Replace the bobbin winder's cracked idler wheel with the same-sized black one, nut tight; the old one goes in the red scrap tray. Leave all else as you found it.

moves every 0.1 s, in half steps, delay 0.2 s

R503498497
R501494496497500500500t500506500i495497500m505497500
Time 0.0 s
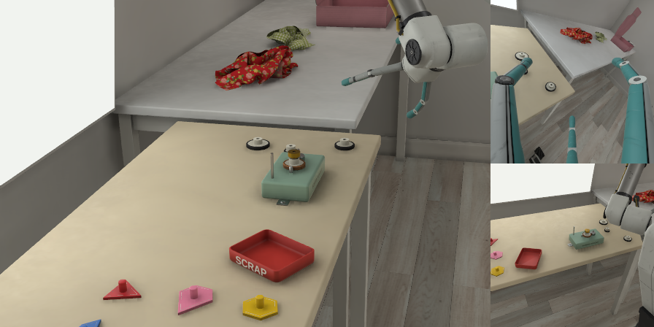C522 R569617641469545584594505533175t500404700i583548700m417548700e562525638

R496490493493498499500t500512500i490494500m510494500e523476516
R488480486487496499500t500511500i490494500m510494500e545448525
R481472479480492498500t500511500i491495500m509495500e569426537
R469460468472492498500t500511500i490495500m510495500e594414555
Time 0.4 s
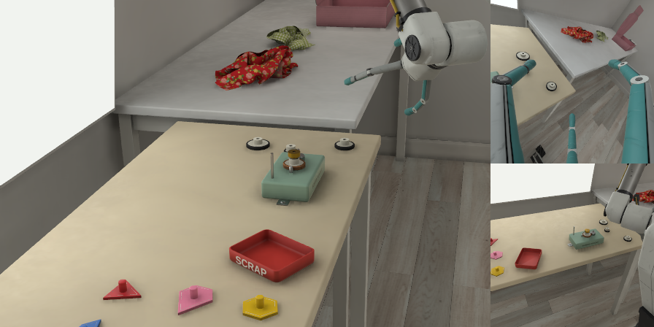C522 R569616640468547583594505533159t500414700i575543700m425543700e563523639

R455452458465492500500t500511500i491495500m509495500e603428577
R436446445459498506500t500511500i491495500m509494500e590456588
R419448437454504511500t500511500i491494500m509494500e569486587
R400460431452518518500t500511500i491494500m510495500
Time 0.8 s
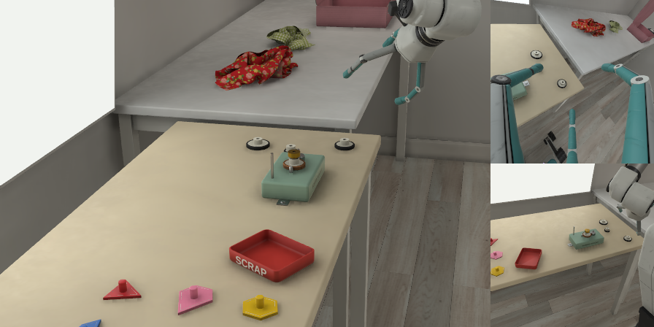C522 R563611634466560572593510535132t500428700i563536700m437536700e577510647

R389478428451534523500t500511500i490494500m510495500
R383504431450550524500t500511500i490495500m510494500
R382530439444564524500t500511500i490495500m510494500
R391550452443572520500t500512500i490494500m510494500e449576528
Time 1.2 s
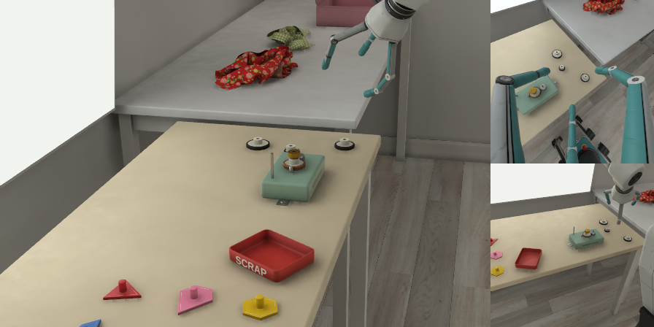C522 R546606622467575557594528518102t500444700i550529700m450529700e584509657

R404564465440574515500t500512500i490494500m510494500
R420570477441572508500t500512500i490494500m510494500
R434570485441568499500t500512500i489494500m511494500
R446570490443564493500t500512500i489494500m511494500
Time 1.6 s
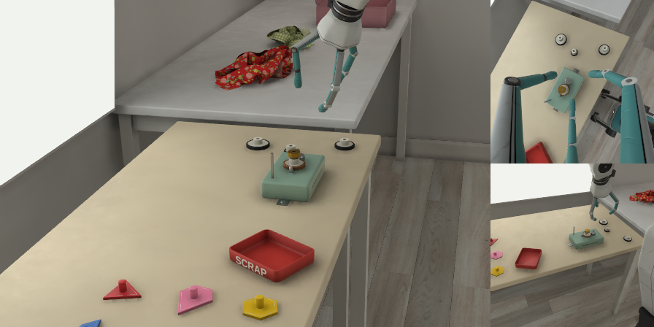C522 R528616613480589540588535467071t500460700i537521700m463521700e575520660

R453570494446560490500t500506500i491495500m505497500
R463566495453550489500t500504500m505497500
R472556495463538490500t500504499i496498499m505497499
R483542495476524494500t500509498i491494497m511493497
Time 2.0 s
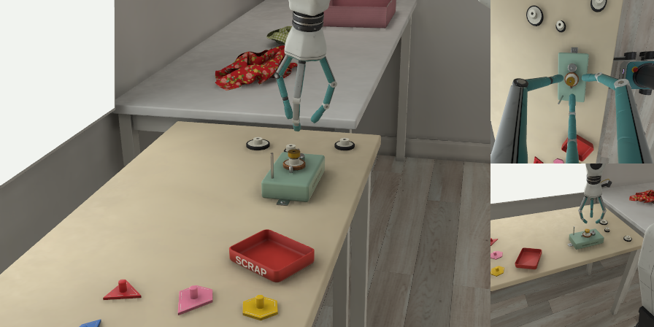C522 R520629610495599514568513428045t500472700i524514700m474515700e572536671

R493526493t500499500i500499500m501500500
R498512493t500496501i503501501
R500504494500502500500
R501502496
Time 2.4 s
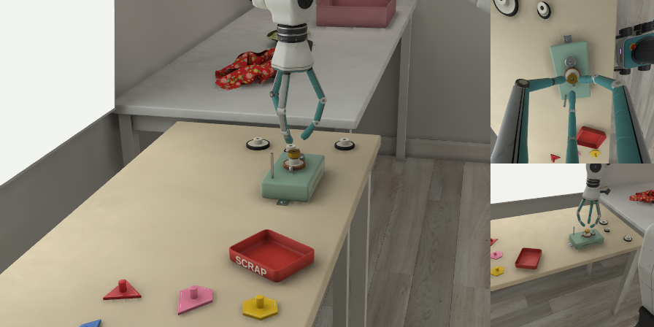C522 R517636608500600500558500418034t500476699i520511699m480512699e572545676

Rm499500500
hold
hold
R501498499
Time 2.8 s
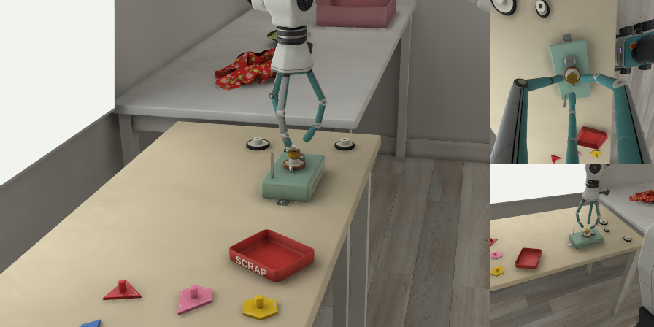C522 R517637608500600500557500418040t500474700i523513699m477513700e571546676

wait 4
R503496497
hold
R504494496
R503496497
hold
hold
R503518500500498500500
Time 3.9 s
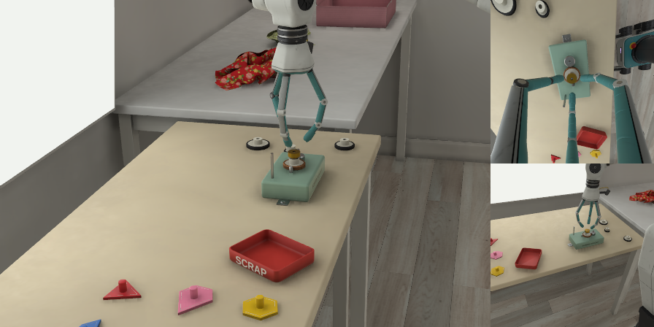C522 R517637608500600500557500418040t500474700i523513699m477513700e571546676

R504536501e496512502
R504542501e496520504
R501534499500498500500e497514503
R503522497e497514503
hold
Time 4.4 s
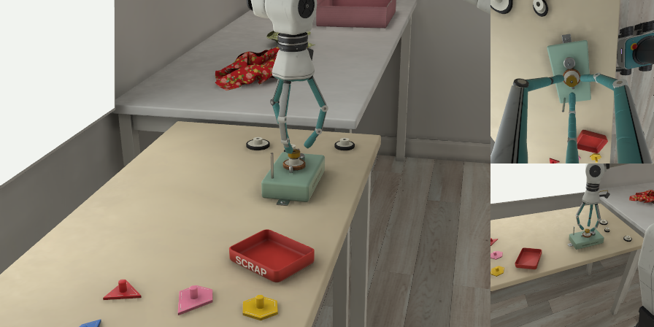C522 R517641608500600500558500419040t500474700i523513699m477513700e571547676

hold
hold
hold
hold
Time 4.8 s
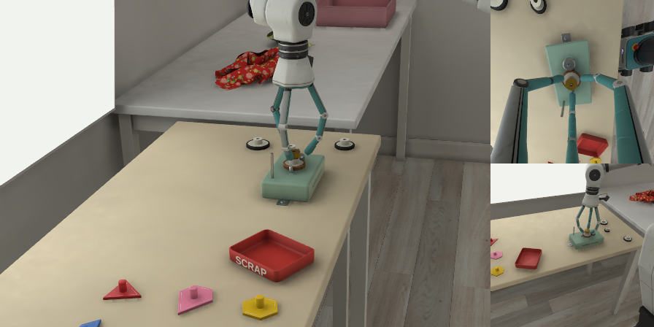C522 R517644608500600500558500419040t500474700i523513699m477513700e570548676

hold
R501502499
R499504499t500503500i497499500m503499500
R499506499t500505500i496498500m504497500
Rt500505500i496498500m504497500
R503500497t500505500i496498500m504497500
Rt500505500i496498500m505498500
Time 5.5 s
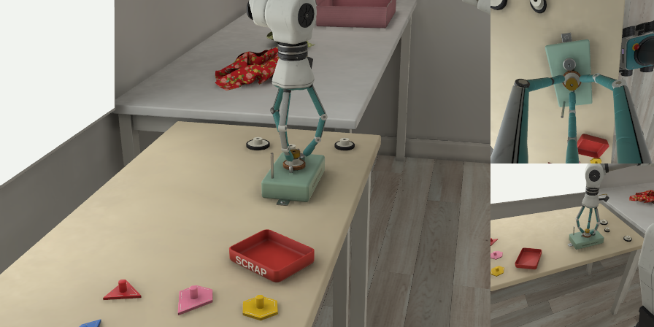C522 R517645608500600500558500419034t500477700i520512699m480512700e570549676

Rt500505500i496498500m505498500
Rt500500499i496498500m505498500
Rt500500499i496498500m500500499
Rt500507498i495497498m506496498
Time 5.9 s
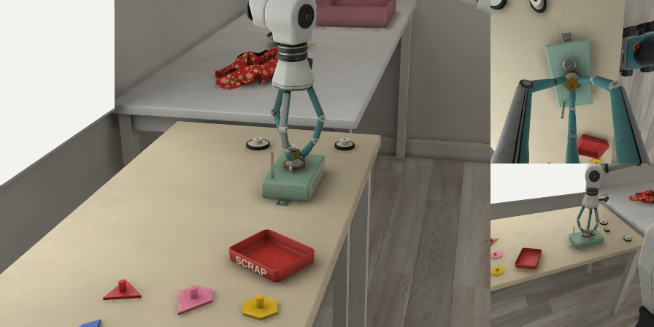C522 R517646608500600500558500419024t500481700i516509699m484509700e570549676

Rt500517496i485491494m517490494
Rt500519494i482489492m521488492
Rt500518494i480488491m522488491
Rt500520493i477486490m524487490
Rt500522492i475485488m526486488
Rt500523491i473484487m528485487
Rt500523492
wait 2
R503496497500494500500
R503496497500488500500
R503496497500480500500
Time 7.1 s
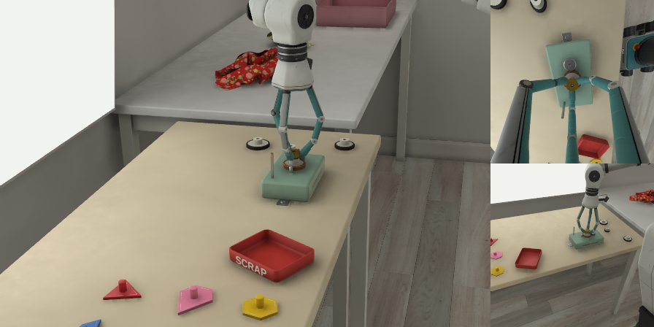C522 R517646608500600500559500419019t500484699i514508699m486508699e570549676

R503496497500474500500
R503496497500470500500
R503496497500466500500t500522492i475482487m530488487
R503496497501464501500
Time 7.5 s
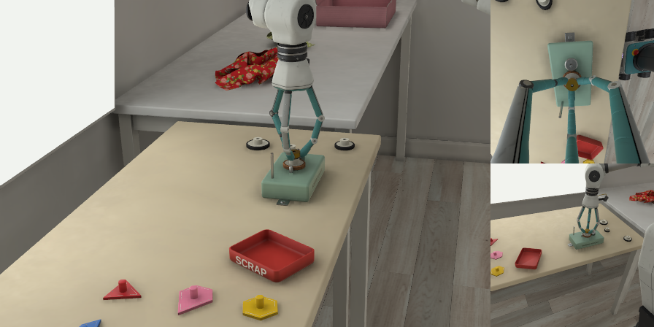C522 R517646608500600500566500425019t500484699i513509699m485506699e570550676

R503496497501460501500i477480488m531491487
R503496497500460500500i478478488m532492487
R503496497500458500500i479477488m533494487
R503496497500456500500i480475488m534496487
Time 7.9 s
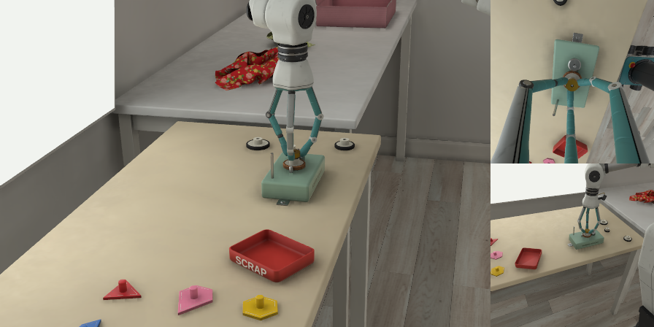C522 R517646608500600500580500440019t500484699i511511699m484504699e570550676

R503496497500454500500
R501496496500448500500i483474488m531490487
R501496496500442500500e502506504
R501496496500434500500i483473488
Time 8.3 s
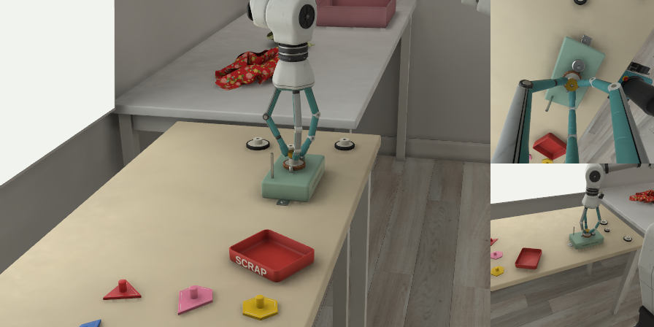C522 R517646608500600500592500462019t500483699i510511698m487508699e570552677

R501496499500424500500i480474487m527487488
R501496501500410500500t500520493i478480489m517485491
R500496503500398500500t500522492i472482487m516482491
R500496503500382500500m516481490e502514507
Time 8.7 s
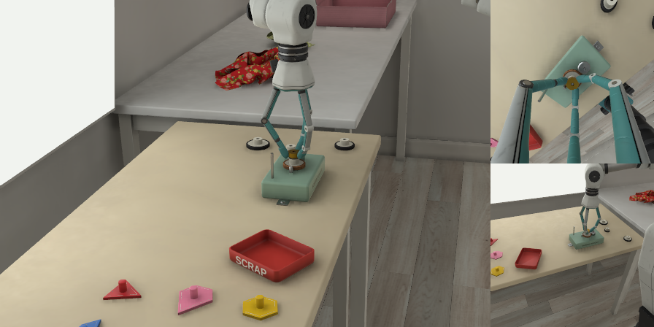C522 R517646608500600500600500498019t500483699i518505699m494512698e570553677

R499496501501372501500i472481487m517481490
R499496499501364501500i472480486m517481490
R499496499500360500500
R499496499500360500500m519480489e499512501
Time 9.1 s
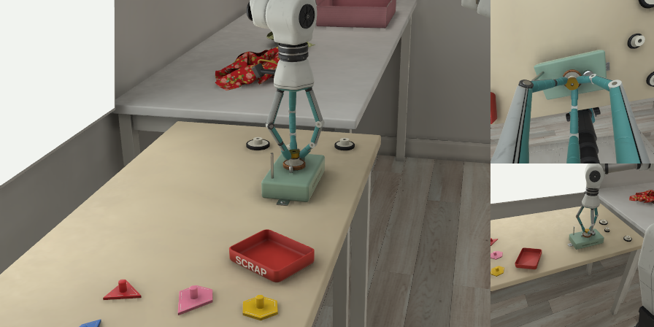C522 R517646608500600500580500560019t500483699i515508699m491511698e570555678

R500496497500360500500
R498496496500358500500
R500496494500358500500
R500496494500358500500i475479487m519480489e499512501
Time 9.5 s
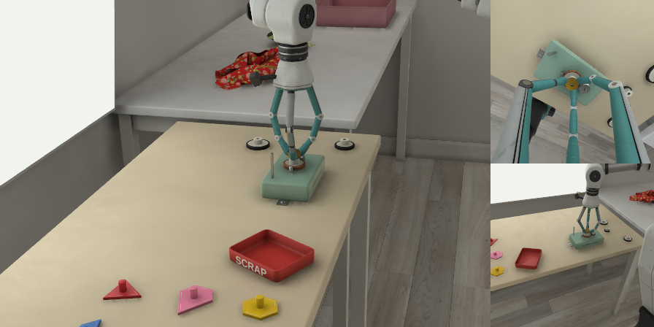C522 R517646609500600500511500599019t500483699i514508699m490510699e570557678

R501496493500360500500
R503496494500360500500
R503496494500358500500
R503496494499358499500
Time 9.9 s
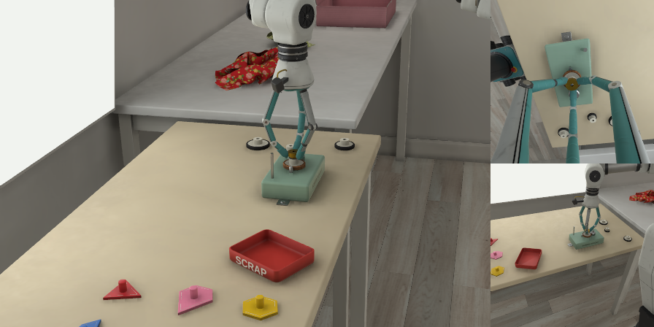C522 R517645609500600500434500575019t500483699i513509699m489509699e569559679

R505496494500358500500i478477487m521480489e502512504
R505496494500360500500e503510506
R505496494500366500500e503508506
R506496497501404499500
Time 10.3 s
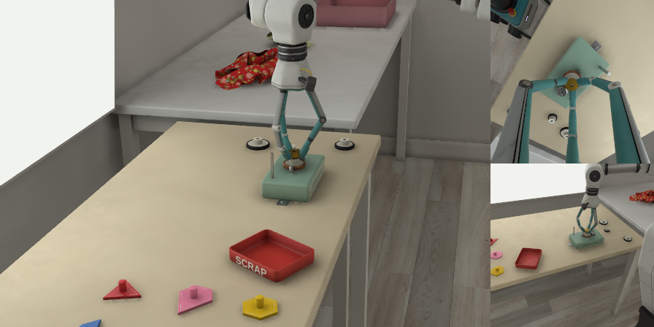C522 R517645608500600500400500502019t500483699i512509699m488509699e569562679

R506496497
hold
hold
Ri480477488m521481489
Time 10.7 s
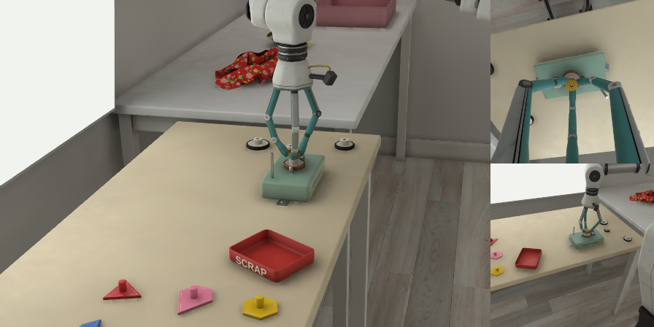C522 R517645608500600500417500444019t500483699i512509698m487508699e569563679

hold
Rt500511497i489488495m511490496
R506494497t500499500i499500500m500500501
R504494498500504500500i501500500m499500500
R504494498500510500500t500499500i502500500m499500499
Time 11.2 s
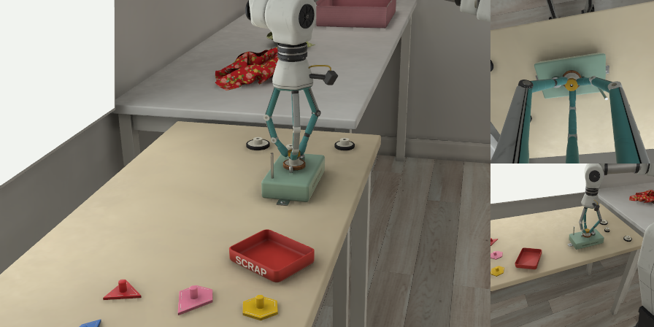C522 R517645608500600500418500442020t500482699i512509699m487509699e569563679

R503496500500536500500t500498500m499500499
R503498500500576500500t500497499i502501499m499500499
R503498500500612500500t500496500i505502500m495502500e503496503
R501498499500632500500m495501500
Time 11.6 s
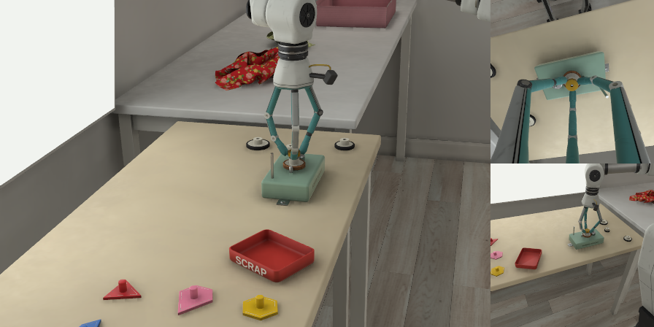C522 R517645608500600500412500453025t500480699i514510699m484511700e569562679

R503498497500638500500i504501501
R501498496500640500500m499500500e501490499
R501498499500640500500
R501498499501640501500
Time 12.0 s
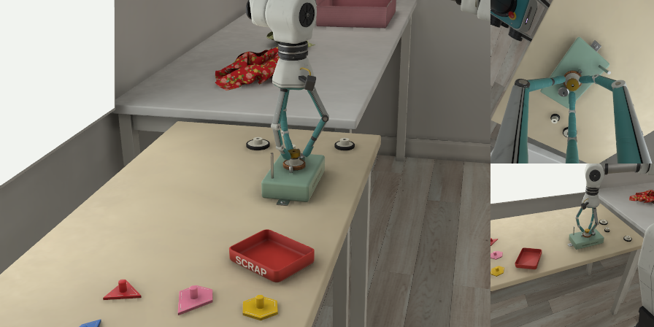C522 R517645608500600500403500526034t500477699i519512699m479512699e570561679

R501498499501640501500e501488499
R501498499501640501500
R501496499499640501500
R503498497499640501500
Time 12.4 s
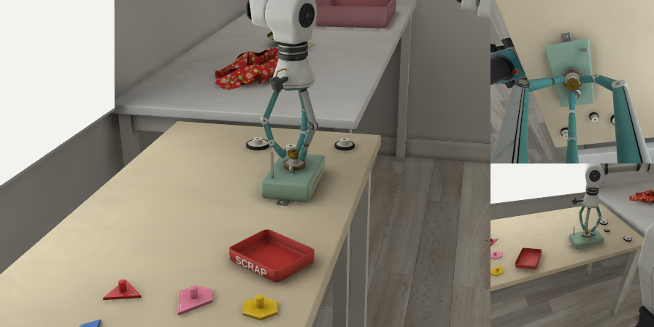C522 R517645608500600500453500589034t500477699i520512699m479512699e570559679

R501498499500640500500e501488499
R500498497500640500500
R500496497501640501500
R503496497500640500500
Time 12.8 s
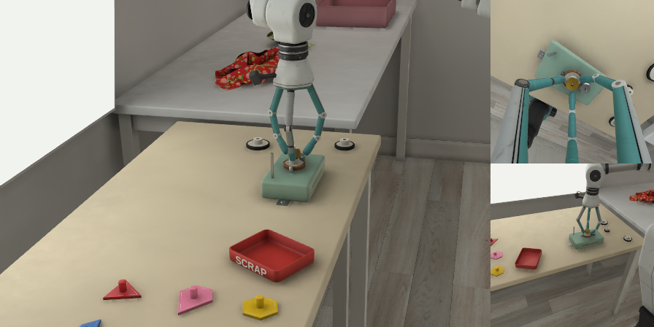C522 R517645608500600500533500594034t500477699i520512699m479512699e570557679

R503498497500640500500e500484494
R503498497500640500500
R500498497501640501500
R503498497500640500500
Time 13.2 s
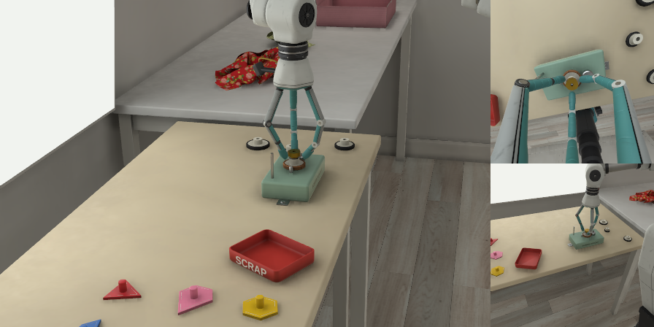C522 R517645608500600500592500539034t500477699i520512699m479512699e570555678

R501498499500640500500
R501498499500640500500e503484497
R501498499500640500500
R501496499500640500500
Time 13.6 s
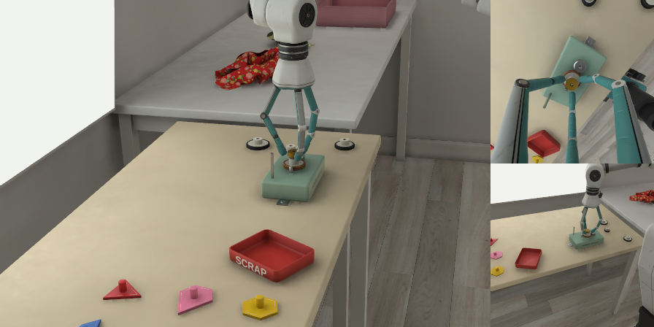C522 R517645608500600500591500459034t500477699i520512699m479512699e570552677

R500496497500640500500e500480492
R501498499500640500500
R503498497500640500500t500504500i496497500m504498500
R503498497500640500500
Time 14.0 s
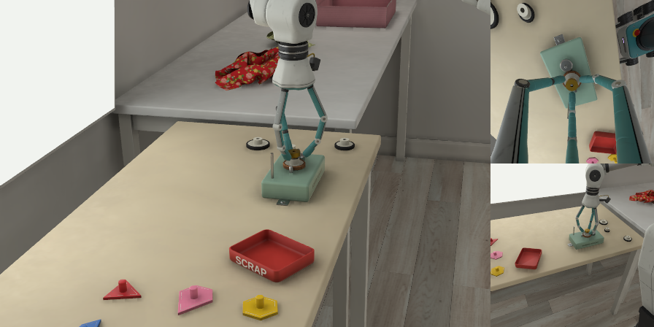C522 R517645608500600500532500405034t500477699i520512699m479512699e570548676

R501498499500616500500t500504500i496497500m504498500
R500498497500572500500t500504500i496497500m504498500
Rt500504500i496497500m504497500e501492499
Rt500499500i499500500m500499500
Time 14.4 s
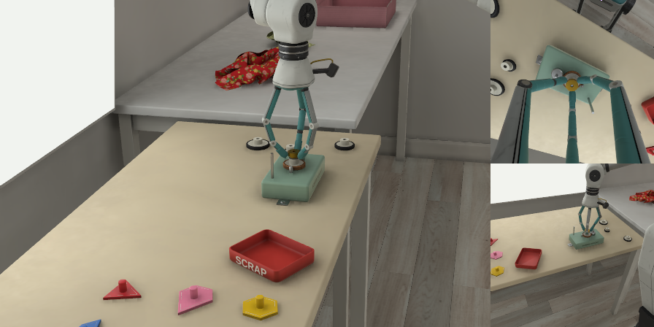C522 R517645608500600500459500409025t500481699i515509699m483510700e571545674

Rt500505498i493497497m507496497
R503498497t500511496i486493494m514492494
R501498499500492500500
R501496499500454500500
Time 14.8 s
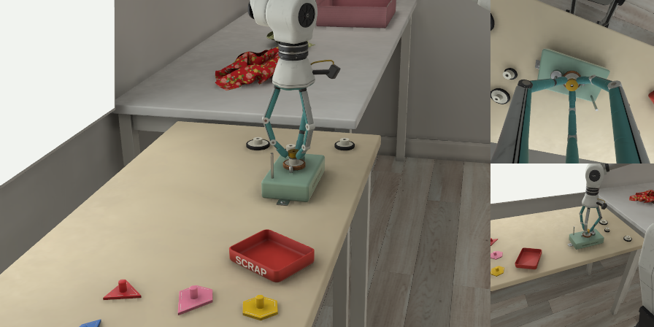C522 R517645608500600500452500413022t500482699i514508699m484509699e571543674

R503496497500410500500
R503496497500378500500i488492495
R503496497500364500500t500510497i488491495m515494495
R503494497500360500500e499524510
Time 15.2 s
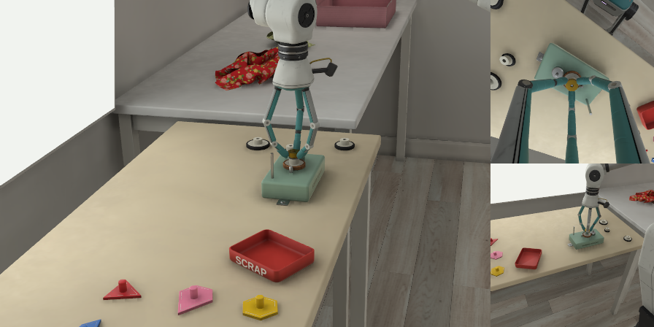C522 R517645608500600500481500402021t500483699i513509699m484508699e571545674

R503494497501358501500t500511497i487491495m516495495
R503494497501360501500t500512496i485490494m518494494
R503494497500360500500t500513496i484489494m519493494e500520508
R503494497500360500500t500515496i483488493m520492493
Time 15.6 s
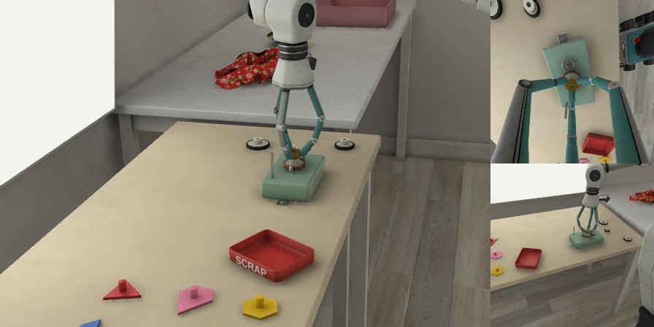C522 R517645608500600500559500419021t500483699i513508699m484508699e570549676

R503494497500358500500
R503494497500358500500
R503494497500358500500t500515495m519493493e500516506
R503494497500360500500
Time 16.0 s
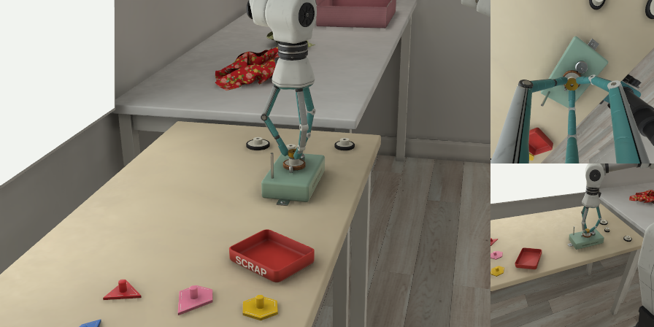C522 R517645608500600500599500489020t500483699i514507699m485508699e570552677

R503494497500360500500
R503494497500360500500
R503494497500358500500i481489492e502516507
R503494497500358500500
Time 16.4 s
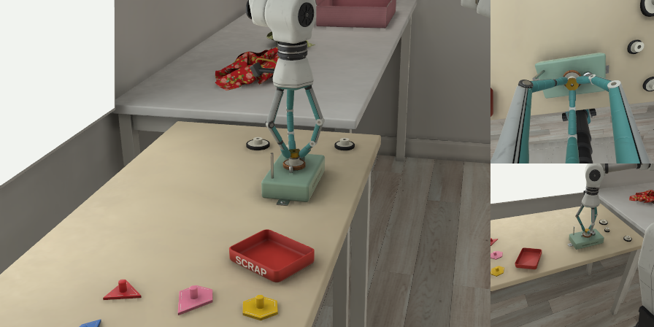C522 R517645608500600500576500566020t500483699i515507699m486509699e570555678

R503494497500358500500
R503494497500360500500e500512503
R503494497500360500500
R503494497500360500500
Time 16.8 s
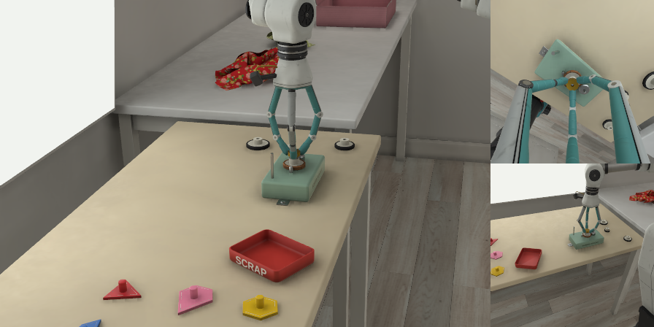C522 R517645608500600500502500600020t500483699i515508699m486509699e570558678

R503494497500358500500
R501494499500358500500e502510504
R503494497500358500500
R503494497500360500500
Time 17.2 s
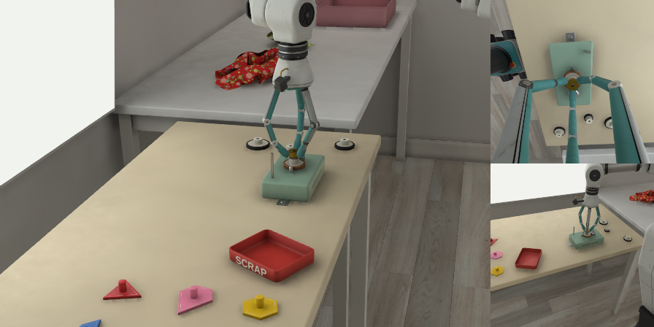C522 R517645608500600500428500569020t500484699i515508699m486509699e570560679

R503494497500360500500
R503494497500360500500t500513496i480488492m518490493
R503494497500366500500e502508504
R503494497500404500500
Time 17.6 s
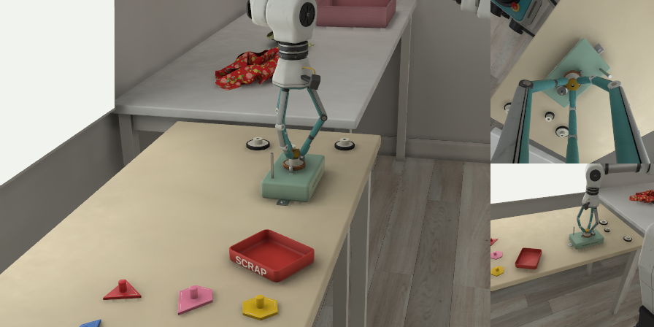C522 R517645608500600500400500494020t500484699i514508699m486509699e570562679

hold
Ri481487492m520492493
hold
hold
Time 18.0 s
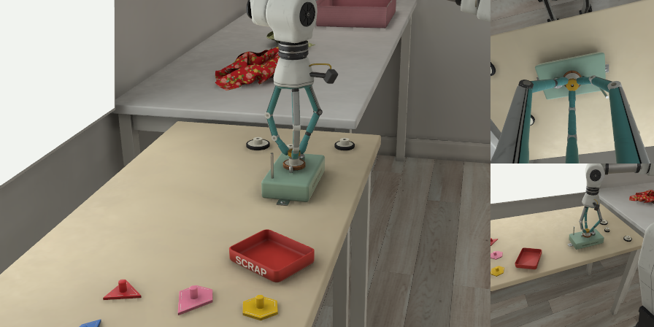C522 R517645608500600500416500445020t500484699i514509699m485509699e570562680

hold
Rt500506498i490493496m510496496
R503496497500506500500t500501500i500500501m500500501
R503496497500544500500t500499500i501500500m499500500
R501498499500588500500t500499500i501501500m499501500
R500500497500622500500t500498499i502501499m499500499
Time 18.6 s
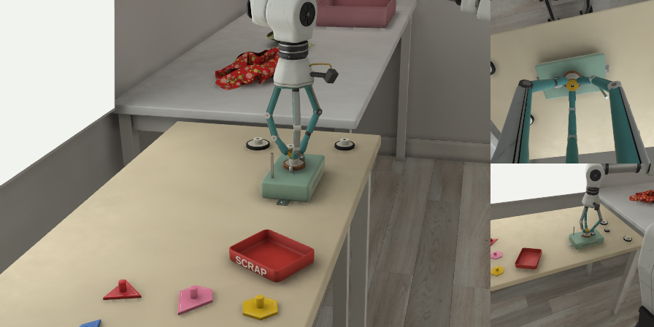C522 R517645608500600500416500446022t500483699i514509700m484510700e570562680

R500500497501636499500t500497500m498501500e498490496
R501500499500640500500t500496501i505503500m497502500
R501498499500640500500t500497501i504502500
R503500500500640500500t500498500
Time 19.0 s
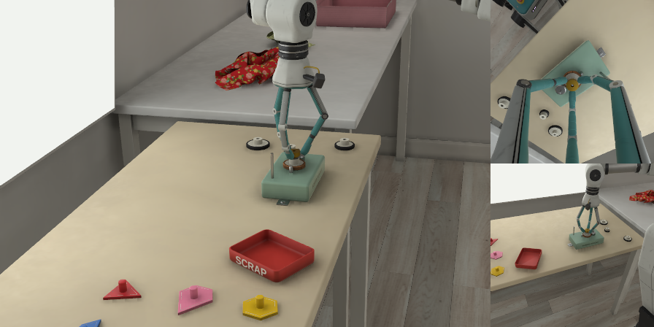C522 R517645608500600500400500503027t500480698i517510699m482511700e570562679

R501500499500640500500t500498500e500490497
R501498499500642500500
R500496497501642501500
R501496499501642501500
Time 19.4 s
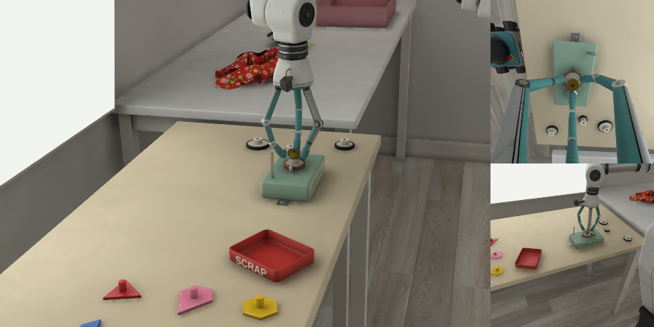C522 R517645608500600500434500575034t500477699i520512699m480512700e570560679

R501498499500640500500e501488499
R503498497500640500500
R503498497500640500500
R503498497500640500500
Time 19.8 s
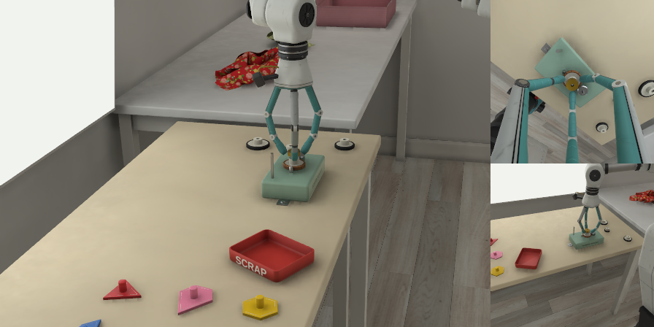C522 R517645608500600500511500599035t500476699i521512699m480512700e570558678

R501498499500640500500e501490499
R501498499500640500500
R501496499501642501500
R500496497501642501500e503482497
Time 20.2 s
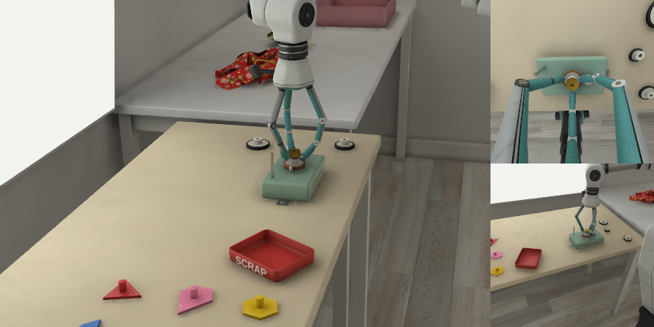C522 R517645608500600500581500559035t500476699i521512699m480512700e570556678

R503498497500640500500
R501498496500640500500
R501498499500640500500e501484496
R501498499500642500500
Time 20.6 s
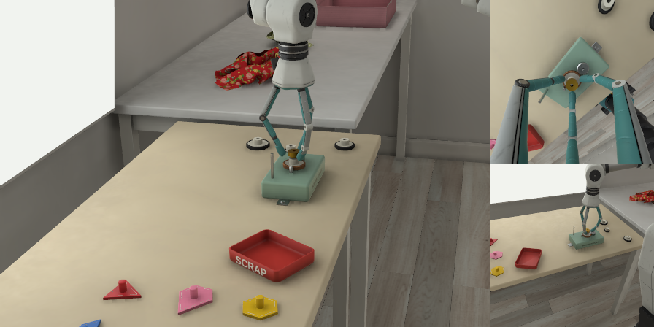C522 R517645608500600500598500480035t500476699i521512699m480512700e570552677

R501498499500642500500
R500496497500640500500e503480494
R501498499500640500500t500502500i498499500m503498499
R501496499500640500500t500505500i496498500m505497499
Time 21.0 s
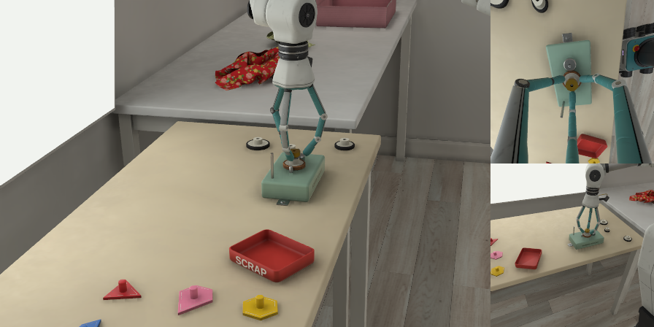C522 R517645608500600500551500414035t500476699i521512699m480512700e570549676

R503498497500634500500i496498500m504497500
R501498499500594500500t500505500i496497500m503498500
R503498497500550500500t500505500i496497500m504497500
R501498499500518500500t500501500i496497500m500499500
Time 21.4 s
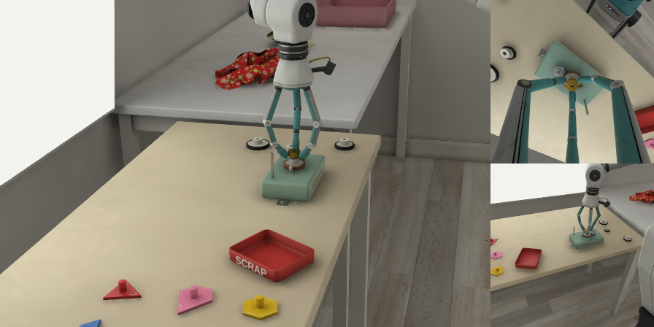C522 R517645608500600500473500404026t500481699i517510699m483510699e571545675

Rt500503499i496498499m503497499
Rt500509497i490495496m511493496
Rt500511496i486493494m515491494
R500498497500476500500
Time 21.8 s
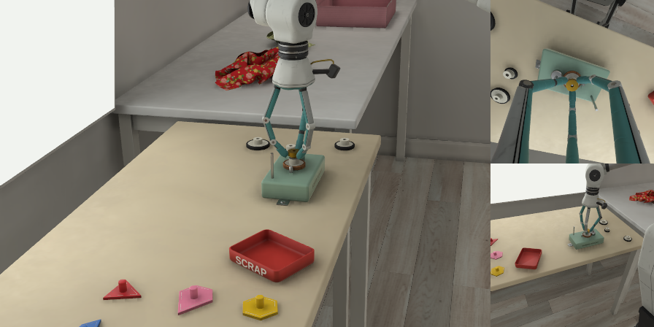C522 R517645608500600500452500412023t500482700i515508700m484510700e571545674

R500496497500432500500i487494495m513491495e499510504
R500496497500392500500
R500496497500368500500
R500496497500362500500t500511497i486493495m516491494
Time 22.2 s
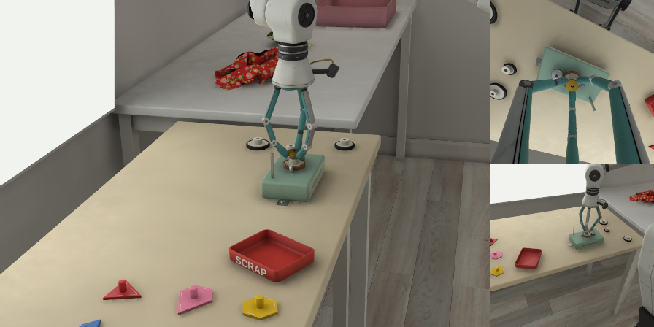C522 R517645608500600500465500406020t500484699i514508699m485509699e571545675

R501496496500360500500t500513496i484492494m518490493e499520507
R501494496500360500500t500514495i482491493m519489492
R501494496500358500500
R501496496500358500500
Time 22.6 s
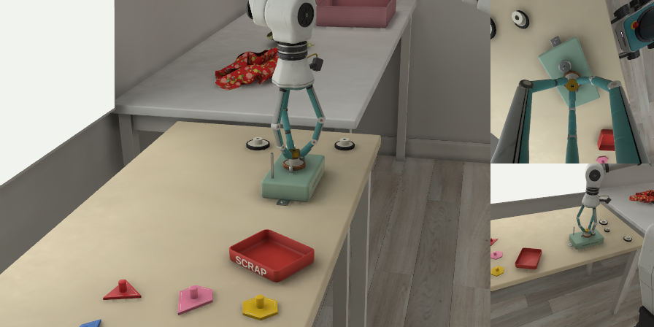C522 R517645609500600500541500409020t500484699i514508699m485509699e570549676

R501494496500358500500
R504494496500358500500e502520510
R504494496499360501500
R504494496500360500500
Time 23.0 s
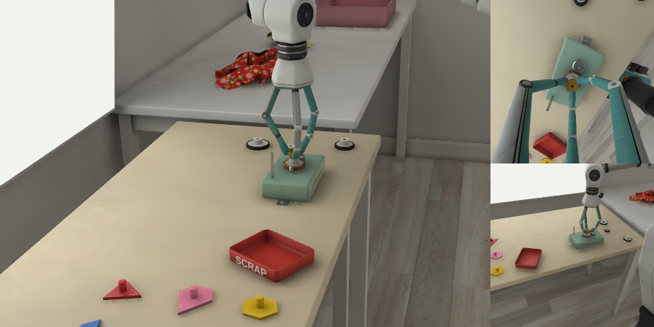C522 R517645609501600500595500469020t500484699i514508699m485509699e570552677

R504494496500360500500e503514508
R504494496500358500500
R504494496500358500500
R504494496500358500500
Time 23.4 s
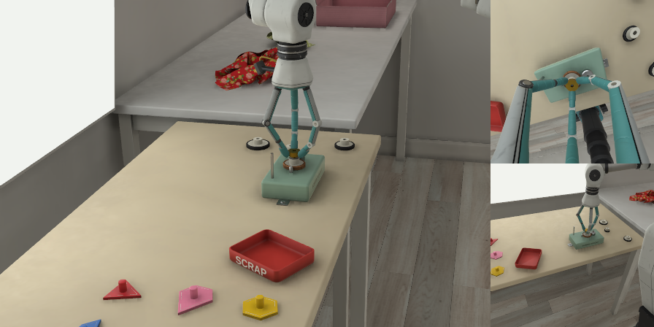C522 R517645609500600500587500549020t500484699i514508699m485509699e570555678

R506494497500358500500e502510504
R506494497500358500500
R504492498500360500500
R504494498500360500500
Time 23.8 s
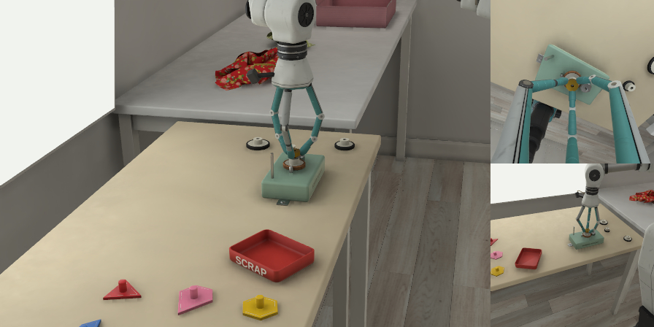C522 R517645608500600500522500597020t500484698i514508699m485509699e570558678

R504494498500360500500
R504494498500358500500e500512503
R504492498500358500500
R503494500501358499500
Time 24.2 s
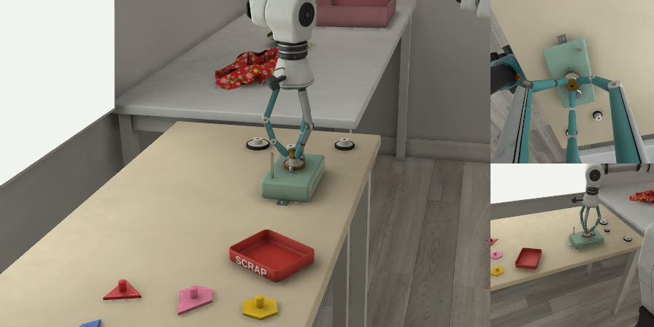C522 R517645608500600500444500583020t500484698i514508699m485509699e570560679

R503494500501360499500t500513496i481492493m520489492
R503494500500360500500e502510504
R501492499500360500500
R501492499500384500500
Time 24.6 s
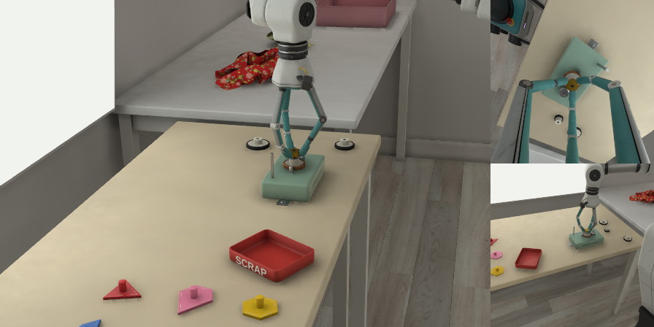C522 R517645608500600500401500514020t500484698i514508699m485509699e570562679

R501494499500428500500
hold
hold
hold
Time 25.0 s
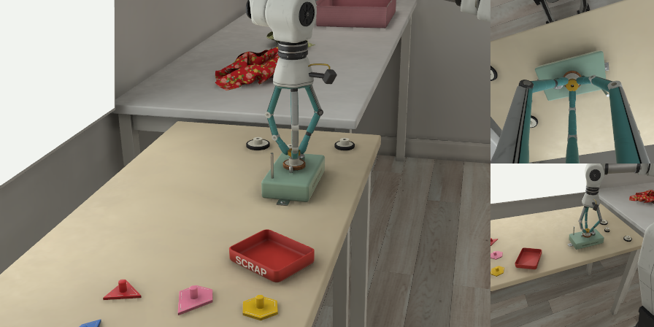C522 R517645608500600500415500448020t500484699i514508699m485509699e570563680

hold
Rt500510497i485493494m515491494
R501496499501506501500t500503499i495498498m505497498
R501496499501546501500t500499500i501500500m499500500
R501496499500590500500t500499500i501501500m499501500e500490497
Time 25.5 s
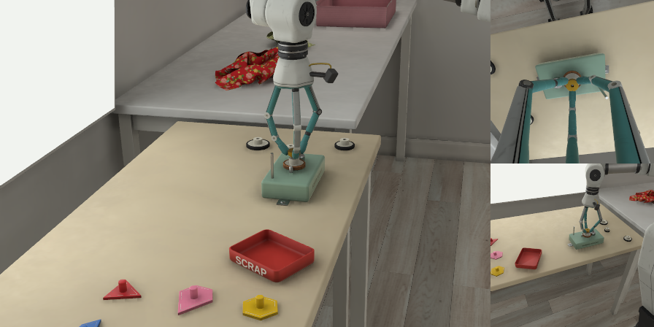C522 R517645608500600500417500445020t500484699i514508699m485509699e570563680

R500498497500622500500t500498500i501501500m498500500
R500498497500636500500t500498500i500502500m498501500
R503500497500640500500t500496500i502502500m497502500
R501498499500640500500
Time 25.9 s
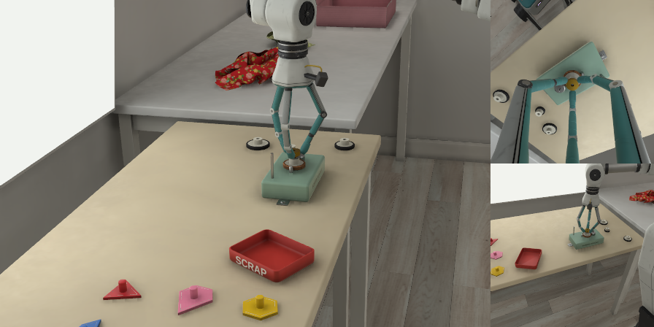C522 R517644608500600500400500492025t500481699i517509699m483510699e570562679

R501498499500640500500i503502500m498501500e500488497
R501498499500640500500t500499500m499500500
R503498497500640500500t500499500
R503498497500642500500i501500500
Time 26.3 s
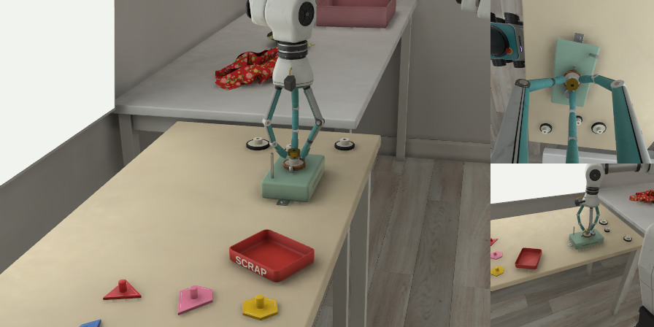C522 R517644608500600500427500568032t500478699i519511700m480512699e570561679

R501498499501642501500t500499501
R501498499501642501500e501488499
R500498497501640501500
R503498497500640500500
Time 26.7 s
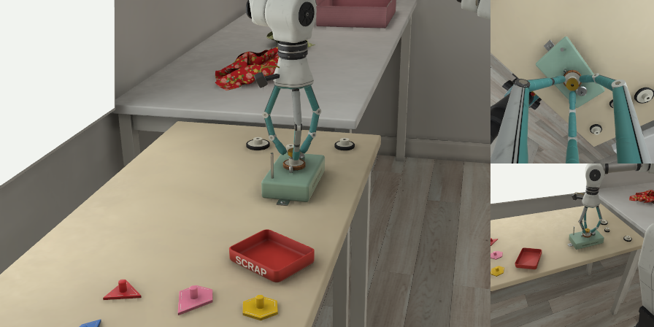C522 R517645608500600500501500600034t500476700i521512700m480512699e570559679

R501498499500640500500e503488500
R501498499500640500500
R501496496500642500500
R503496497500642500500e501484496
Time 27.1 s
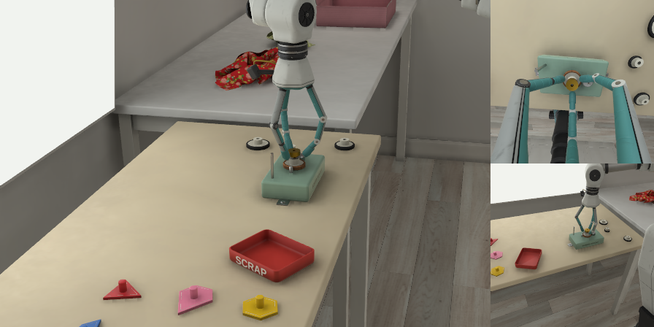C522 R517645608500600500574500567034t500476700i521512700m480512699e570556678

R501496499501642501500
R501498499501640501500
R503498497500640500500
R500498497500640500500e503484497
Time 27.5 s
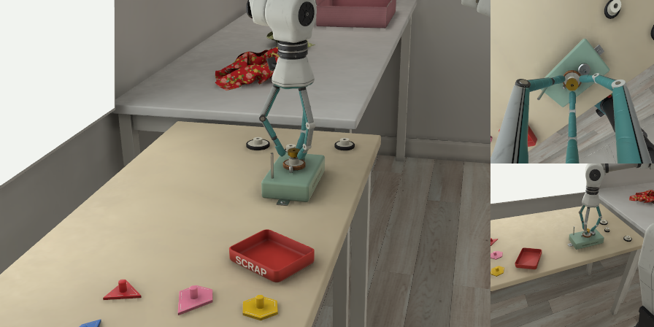C522 R517644608500600500599500490034t500476700i521512700m480512699e570553677

R501498499500640500500
R500498497500640500500
R503498497500642500500
R501498499500642500500t500504500i497499500m502498500e501478493
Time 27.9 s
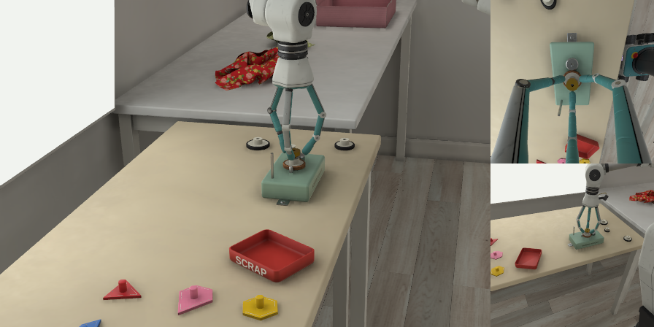C522 R517645608500600500560500420034t500476700i521512700m480512699e570550676

R501498499500642500500t500506500i496498500m504497500
R501496499500634500500t500506500i496498500
R501496496500594500500t500506500i496497500m504498500
R503496497500550500500t500501499i496497500m504498500
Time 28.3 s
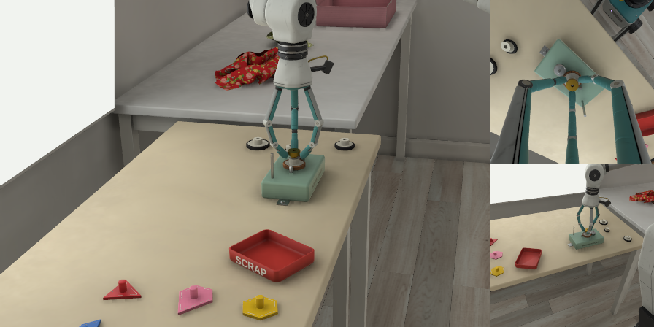C522 R517645608500600500481500402027t500481700i517510700m483510699e570546675

Rt500503499i498499499m502499499
Rt500509497i492497497m508494497
R501498499t500515495i485493494m515490494
Rt500517494i481490493m519487492
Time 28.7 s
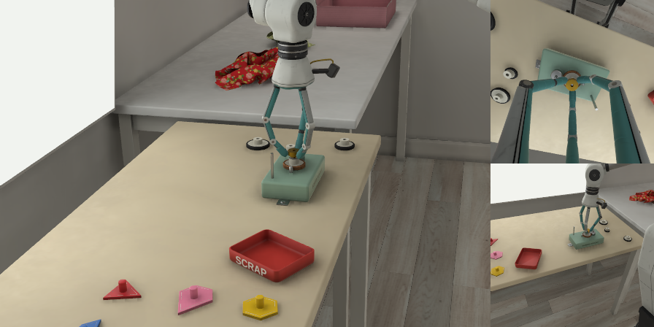C522 R517645608500600500452500412023t500483700i516508700m484510700e571545674

R500498497500476500500
R501496496500432500500m517486492
R500496497500392500500i483489493
R500496497500368500500i484489493m518488492e499524510
R500496497500360500500
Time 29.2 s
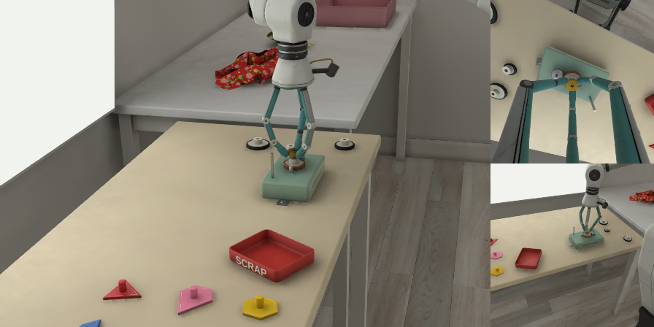C522 R517645608500600500464500407020t500484699i513509699m485509699e571546675

R500496497501360501500
R501496496501360501500e500520508
R501496496500360500500i485488493
R503494497500358500500
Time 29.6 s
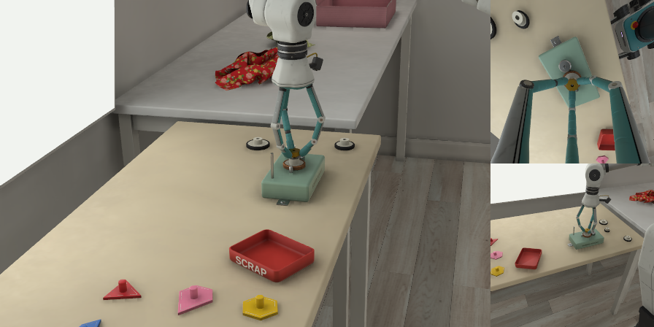C522 R517645609500600500541500409020t500484699i514509699m485508699e570549676

R503494497500358500500e502520510
R503494497500358500500
R503494497500360500500
R501494496500360500500e500516506
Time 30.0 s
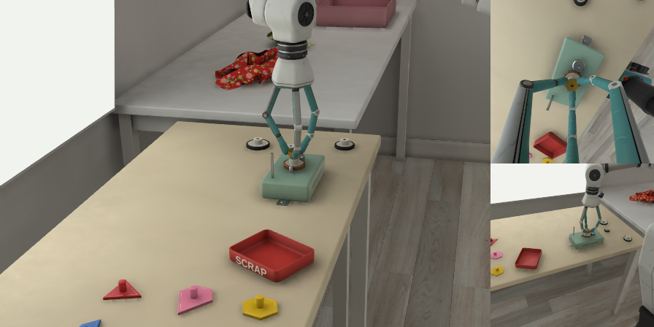C522 R517645609500600500595500469020t500484699i514509699m485509699e570553677

R503494497500360500500
R503494497500358500500
R503494497500358500500e502516507
R503494497500358500500
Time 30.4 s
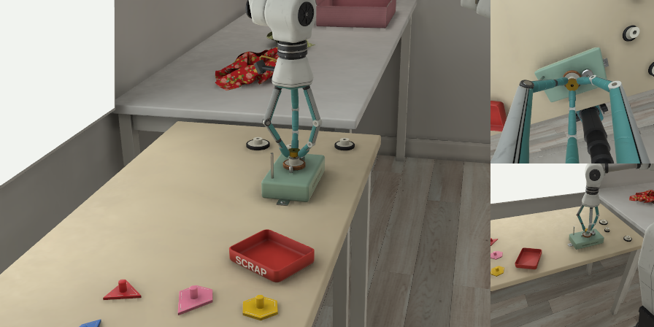C522 R517644608500600500587500549020t500484699i514509699m485509699e570555678

R503494497500360500500i485487493m518487492
R503494497500360500500e500512503
R503494497500360500500
R503494497500358500500
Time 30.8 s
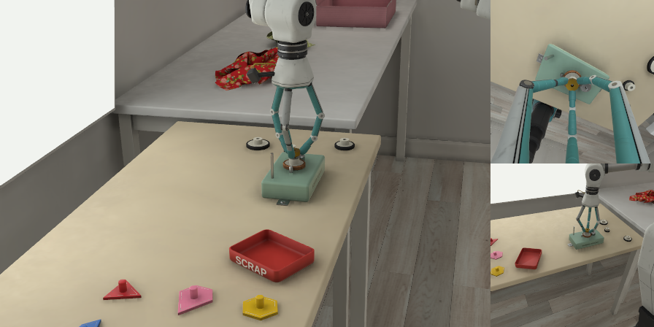C522 R517644608500600500523500597020t500484699i514509699m485509699e570558678

R503494497500358500500
R503494497500358500500e502512504
R503494497500360500500
R501494499500360500500
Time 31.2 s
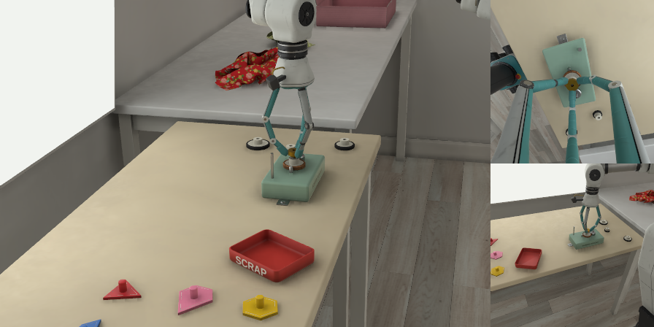C522 R517644608500600500444500583020t500484699i514509699m485509699e570560679

R501494499500360500500
R501494499500358500500e502510504
R501494499500358500500
R501494499500384500500
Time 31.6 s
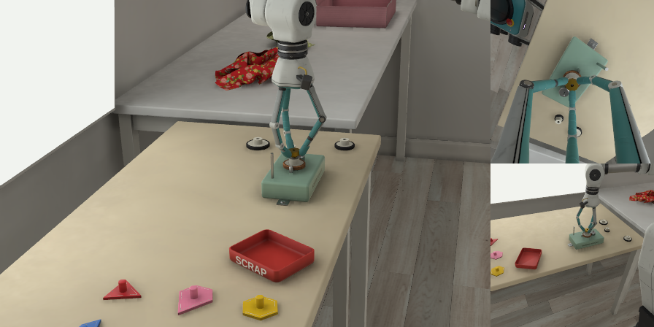C522 R517644608500600500401500514020t500484699i514508699m485509699e570562679

R501494499500428500500
hold
Rt500515495i485487493m517486492
hold
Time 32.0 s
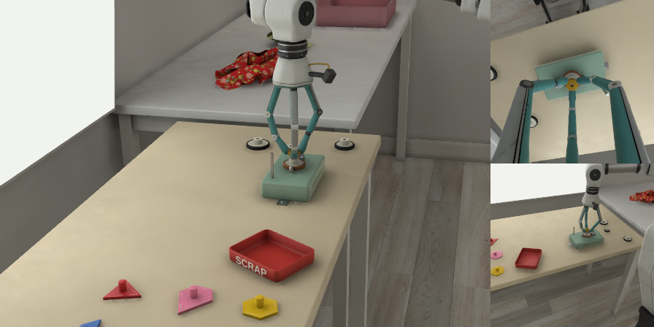C522 R517644608500600499415500448020t500484699i514508699m485509699e570563680

hold
Rt500512496i488490495m513490494
R503496497501506501500t500504499i496497499m504497499
R503496497501542501500t500499500i501500500m499500500
R501498499501584501500t500499500i501501500m499501500e500490497
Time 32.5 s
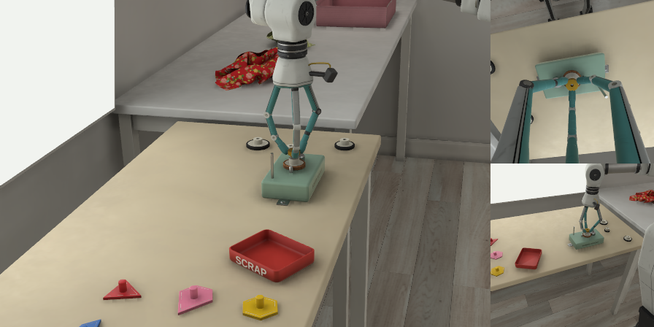C522 R517644608500600499417500445021t500483699i514508699m485508699e570563680

R501498499500616500500t500499500i501501500m498500500
R501498499500628500500t500498500i502502500m498500500
R501500496500632500500t500495500i504502500m496502500
R500500497500632500500i503502500e501494501
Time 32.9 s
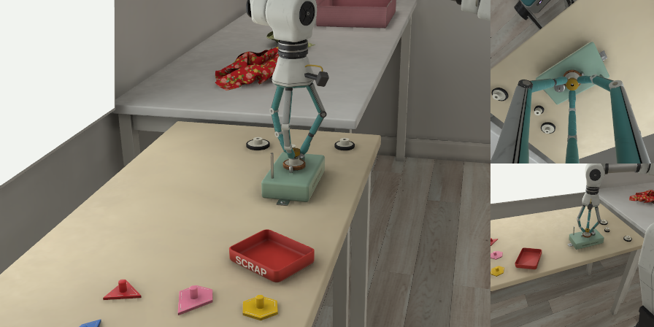C522 R517644608500600500401500489025t500481700i517509699m483510699e570562679

R503498497500632500500
R501498499500632500500i501501500
R501498499500632500500
R501498499500634500500e501488499
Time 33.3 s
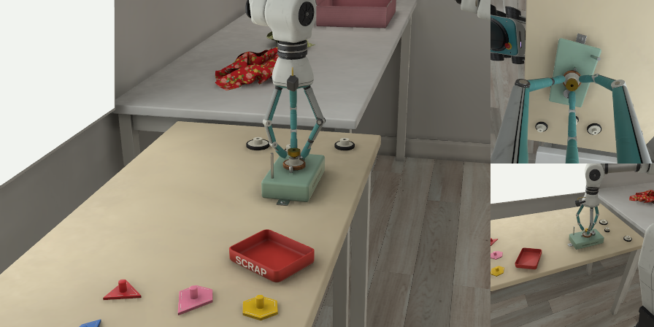C522 R517644608500600500422500562034t500476700i520511700m480511699e570561679

R503498497500634500500
R503496497501632501500
R503498497501632501500
R501498499501632501500
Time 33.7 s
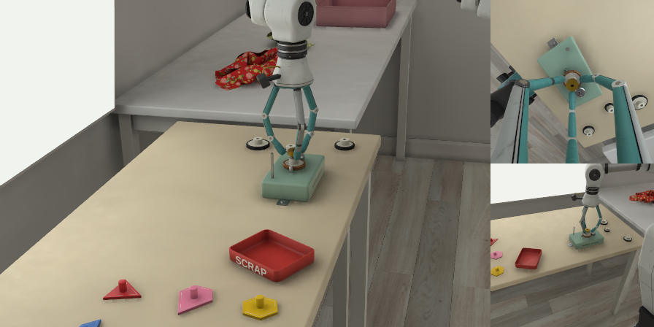C522 R517644608500600500489500599034t500476700i521512700m480512699e570559679

R501498499500632500500e503488500
R501496499500632500500
R501496499500632500500
R501498496500632500500
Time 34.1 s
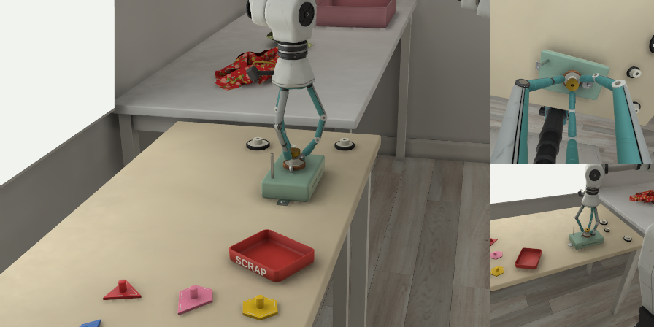C522 R517645608500600500562500579034t500476700i521512700m480512699e570557678

R501498499501634501500e503488500
R501498499501634501500
R501496496501632501500
R501498496500632500500e500486494
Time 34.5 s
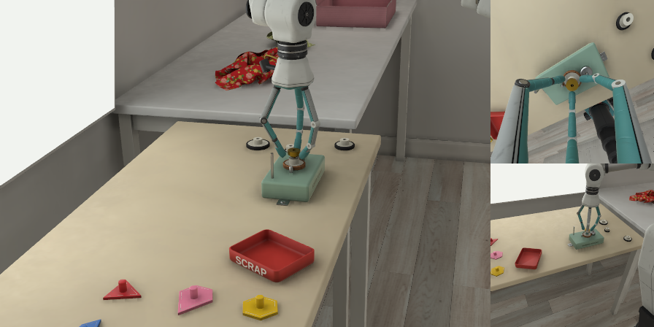C522 R517644609500600500599500512034t500476700i521512700m480512699e570555678

R500498497500632500500
R501498499500632500500t500503500i497498500m502499500
R501498499500632500500t500505500i496497500m504498500e504484498
R501498499500626500500t500505500i496497500m504498500
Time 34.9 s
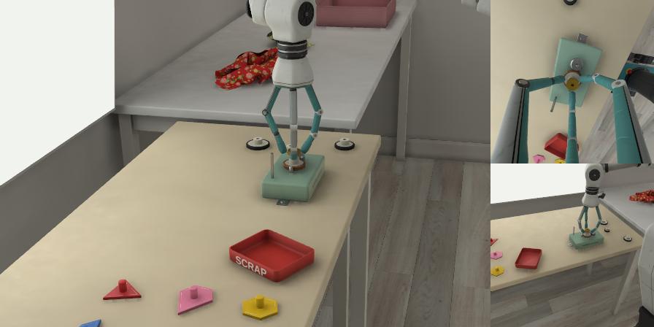C522 R517644608500600500579500439034t500476700i521512700m480512699e570552677

R501496499500590500500t500505500i495498500m504498500
Rt500505500i495498500m504498500
R503498497t500501500i499500500m504498500
R503498497500504500500t500504499i495498498m503498499
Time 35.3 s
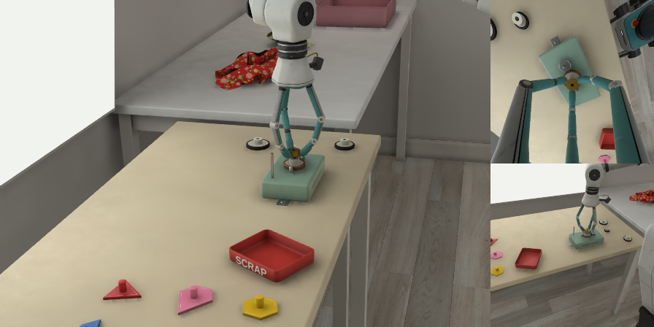C522 R517644608500600500526500403024t500482700i516509700m484509700e570549676

Rt500511496i486493495m511493495
Rt500515494i482490493m516491493
R503498497500478500500t500514495
R503496497500436500500i482490493m516491494
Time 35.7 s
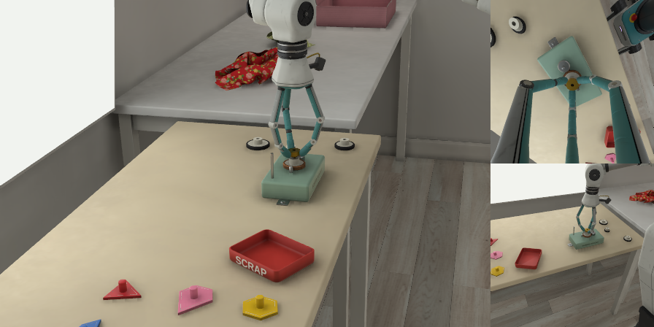C522 R517644608500600500523500403021t500483699i515508700m486508699e570549676

R503496497500398500500t500515495i480488492m519490493
R503496497500376500500t500517494i479486491m522491491e499514504
R503496497500370500500t500518494i479485490m524491491
R503496497500368500500t500512496i485488494m517495494
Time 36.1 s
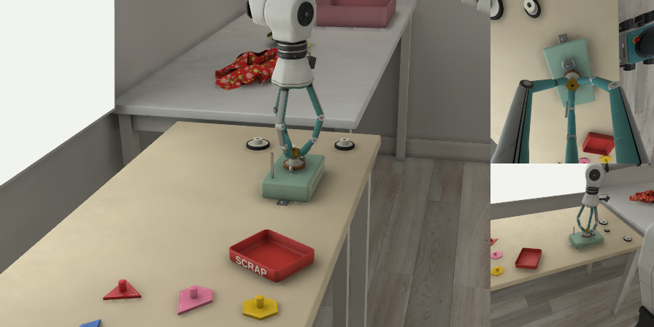C522 R517644608500600500558500418020t500484699i514509699m485507699e570550676

R503494497500368500500t500513496i484487493m518494494
R503494497500366500500t500515495i482486492m520493493
R503494497501366501500t500517494i479486490m522491491e500516506
R501494499500368500500t500518494i478485490m523491491
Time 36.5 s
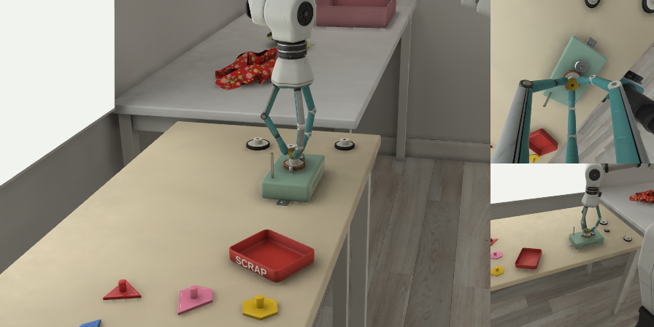C522 R517644608500600500598499482020t500484699i514508699m485507699e570553677

R501494499500368500500
R501494499500368500500m523491491e503516508
R501494499499368501500
R501494499499368501500
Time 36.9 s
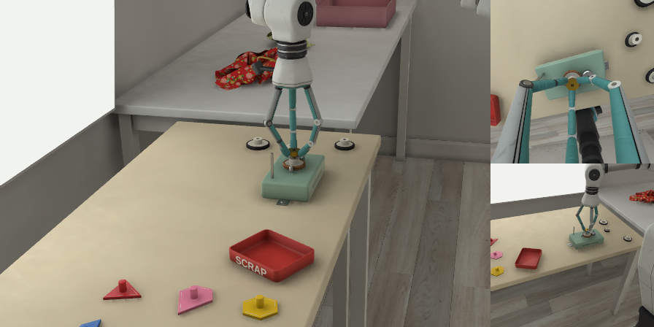C522 R517644608501600500582499557020t500484699i514508699m486507699e570556678

R501494499500368500500e502508504
R501494499500366500500
R501494499500366500500
R501494499500366500500
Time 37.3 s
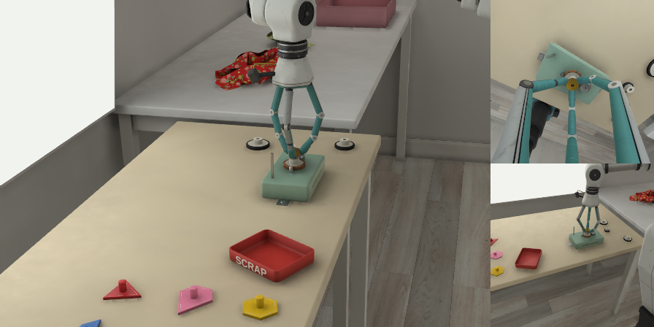C522 R517644608500600500519500598020t500484699i514508699m486508699e570558679

R501494499500368500500i478484490m524492491
R500494497500368500500e500510503
R500494497500368500500
R500494497500368500500
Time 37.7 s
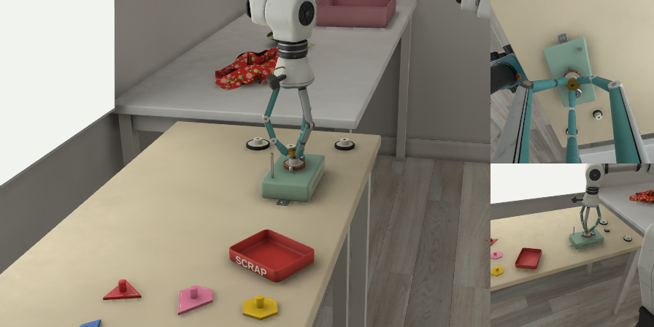C522 R517644608500600500444500583020t500484699i515508699m486508699e570560679

R500498497500390500500
R500498497500432500500
hold
Ri476486490m521489491
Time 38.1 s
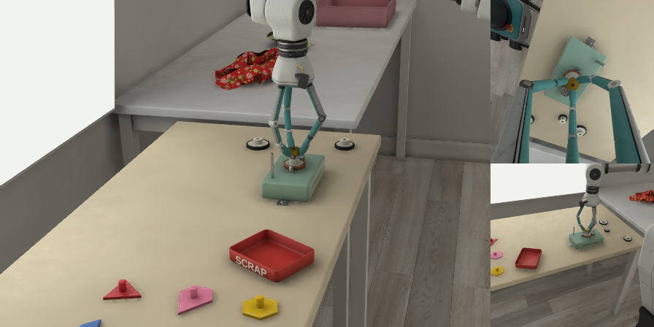C522 R517644609500600500404500526020t500484699i516507700m487509699e570562679

R501498496500498500500
hold
hold
R501488496t500516495i478487491m520491492
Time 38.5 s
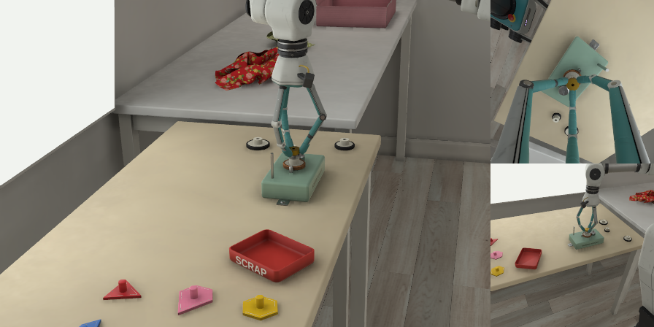C522 R517644609500600500402500519020t500484699i516507700m487508699e570562679

R501478493t500513496i481489492m517492494
R504470479t500512497i482490493m515493495
R507474457t500510497i484491494m513494495e485482478
R509500432500502500500t500509497i485492494m512494495
R510528413m511495496
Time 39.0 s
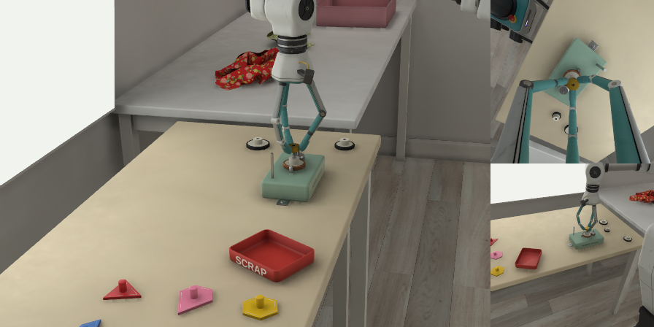C522 R517641608500600500402500519020t500484699i516508700m487509699e569561679

R509550423500502500500t500508498i486492495
R507556443i486492495
R505546472m510495496
R504530487i486493495m510495497
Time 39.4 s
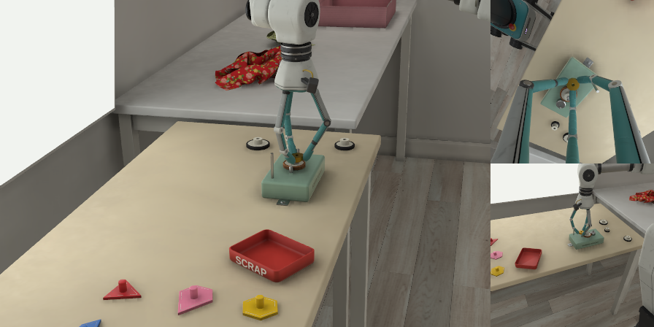C522 R518644595500600500402500520020t500484699i516508700m487509699e563561671

R503516497
R501506499
Rt500507498i487493495
hold
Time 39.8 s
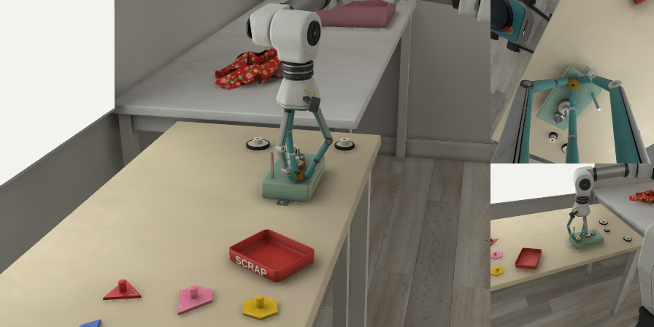C522 R519651592500600500402500520021t500484699i516509700m486509699e561564669

hold
Rt500504499i494496498m505498498
R503496497t500501500i500500501m501500500
R503494497t500499500i501500500m499501500
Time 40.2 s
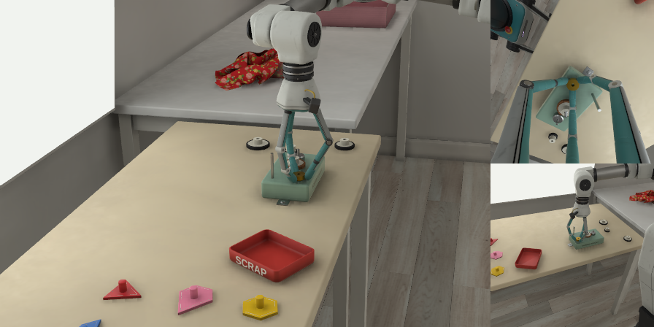C522 R519651592500600500402500520021t500484699i516509699m486509699e561565669

R500490497t500498500i501501500m499501500
R500482497t500498500i501501500m498501500
R501472499t500497500i502501500m498501500
R502456507t500495500i503502500m496502500
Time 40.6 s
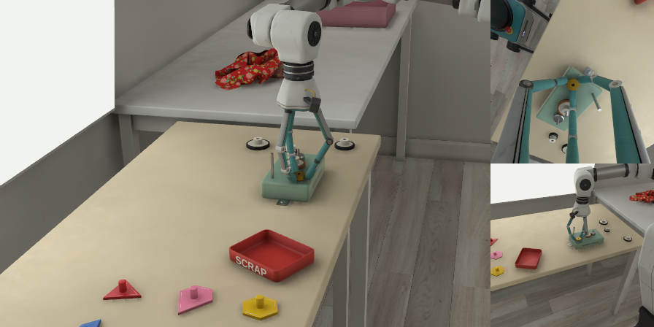C522 R519651592500600500402500520025t500482700i518510700m485510699e561564669

R499444524m496501500
R495446558i501501499
R493462587e546486557
R493502584e541502552
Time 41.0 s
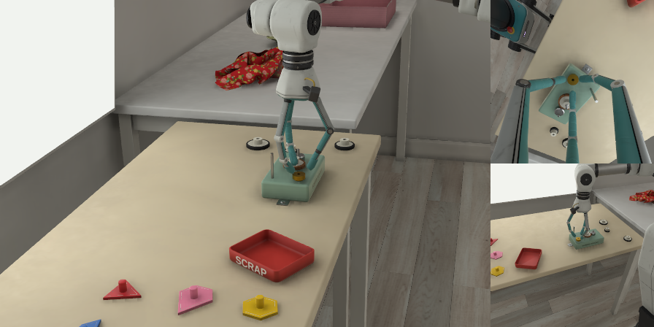C522 R518644594500600500402500520033t500477700i520512700m481512699e563562670

R498536561
R500548530
R500540511t500503500i498499500m502499500
R501522501t500505500i496498500m504498500
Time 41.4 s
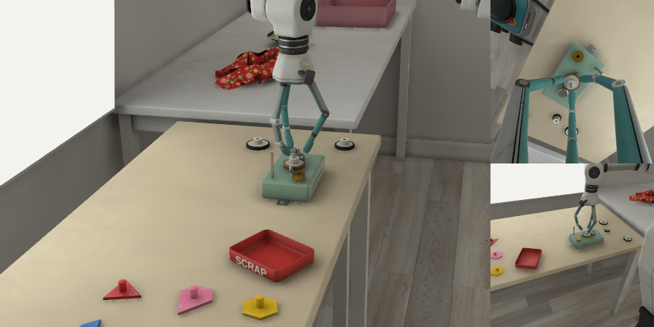C522 R517643607500600499402500520034t500477700i520512699m480512699e569561679

Rt500505500m504498500
R501502496t500505500i496498500m504497500
Rt500505500i497498500m504497500
Rt500505500i497498500m504498500
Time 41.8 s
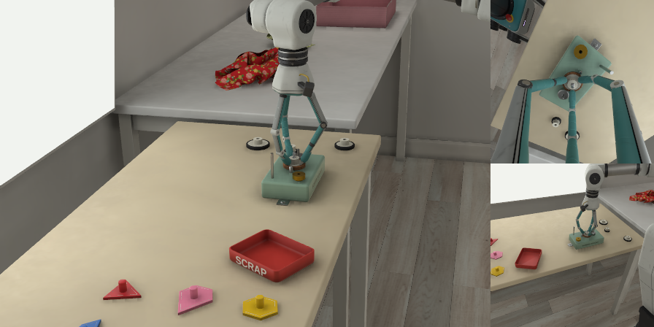C522 R517648609500600500402500520026t500481700i517510699m483510699e569563679

R501498499t500501500i497498500m504498500
Ri496498501m501500500
Rt500505498i496497498m505497498
R501492499t500513496i488493495m513492495
R501480499t500517494i482489492m520489492
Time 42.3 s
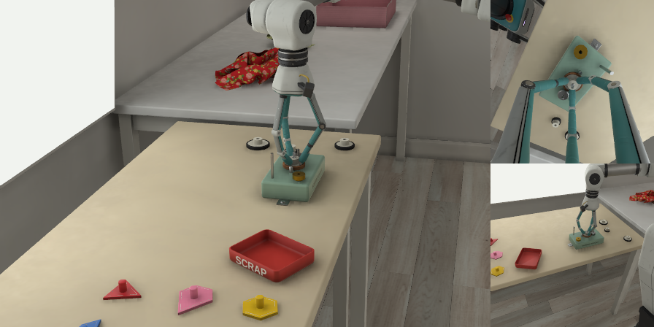C522 R517648608500600500402500520019t500485700i514508700m486508700e569564679

R500456494t500513496i485491494m516491494
R500432486m515492494
R495430462
R488452423t500513495i484490493m517492493
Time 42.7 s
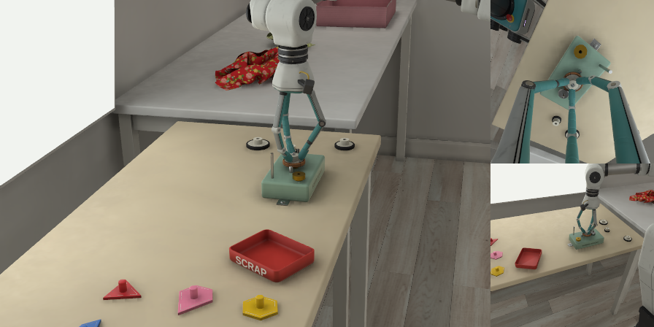C522 R517646608500600500402500520015t500487699i513508699m488506699e570562679

R481478389t500515495i483488492m520491492e444486423
R479498373t500512496i486489494m517492494
R479508370
R480512369
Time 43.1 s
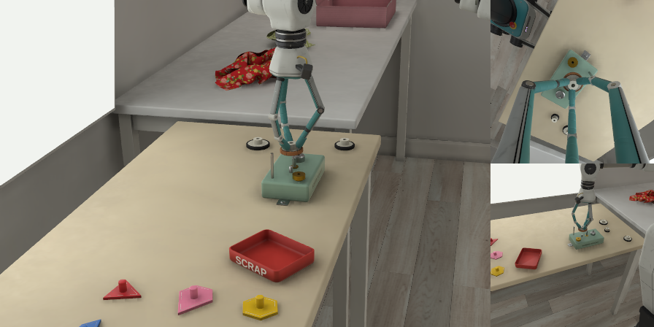C522 R515637598500600500402500520015t500488699i513508699m487507699e564558672

R479516370t500511496i485490493
R479518370
R479520370
R479518370e464516381
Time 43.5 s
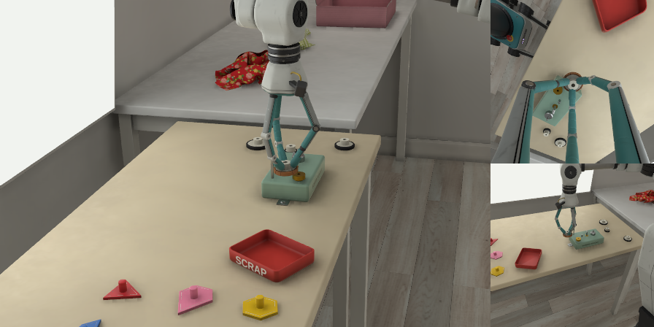C522 R511639576500600500402500520015t500488699i513508699m488507699e554559654

R479520370e472512381
R480522372e478518378
R482526376
R482528382
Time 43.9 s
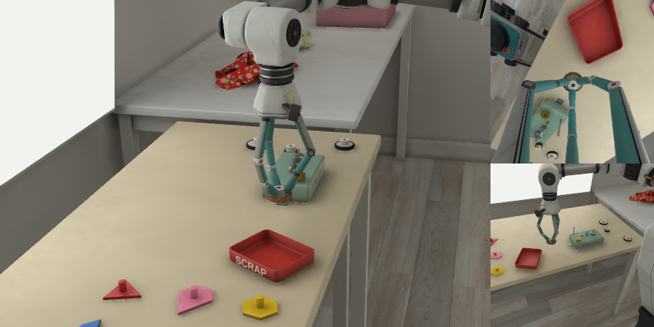C522 R507643554501600500402501520015t500488699i513508699m488507699e547561633

R484528403
R491528431
R495522462
R498512482
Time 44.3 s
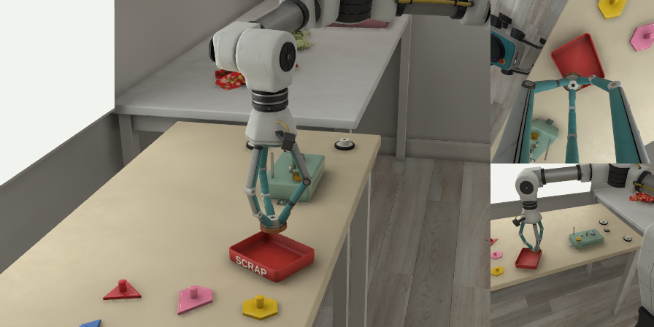C522 R504648534501600500402501520015t500488699i513508699m488507699e546566613

hold
hold
R501500499
Rt500511497i484490494m516493494
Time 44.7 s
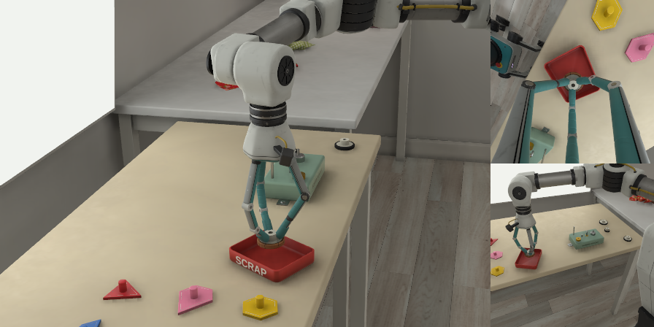C522 R503651529500600500402500520015t500488699i513508699m488507699e546568608

hold
hold
hold
hold
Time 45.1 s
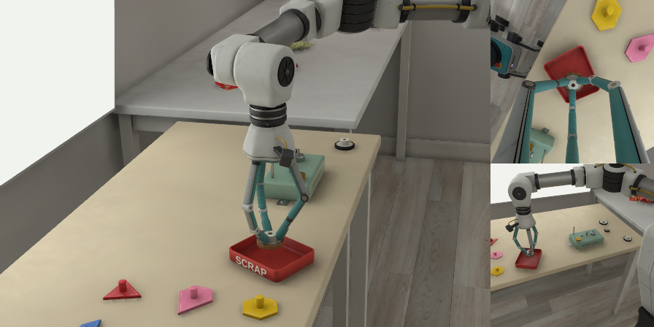C522 R503651529500600500402500520015t500487699i513508699m488508699e546568608

R503498500
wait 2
R503510500t500508498i486492495m513493495
R503522500t500507498i488493495m511495496
R503532500t500506498i490494496m509496496
R500530500t500505498i491495496m508496497
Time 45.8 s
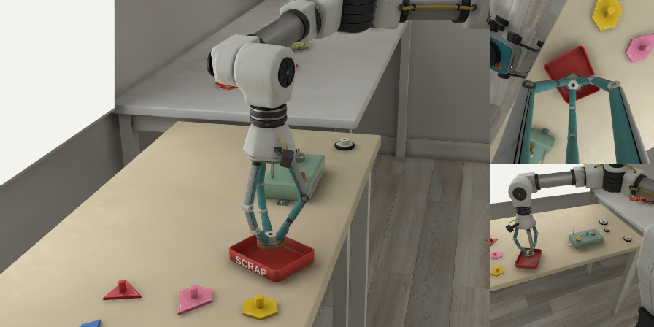C522 R503652529500600500402500520016t500487699i514508699m488507699e546568608

R501524499i491495497
R501516499t500505499i492496497m507497498
R501510499
Rt500504499
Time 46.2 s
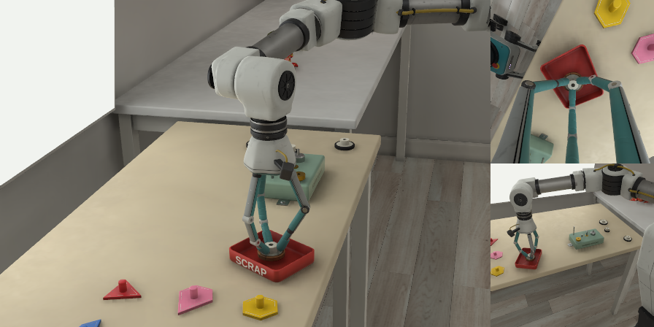C522 R503657530500600500402500520016t500487699i514508699m488508699e545571607

R503502500m507497498
hold
Rm506497498
R501500499t500505499i492495497m507497498
Ri491494497m508496498
Rt500506498i490494496m509496497
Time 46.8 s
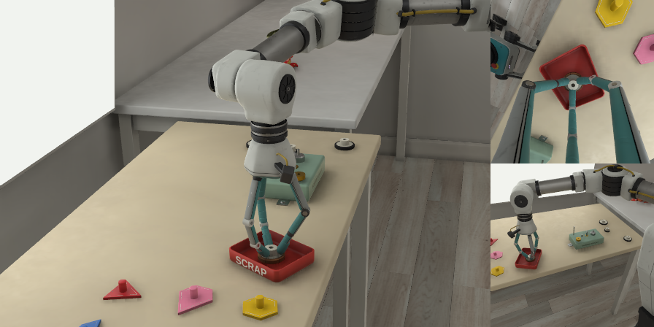C522 R503658530500600500402500520016t500487700i514508699m487508699e545572608

Rt500503499i495497498m505498498
R501498499t500500499i500501500m500501500
R501496499t500499500i501501500m499501500
R501492499t500498500i501501500m498501500
R503486500t500498500i502501500m498501500
R503478500t500497500i502501500m498501500
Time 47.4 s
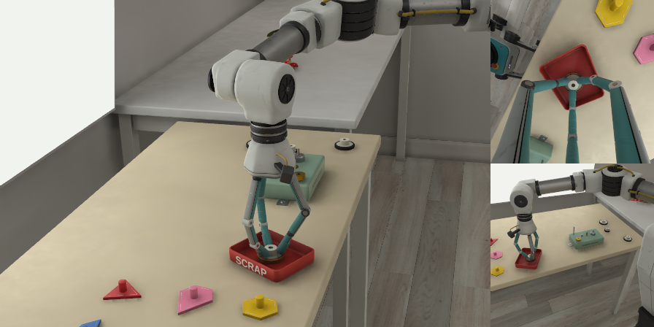C522 R503658530500600500402500520019t500486699i515509699m486509699e545572607

R504468507t500491500i506503500m494503500
R509456517
R517454543i503501500
R529460577
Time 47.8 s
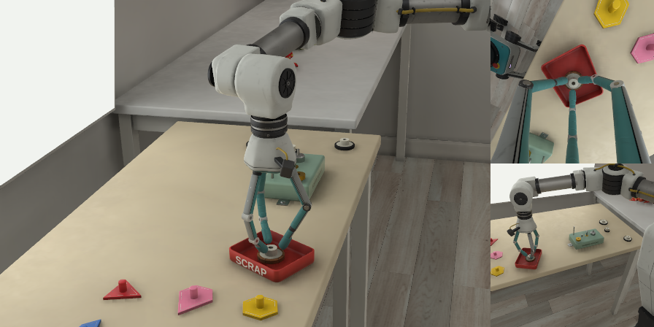C522 R503655530500600500402500520028t500481699i518511699m483510699e545570608

R540470603m499500500
R545478619
R548484622
R548488622e526482621
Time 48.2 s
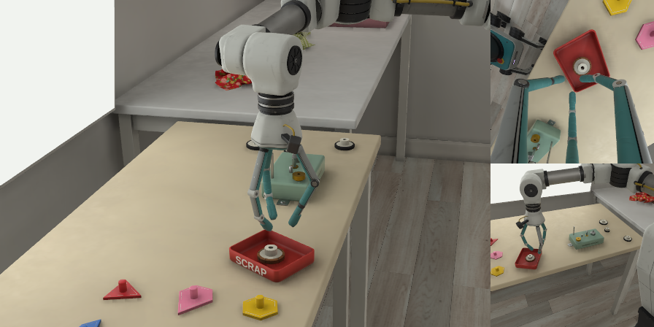C522 R507648541499600500402499520036t500476699i521512699m479512699e546565621

R548490622
R548492622
R548494622
R546496620
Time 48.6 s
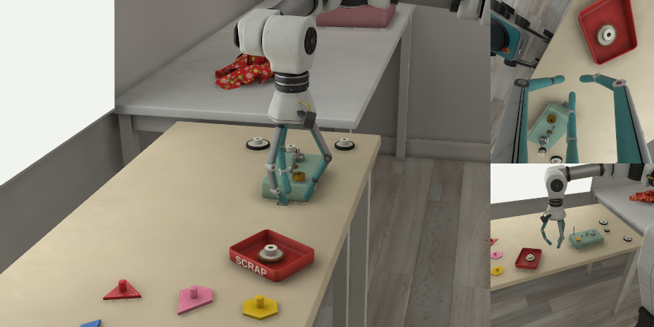C522 R515646562499600499402499520036t500476699i521512699m479512699e550562644

R546496620
R546498620e567496607
R546498620
R548498619
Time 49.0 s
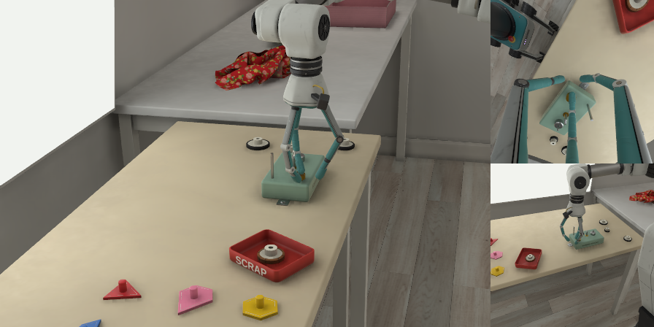C522 R522646583499600499402499520036t500476699i521512699m479512699e559561664

R548498619
R548498622
R546500620e599508587
R546500620e604510582
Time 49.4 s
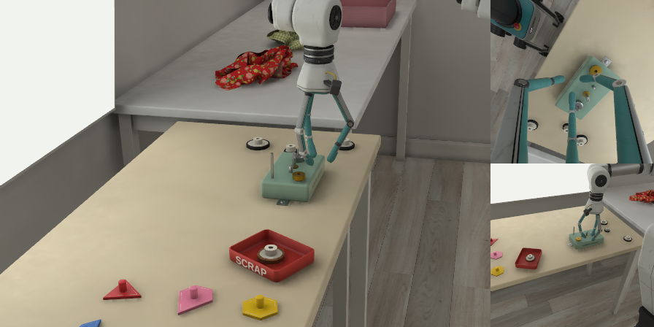C522 R530646604499600499402500520036t500476699i521512699m479512699e572561682

R546502620e608510574
R546502620
R548504619
R548506619
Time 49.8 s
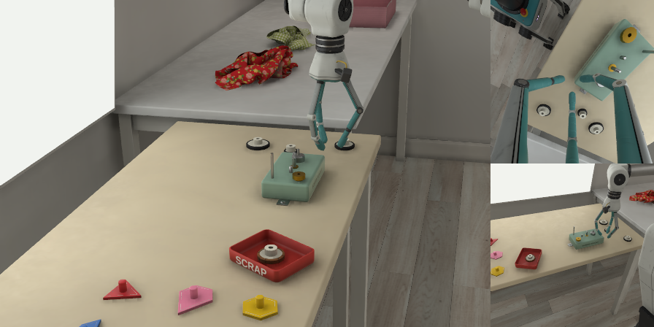C522 R537646626499600499402500520036t500476699i521512699m479512699e590562697

R546510617
R543516612
R537520592e587520524
R526524563e558512514
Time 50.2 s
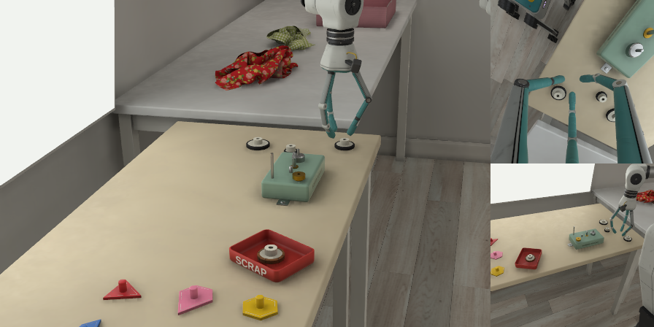C522 R545647647499600499402500520036t500476699i521512699m479512699e610566707

R515520533
R506512514
hold
R501500499
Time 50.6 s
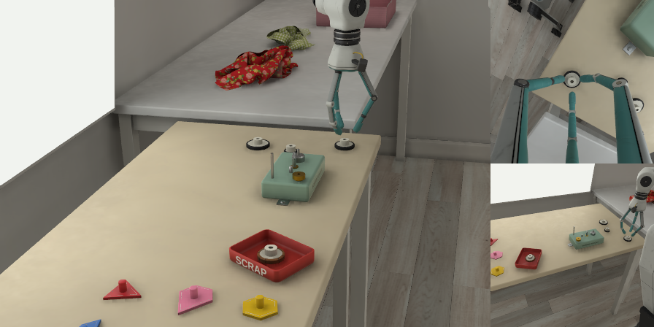C522 R550651660500600500402500520036t500476699i521512699m479512699e622569711

hold
hold
hold
hold
hold
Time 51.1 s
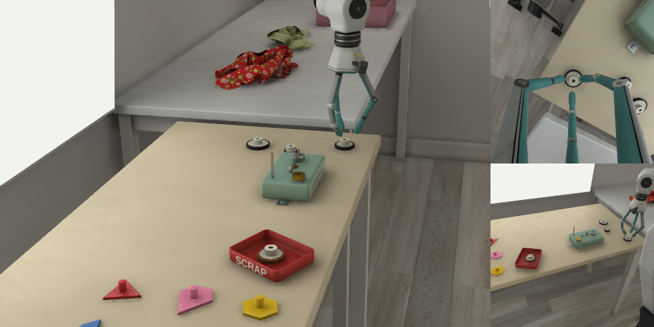C522 R550652660500600500402500520036t500476699i521512699m479512699e623569711

hold
R500496497
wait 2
R498514496
R497528497
R497534497
R500528497t500502500i498499500m502499500
R501518496t500504500i497498500m504498500
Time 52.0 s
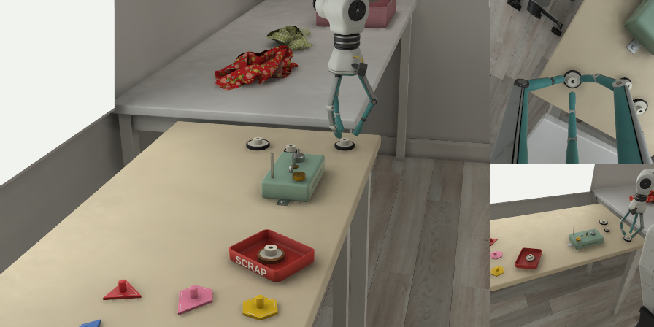C522 R550654660500600500402500520036t500476699i521512699m479512699e622569711

Rt500504500i497498500m504498500
R501502499t500504500i497498500m504498500
Rt500504500i497498500m504498500
Rt500504500i497498500m504498500
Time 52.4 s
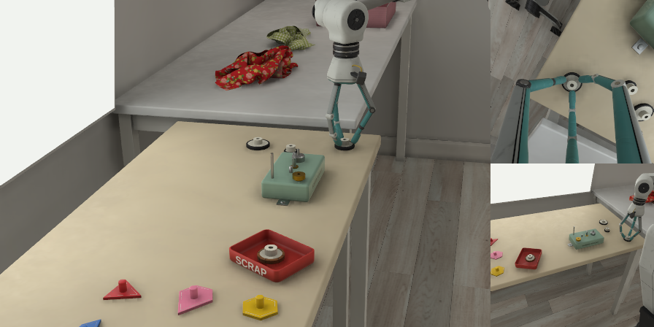C522 R550659660500600500402500520029t500479699i519511699m482510699e621571711

Rt500504500i497498500m504498500
Rt500504500i497498500m504497500
Rt500499500i496498500m500499500
R501492496t500503499i496498499m505497498
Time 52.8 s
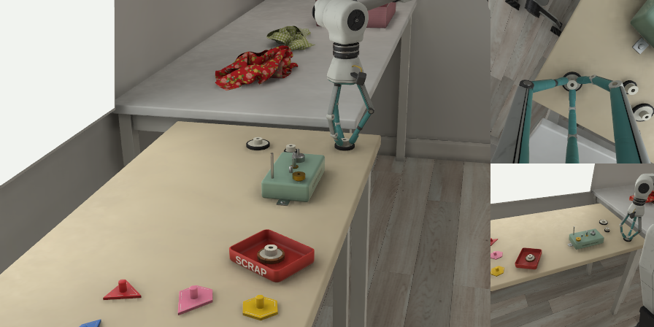C522 R550659660500600500402500520020t500484699i515508699m487508699e621571711

R500480494t500511496i488493495m514492494
R491466480t500517494i483490492m520489491
R475454457t500512496i486492494m515491494
R458450431m514490494
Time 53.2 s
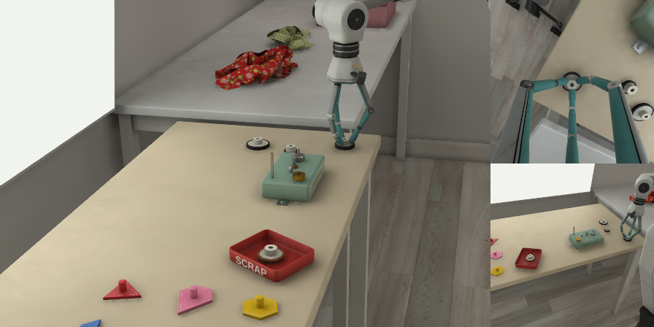C522 R550658660500600500402500520017t500485699i513507699m488508699e621570711

R446450414e408470469
R440452403
R437454397
R437458394
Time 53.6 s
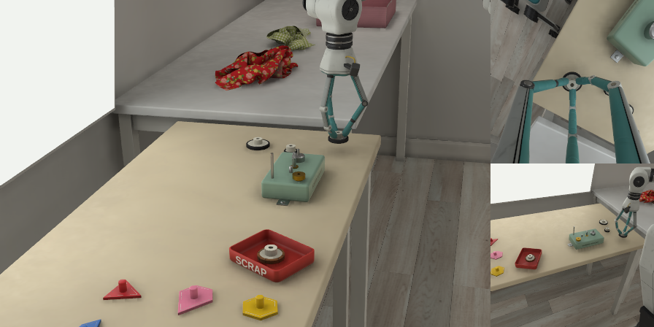C522 R544650651500600500402500520016t500486699i513507699m488508699e611567707

R436460396
R436462396e403476437
R436462396e406472428
R437468397
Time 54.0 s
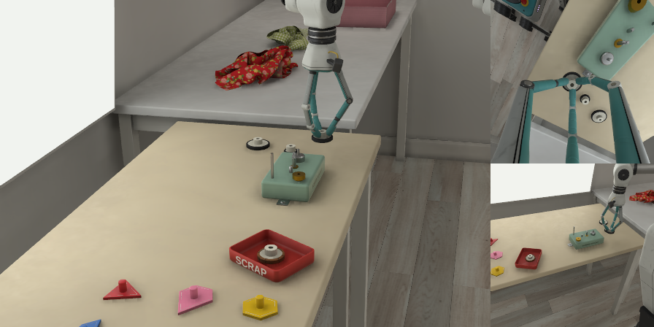C522 R533643634500600500402500520016t500486699i513507699m488508699e592562698

R440472400
R452486417
R466502443
R482510469
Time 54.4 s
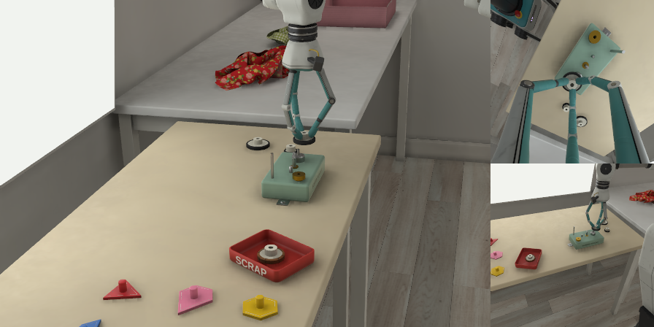C522 R522638616500600500402500520016t500486699i513507699m488508699e576558685

R494508486
R500504494
hold
Ri487491494m513489494
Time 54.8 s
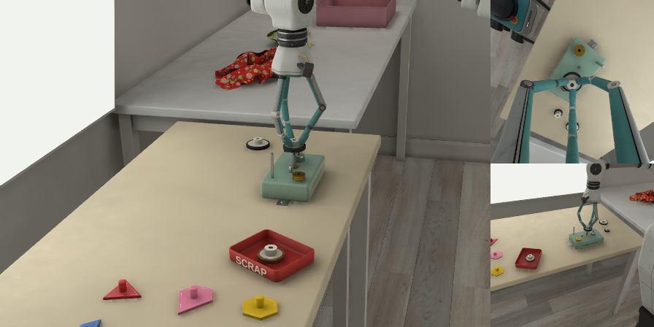C522 R517639609500600500402500520016t500486699i513507699m488508699e570558679

hold
hold
hold
R501500496
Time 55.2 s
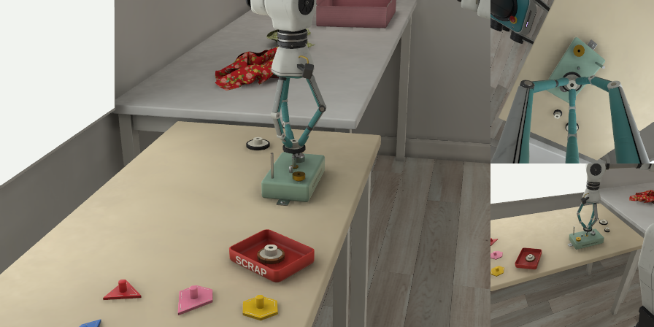C522 R517639609500600500402500520016t500486699i513507698m488507699e570558679

R501504496
R501508496
R501510499
R501510499
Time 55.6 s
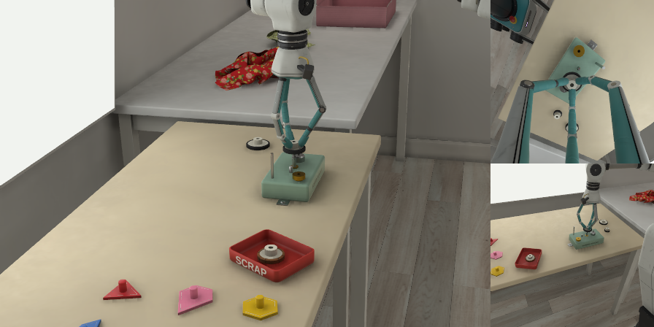C522 R517640608500600500402500520016t500485699i513507698m488507699e570559679

R501510499
R503510497
R503512497
R500512497
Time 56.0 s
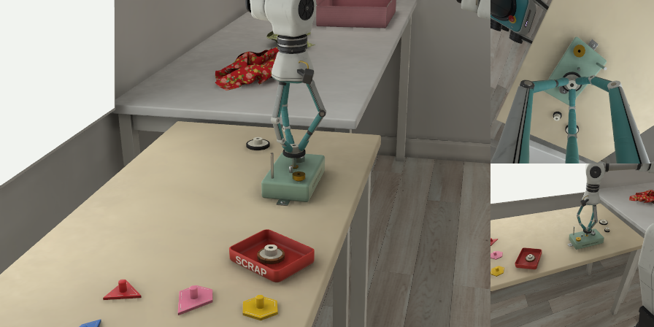C522 R517642609500600500402500520016t500485699i513507698m488507699e570560679

R500512497
R500510497
R501510499
R501510499
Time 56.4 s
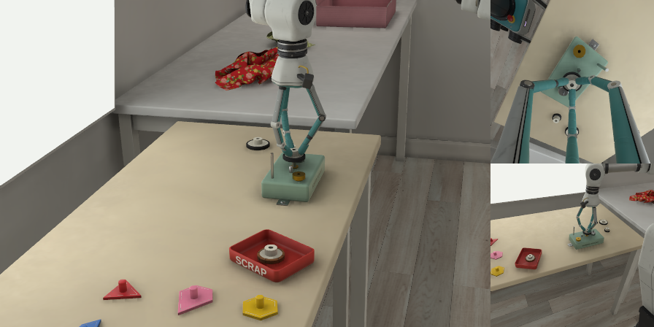C522 R517644608500600500402500520016t500485699i513507698m488507699e570561679

R501512499
R503512497
R503512497i488491495
R503510497
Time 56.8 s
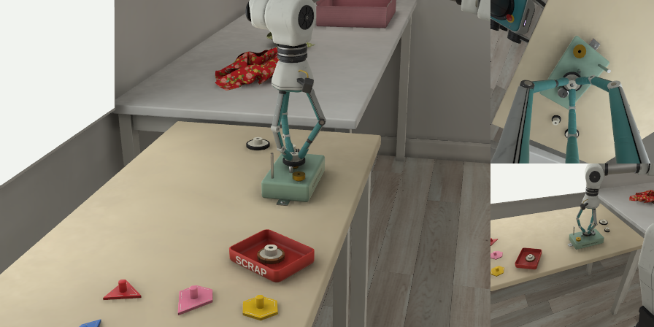C522 R517646609500600500402500520016t500485699i513507698m488507699e570562679

R501508499
hold
hold
R501500499
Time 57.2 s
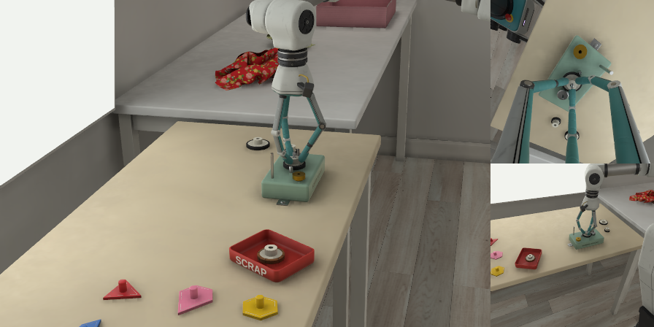C522 R517648608500600500402500520016t500485699i513507698m488507699e569563679

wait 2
Rt500506498i494496498m507495498
R501498499t500501500i500500501m500500501
R501494499t500499500i501500500m499500500
R501490499t500499500i501501500m499501500
R503482497t500498499i501501499m498501499
R503472494501502501500t500498500i502501500m498501500
R502458486501510501500t500493500i506504500m493504500
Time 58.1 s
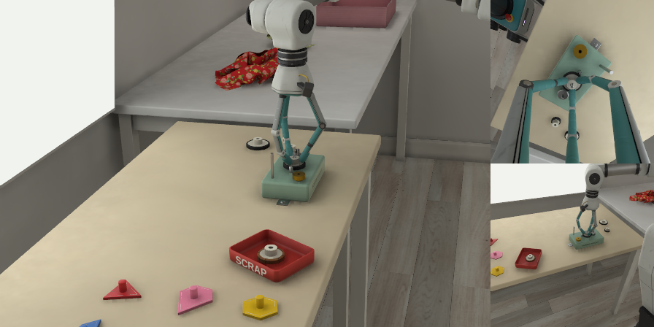C522 R517648609500600500402500520020t500483699i515508699m487508699e569563679

R502450474501518499500t500493501e492472485
R504460457501528499500m495503500e484472474
R505478442500538500500
R508496430500542500500t500499500i501501500
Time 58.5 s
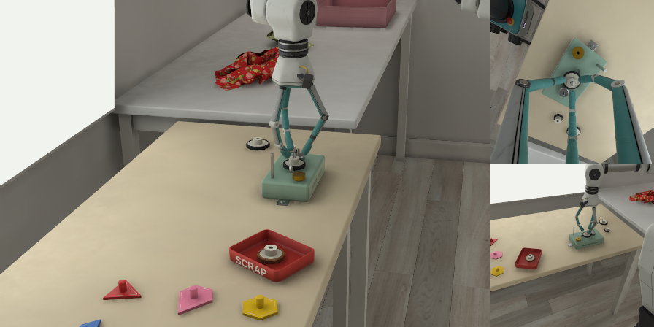C522 R517642607500600500403500525033t500477699i520511699m481512699e569560678

R508510428500542500500m499500500
R505522442500530500500
R504528460500518500500
R502522480
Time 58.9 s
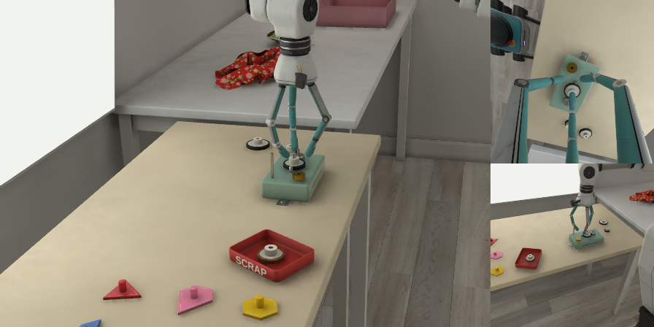C522 R518640597500600500411500546037t500475699i522512699m478513699e564557671

R501512490
hold
hold
hold
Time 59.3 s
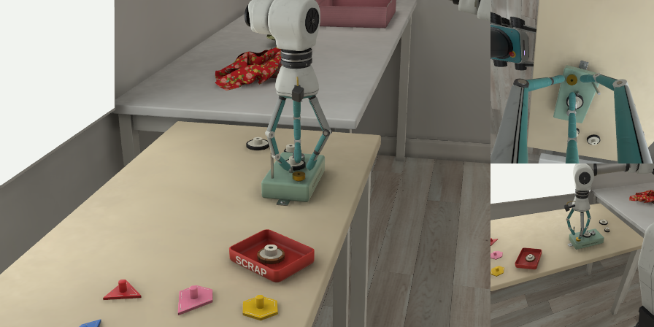C522 R518645592500600501415500553038t500475699i522513699m478513699e562559668

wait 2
R503514497
R503528497
R503532497
R503526497t500502500i499499500m502499500
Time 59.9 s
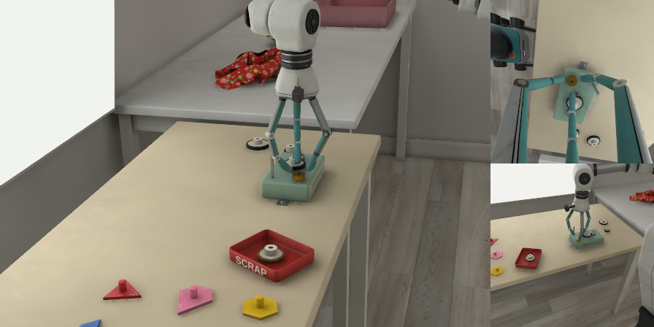C522 R518645592500600500415500553038t500475699i522513699m478513699e561559668

R501516499t500505500i497498500m504498500
hold
Rt500505500i497498500m504498500
Rt500505500i497498500m504498500
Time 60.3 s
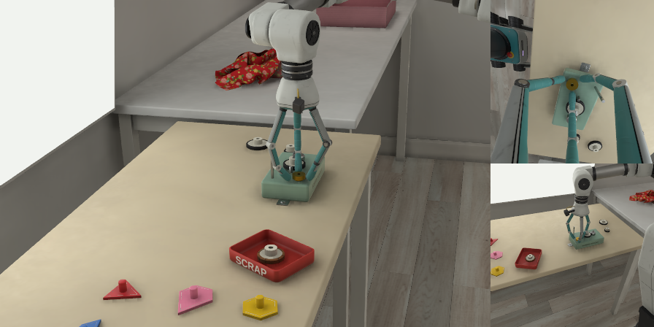C522 R518650592500600500415500553034t500477699i521512699m480512699e561562668

Rt500505500i497498500m504498500
Rt500505500i497498500m504498500
Rt500499500i501501501m499500500
Rt500506498i492496498m508494497
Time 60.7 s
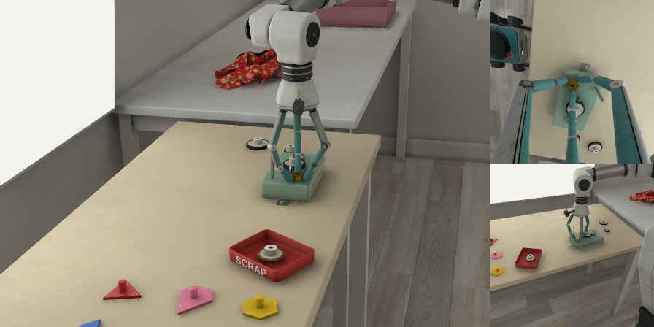C522 R518651592500600500415500553024t500483700i517509699m484510700e561562668

R503492497t500513495i484491494m516489493
R501480499t500519493i478488491m523486490
R500460511
R500444535t500516494i480489492
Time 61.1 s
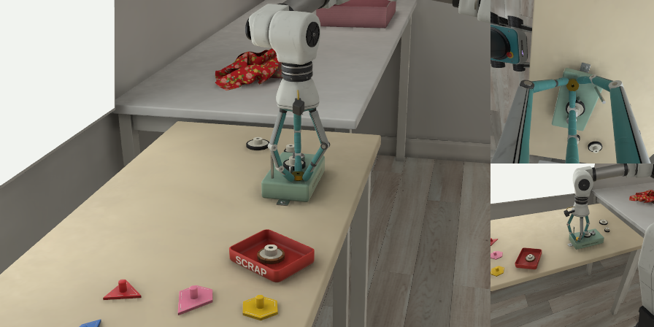C522 R518651592500600500415500553020t500485699i515508699m485509699e561562668

R499438562
R498444584e548474556
R498464578500500500500
R497490555
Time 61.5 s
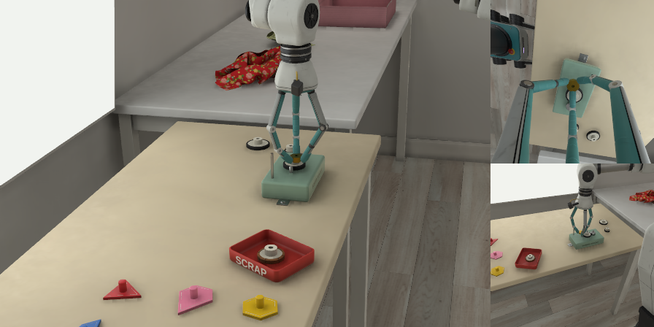C522 R518642598500600500415500553020t500486698i515508699m485510699e564559672

R501510528
hold
R501506501
R501500499
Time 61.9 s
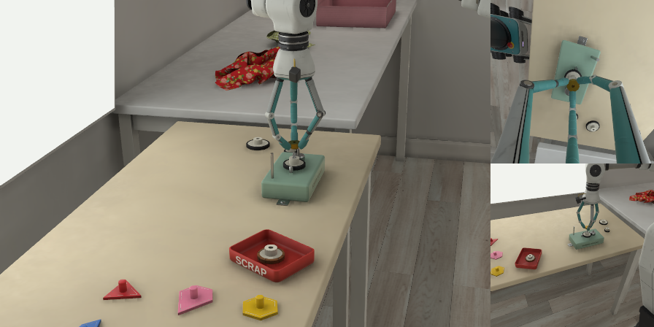C522 R517640608500600500415500553020t500486698i515508699m485510699e570557679

hold
hold
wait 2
R501500496t500515495i479490492m523485490
R501502496
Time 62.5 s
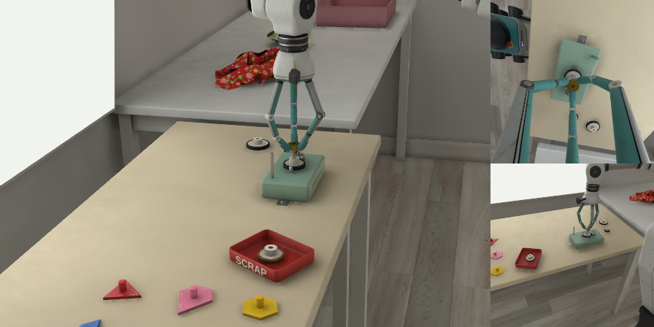C522 R517641608500600500415500553020t500486698i515508699m485510699e570558679

R500506497
R501508499
R501508499
R503508497
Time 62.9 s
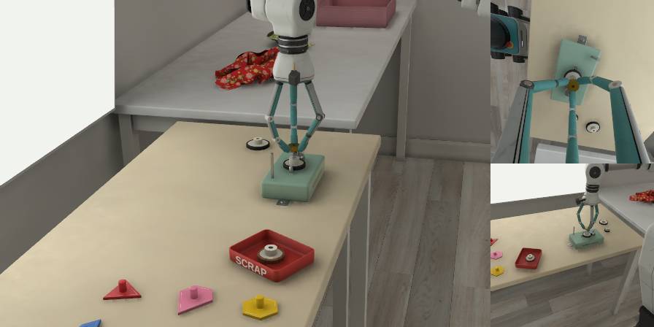C522 R517642608500600500415500553020t500486698i514509699m485509699e570558679

R503510497
R503510497
R501506499
hold
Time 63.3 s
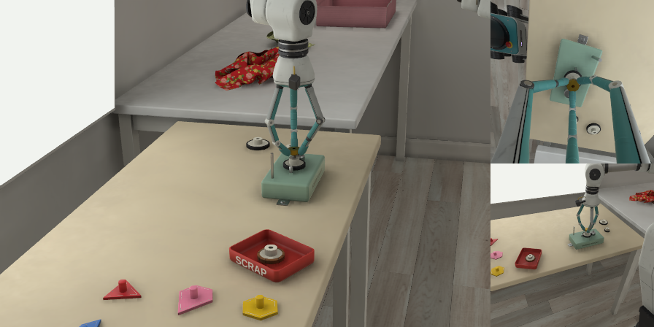C522 R517644608500600500415500553020t500486698i514509699m485509699e570559679

hold
R500500497500544500500
R500500497500586500500
R500500497500618500500e501494501
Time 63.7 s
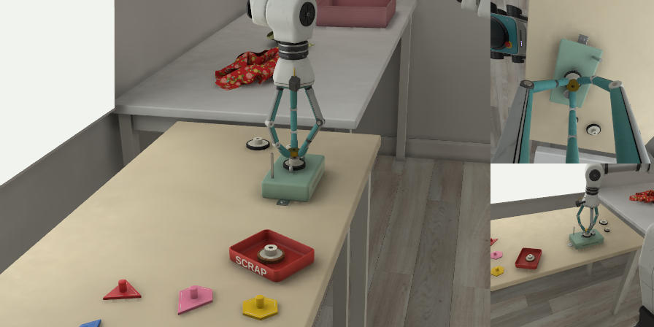C522 R517644608500600500416500554020t500486698i515509699m485509699e570560679

R500500497500630500500
R500500497501632501500
R499500499501634501500e501488499
R499500499501634501500
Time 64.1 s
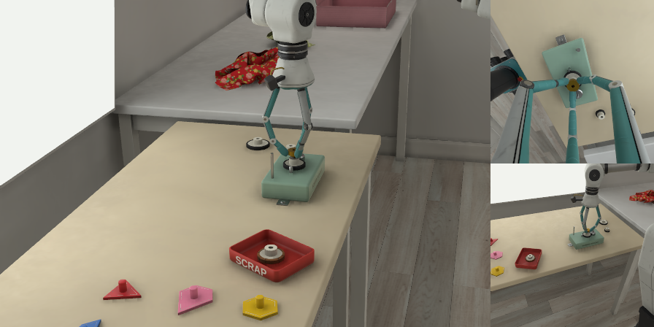C522 R517645608500600500466500594020t500486698i515508699m485510699e569558678

R500500500499634501500t499514496i478491492m522485490
R500500500499632501500e503490500
R500500500499632501500
R501500499500632500500
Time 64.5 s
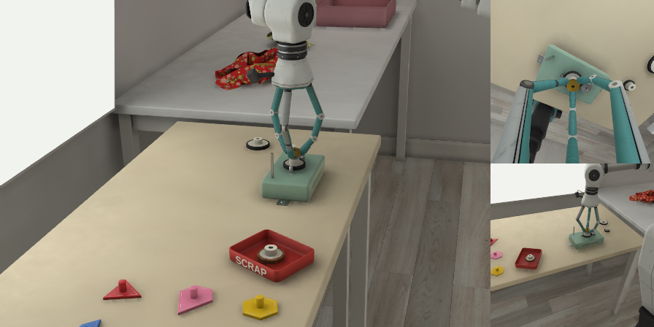C522 R517645608500600500543500591020t500486698i515508699m485509699e569556678

R501500499500632500500
R501500499500632500500e501484496
R501500499500632500500
R501500499500632500500
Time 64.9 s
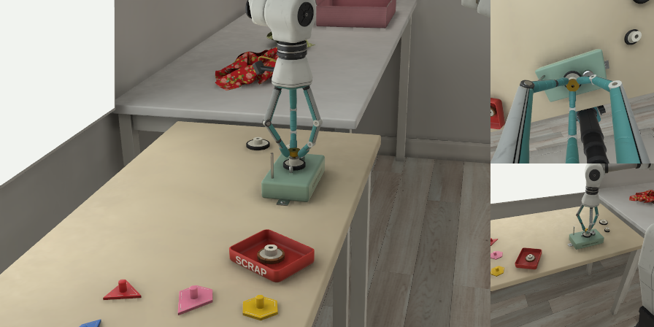C522 R516645608500600500594500535020t500485699i515508699m485509699e570554677

R501500499500632500500
R501500499500632500500
R504500498500632500500e503484497
R504500498500632500500
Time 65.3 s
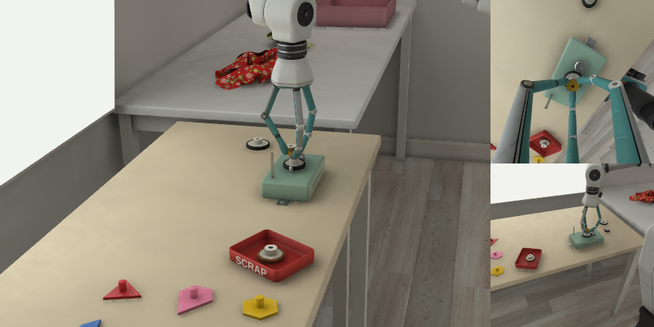C522 R517645609500600500591500459020t500486699i515508699m485509699e570551677

R503500497500632500500
R503500497500632500500
R503500497500632500500
R503500497500632500500e502474489
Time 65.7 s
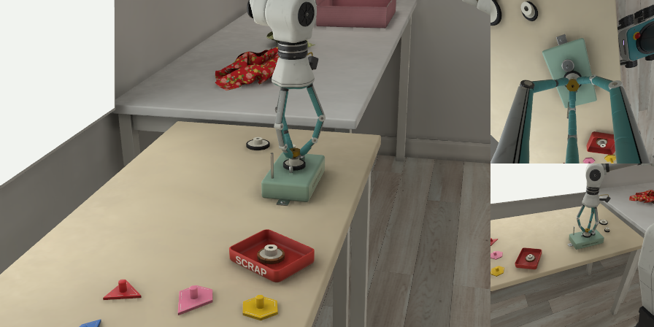C522 R517645609500600500536500407020t500485699i515508699m485509699e571548676

R503500497500626500500t499515495i479492492
R503500497500590500500
hold
hold
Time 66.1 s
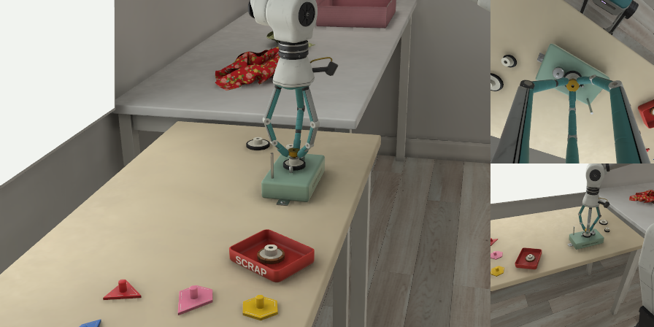C522 R517645609500600500463500407020t500485699i514508699m485509699e571544674

hold
hold
hold
Rt500508498i489496497m512493496
R501498499500492500500t500499500i500500501m500500501
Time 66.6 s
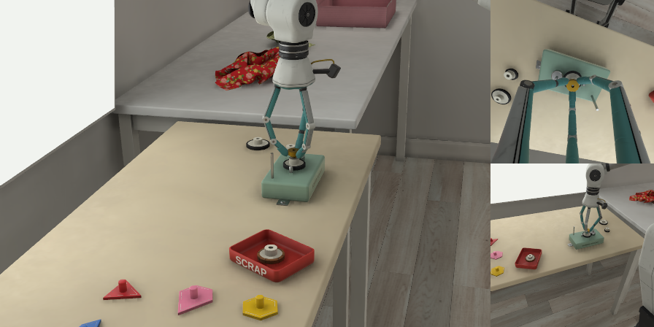C522 R517645609500600500451500413020t500485699i514509699m485509699e571543674

R500498497500454500500i501500500m499500500
R500498497501410499500t500499500i501501500m499501500
R500498497501376499500t500498499i502501499m499501499
R500498497500364500500t500498500m499502500
R501498496500360500500t500494500i503502500m496503500e497524509
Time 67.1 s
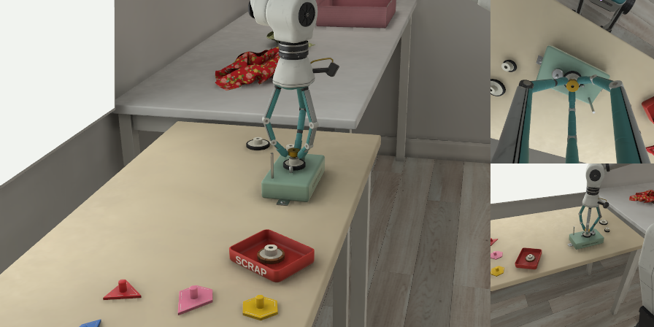C522 R517645609500600500471500404024t500483699i516509699m483510699e571544674

R501498496500360500500t500495501i503501501m497502500
R501498496501358501500m499500500
R500498497500360500500i502501500m500499500
R501498499500360500500e500520508
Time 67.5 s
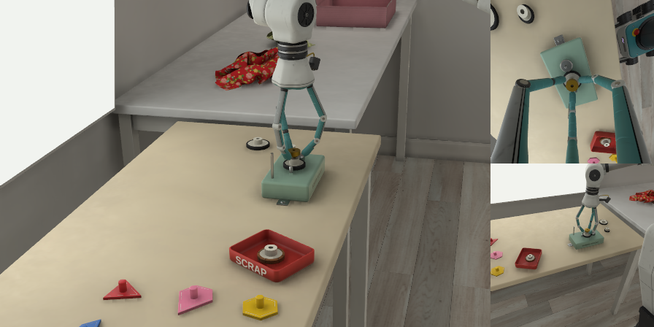C522 R517645608500600500550500413033t500477699i519511699m479513699e570548676

R501498499500360500500
R503496497500358500500
R503498497500358500500t500499500
R501498499500358500500e500516506
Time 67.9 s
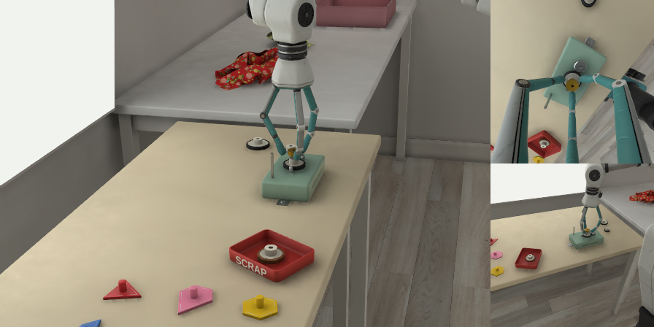C522 R517645609500600500598500478034t500477699i521512699m479512699e570551677

R501498499500360500500
R501498496500360500500
R503498497500360500500
R500498497500360500500
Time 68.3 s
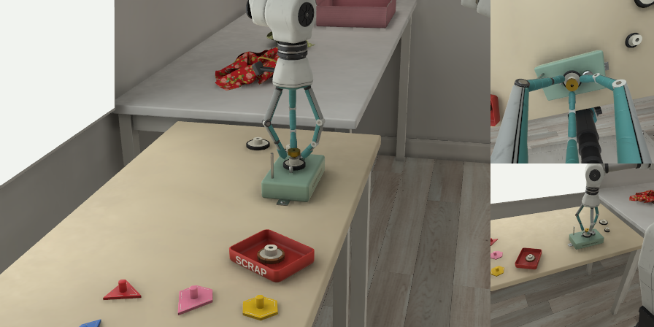C522 R517645608500600500582500557035t500476700i521512699m479512699e570554678

R501498499500360500500e502516507
R501498499500358500500
R501498499500358500500
R501498499500358500500e502512504
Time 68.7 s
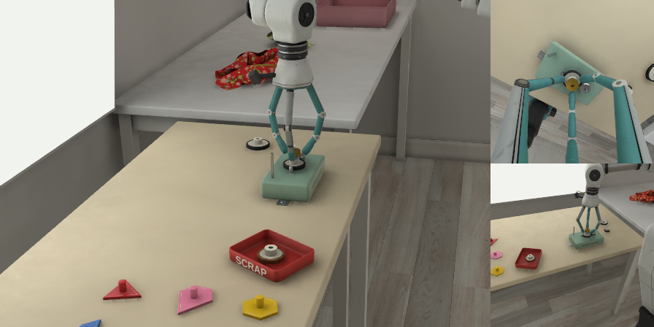C522 R517645608500600500513500599035t500476700i521512699m479512699e570557678

R501498499500360500500
R503498497500360500500
R503498497500360500500
R500498497500360500500e500512503
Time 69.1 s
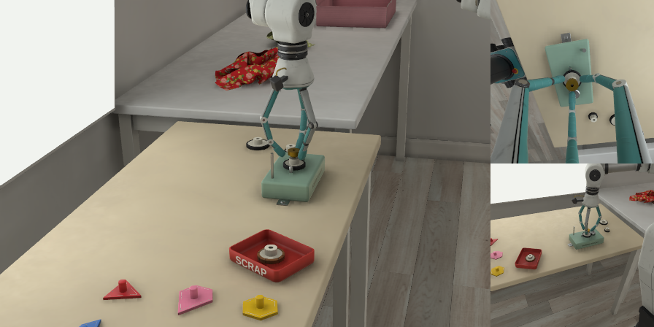C522 R517645608500600500436500576035t500476700i521512699m479512699e570559679

R501498499500360500500t500503500i499499500m502499500
R501498499500358500500t500505500i497498500m504498500
R503498497500366500500t500505500
R500498497501404501500t500505500i497498500m504498500
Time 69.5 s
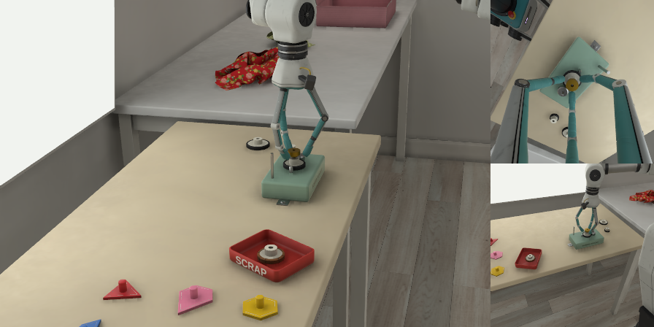C522 R517645608500600500400500505034t500477700i521512699m480511699e570561679

Rt500505500i497498500m504498500
Rt500500499i497498501
Rt500499499i497498500m500501500
R503498497t500501500i499500500m501500500
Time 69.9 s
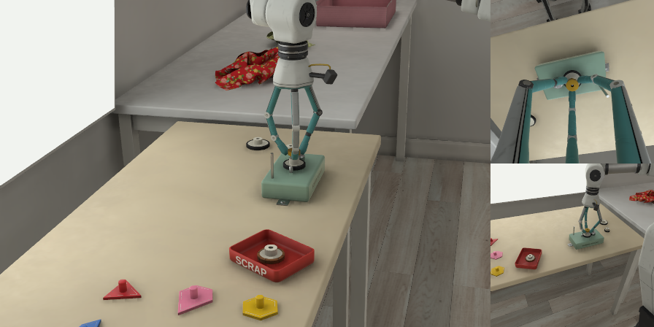C522 R517645608500600500416500446024t500482700i517509699m484509699e570563680

Rt500508498i493497497m508496497
Rt500513496i488494495m514492495
R501498499500524500500i488493495e501496501
R501496496500568500500t500510497i488492496m514491495
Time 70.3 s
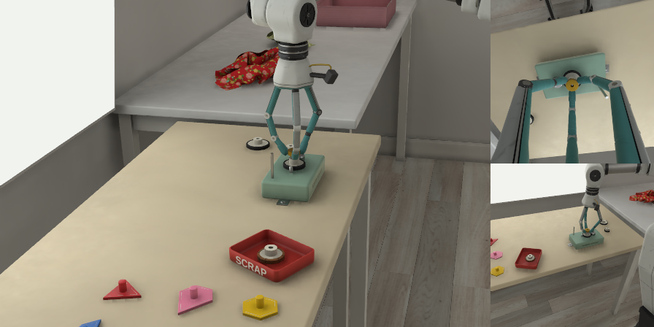C522 R517645608499600500417500445023t500482699i515509699m484509699e570563680

R501496496500608500500
R501496496500630500500m513492495e500488497
R501496496500638500500
R501496496500640500500
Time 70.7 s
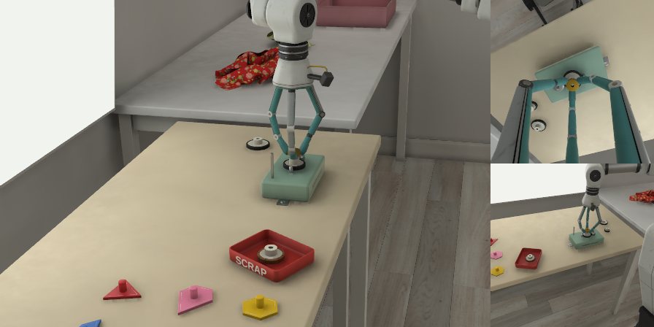C522 R517645609500600500404500473021t500483699i515508699m486508699e570562679

R500498497500642500500t500511497i487493495m514491495
R501498499499642501500t500512496i485492494m516490494e504494504
R501496499499642501500t500514496i483490493m518489493
R501496499500640500500t500512496i485491494m516490494
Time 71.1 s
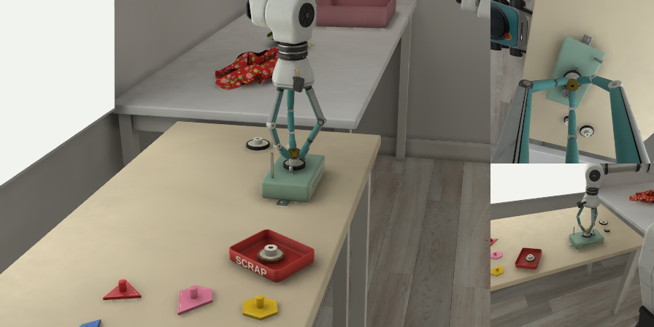C522 R517645608500600500415500552021t500483699i515508699m486508699e569560679

R500496497500640500500t500510497i488493495m513492495e503488500
R500498497501640501500
R501496499501642501500
R501498499501642501500t500511497i486493495e503488500
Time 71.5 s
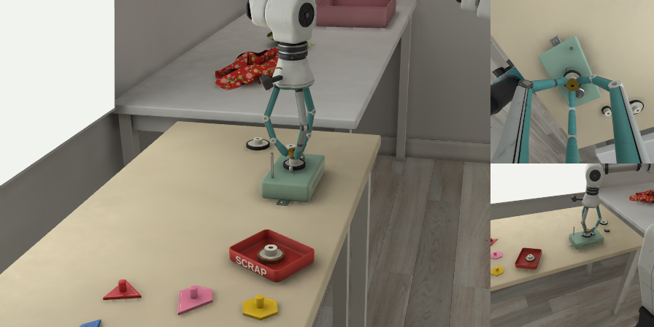C522 R517645608500600500481500598020t500483699i515508699m486508699e570559679

R501498499500642500500t500510497i487493495
R501496499500640500500t500511497i486493495e501482496
R501498499500640500500t500512496i484491494m516490494
R501498499500640500500t500510497i487493495m512492495
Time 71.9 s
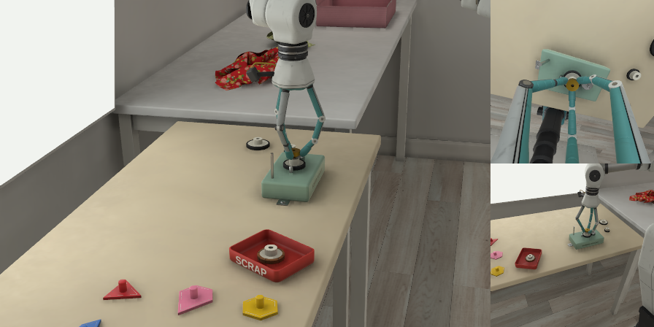C522 R517645608500600500559500580021t500483699i515508699m486508699e570556678

R501498499501642501500m513492495
R501498499500642500500e501484496
R501496499500640500500
R501496499500640500500
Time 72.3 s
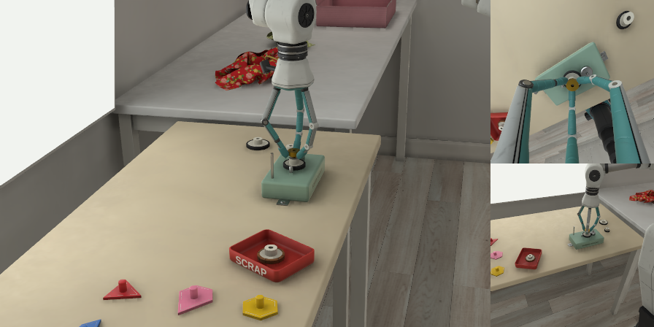C522 R517645608500600500599500511021t500483699i515508699m486508699e570553677

R503498497500640500500
R503498497501642501500
R503498497501642501500e503480494
R503498497500640500500
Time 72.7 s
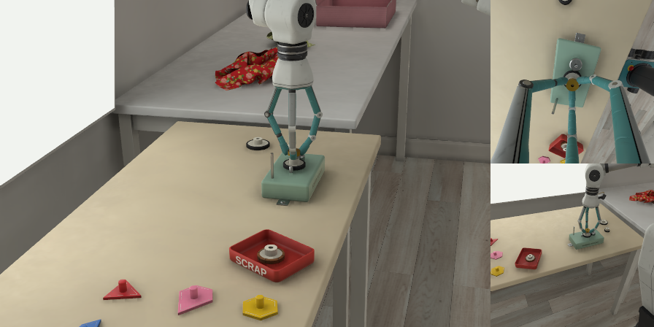C522 R517645608500600500575500434021t500483699i515508699m486508699e570550676

R503496497500640500500
R503498497500640500500e501480490
R503498497500616500500t500511497i486493495m514492495
R503496497500572500500t500510497i487493495m513492495
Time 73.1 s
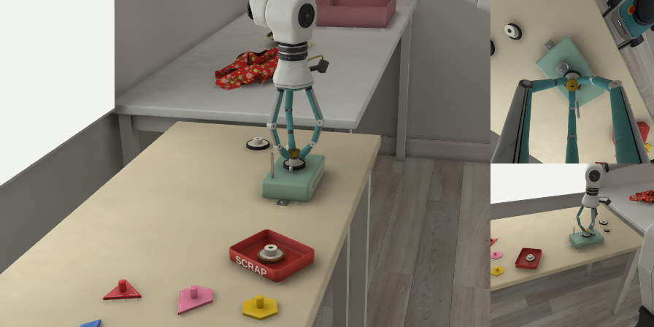C522 R517645608500600500502500400021t500483699i515508699m486508699e570546675

Rt500511497m514492494
R503498497500510500500t500512496i485492494m516491493
Rt500514496i483490494m518489493
Rt500515496i482490493m519489493
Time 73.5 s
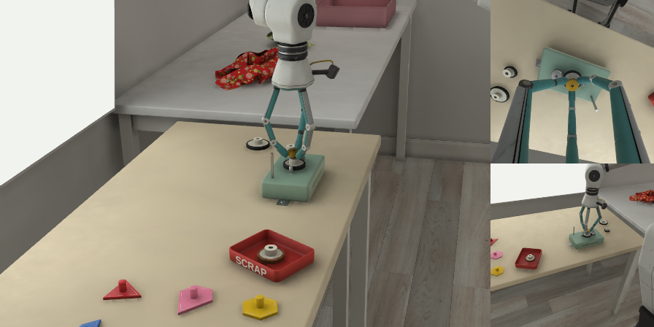C522 R517645608500600500453500412021t500483699i515508699m485508699e570544674

R503496497t500511497i486492495m514492495
Rt500504499i496497499m505497499
R503494497500492500500t500499500i501500500m500501500
R503496497500454500500t500499500i501501500m499501500
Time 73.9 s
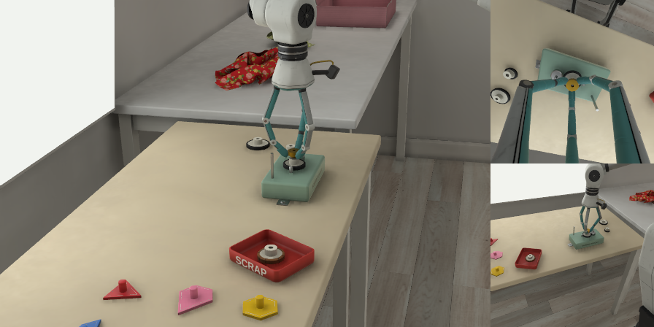C522 R517645608500600500452500412021t500483699i514508699m485508699e570544674

R501496499500410500500t500498499i502501499m499501499
R501498499500378500500t500498499m499501499e500522511
R501498499500364500500t500497500i503502500m498502499
R501498499500360500500
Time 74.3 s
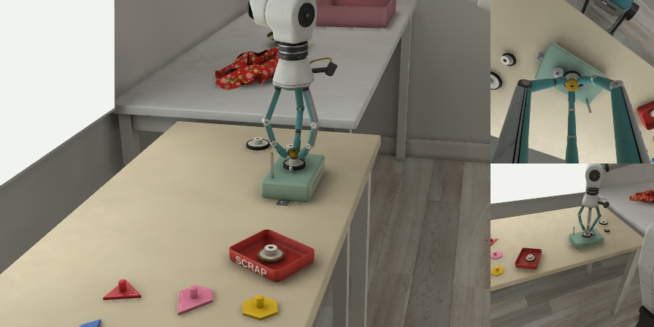C522 R517645608500600500482500402026t500481699i516510698m482509699e570545674

R503498497500360500500t500498501i502501501m498502501
R501498499500360500500t500498501i502501501
R501498499501360501500t500498500e497522506
R500498497501360501500
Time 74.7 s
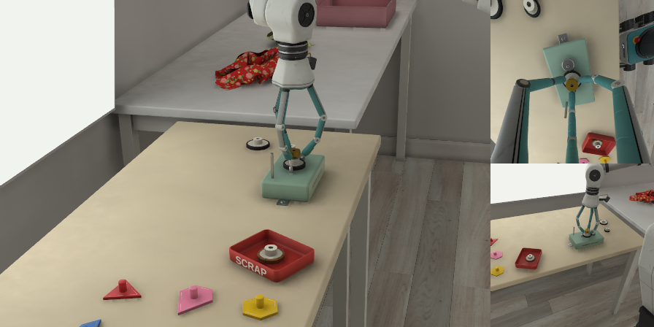C522 R517645608500600500559500419032t500478699i519511699m480511699e570549676

R503498497500360500500
R503498497500358500500e499516504
R501498499500358500500
R501498499501358501500
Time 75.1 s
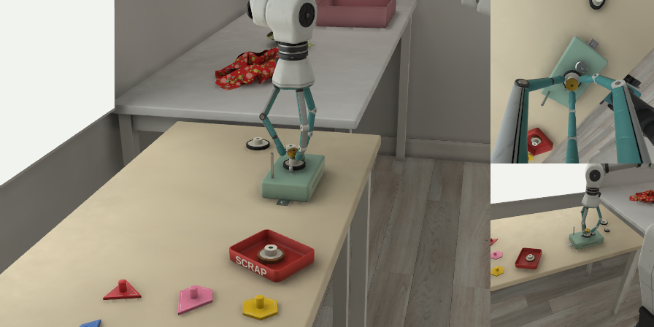C522 R517645608500600500599500489034t500476699i520512699m480511700e570552677

R501498499500360500500
R501498499500360500500
R500498497500360500500e500518506
R503498497500360500500
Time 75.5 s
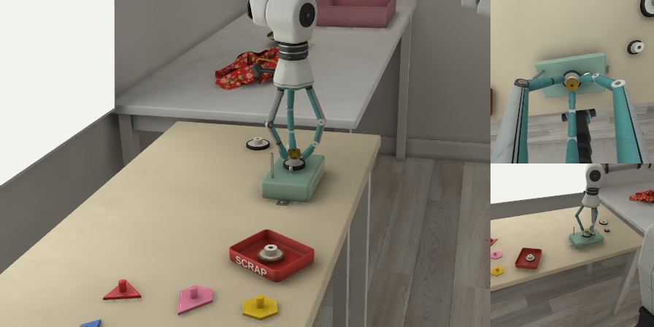C522 R517645608500600500575500566034t500476699i520512699m480511700e570555678

R503498497500360500500
R501498499500358500500e500512503
R501498499501358501500
R501496499501358501500
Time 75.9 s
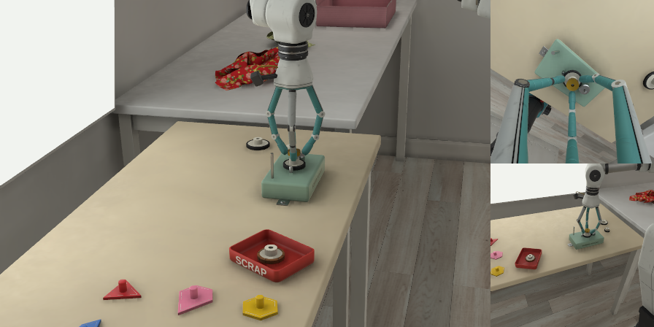C522 R517645608500600500503500600034t500476699i520512699m480511700e570558679

R503498497500360500500
R501498499501360499500
R500498497501360499500e499512501
R500498497500360500500
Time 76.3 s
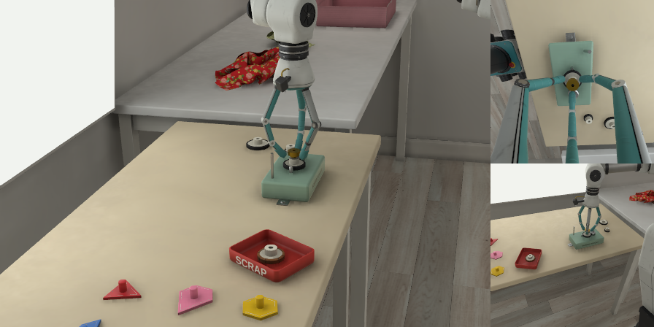C522 R517645608500600500428500569034t500476699i520512699m480511700e570560679

R503498497500360500500t500502500i498499500m503499500
R501498499500358500500t500504500i496497500m505498500e502510504
R503496497500366500500t500504500m505497500
R501496496500404500500t500504500i496498500m504497500
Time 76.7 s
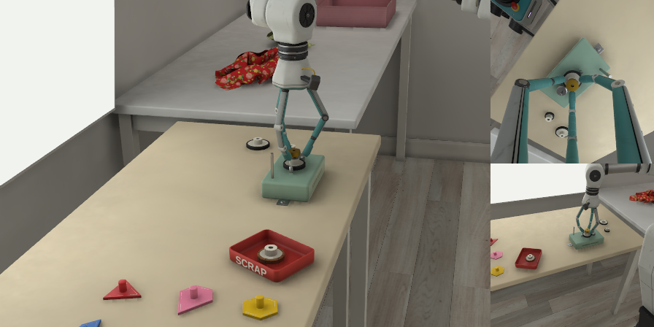C522 R517645609500600500400500494031t500477699i519511699m481511700e570562679

Rt500504500i496498500m501500500
Rt500504500i499500500
Rt500501500i499498499m503499499
Rt500505498i492494497m510494496
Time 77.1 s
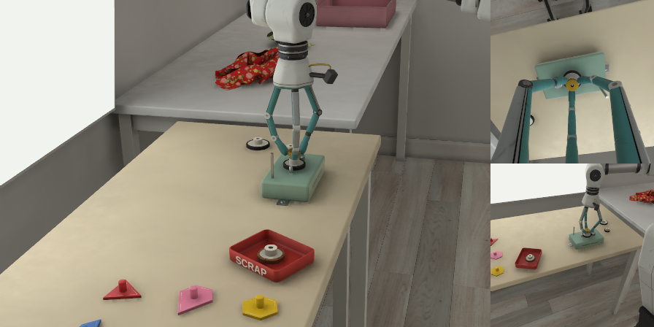C522 R517645608500600500416500445024t500482699i515510700m483509700e570563680

Rt500511496i485490494m517489494
R501498499501524501500t500510497i486491495m515491495
R501498499501568501500i487492495m513491495
R503498497500608500500e500492497
R503498497500630500500m512490495
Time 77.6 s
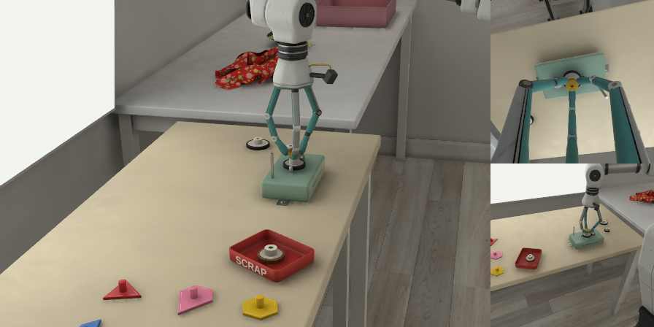C522 R517645608500600500415500447021t500483699i514509699m485509699e570563680

R501498499500638500500
R501498499500640500500
R501498499500642500500t500510497i486492495m513489495e503492503
R503498497500642500500i487492495m512490495
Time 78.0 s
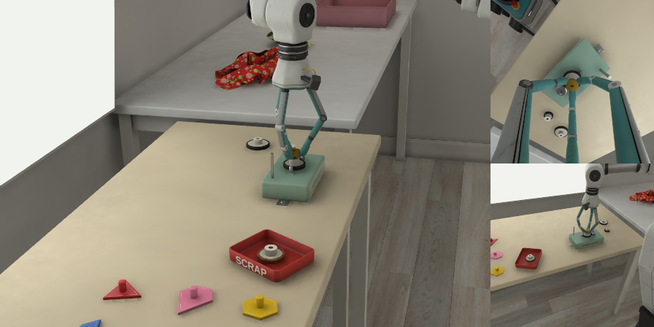C522 R517645608500600500401500513021t500483699i514509699m485509699e570561679

R503498497500642500500
R503498497500640500500e501488499
R503498497500640500500t500511496i485491494m514488494
R503498497501640501500t500513495i483490493m515487493
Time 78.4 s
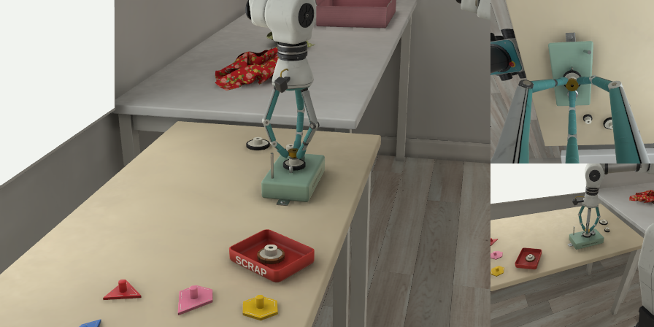C522 R517645608500600500443500582021t500483699i514509699m485509699e570560679

R503498497501642501500t500514495i481489492m517486492
R503498497501642501500e503488500
R503498497499642501500
R503498497499640501500t500512496i485491494m513488494
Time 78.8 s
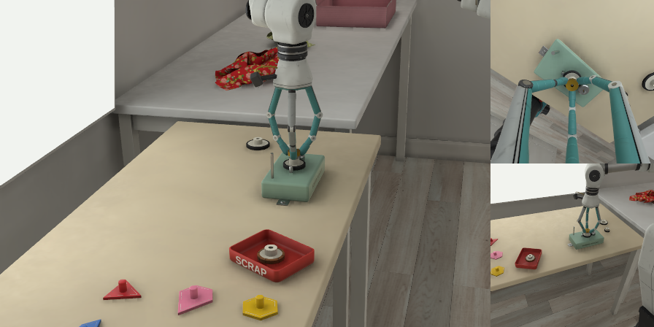C522 R517645608500600500521500598020t500484698i514509699m486508699e570557678

R503498497500640500500t500509498i488492496m511489496e503488500
R503498497500640500500t500511497i485491495m512488495
R500498497500642500500t500514496i483491494m514488494
R500498497500642500500t500512496i485492495m512489495e501484496
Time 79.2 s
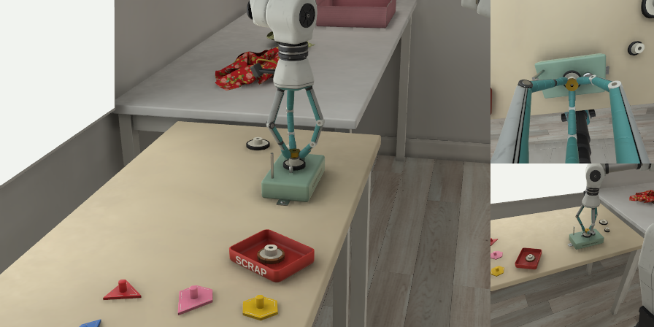C522 R517645609500600500586500550020t500483699i514508699m486508699e570555678

R500498497500642500500t500514496i484491494m515488494
R500498497501640501500t500511497i488492496m511490496
R500498497501640501500
R501498499500640500500t500512496i486491494m513488494e501480493
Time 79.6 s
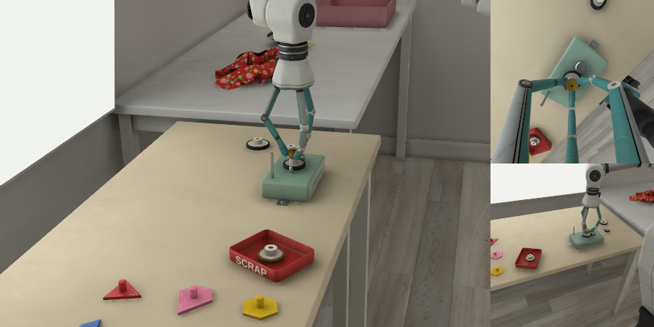C522 R517645608500600500595500470020t500483699i513509699m485507699e570552677

R501498499500642500500t500510497i488492495m511489495
R501498499500642500500
R501498499500642500500t500511497i488491495m512489495
R501498499500642500500i489492496m512490495
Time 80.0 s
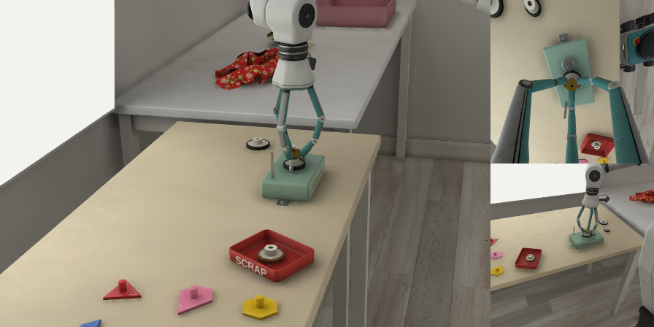C522 R517645608500600500542500409021t500483699i513509699m485507699e570548675

R501498499500616500500i488491496m513489495
R503498500500572500500t500513496i486490494m514488494
Rt500514495i484489493m516487493
R503498500t500515495i483488493m517486493
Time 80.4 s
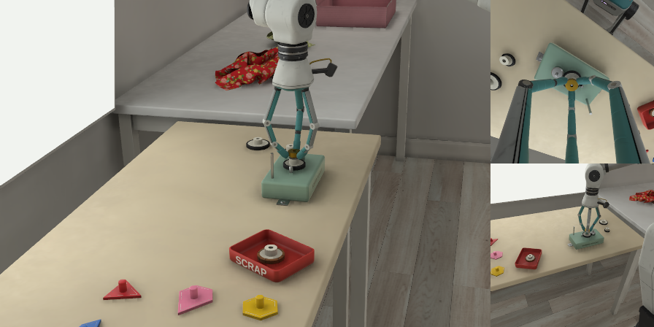C522 R517645608500600500464500407021t500483699i514508699m485507700e570545674

Rm517486492
hold
Rt500511497i488491495m513489495
Rt500504499i496497499m504496499
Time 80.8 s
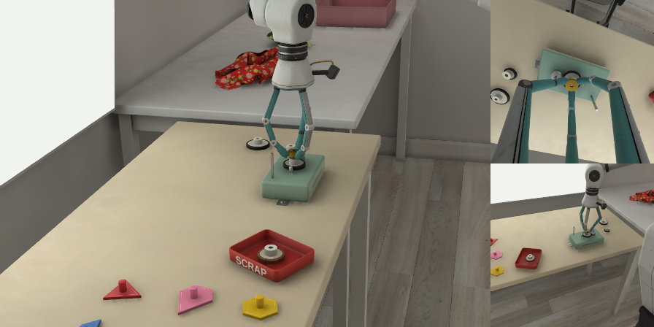C522 R517645608500600500451500413020t500483699i513509699m485507699e570545674

R501496499501492501500t500499500i501500500m499500500
R501496499501454501500t500499500i501500500m499500500e500504503
R501498499500410500500t500498500i501500500m499500500
R501498499500376500500t500498500i502500500m498501500
R501498499500364500500t500496500i503501500m497502500
R501498499501360499500m497502500e497520506
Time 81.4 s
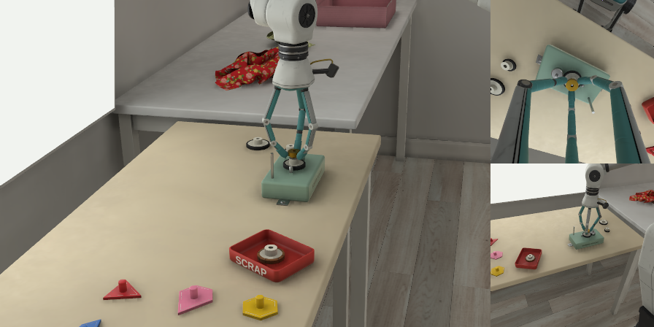C522 R517645608500600500472500404025t500481699i515510700m483508700e571545675

R500500497501360499500i503502499m498502499
R500498497500358500500i503501500
R503500497500358500500t500499501m500501500
R501498499500360500500m500501500
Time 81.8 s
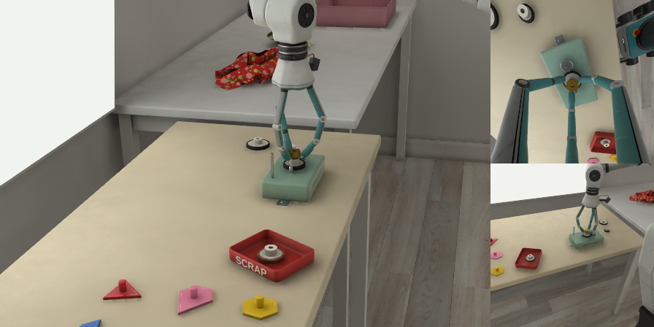C522 R517645609500600500550500414032t500477699i518512699m480510700e570549676

R503498497501360501500e500520508
R500498497501360501500
R503498497500358500500
R503496497500358500500e500518506
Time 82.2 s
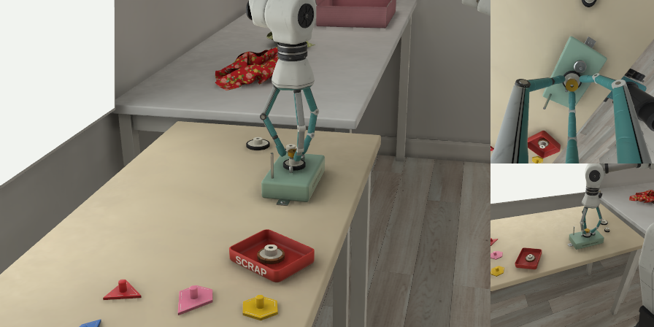C522 R517645608500600500598500479035t500476700i521512700m479512699e570553677

R503498497500358500500
R501498499500360500500
R501498499500360500500e502516507
R501498499500360500500
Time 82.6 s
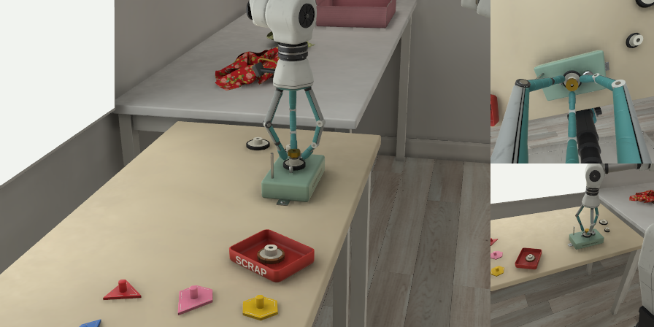C522 R517645608500600500581500558035t500476700i521512700m479512699e570556678

R501498499500358500500
R501498499500358500500e500512503
R501498499500360500500
R501496499500360500500
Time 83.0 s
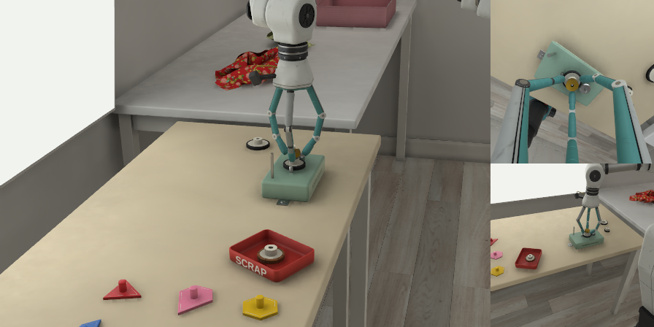C522 R517645608500600500512500599035t500476700i521512700m479512699e570558679

R503498497500360500500
R501498499500358500500e500512503
R500498497500358500500
R501498496501360501500
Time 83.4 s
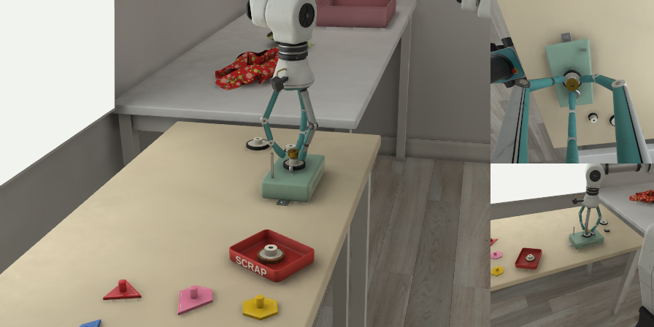C522 R517645609500600500435500576035t500476700i521512700m479512699e570560679

R501498496501360501500t500504500i497498500m502499500
R503498497501360499500t500506500i496497500m504498500
R501498499501366499500t500506500i496497500e502510504
R501498499500404500500t500506500i495497500m504498500
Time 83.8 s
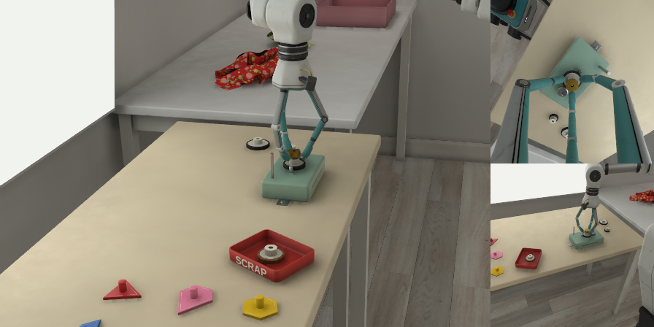C522 R517645608499600500400499504033t500477700i520512700m480512699e570562679

Rt500502500i495497500m504498501
R501498499500482500500t500501499i499500499m504498500
Rt500506498i495497498m505497498
Rt500513496i487492495m511494495
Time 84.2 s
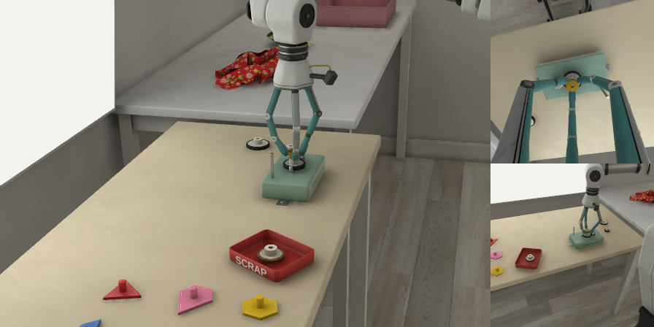C522 R517645608500600500416500446023t500483700i515509700m484509700e570563680

Rt500514496i485491495m512493495
R500498497501526501500m513492495
R500496497501570501500t500514495i484490493m515491494
R500496497500608500500t500516495i481490493m517489493e500490497
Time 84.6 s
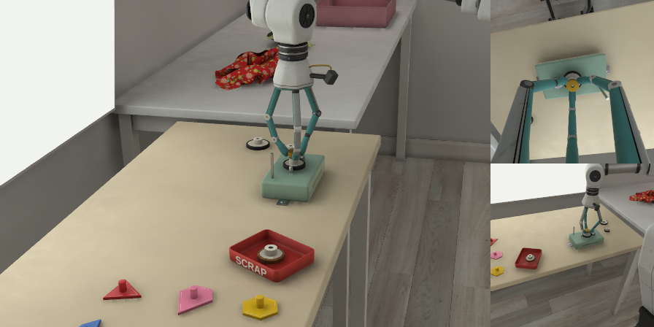C522 R517645608500600500417500444021t500484700i515508699m485509699e570563680

R500498497500630500500t500516494i479491492m517488493
R500496497500638500500
R501496499501640501500
R500496500500642503500
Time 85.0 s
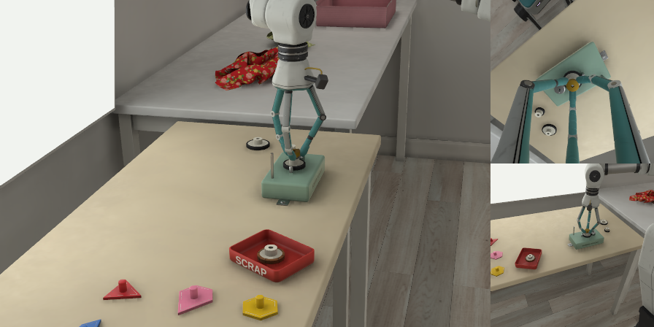C522 R517645608500600500400500492020t500484699i515507699m486509699e569562679

R500498500500642503500e504492504
R500498500499642501500
R500498500500642500500e501486499
R500496500500642500500i479492492m517487492
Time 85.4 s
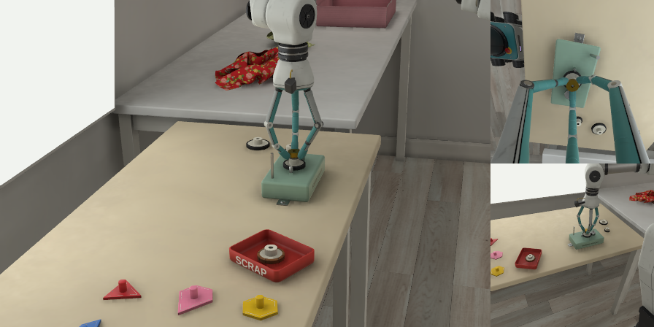C522 R517645608500600500427500568020t500485699i515507699m486509699e570561679

R503496500500642500500
R503498500500640500500
R503498500500640500500e501490499
R503496500500640500500
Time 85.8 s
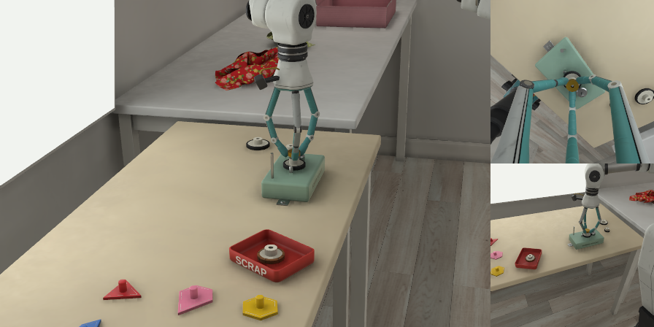C522 R517646608500600500501500600020t500485699i514508699m485509699e570558678

R504496498500642500500
R504498498500642500500e501482496
R504498498500642500500
R503496497500642500500
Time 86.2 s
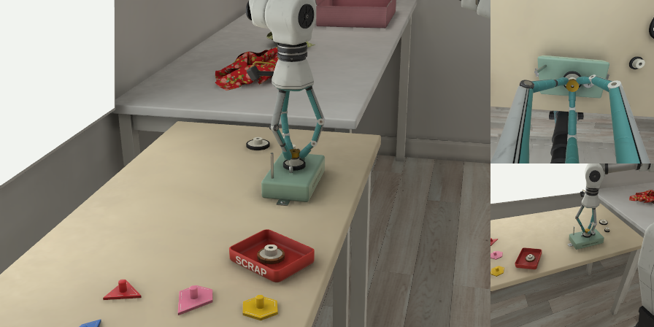C522 R517646608500600500574500567020t500484699i514508699m485509699e570556678

R503498497500640500500
R503496497500640500500
R503496497500640500500t500513496i483493494m515489494e501484496
R503496497500642500500t500511497i486495495m512491495
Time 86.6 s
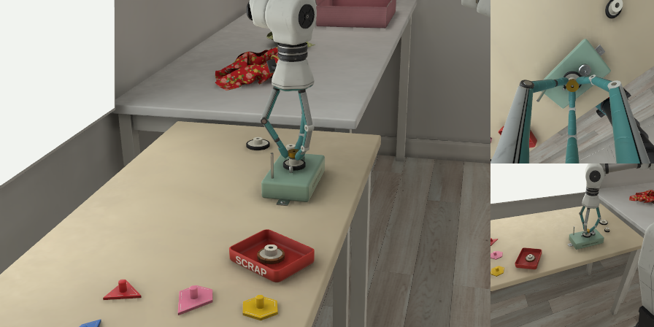C522 R517646609500600500599500490020t500485699i514508699m485509699e570553678

R503498497500642500500
R501498496500642500500t500511497e500480492
R501498496500642500500m513491495
R501498496500642500500t500512497i485494495m514490495
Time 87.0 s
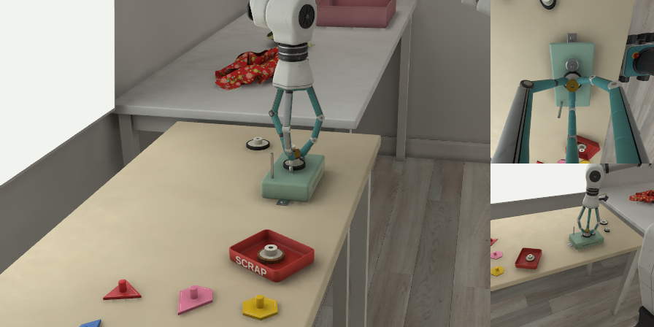C522 R517646609500600500560500420020t500484699i514508699m485509699e570550677

R500498497500642500500t500511497i486494495m513491495
R500498497500616500500t500512496i485494495m514491494
R500498497500572500500t500514496i483493494m516489494
Rt500515495i481492493m517488493
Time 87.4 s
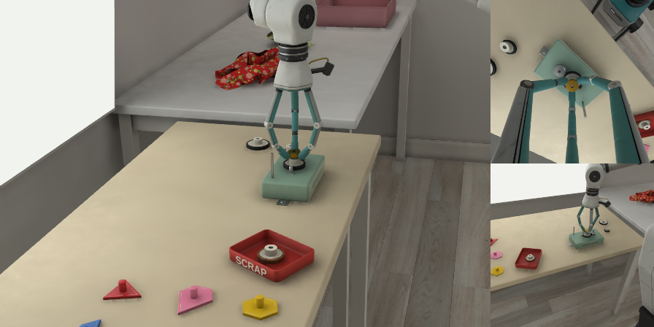C522 R517646609500600500481500402020t500484700i514508699m485508699e570546675

Rt500516495i480491493m518488492
hold
hold
R500496497t500512497i485493495m514491495
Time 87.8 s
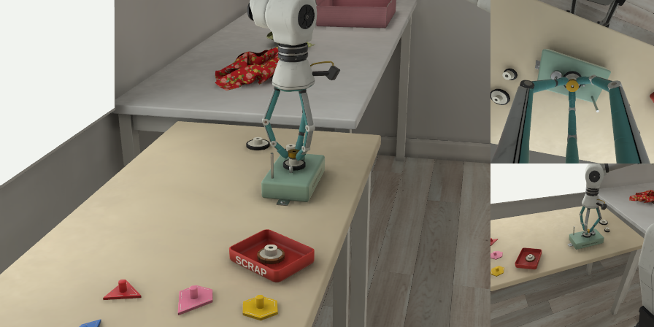C522 R517646608500600500451500413020t500484699i514508699m485508699e570545674

R500494497500492500500t500504499i495498499m505497499
R500496497500454500500t500499500i500501500m499500500e500502503
R500496497500408500500i501501500m499501500
R501498499500376500500t500499499i501501499m499501499
R501498499500364500500t500499500i502500500m498502500
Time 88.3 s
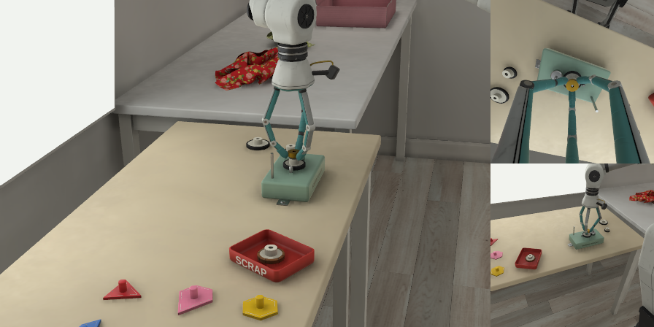C522 R517646608500600500458500409022t500483700i515509700m484508699e570545674

R503500497500360500500t500495500i504502500m496503500
R503500497501358501500i504502500
R503500497501358501500e500520508
R501500499500358500500
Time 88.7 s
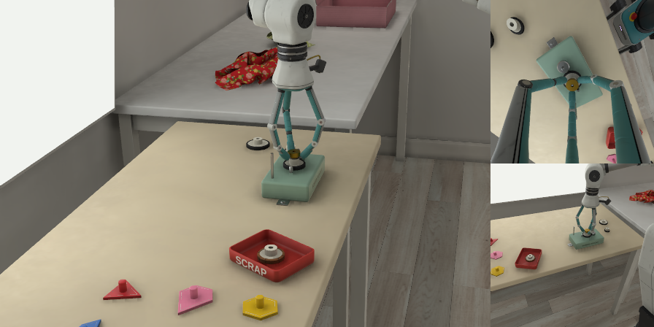C522 R517645608500600500531500405029t500480700i518510700m481511699e570549676

R501498499500358500500
R501498499500358500500
R501498499500358500500e500516506
R503498497500360500500
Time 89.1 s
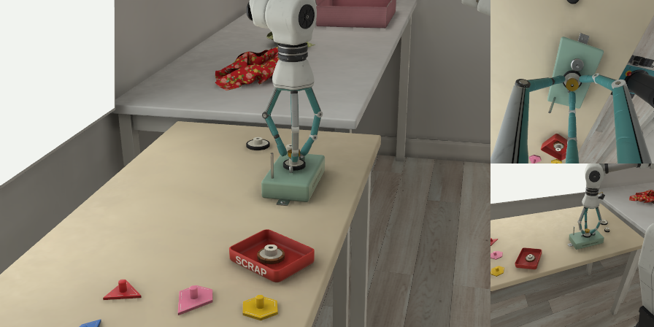C522 R517646608500600500591500460034t500476700i520512699m479512699e570552677

R503498497500360500500
R503498497500358500500
R501498499501358501500
R501496499501358501500e500516506
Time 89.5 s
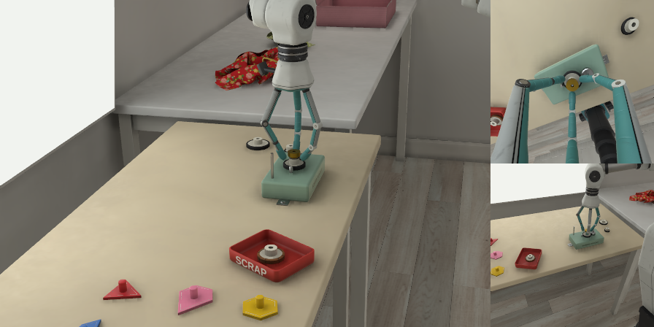C522 R517646608500600500592500540034t500476700i520512699m479512699e570555678

R501498499500358500500
R501496499500358500500e500512503
R500498497500358500500
R503498497500360500500
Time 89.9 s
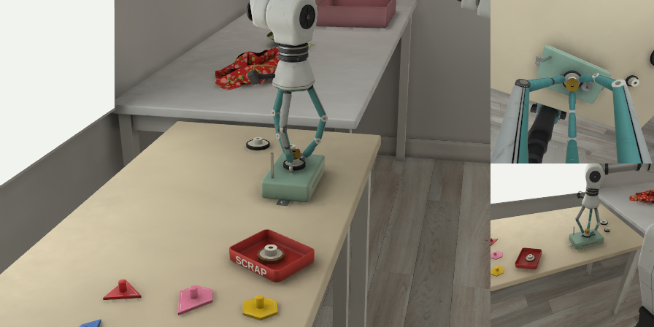C522 R517646608500600500531500595034t500476700i520512699m479512699e570558679

R503498497500360500500
R501498499501358499500t500503500i498499500m501499501e499512501
R501498499500358500500t500506500i496498500m503498501
R500498497500366500500i496498500m504498500
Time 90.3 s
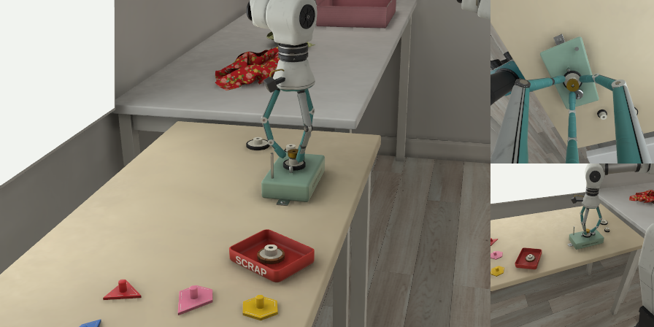C522 R517646608500600500451500587034t500476700i520512699m479512699e570560679

R501498499500404500500t500506500i496498500m505497500
R501498499t500501500i496498500m505497500
Ri496498500m504497500
Rt500506498i495497498m505498498
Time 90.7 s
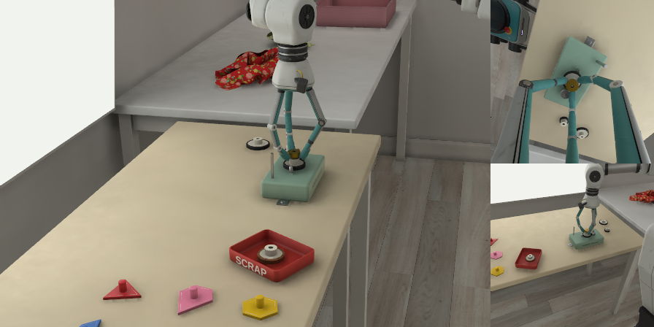C522 R517646608500600500404500529024t500482700i516509699m483510700e570562679

Rt500514495i487491494m514493494
Rt500521492i478486490m523488490
R501496496500522500500t500522492i476485489m525487489
R500496497500564500500t500520493i476485489e500488497
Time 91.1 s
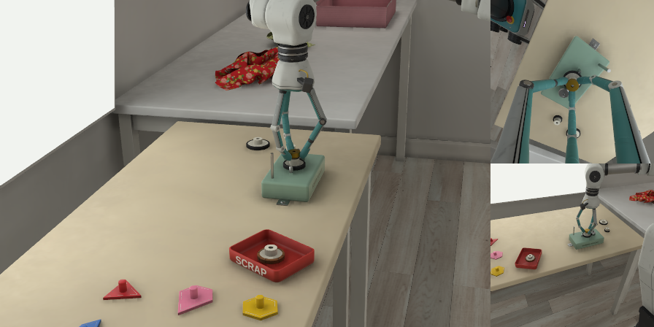C522 R517646608500600500402500522020t500484699i515509699m485508699e570562679

R500496497501602501500
R500496497501624501500
R500496497501630501500
R500496497499632501500
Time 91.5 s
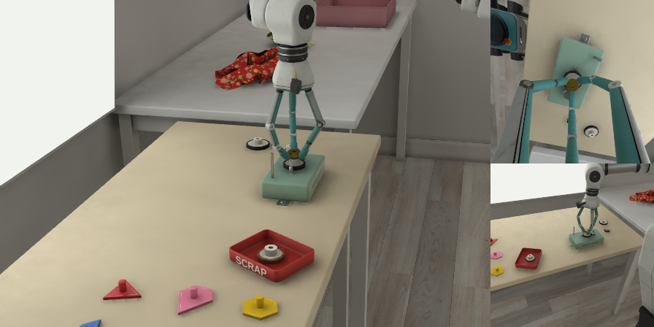C522 R517646608500600500418500557019t500484699i515509699m486508699e569561679

R501496499499632501500e503488500
R501496499500632500500
R501496499500632500500
R501496499500632500500
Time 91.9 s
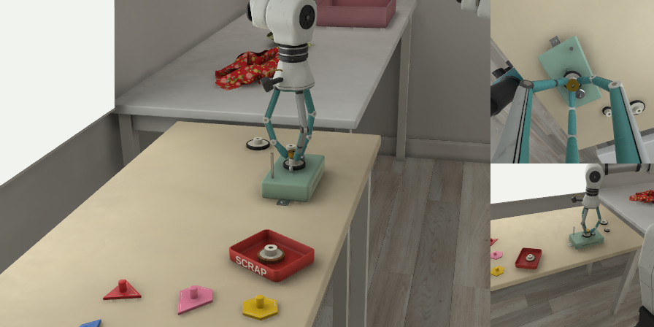C522 R517646608500600500481500598019t500484699i515509699m486508699e570559679

R501496499501634501500
R501496499501634501500e501488499
R501496499500632500500
R503496500500632500500
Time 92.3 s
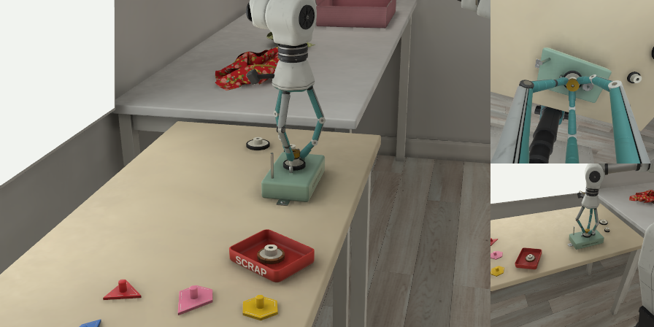C522 R517646608500600500555500583019t500484699i515508699m486508699e570557678

R503496500500632500500e501484496
R503496500500632500500
R503496500500616500500
R503496500500588500500
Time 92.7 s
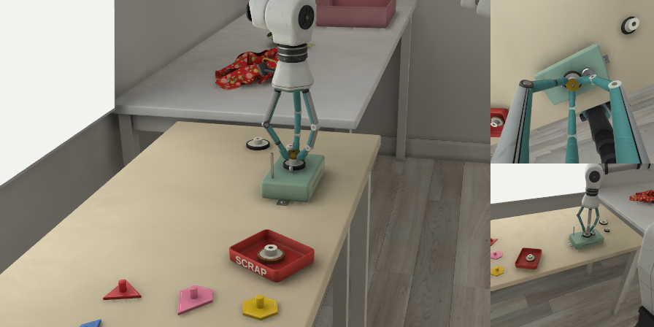C522 R517646608500600500598500520019t500484699i515508699m486508699e570555678

R503496500500562500500
R504496498500548500500i473489489m522484490
R504496498500544500500i472491489m521482489
R503496497501542499500i472493489m520480489
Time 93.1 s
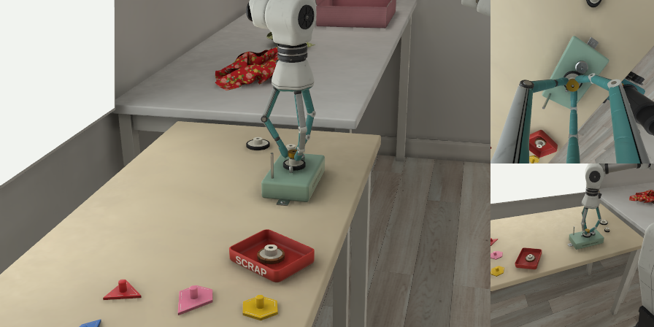C522 R517646608500600500595500470019t500485699i516504699m488512699e570553677

R503496497501542499500i471495489m519478489
R503496497500540500500i471497489m519477489
R503496497500540500500
R503496497501542501500i470499489m517475489e503490500
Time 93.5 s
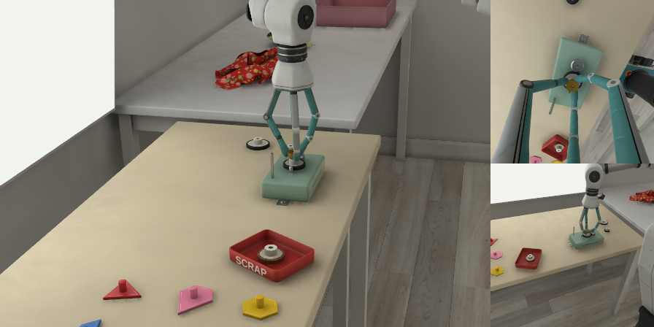C522 R517646609500600500585500447019t500485699i516503698m489512699e570553677

R503496497501538501500
R504496496500528500500t501519494i469501490m517473489
R503496497500520500500t501519494i469502490m516472489
R501496496500516500500t501519494i469503490m516471489
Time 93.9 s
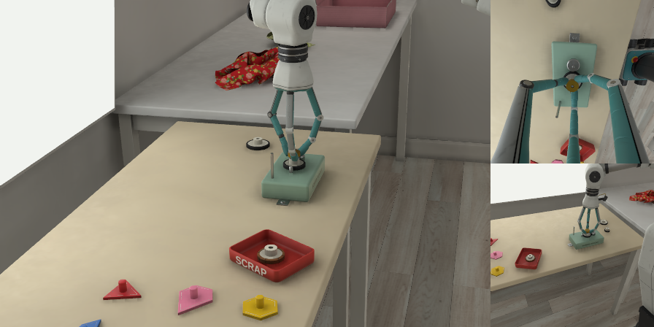C522 R517646609499600500571501429019t500485699i515503698m489512699e570551677

R501496496500516500500
R501496496500516500500t501519493i469504489m516470488
R501496496500516500500
R501496496500516500500
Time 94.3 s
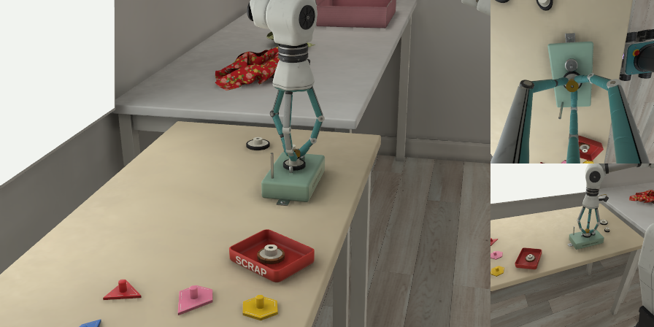C522 R517646609500600500564500423019t500485699i515503698m488512699e570551676

R503498497500498500500
hold
hold
hold
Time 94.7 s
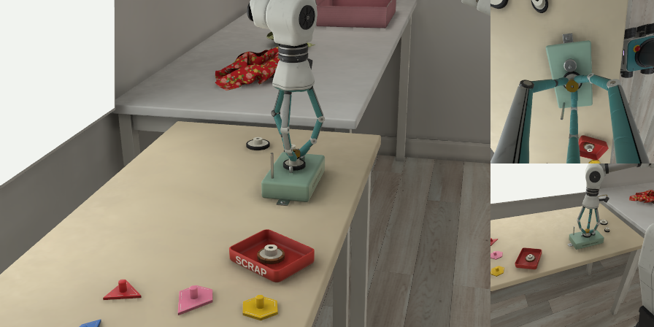C522 R517646609500600500561500421019t500485699i515503698m488512699e570550676

hold
R501496496t501515495i476500492m516478491
R501494496t500506499i491501498m505491498
R501492496t500499500i500501500m499500500
R501486496t500499500i501501500m498500500
R503472497t500499500i501502500m498500500
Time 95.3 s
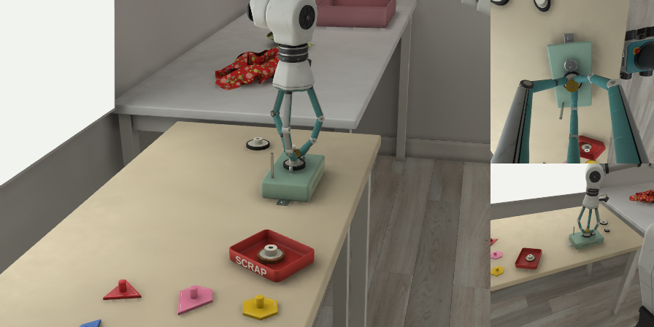C522 R517646609500600500563500422020t500484699i516502698m488513699e570551676

R503456497t500501500i498501500m500499500
R506430500497500503500t500499499i500502499m498501500
R513410501493500507500t500492500i506506500m492503500
R519400504483500515500t500486500i512510501m487504500
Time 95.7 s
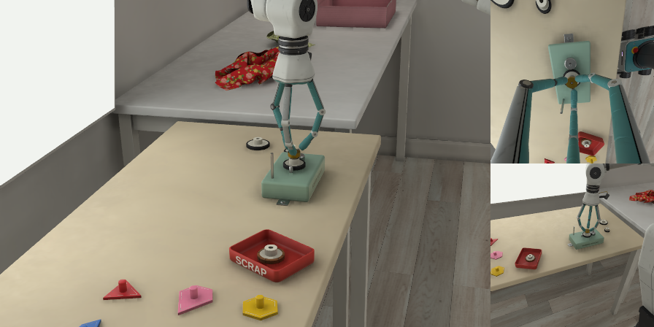C522 R517641608500600500562500422023t500482699i516504699m486513699e571549677

R526406505477500519500t500483500i514512501m484505500
R529418508471500525500t500483500i515511501m484507500e593498579
R530430506468500528500t500483500i515510500m485508500
R531438505467500529500t500483500i515510500m485508500
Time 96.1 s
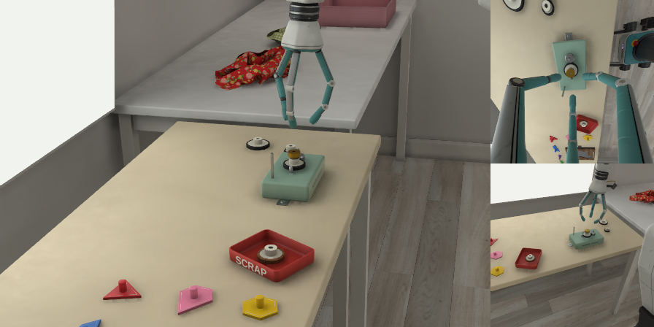C522 R520625609491599490562498422057t500464699i530516699m470518700e579545684

R533446503467500529500t500484500i515509500m485508500
R534450505467500529500t500484500i515509500m485508500
R536456506467500529500t500484500i515509500m485508500
R537460505467500529500t500484500i515509500m485508500
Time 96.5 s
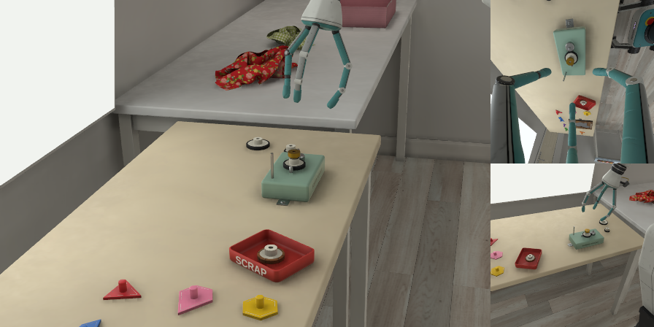C522 R524615609474592471563494423103t500442699i550529700m450529700e596547697

R537464505467500529500t500484500i514508500m485508500
R538468503467500529500t500484500i514508500m486508500
R541470503467500529500t500484500i514508500m486508500
R543472504468500528500t500487500i511507500m489507500
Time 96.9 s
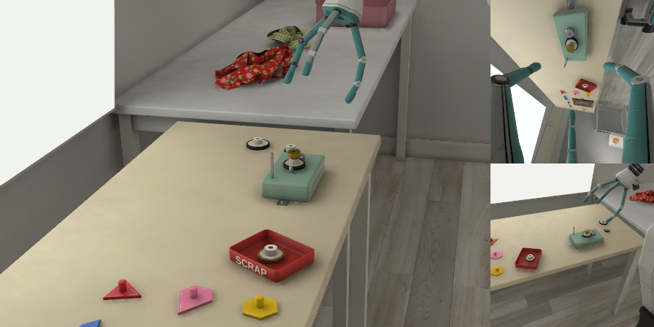C522 R528607609459579455564490424148t500419700i570540700m430540700e614556707

R541478503471500525500t500493500
R534482502479500519500i502501500m498501500
R524488498486500512500
R514492497
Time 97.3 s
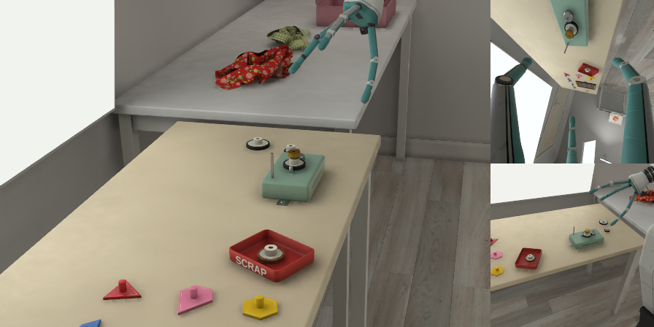C522 R535602609447562442566487426175t500403699i583548700m416548700e634567712

hold
hold
hold
hold
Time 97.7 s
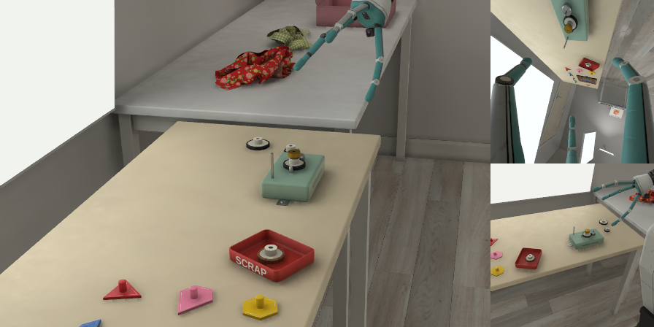C522 R537601609445558439566486427175t500403699i584548700m416548700e641570713

hold
hold
hold
hold
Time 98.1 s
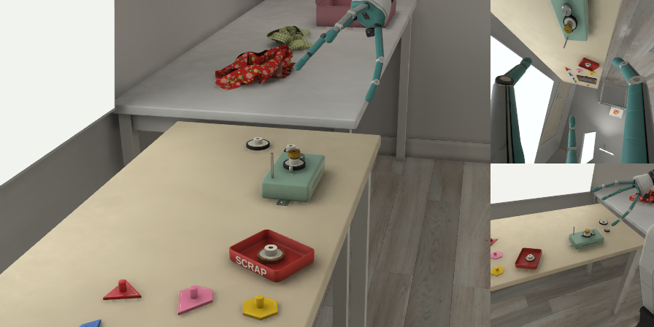C522 R537601609445558439567486427175t500403699i584548700m416548700e641570713

hold
hold
hold
hold
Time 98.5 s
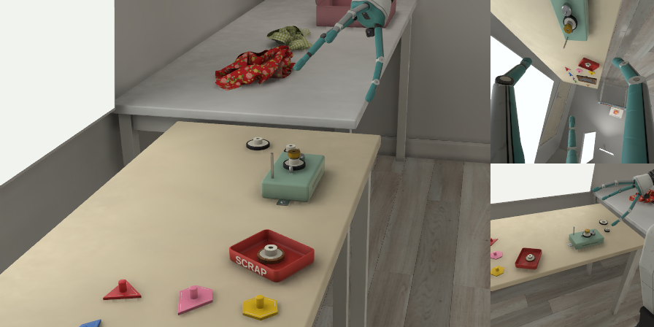C522 R537601609445558439567486427175t500403699i584548700m416548700e641570713

done
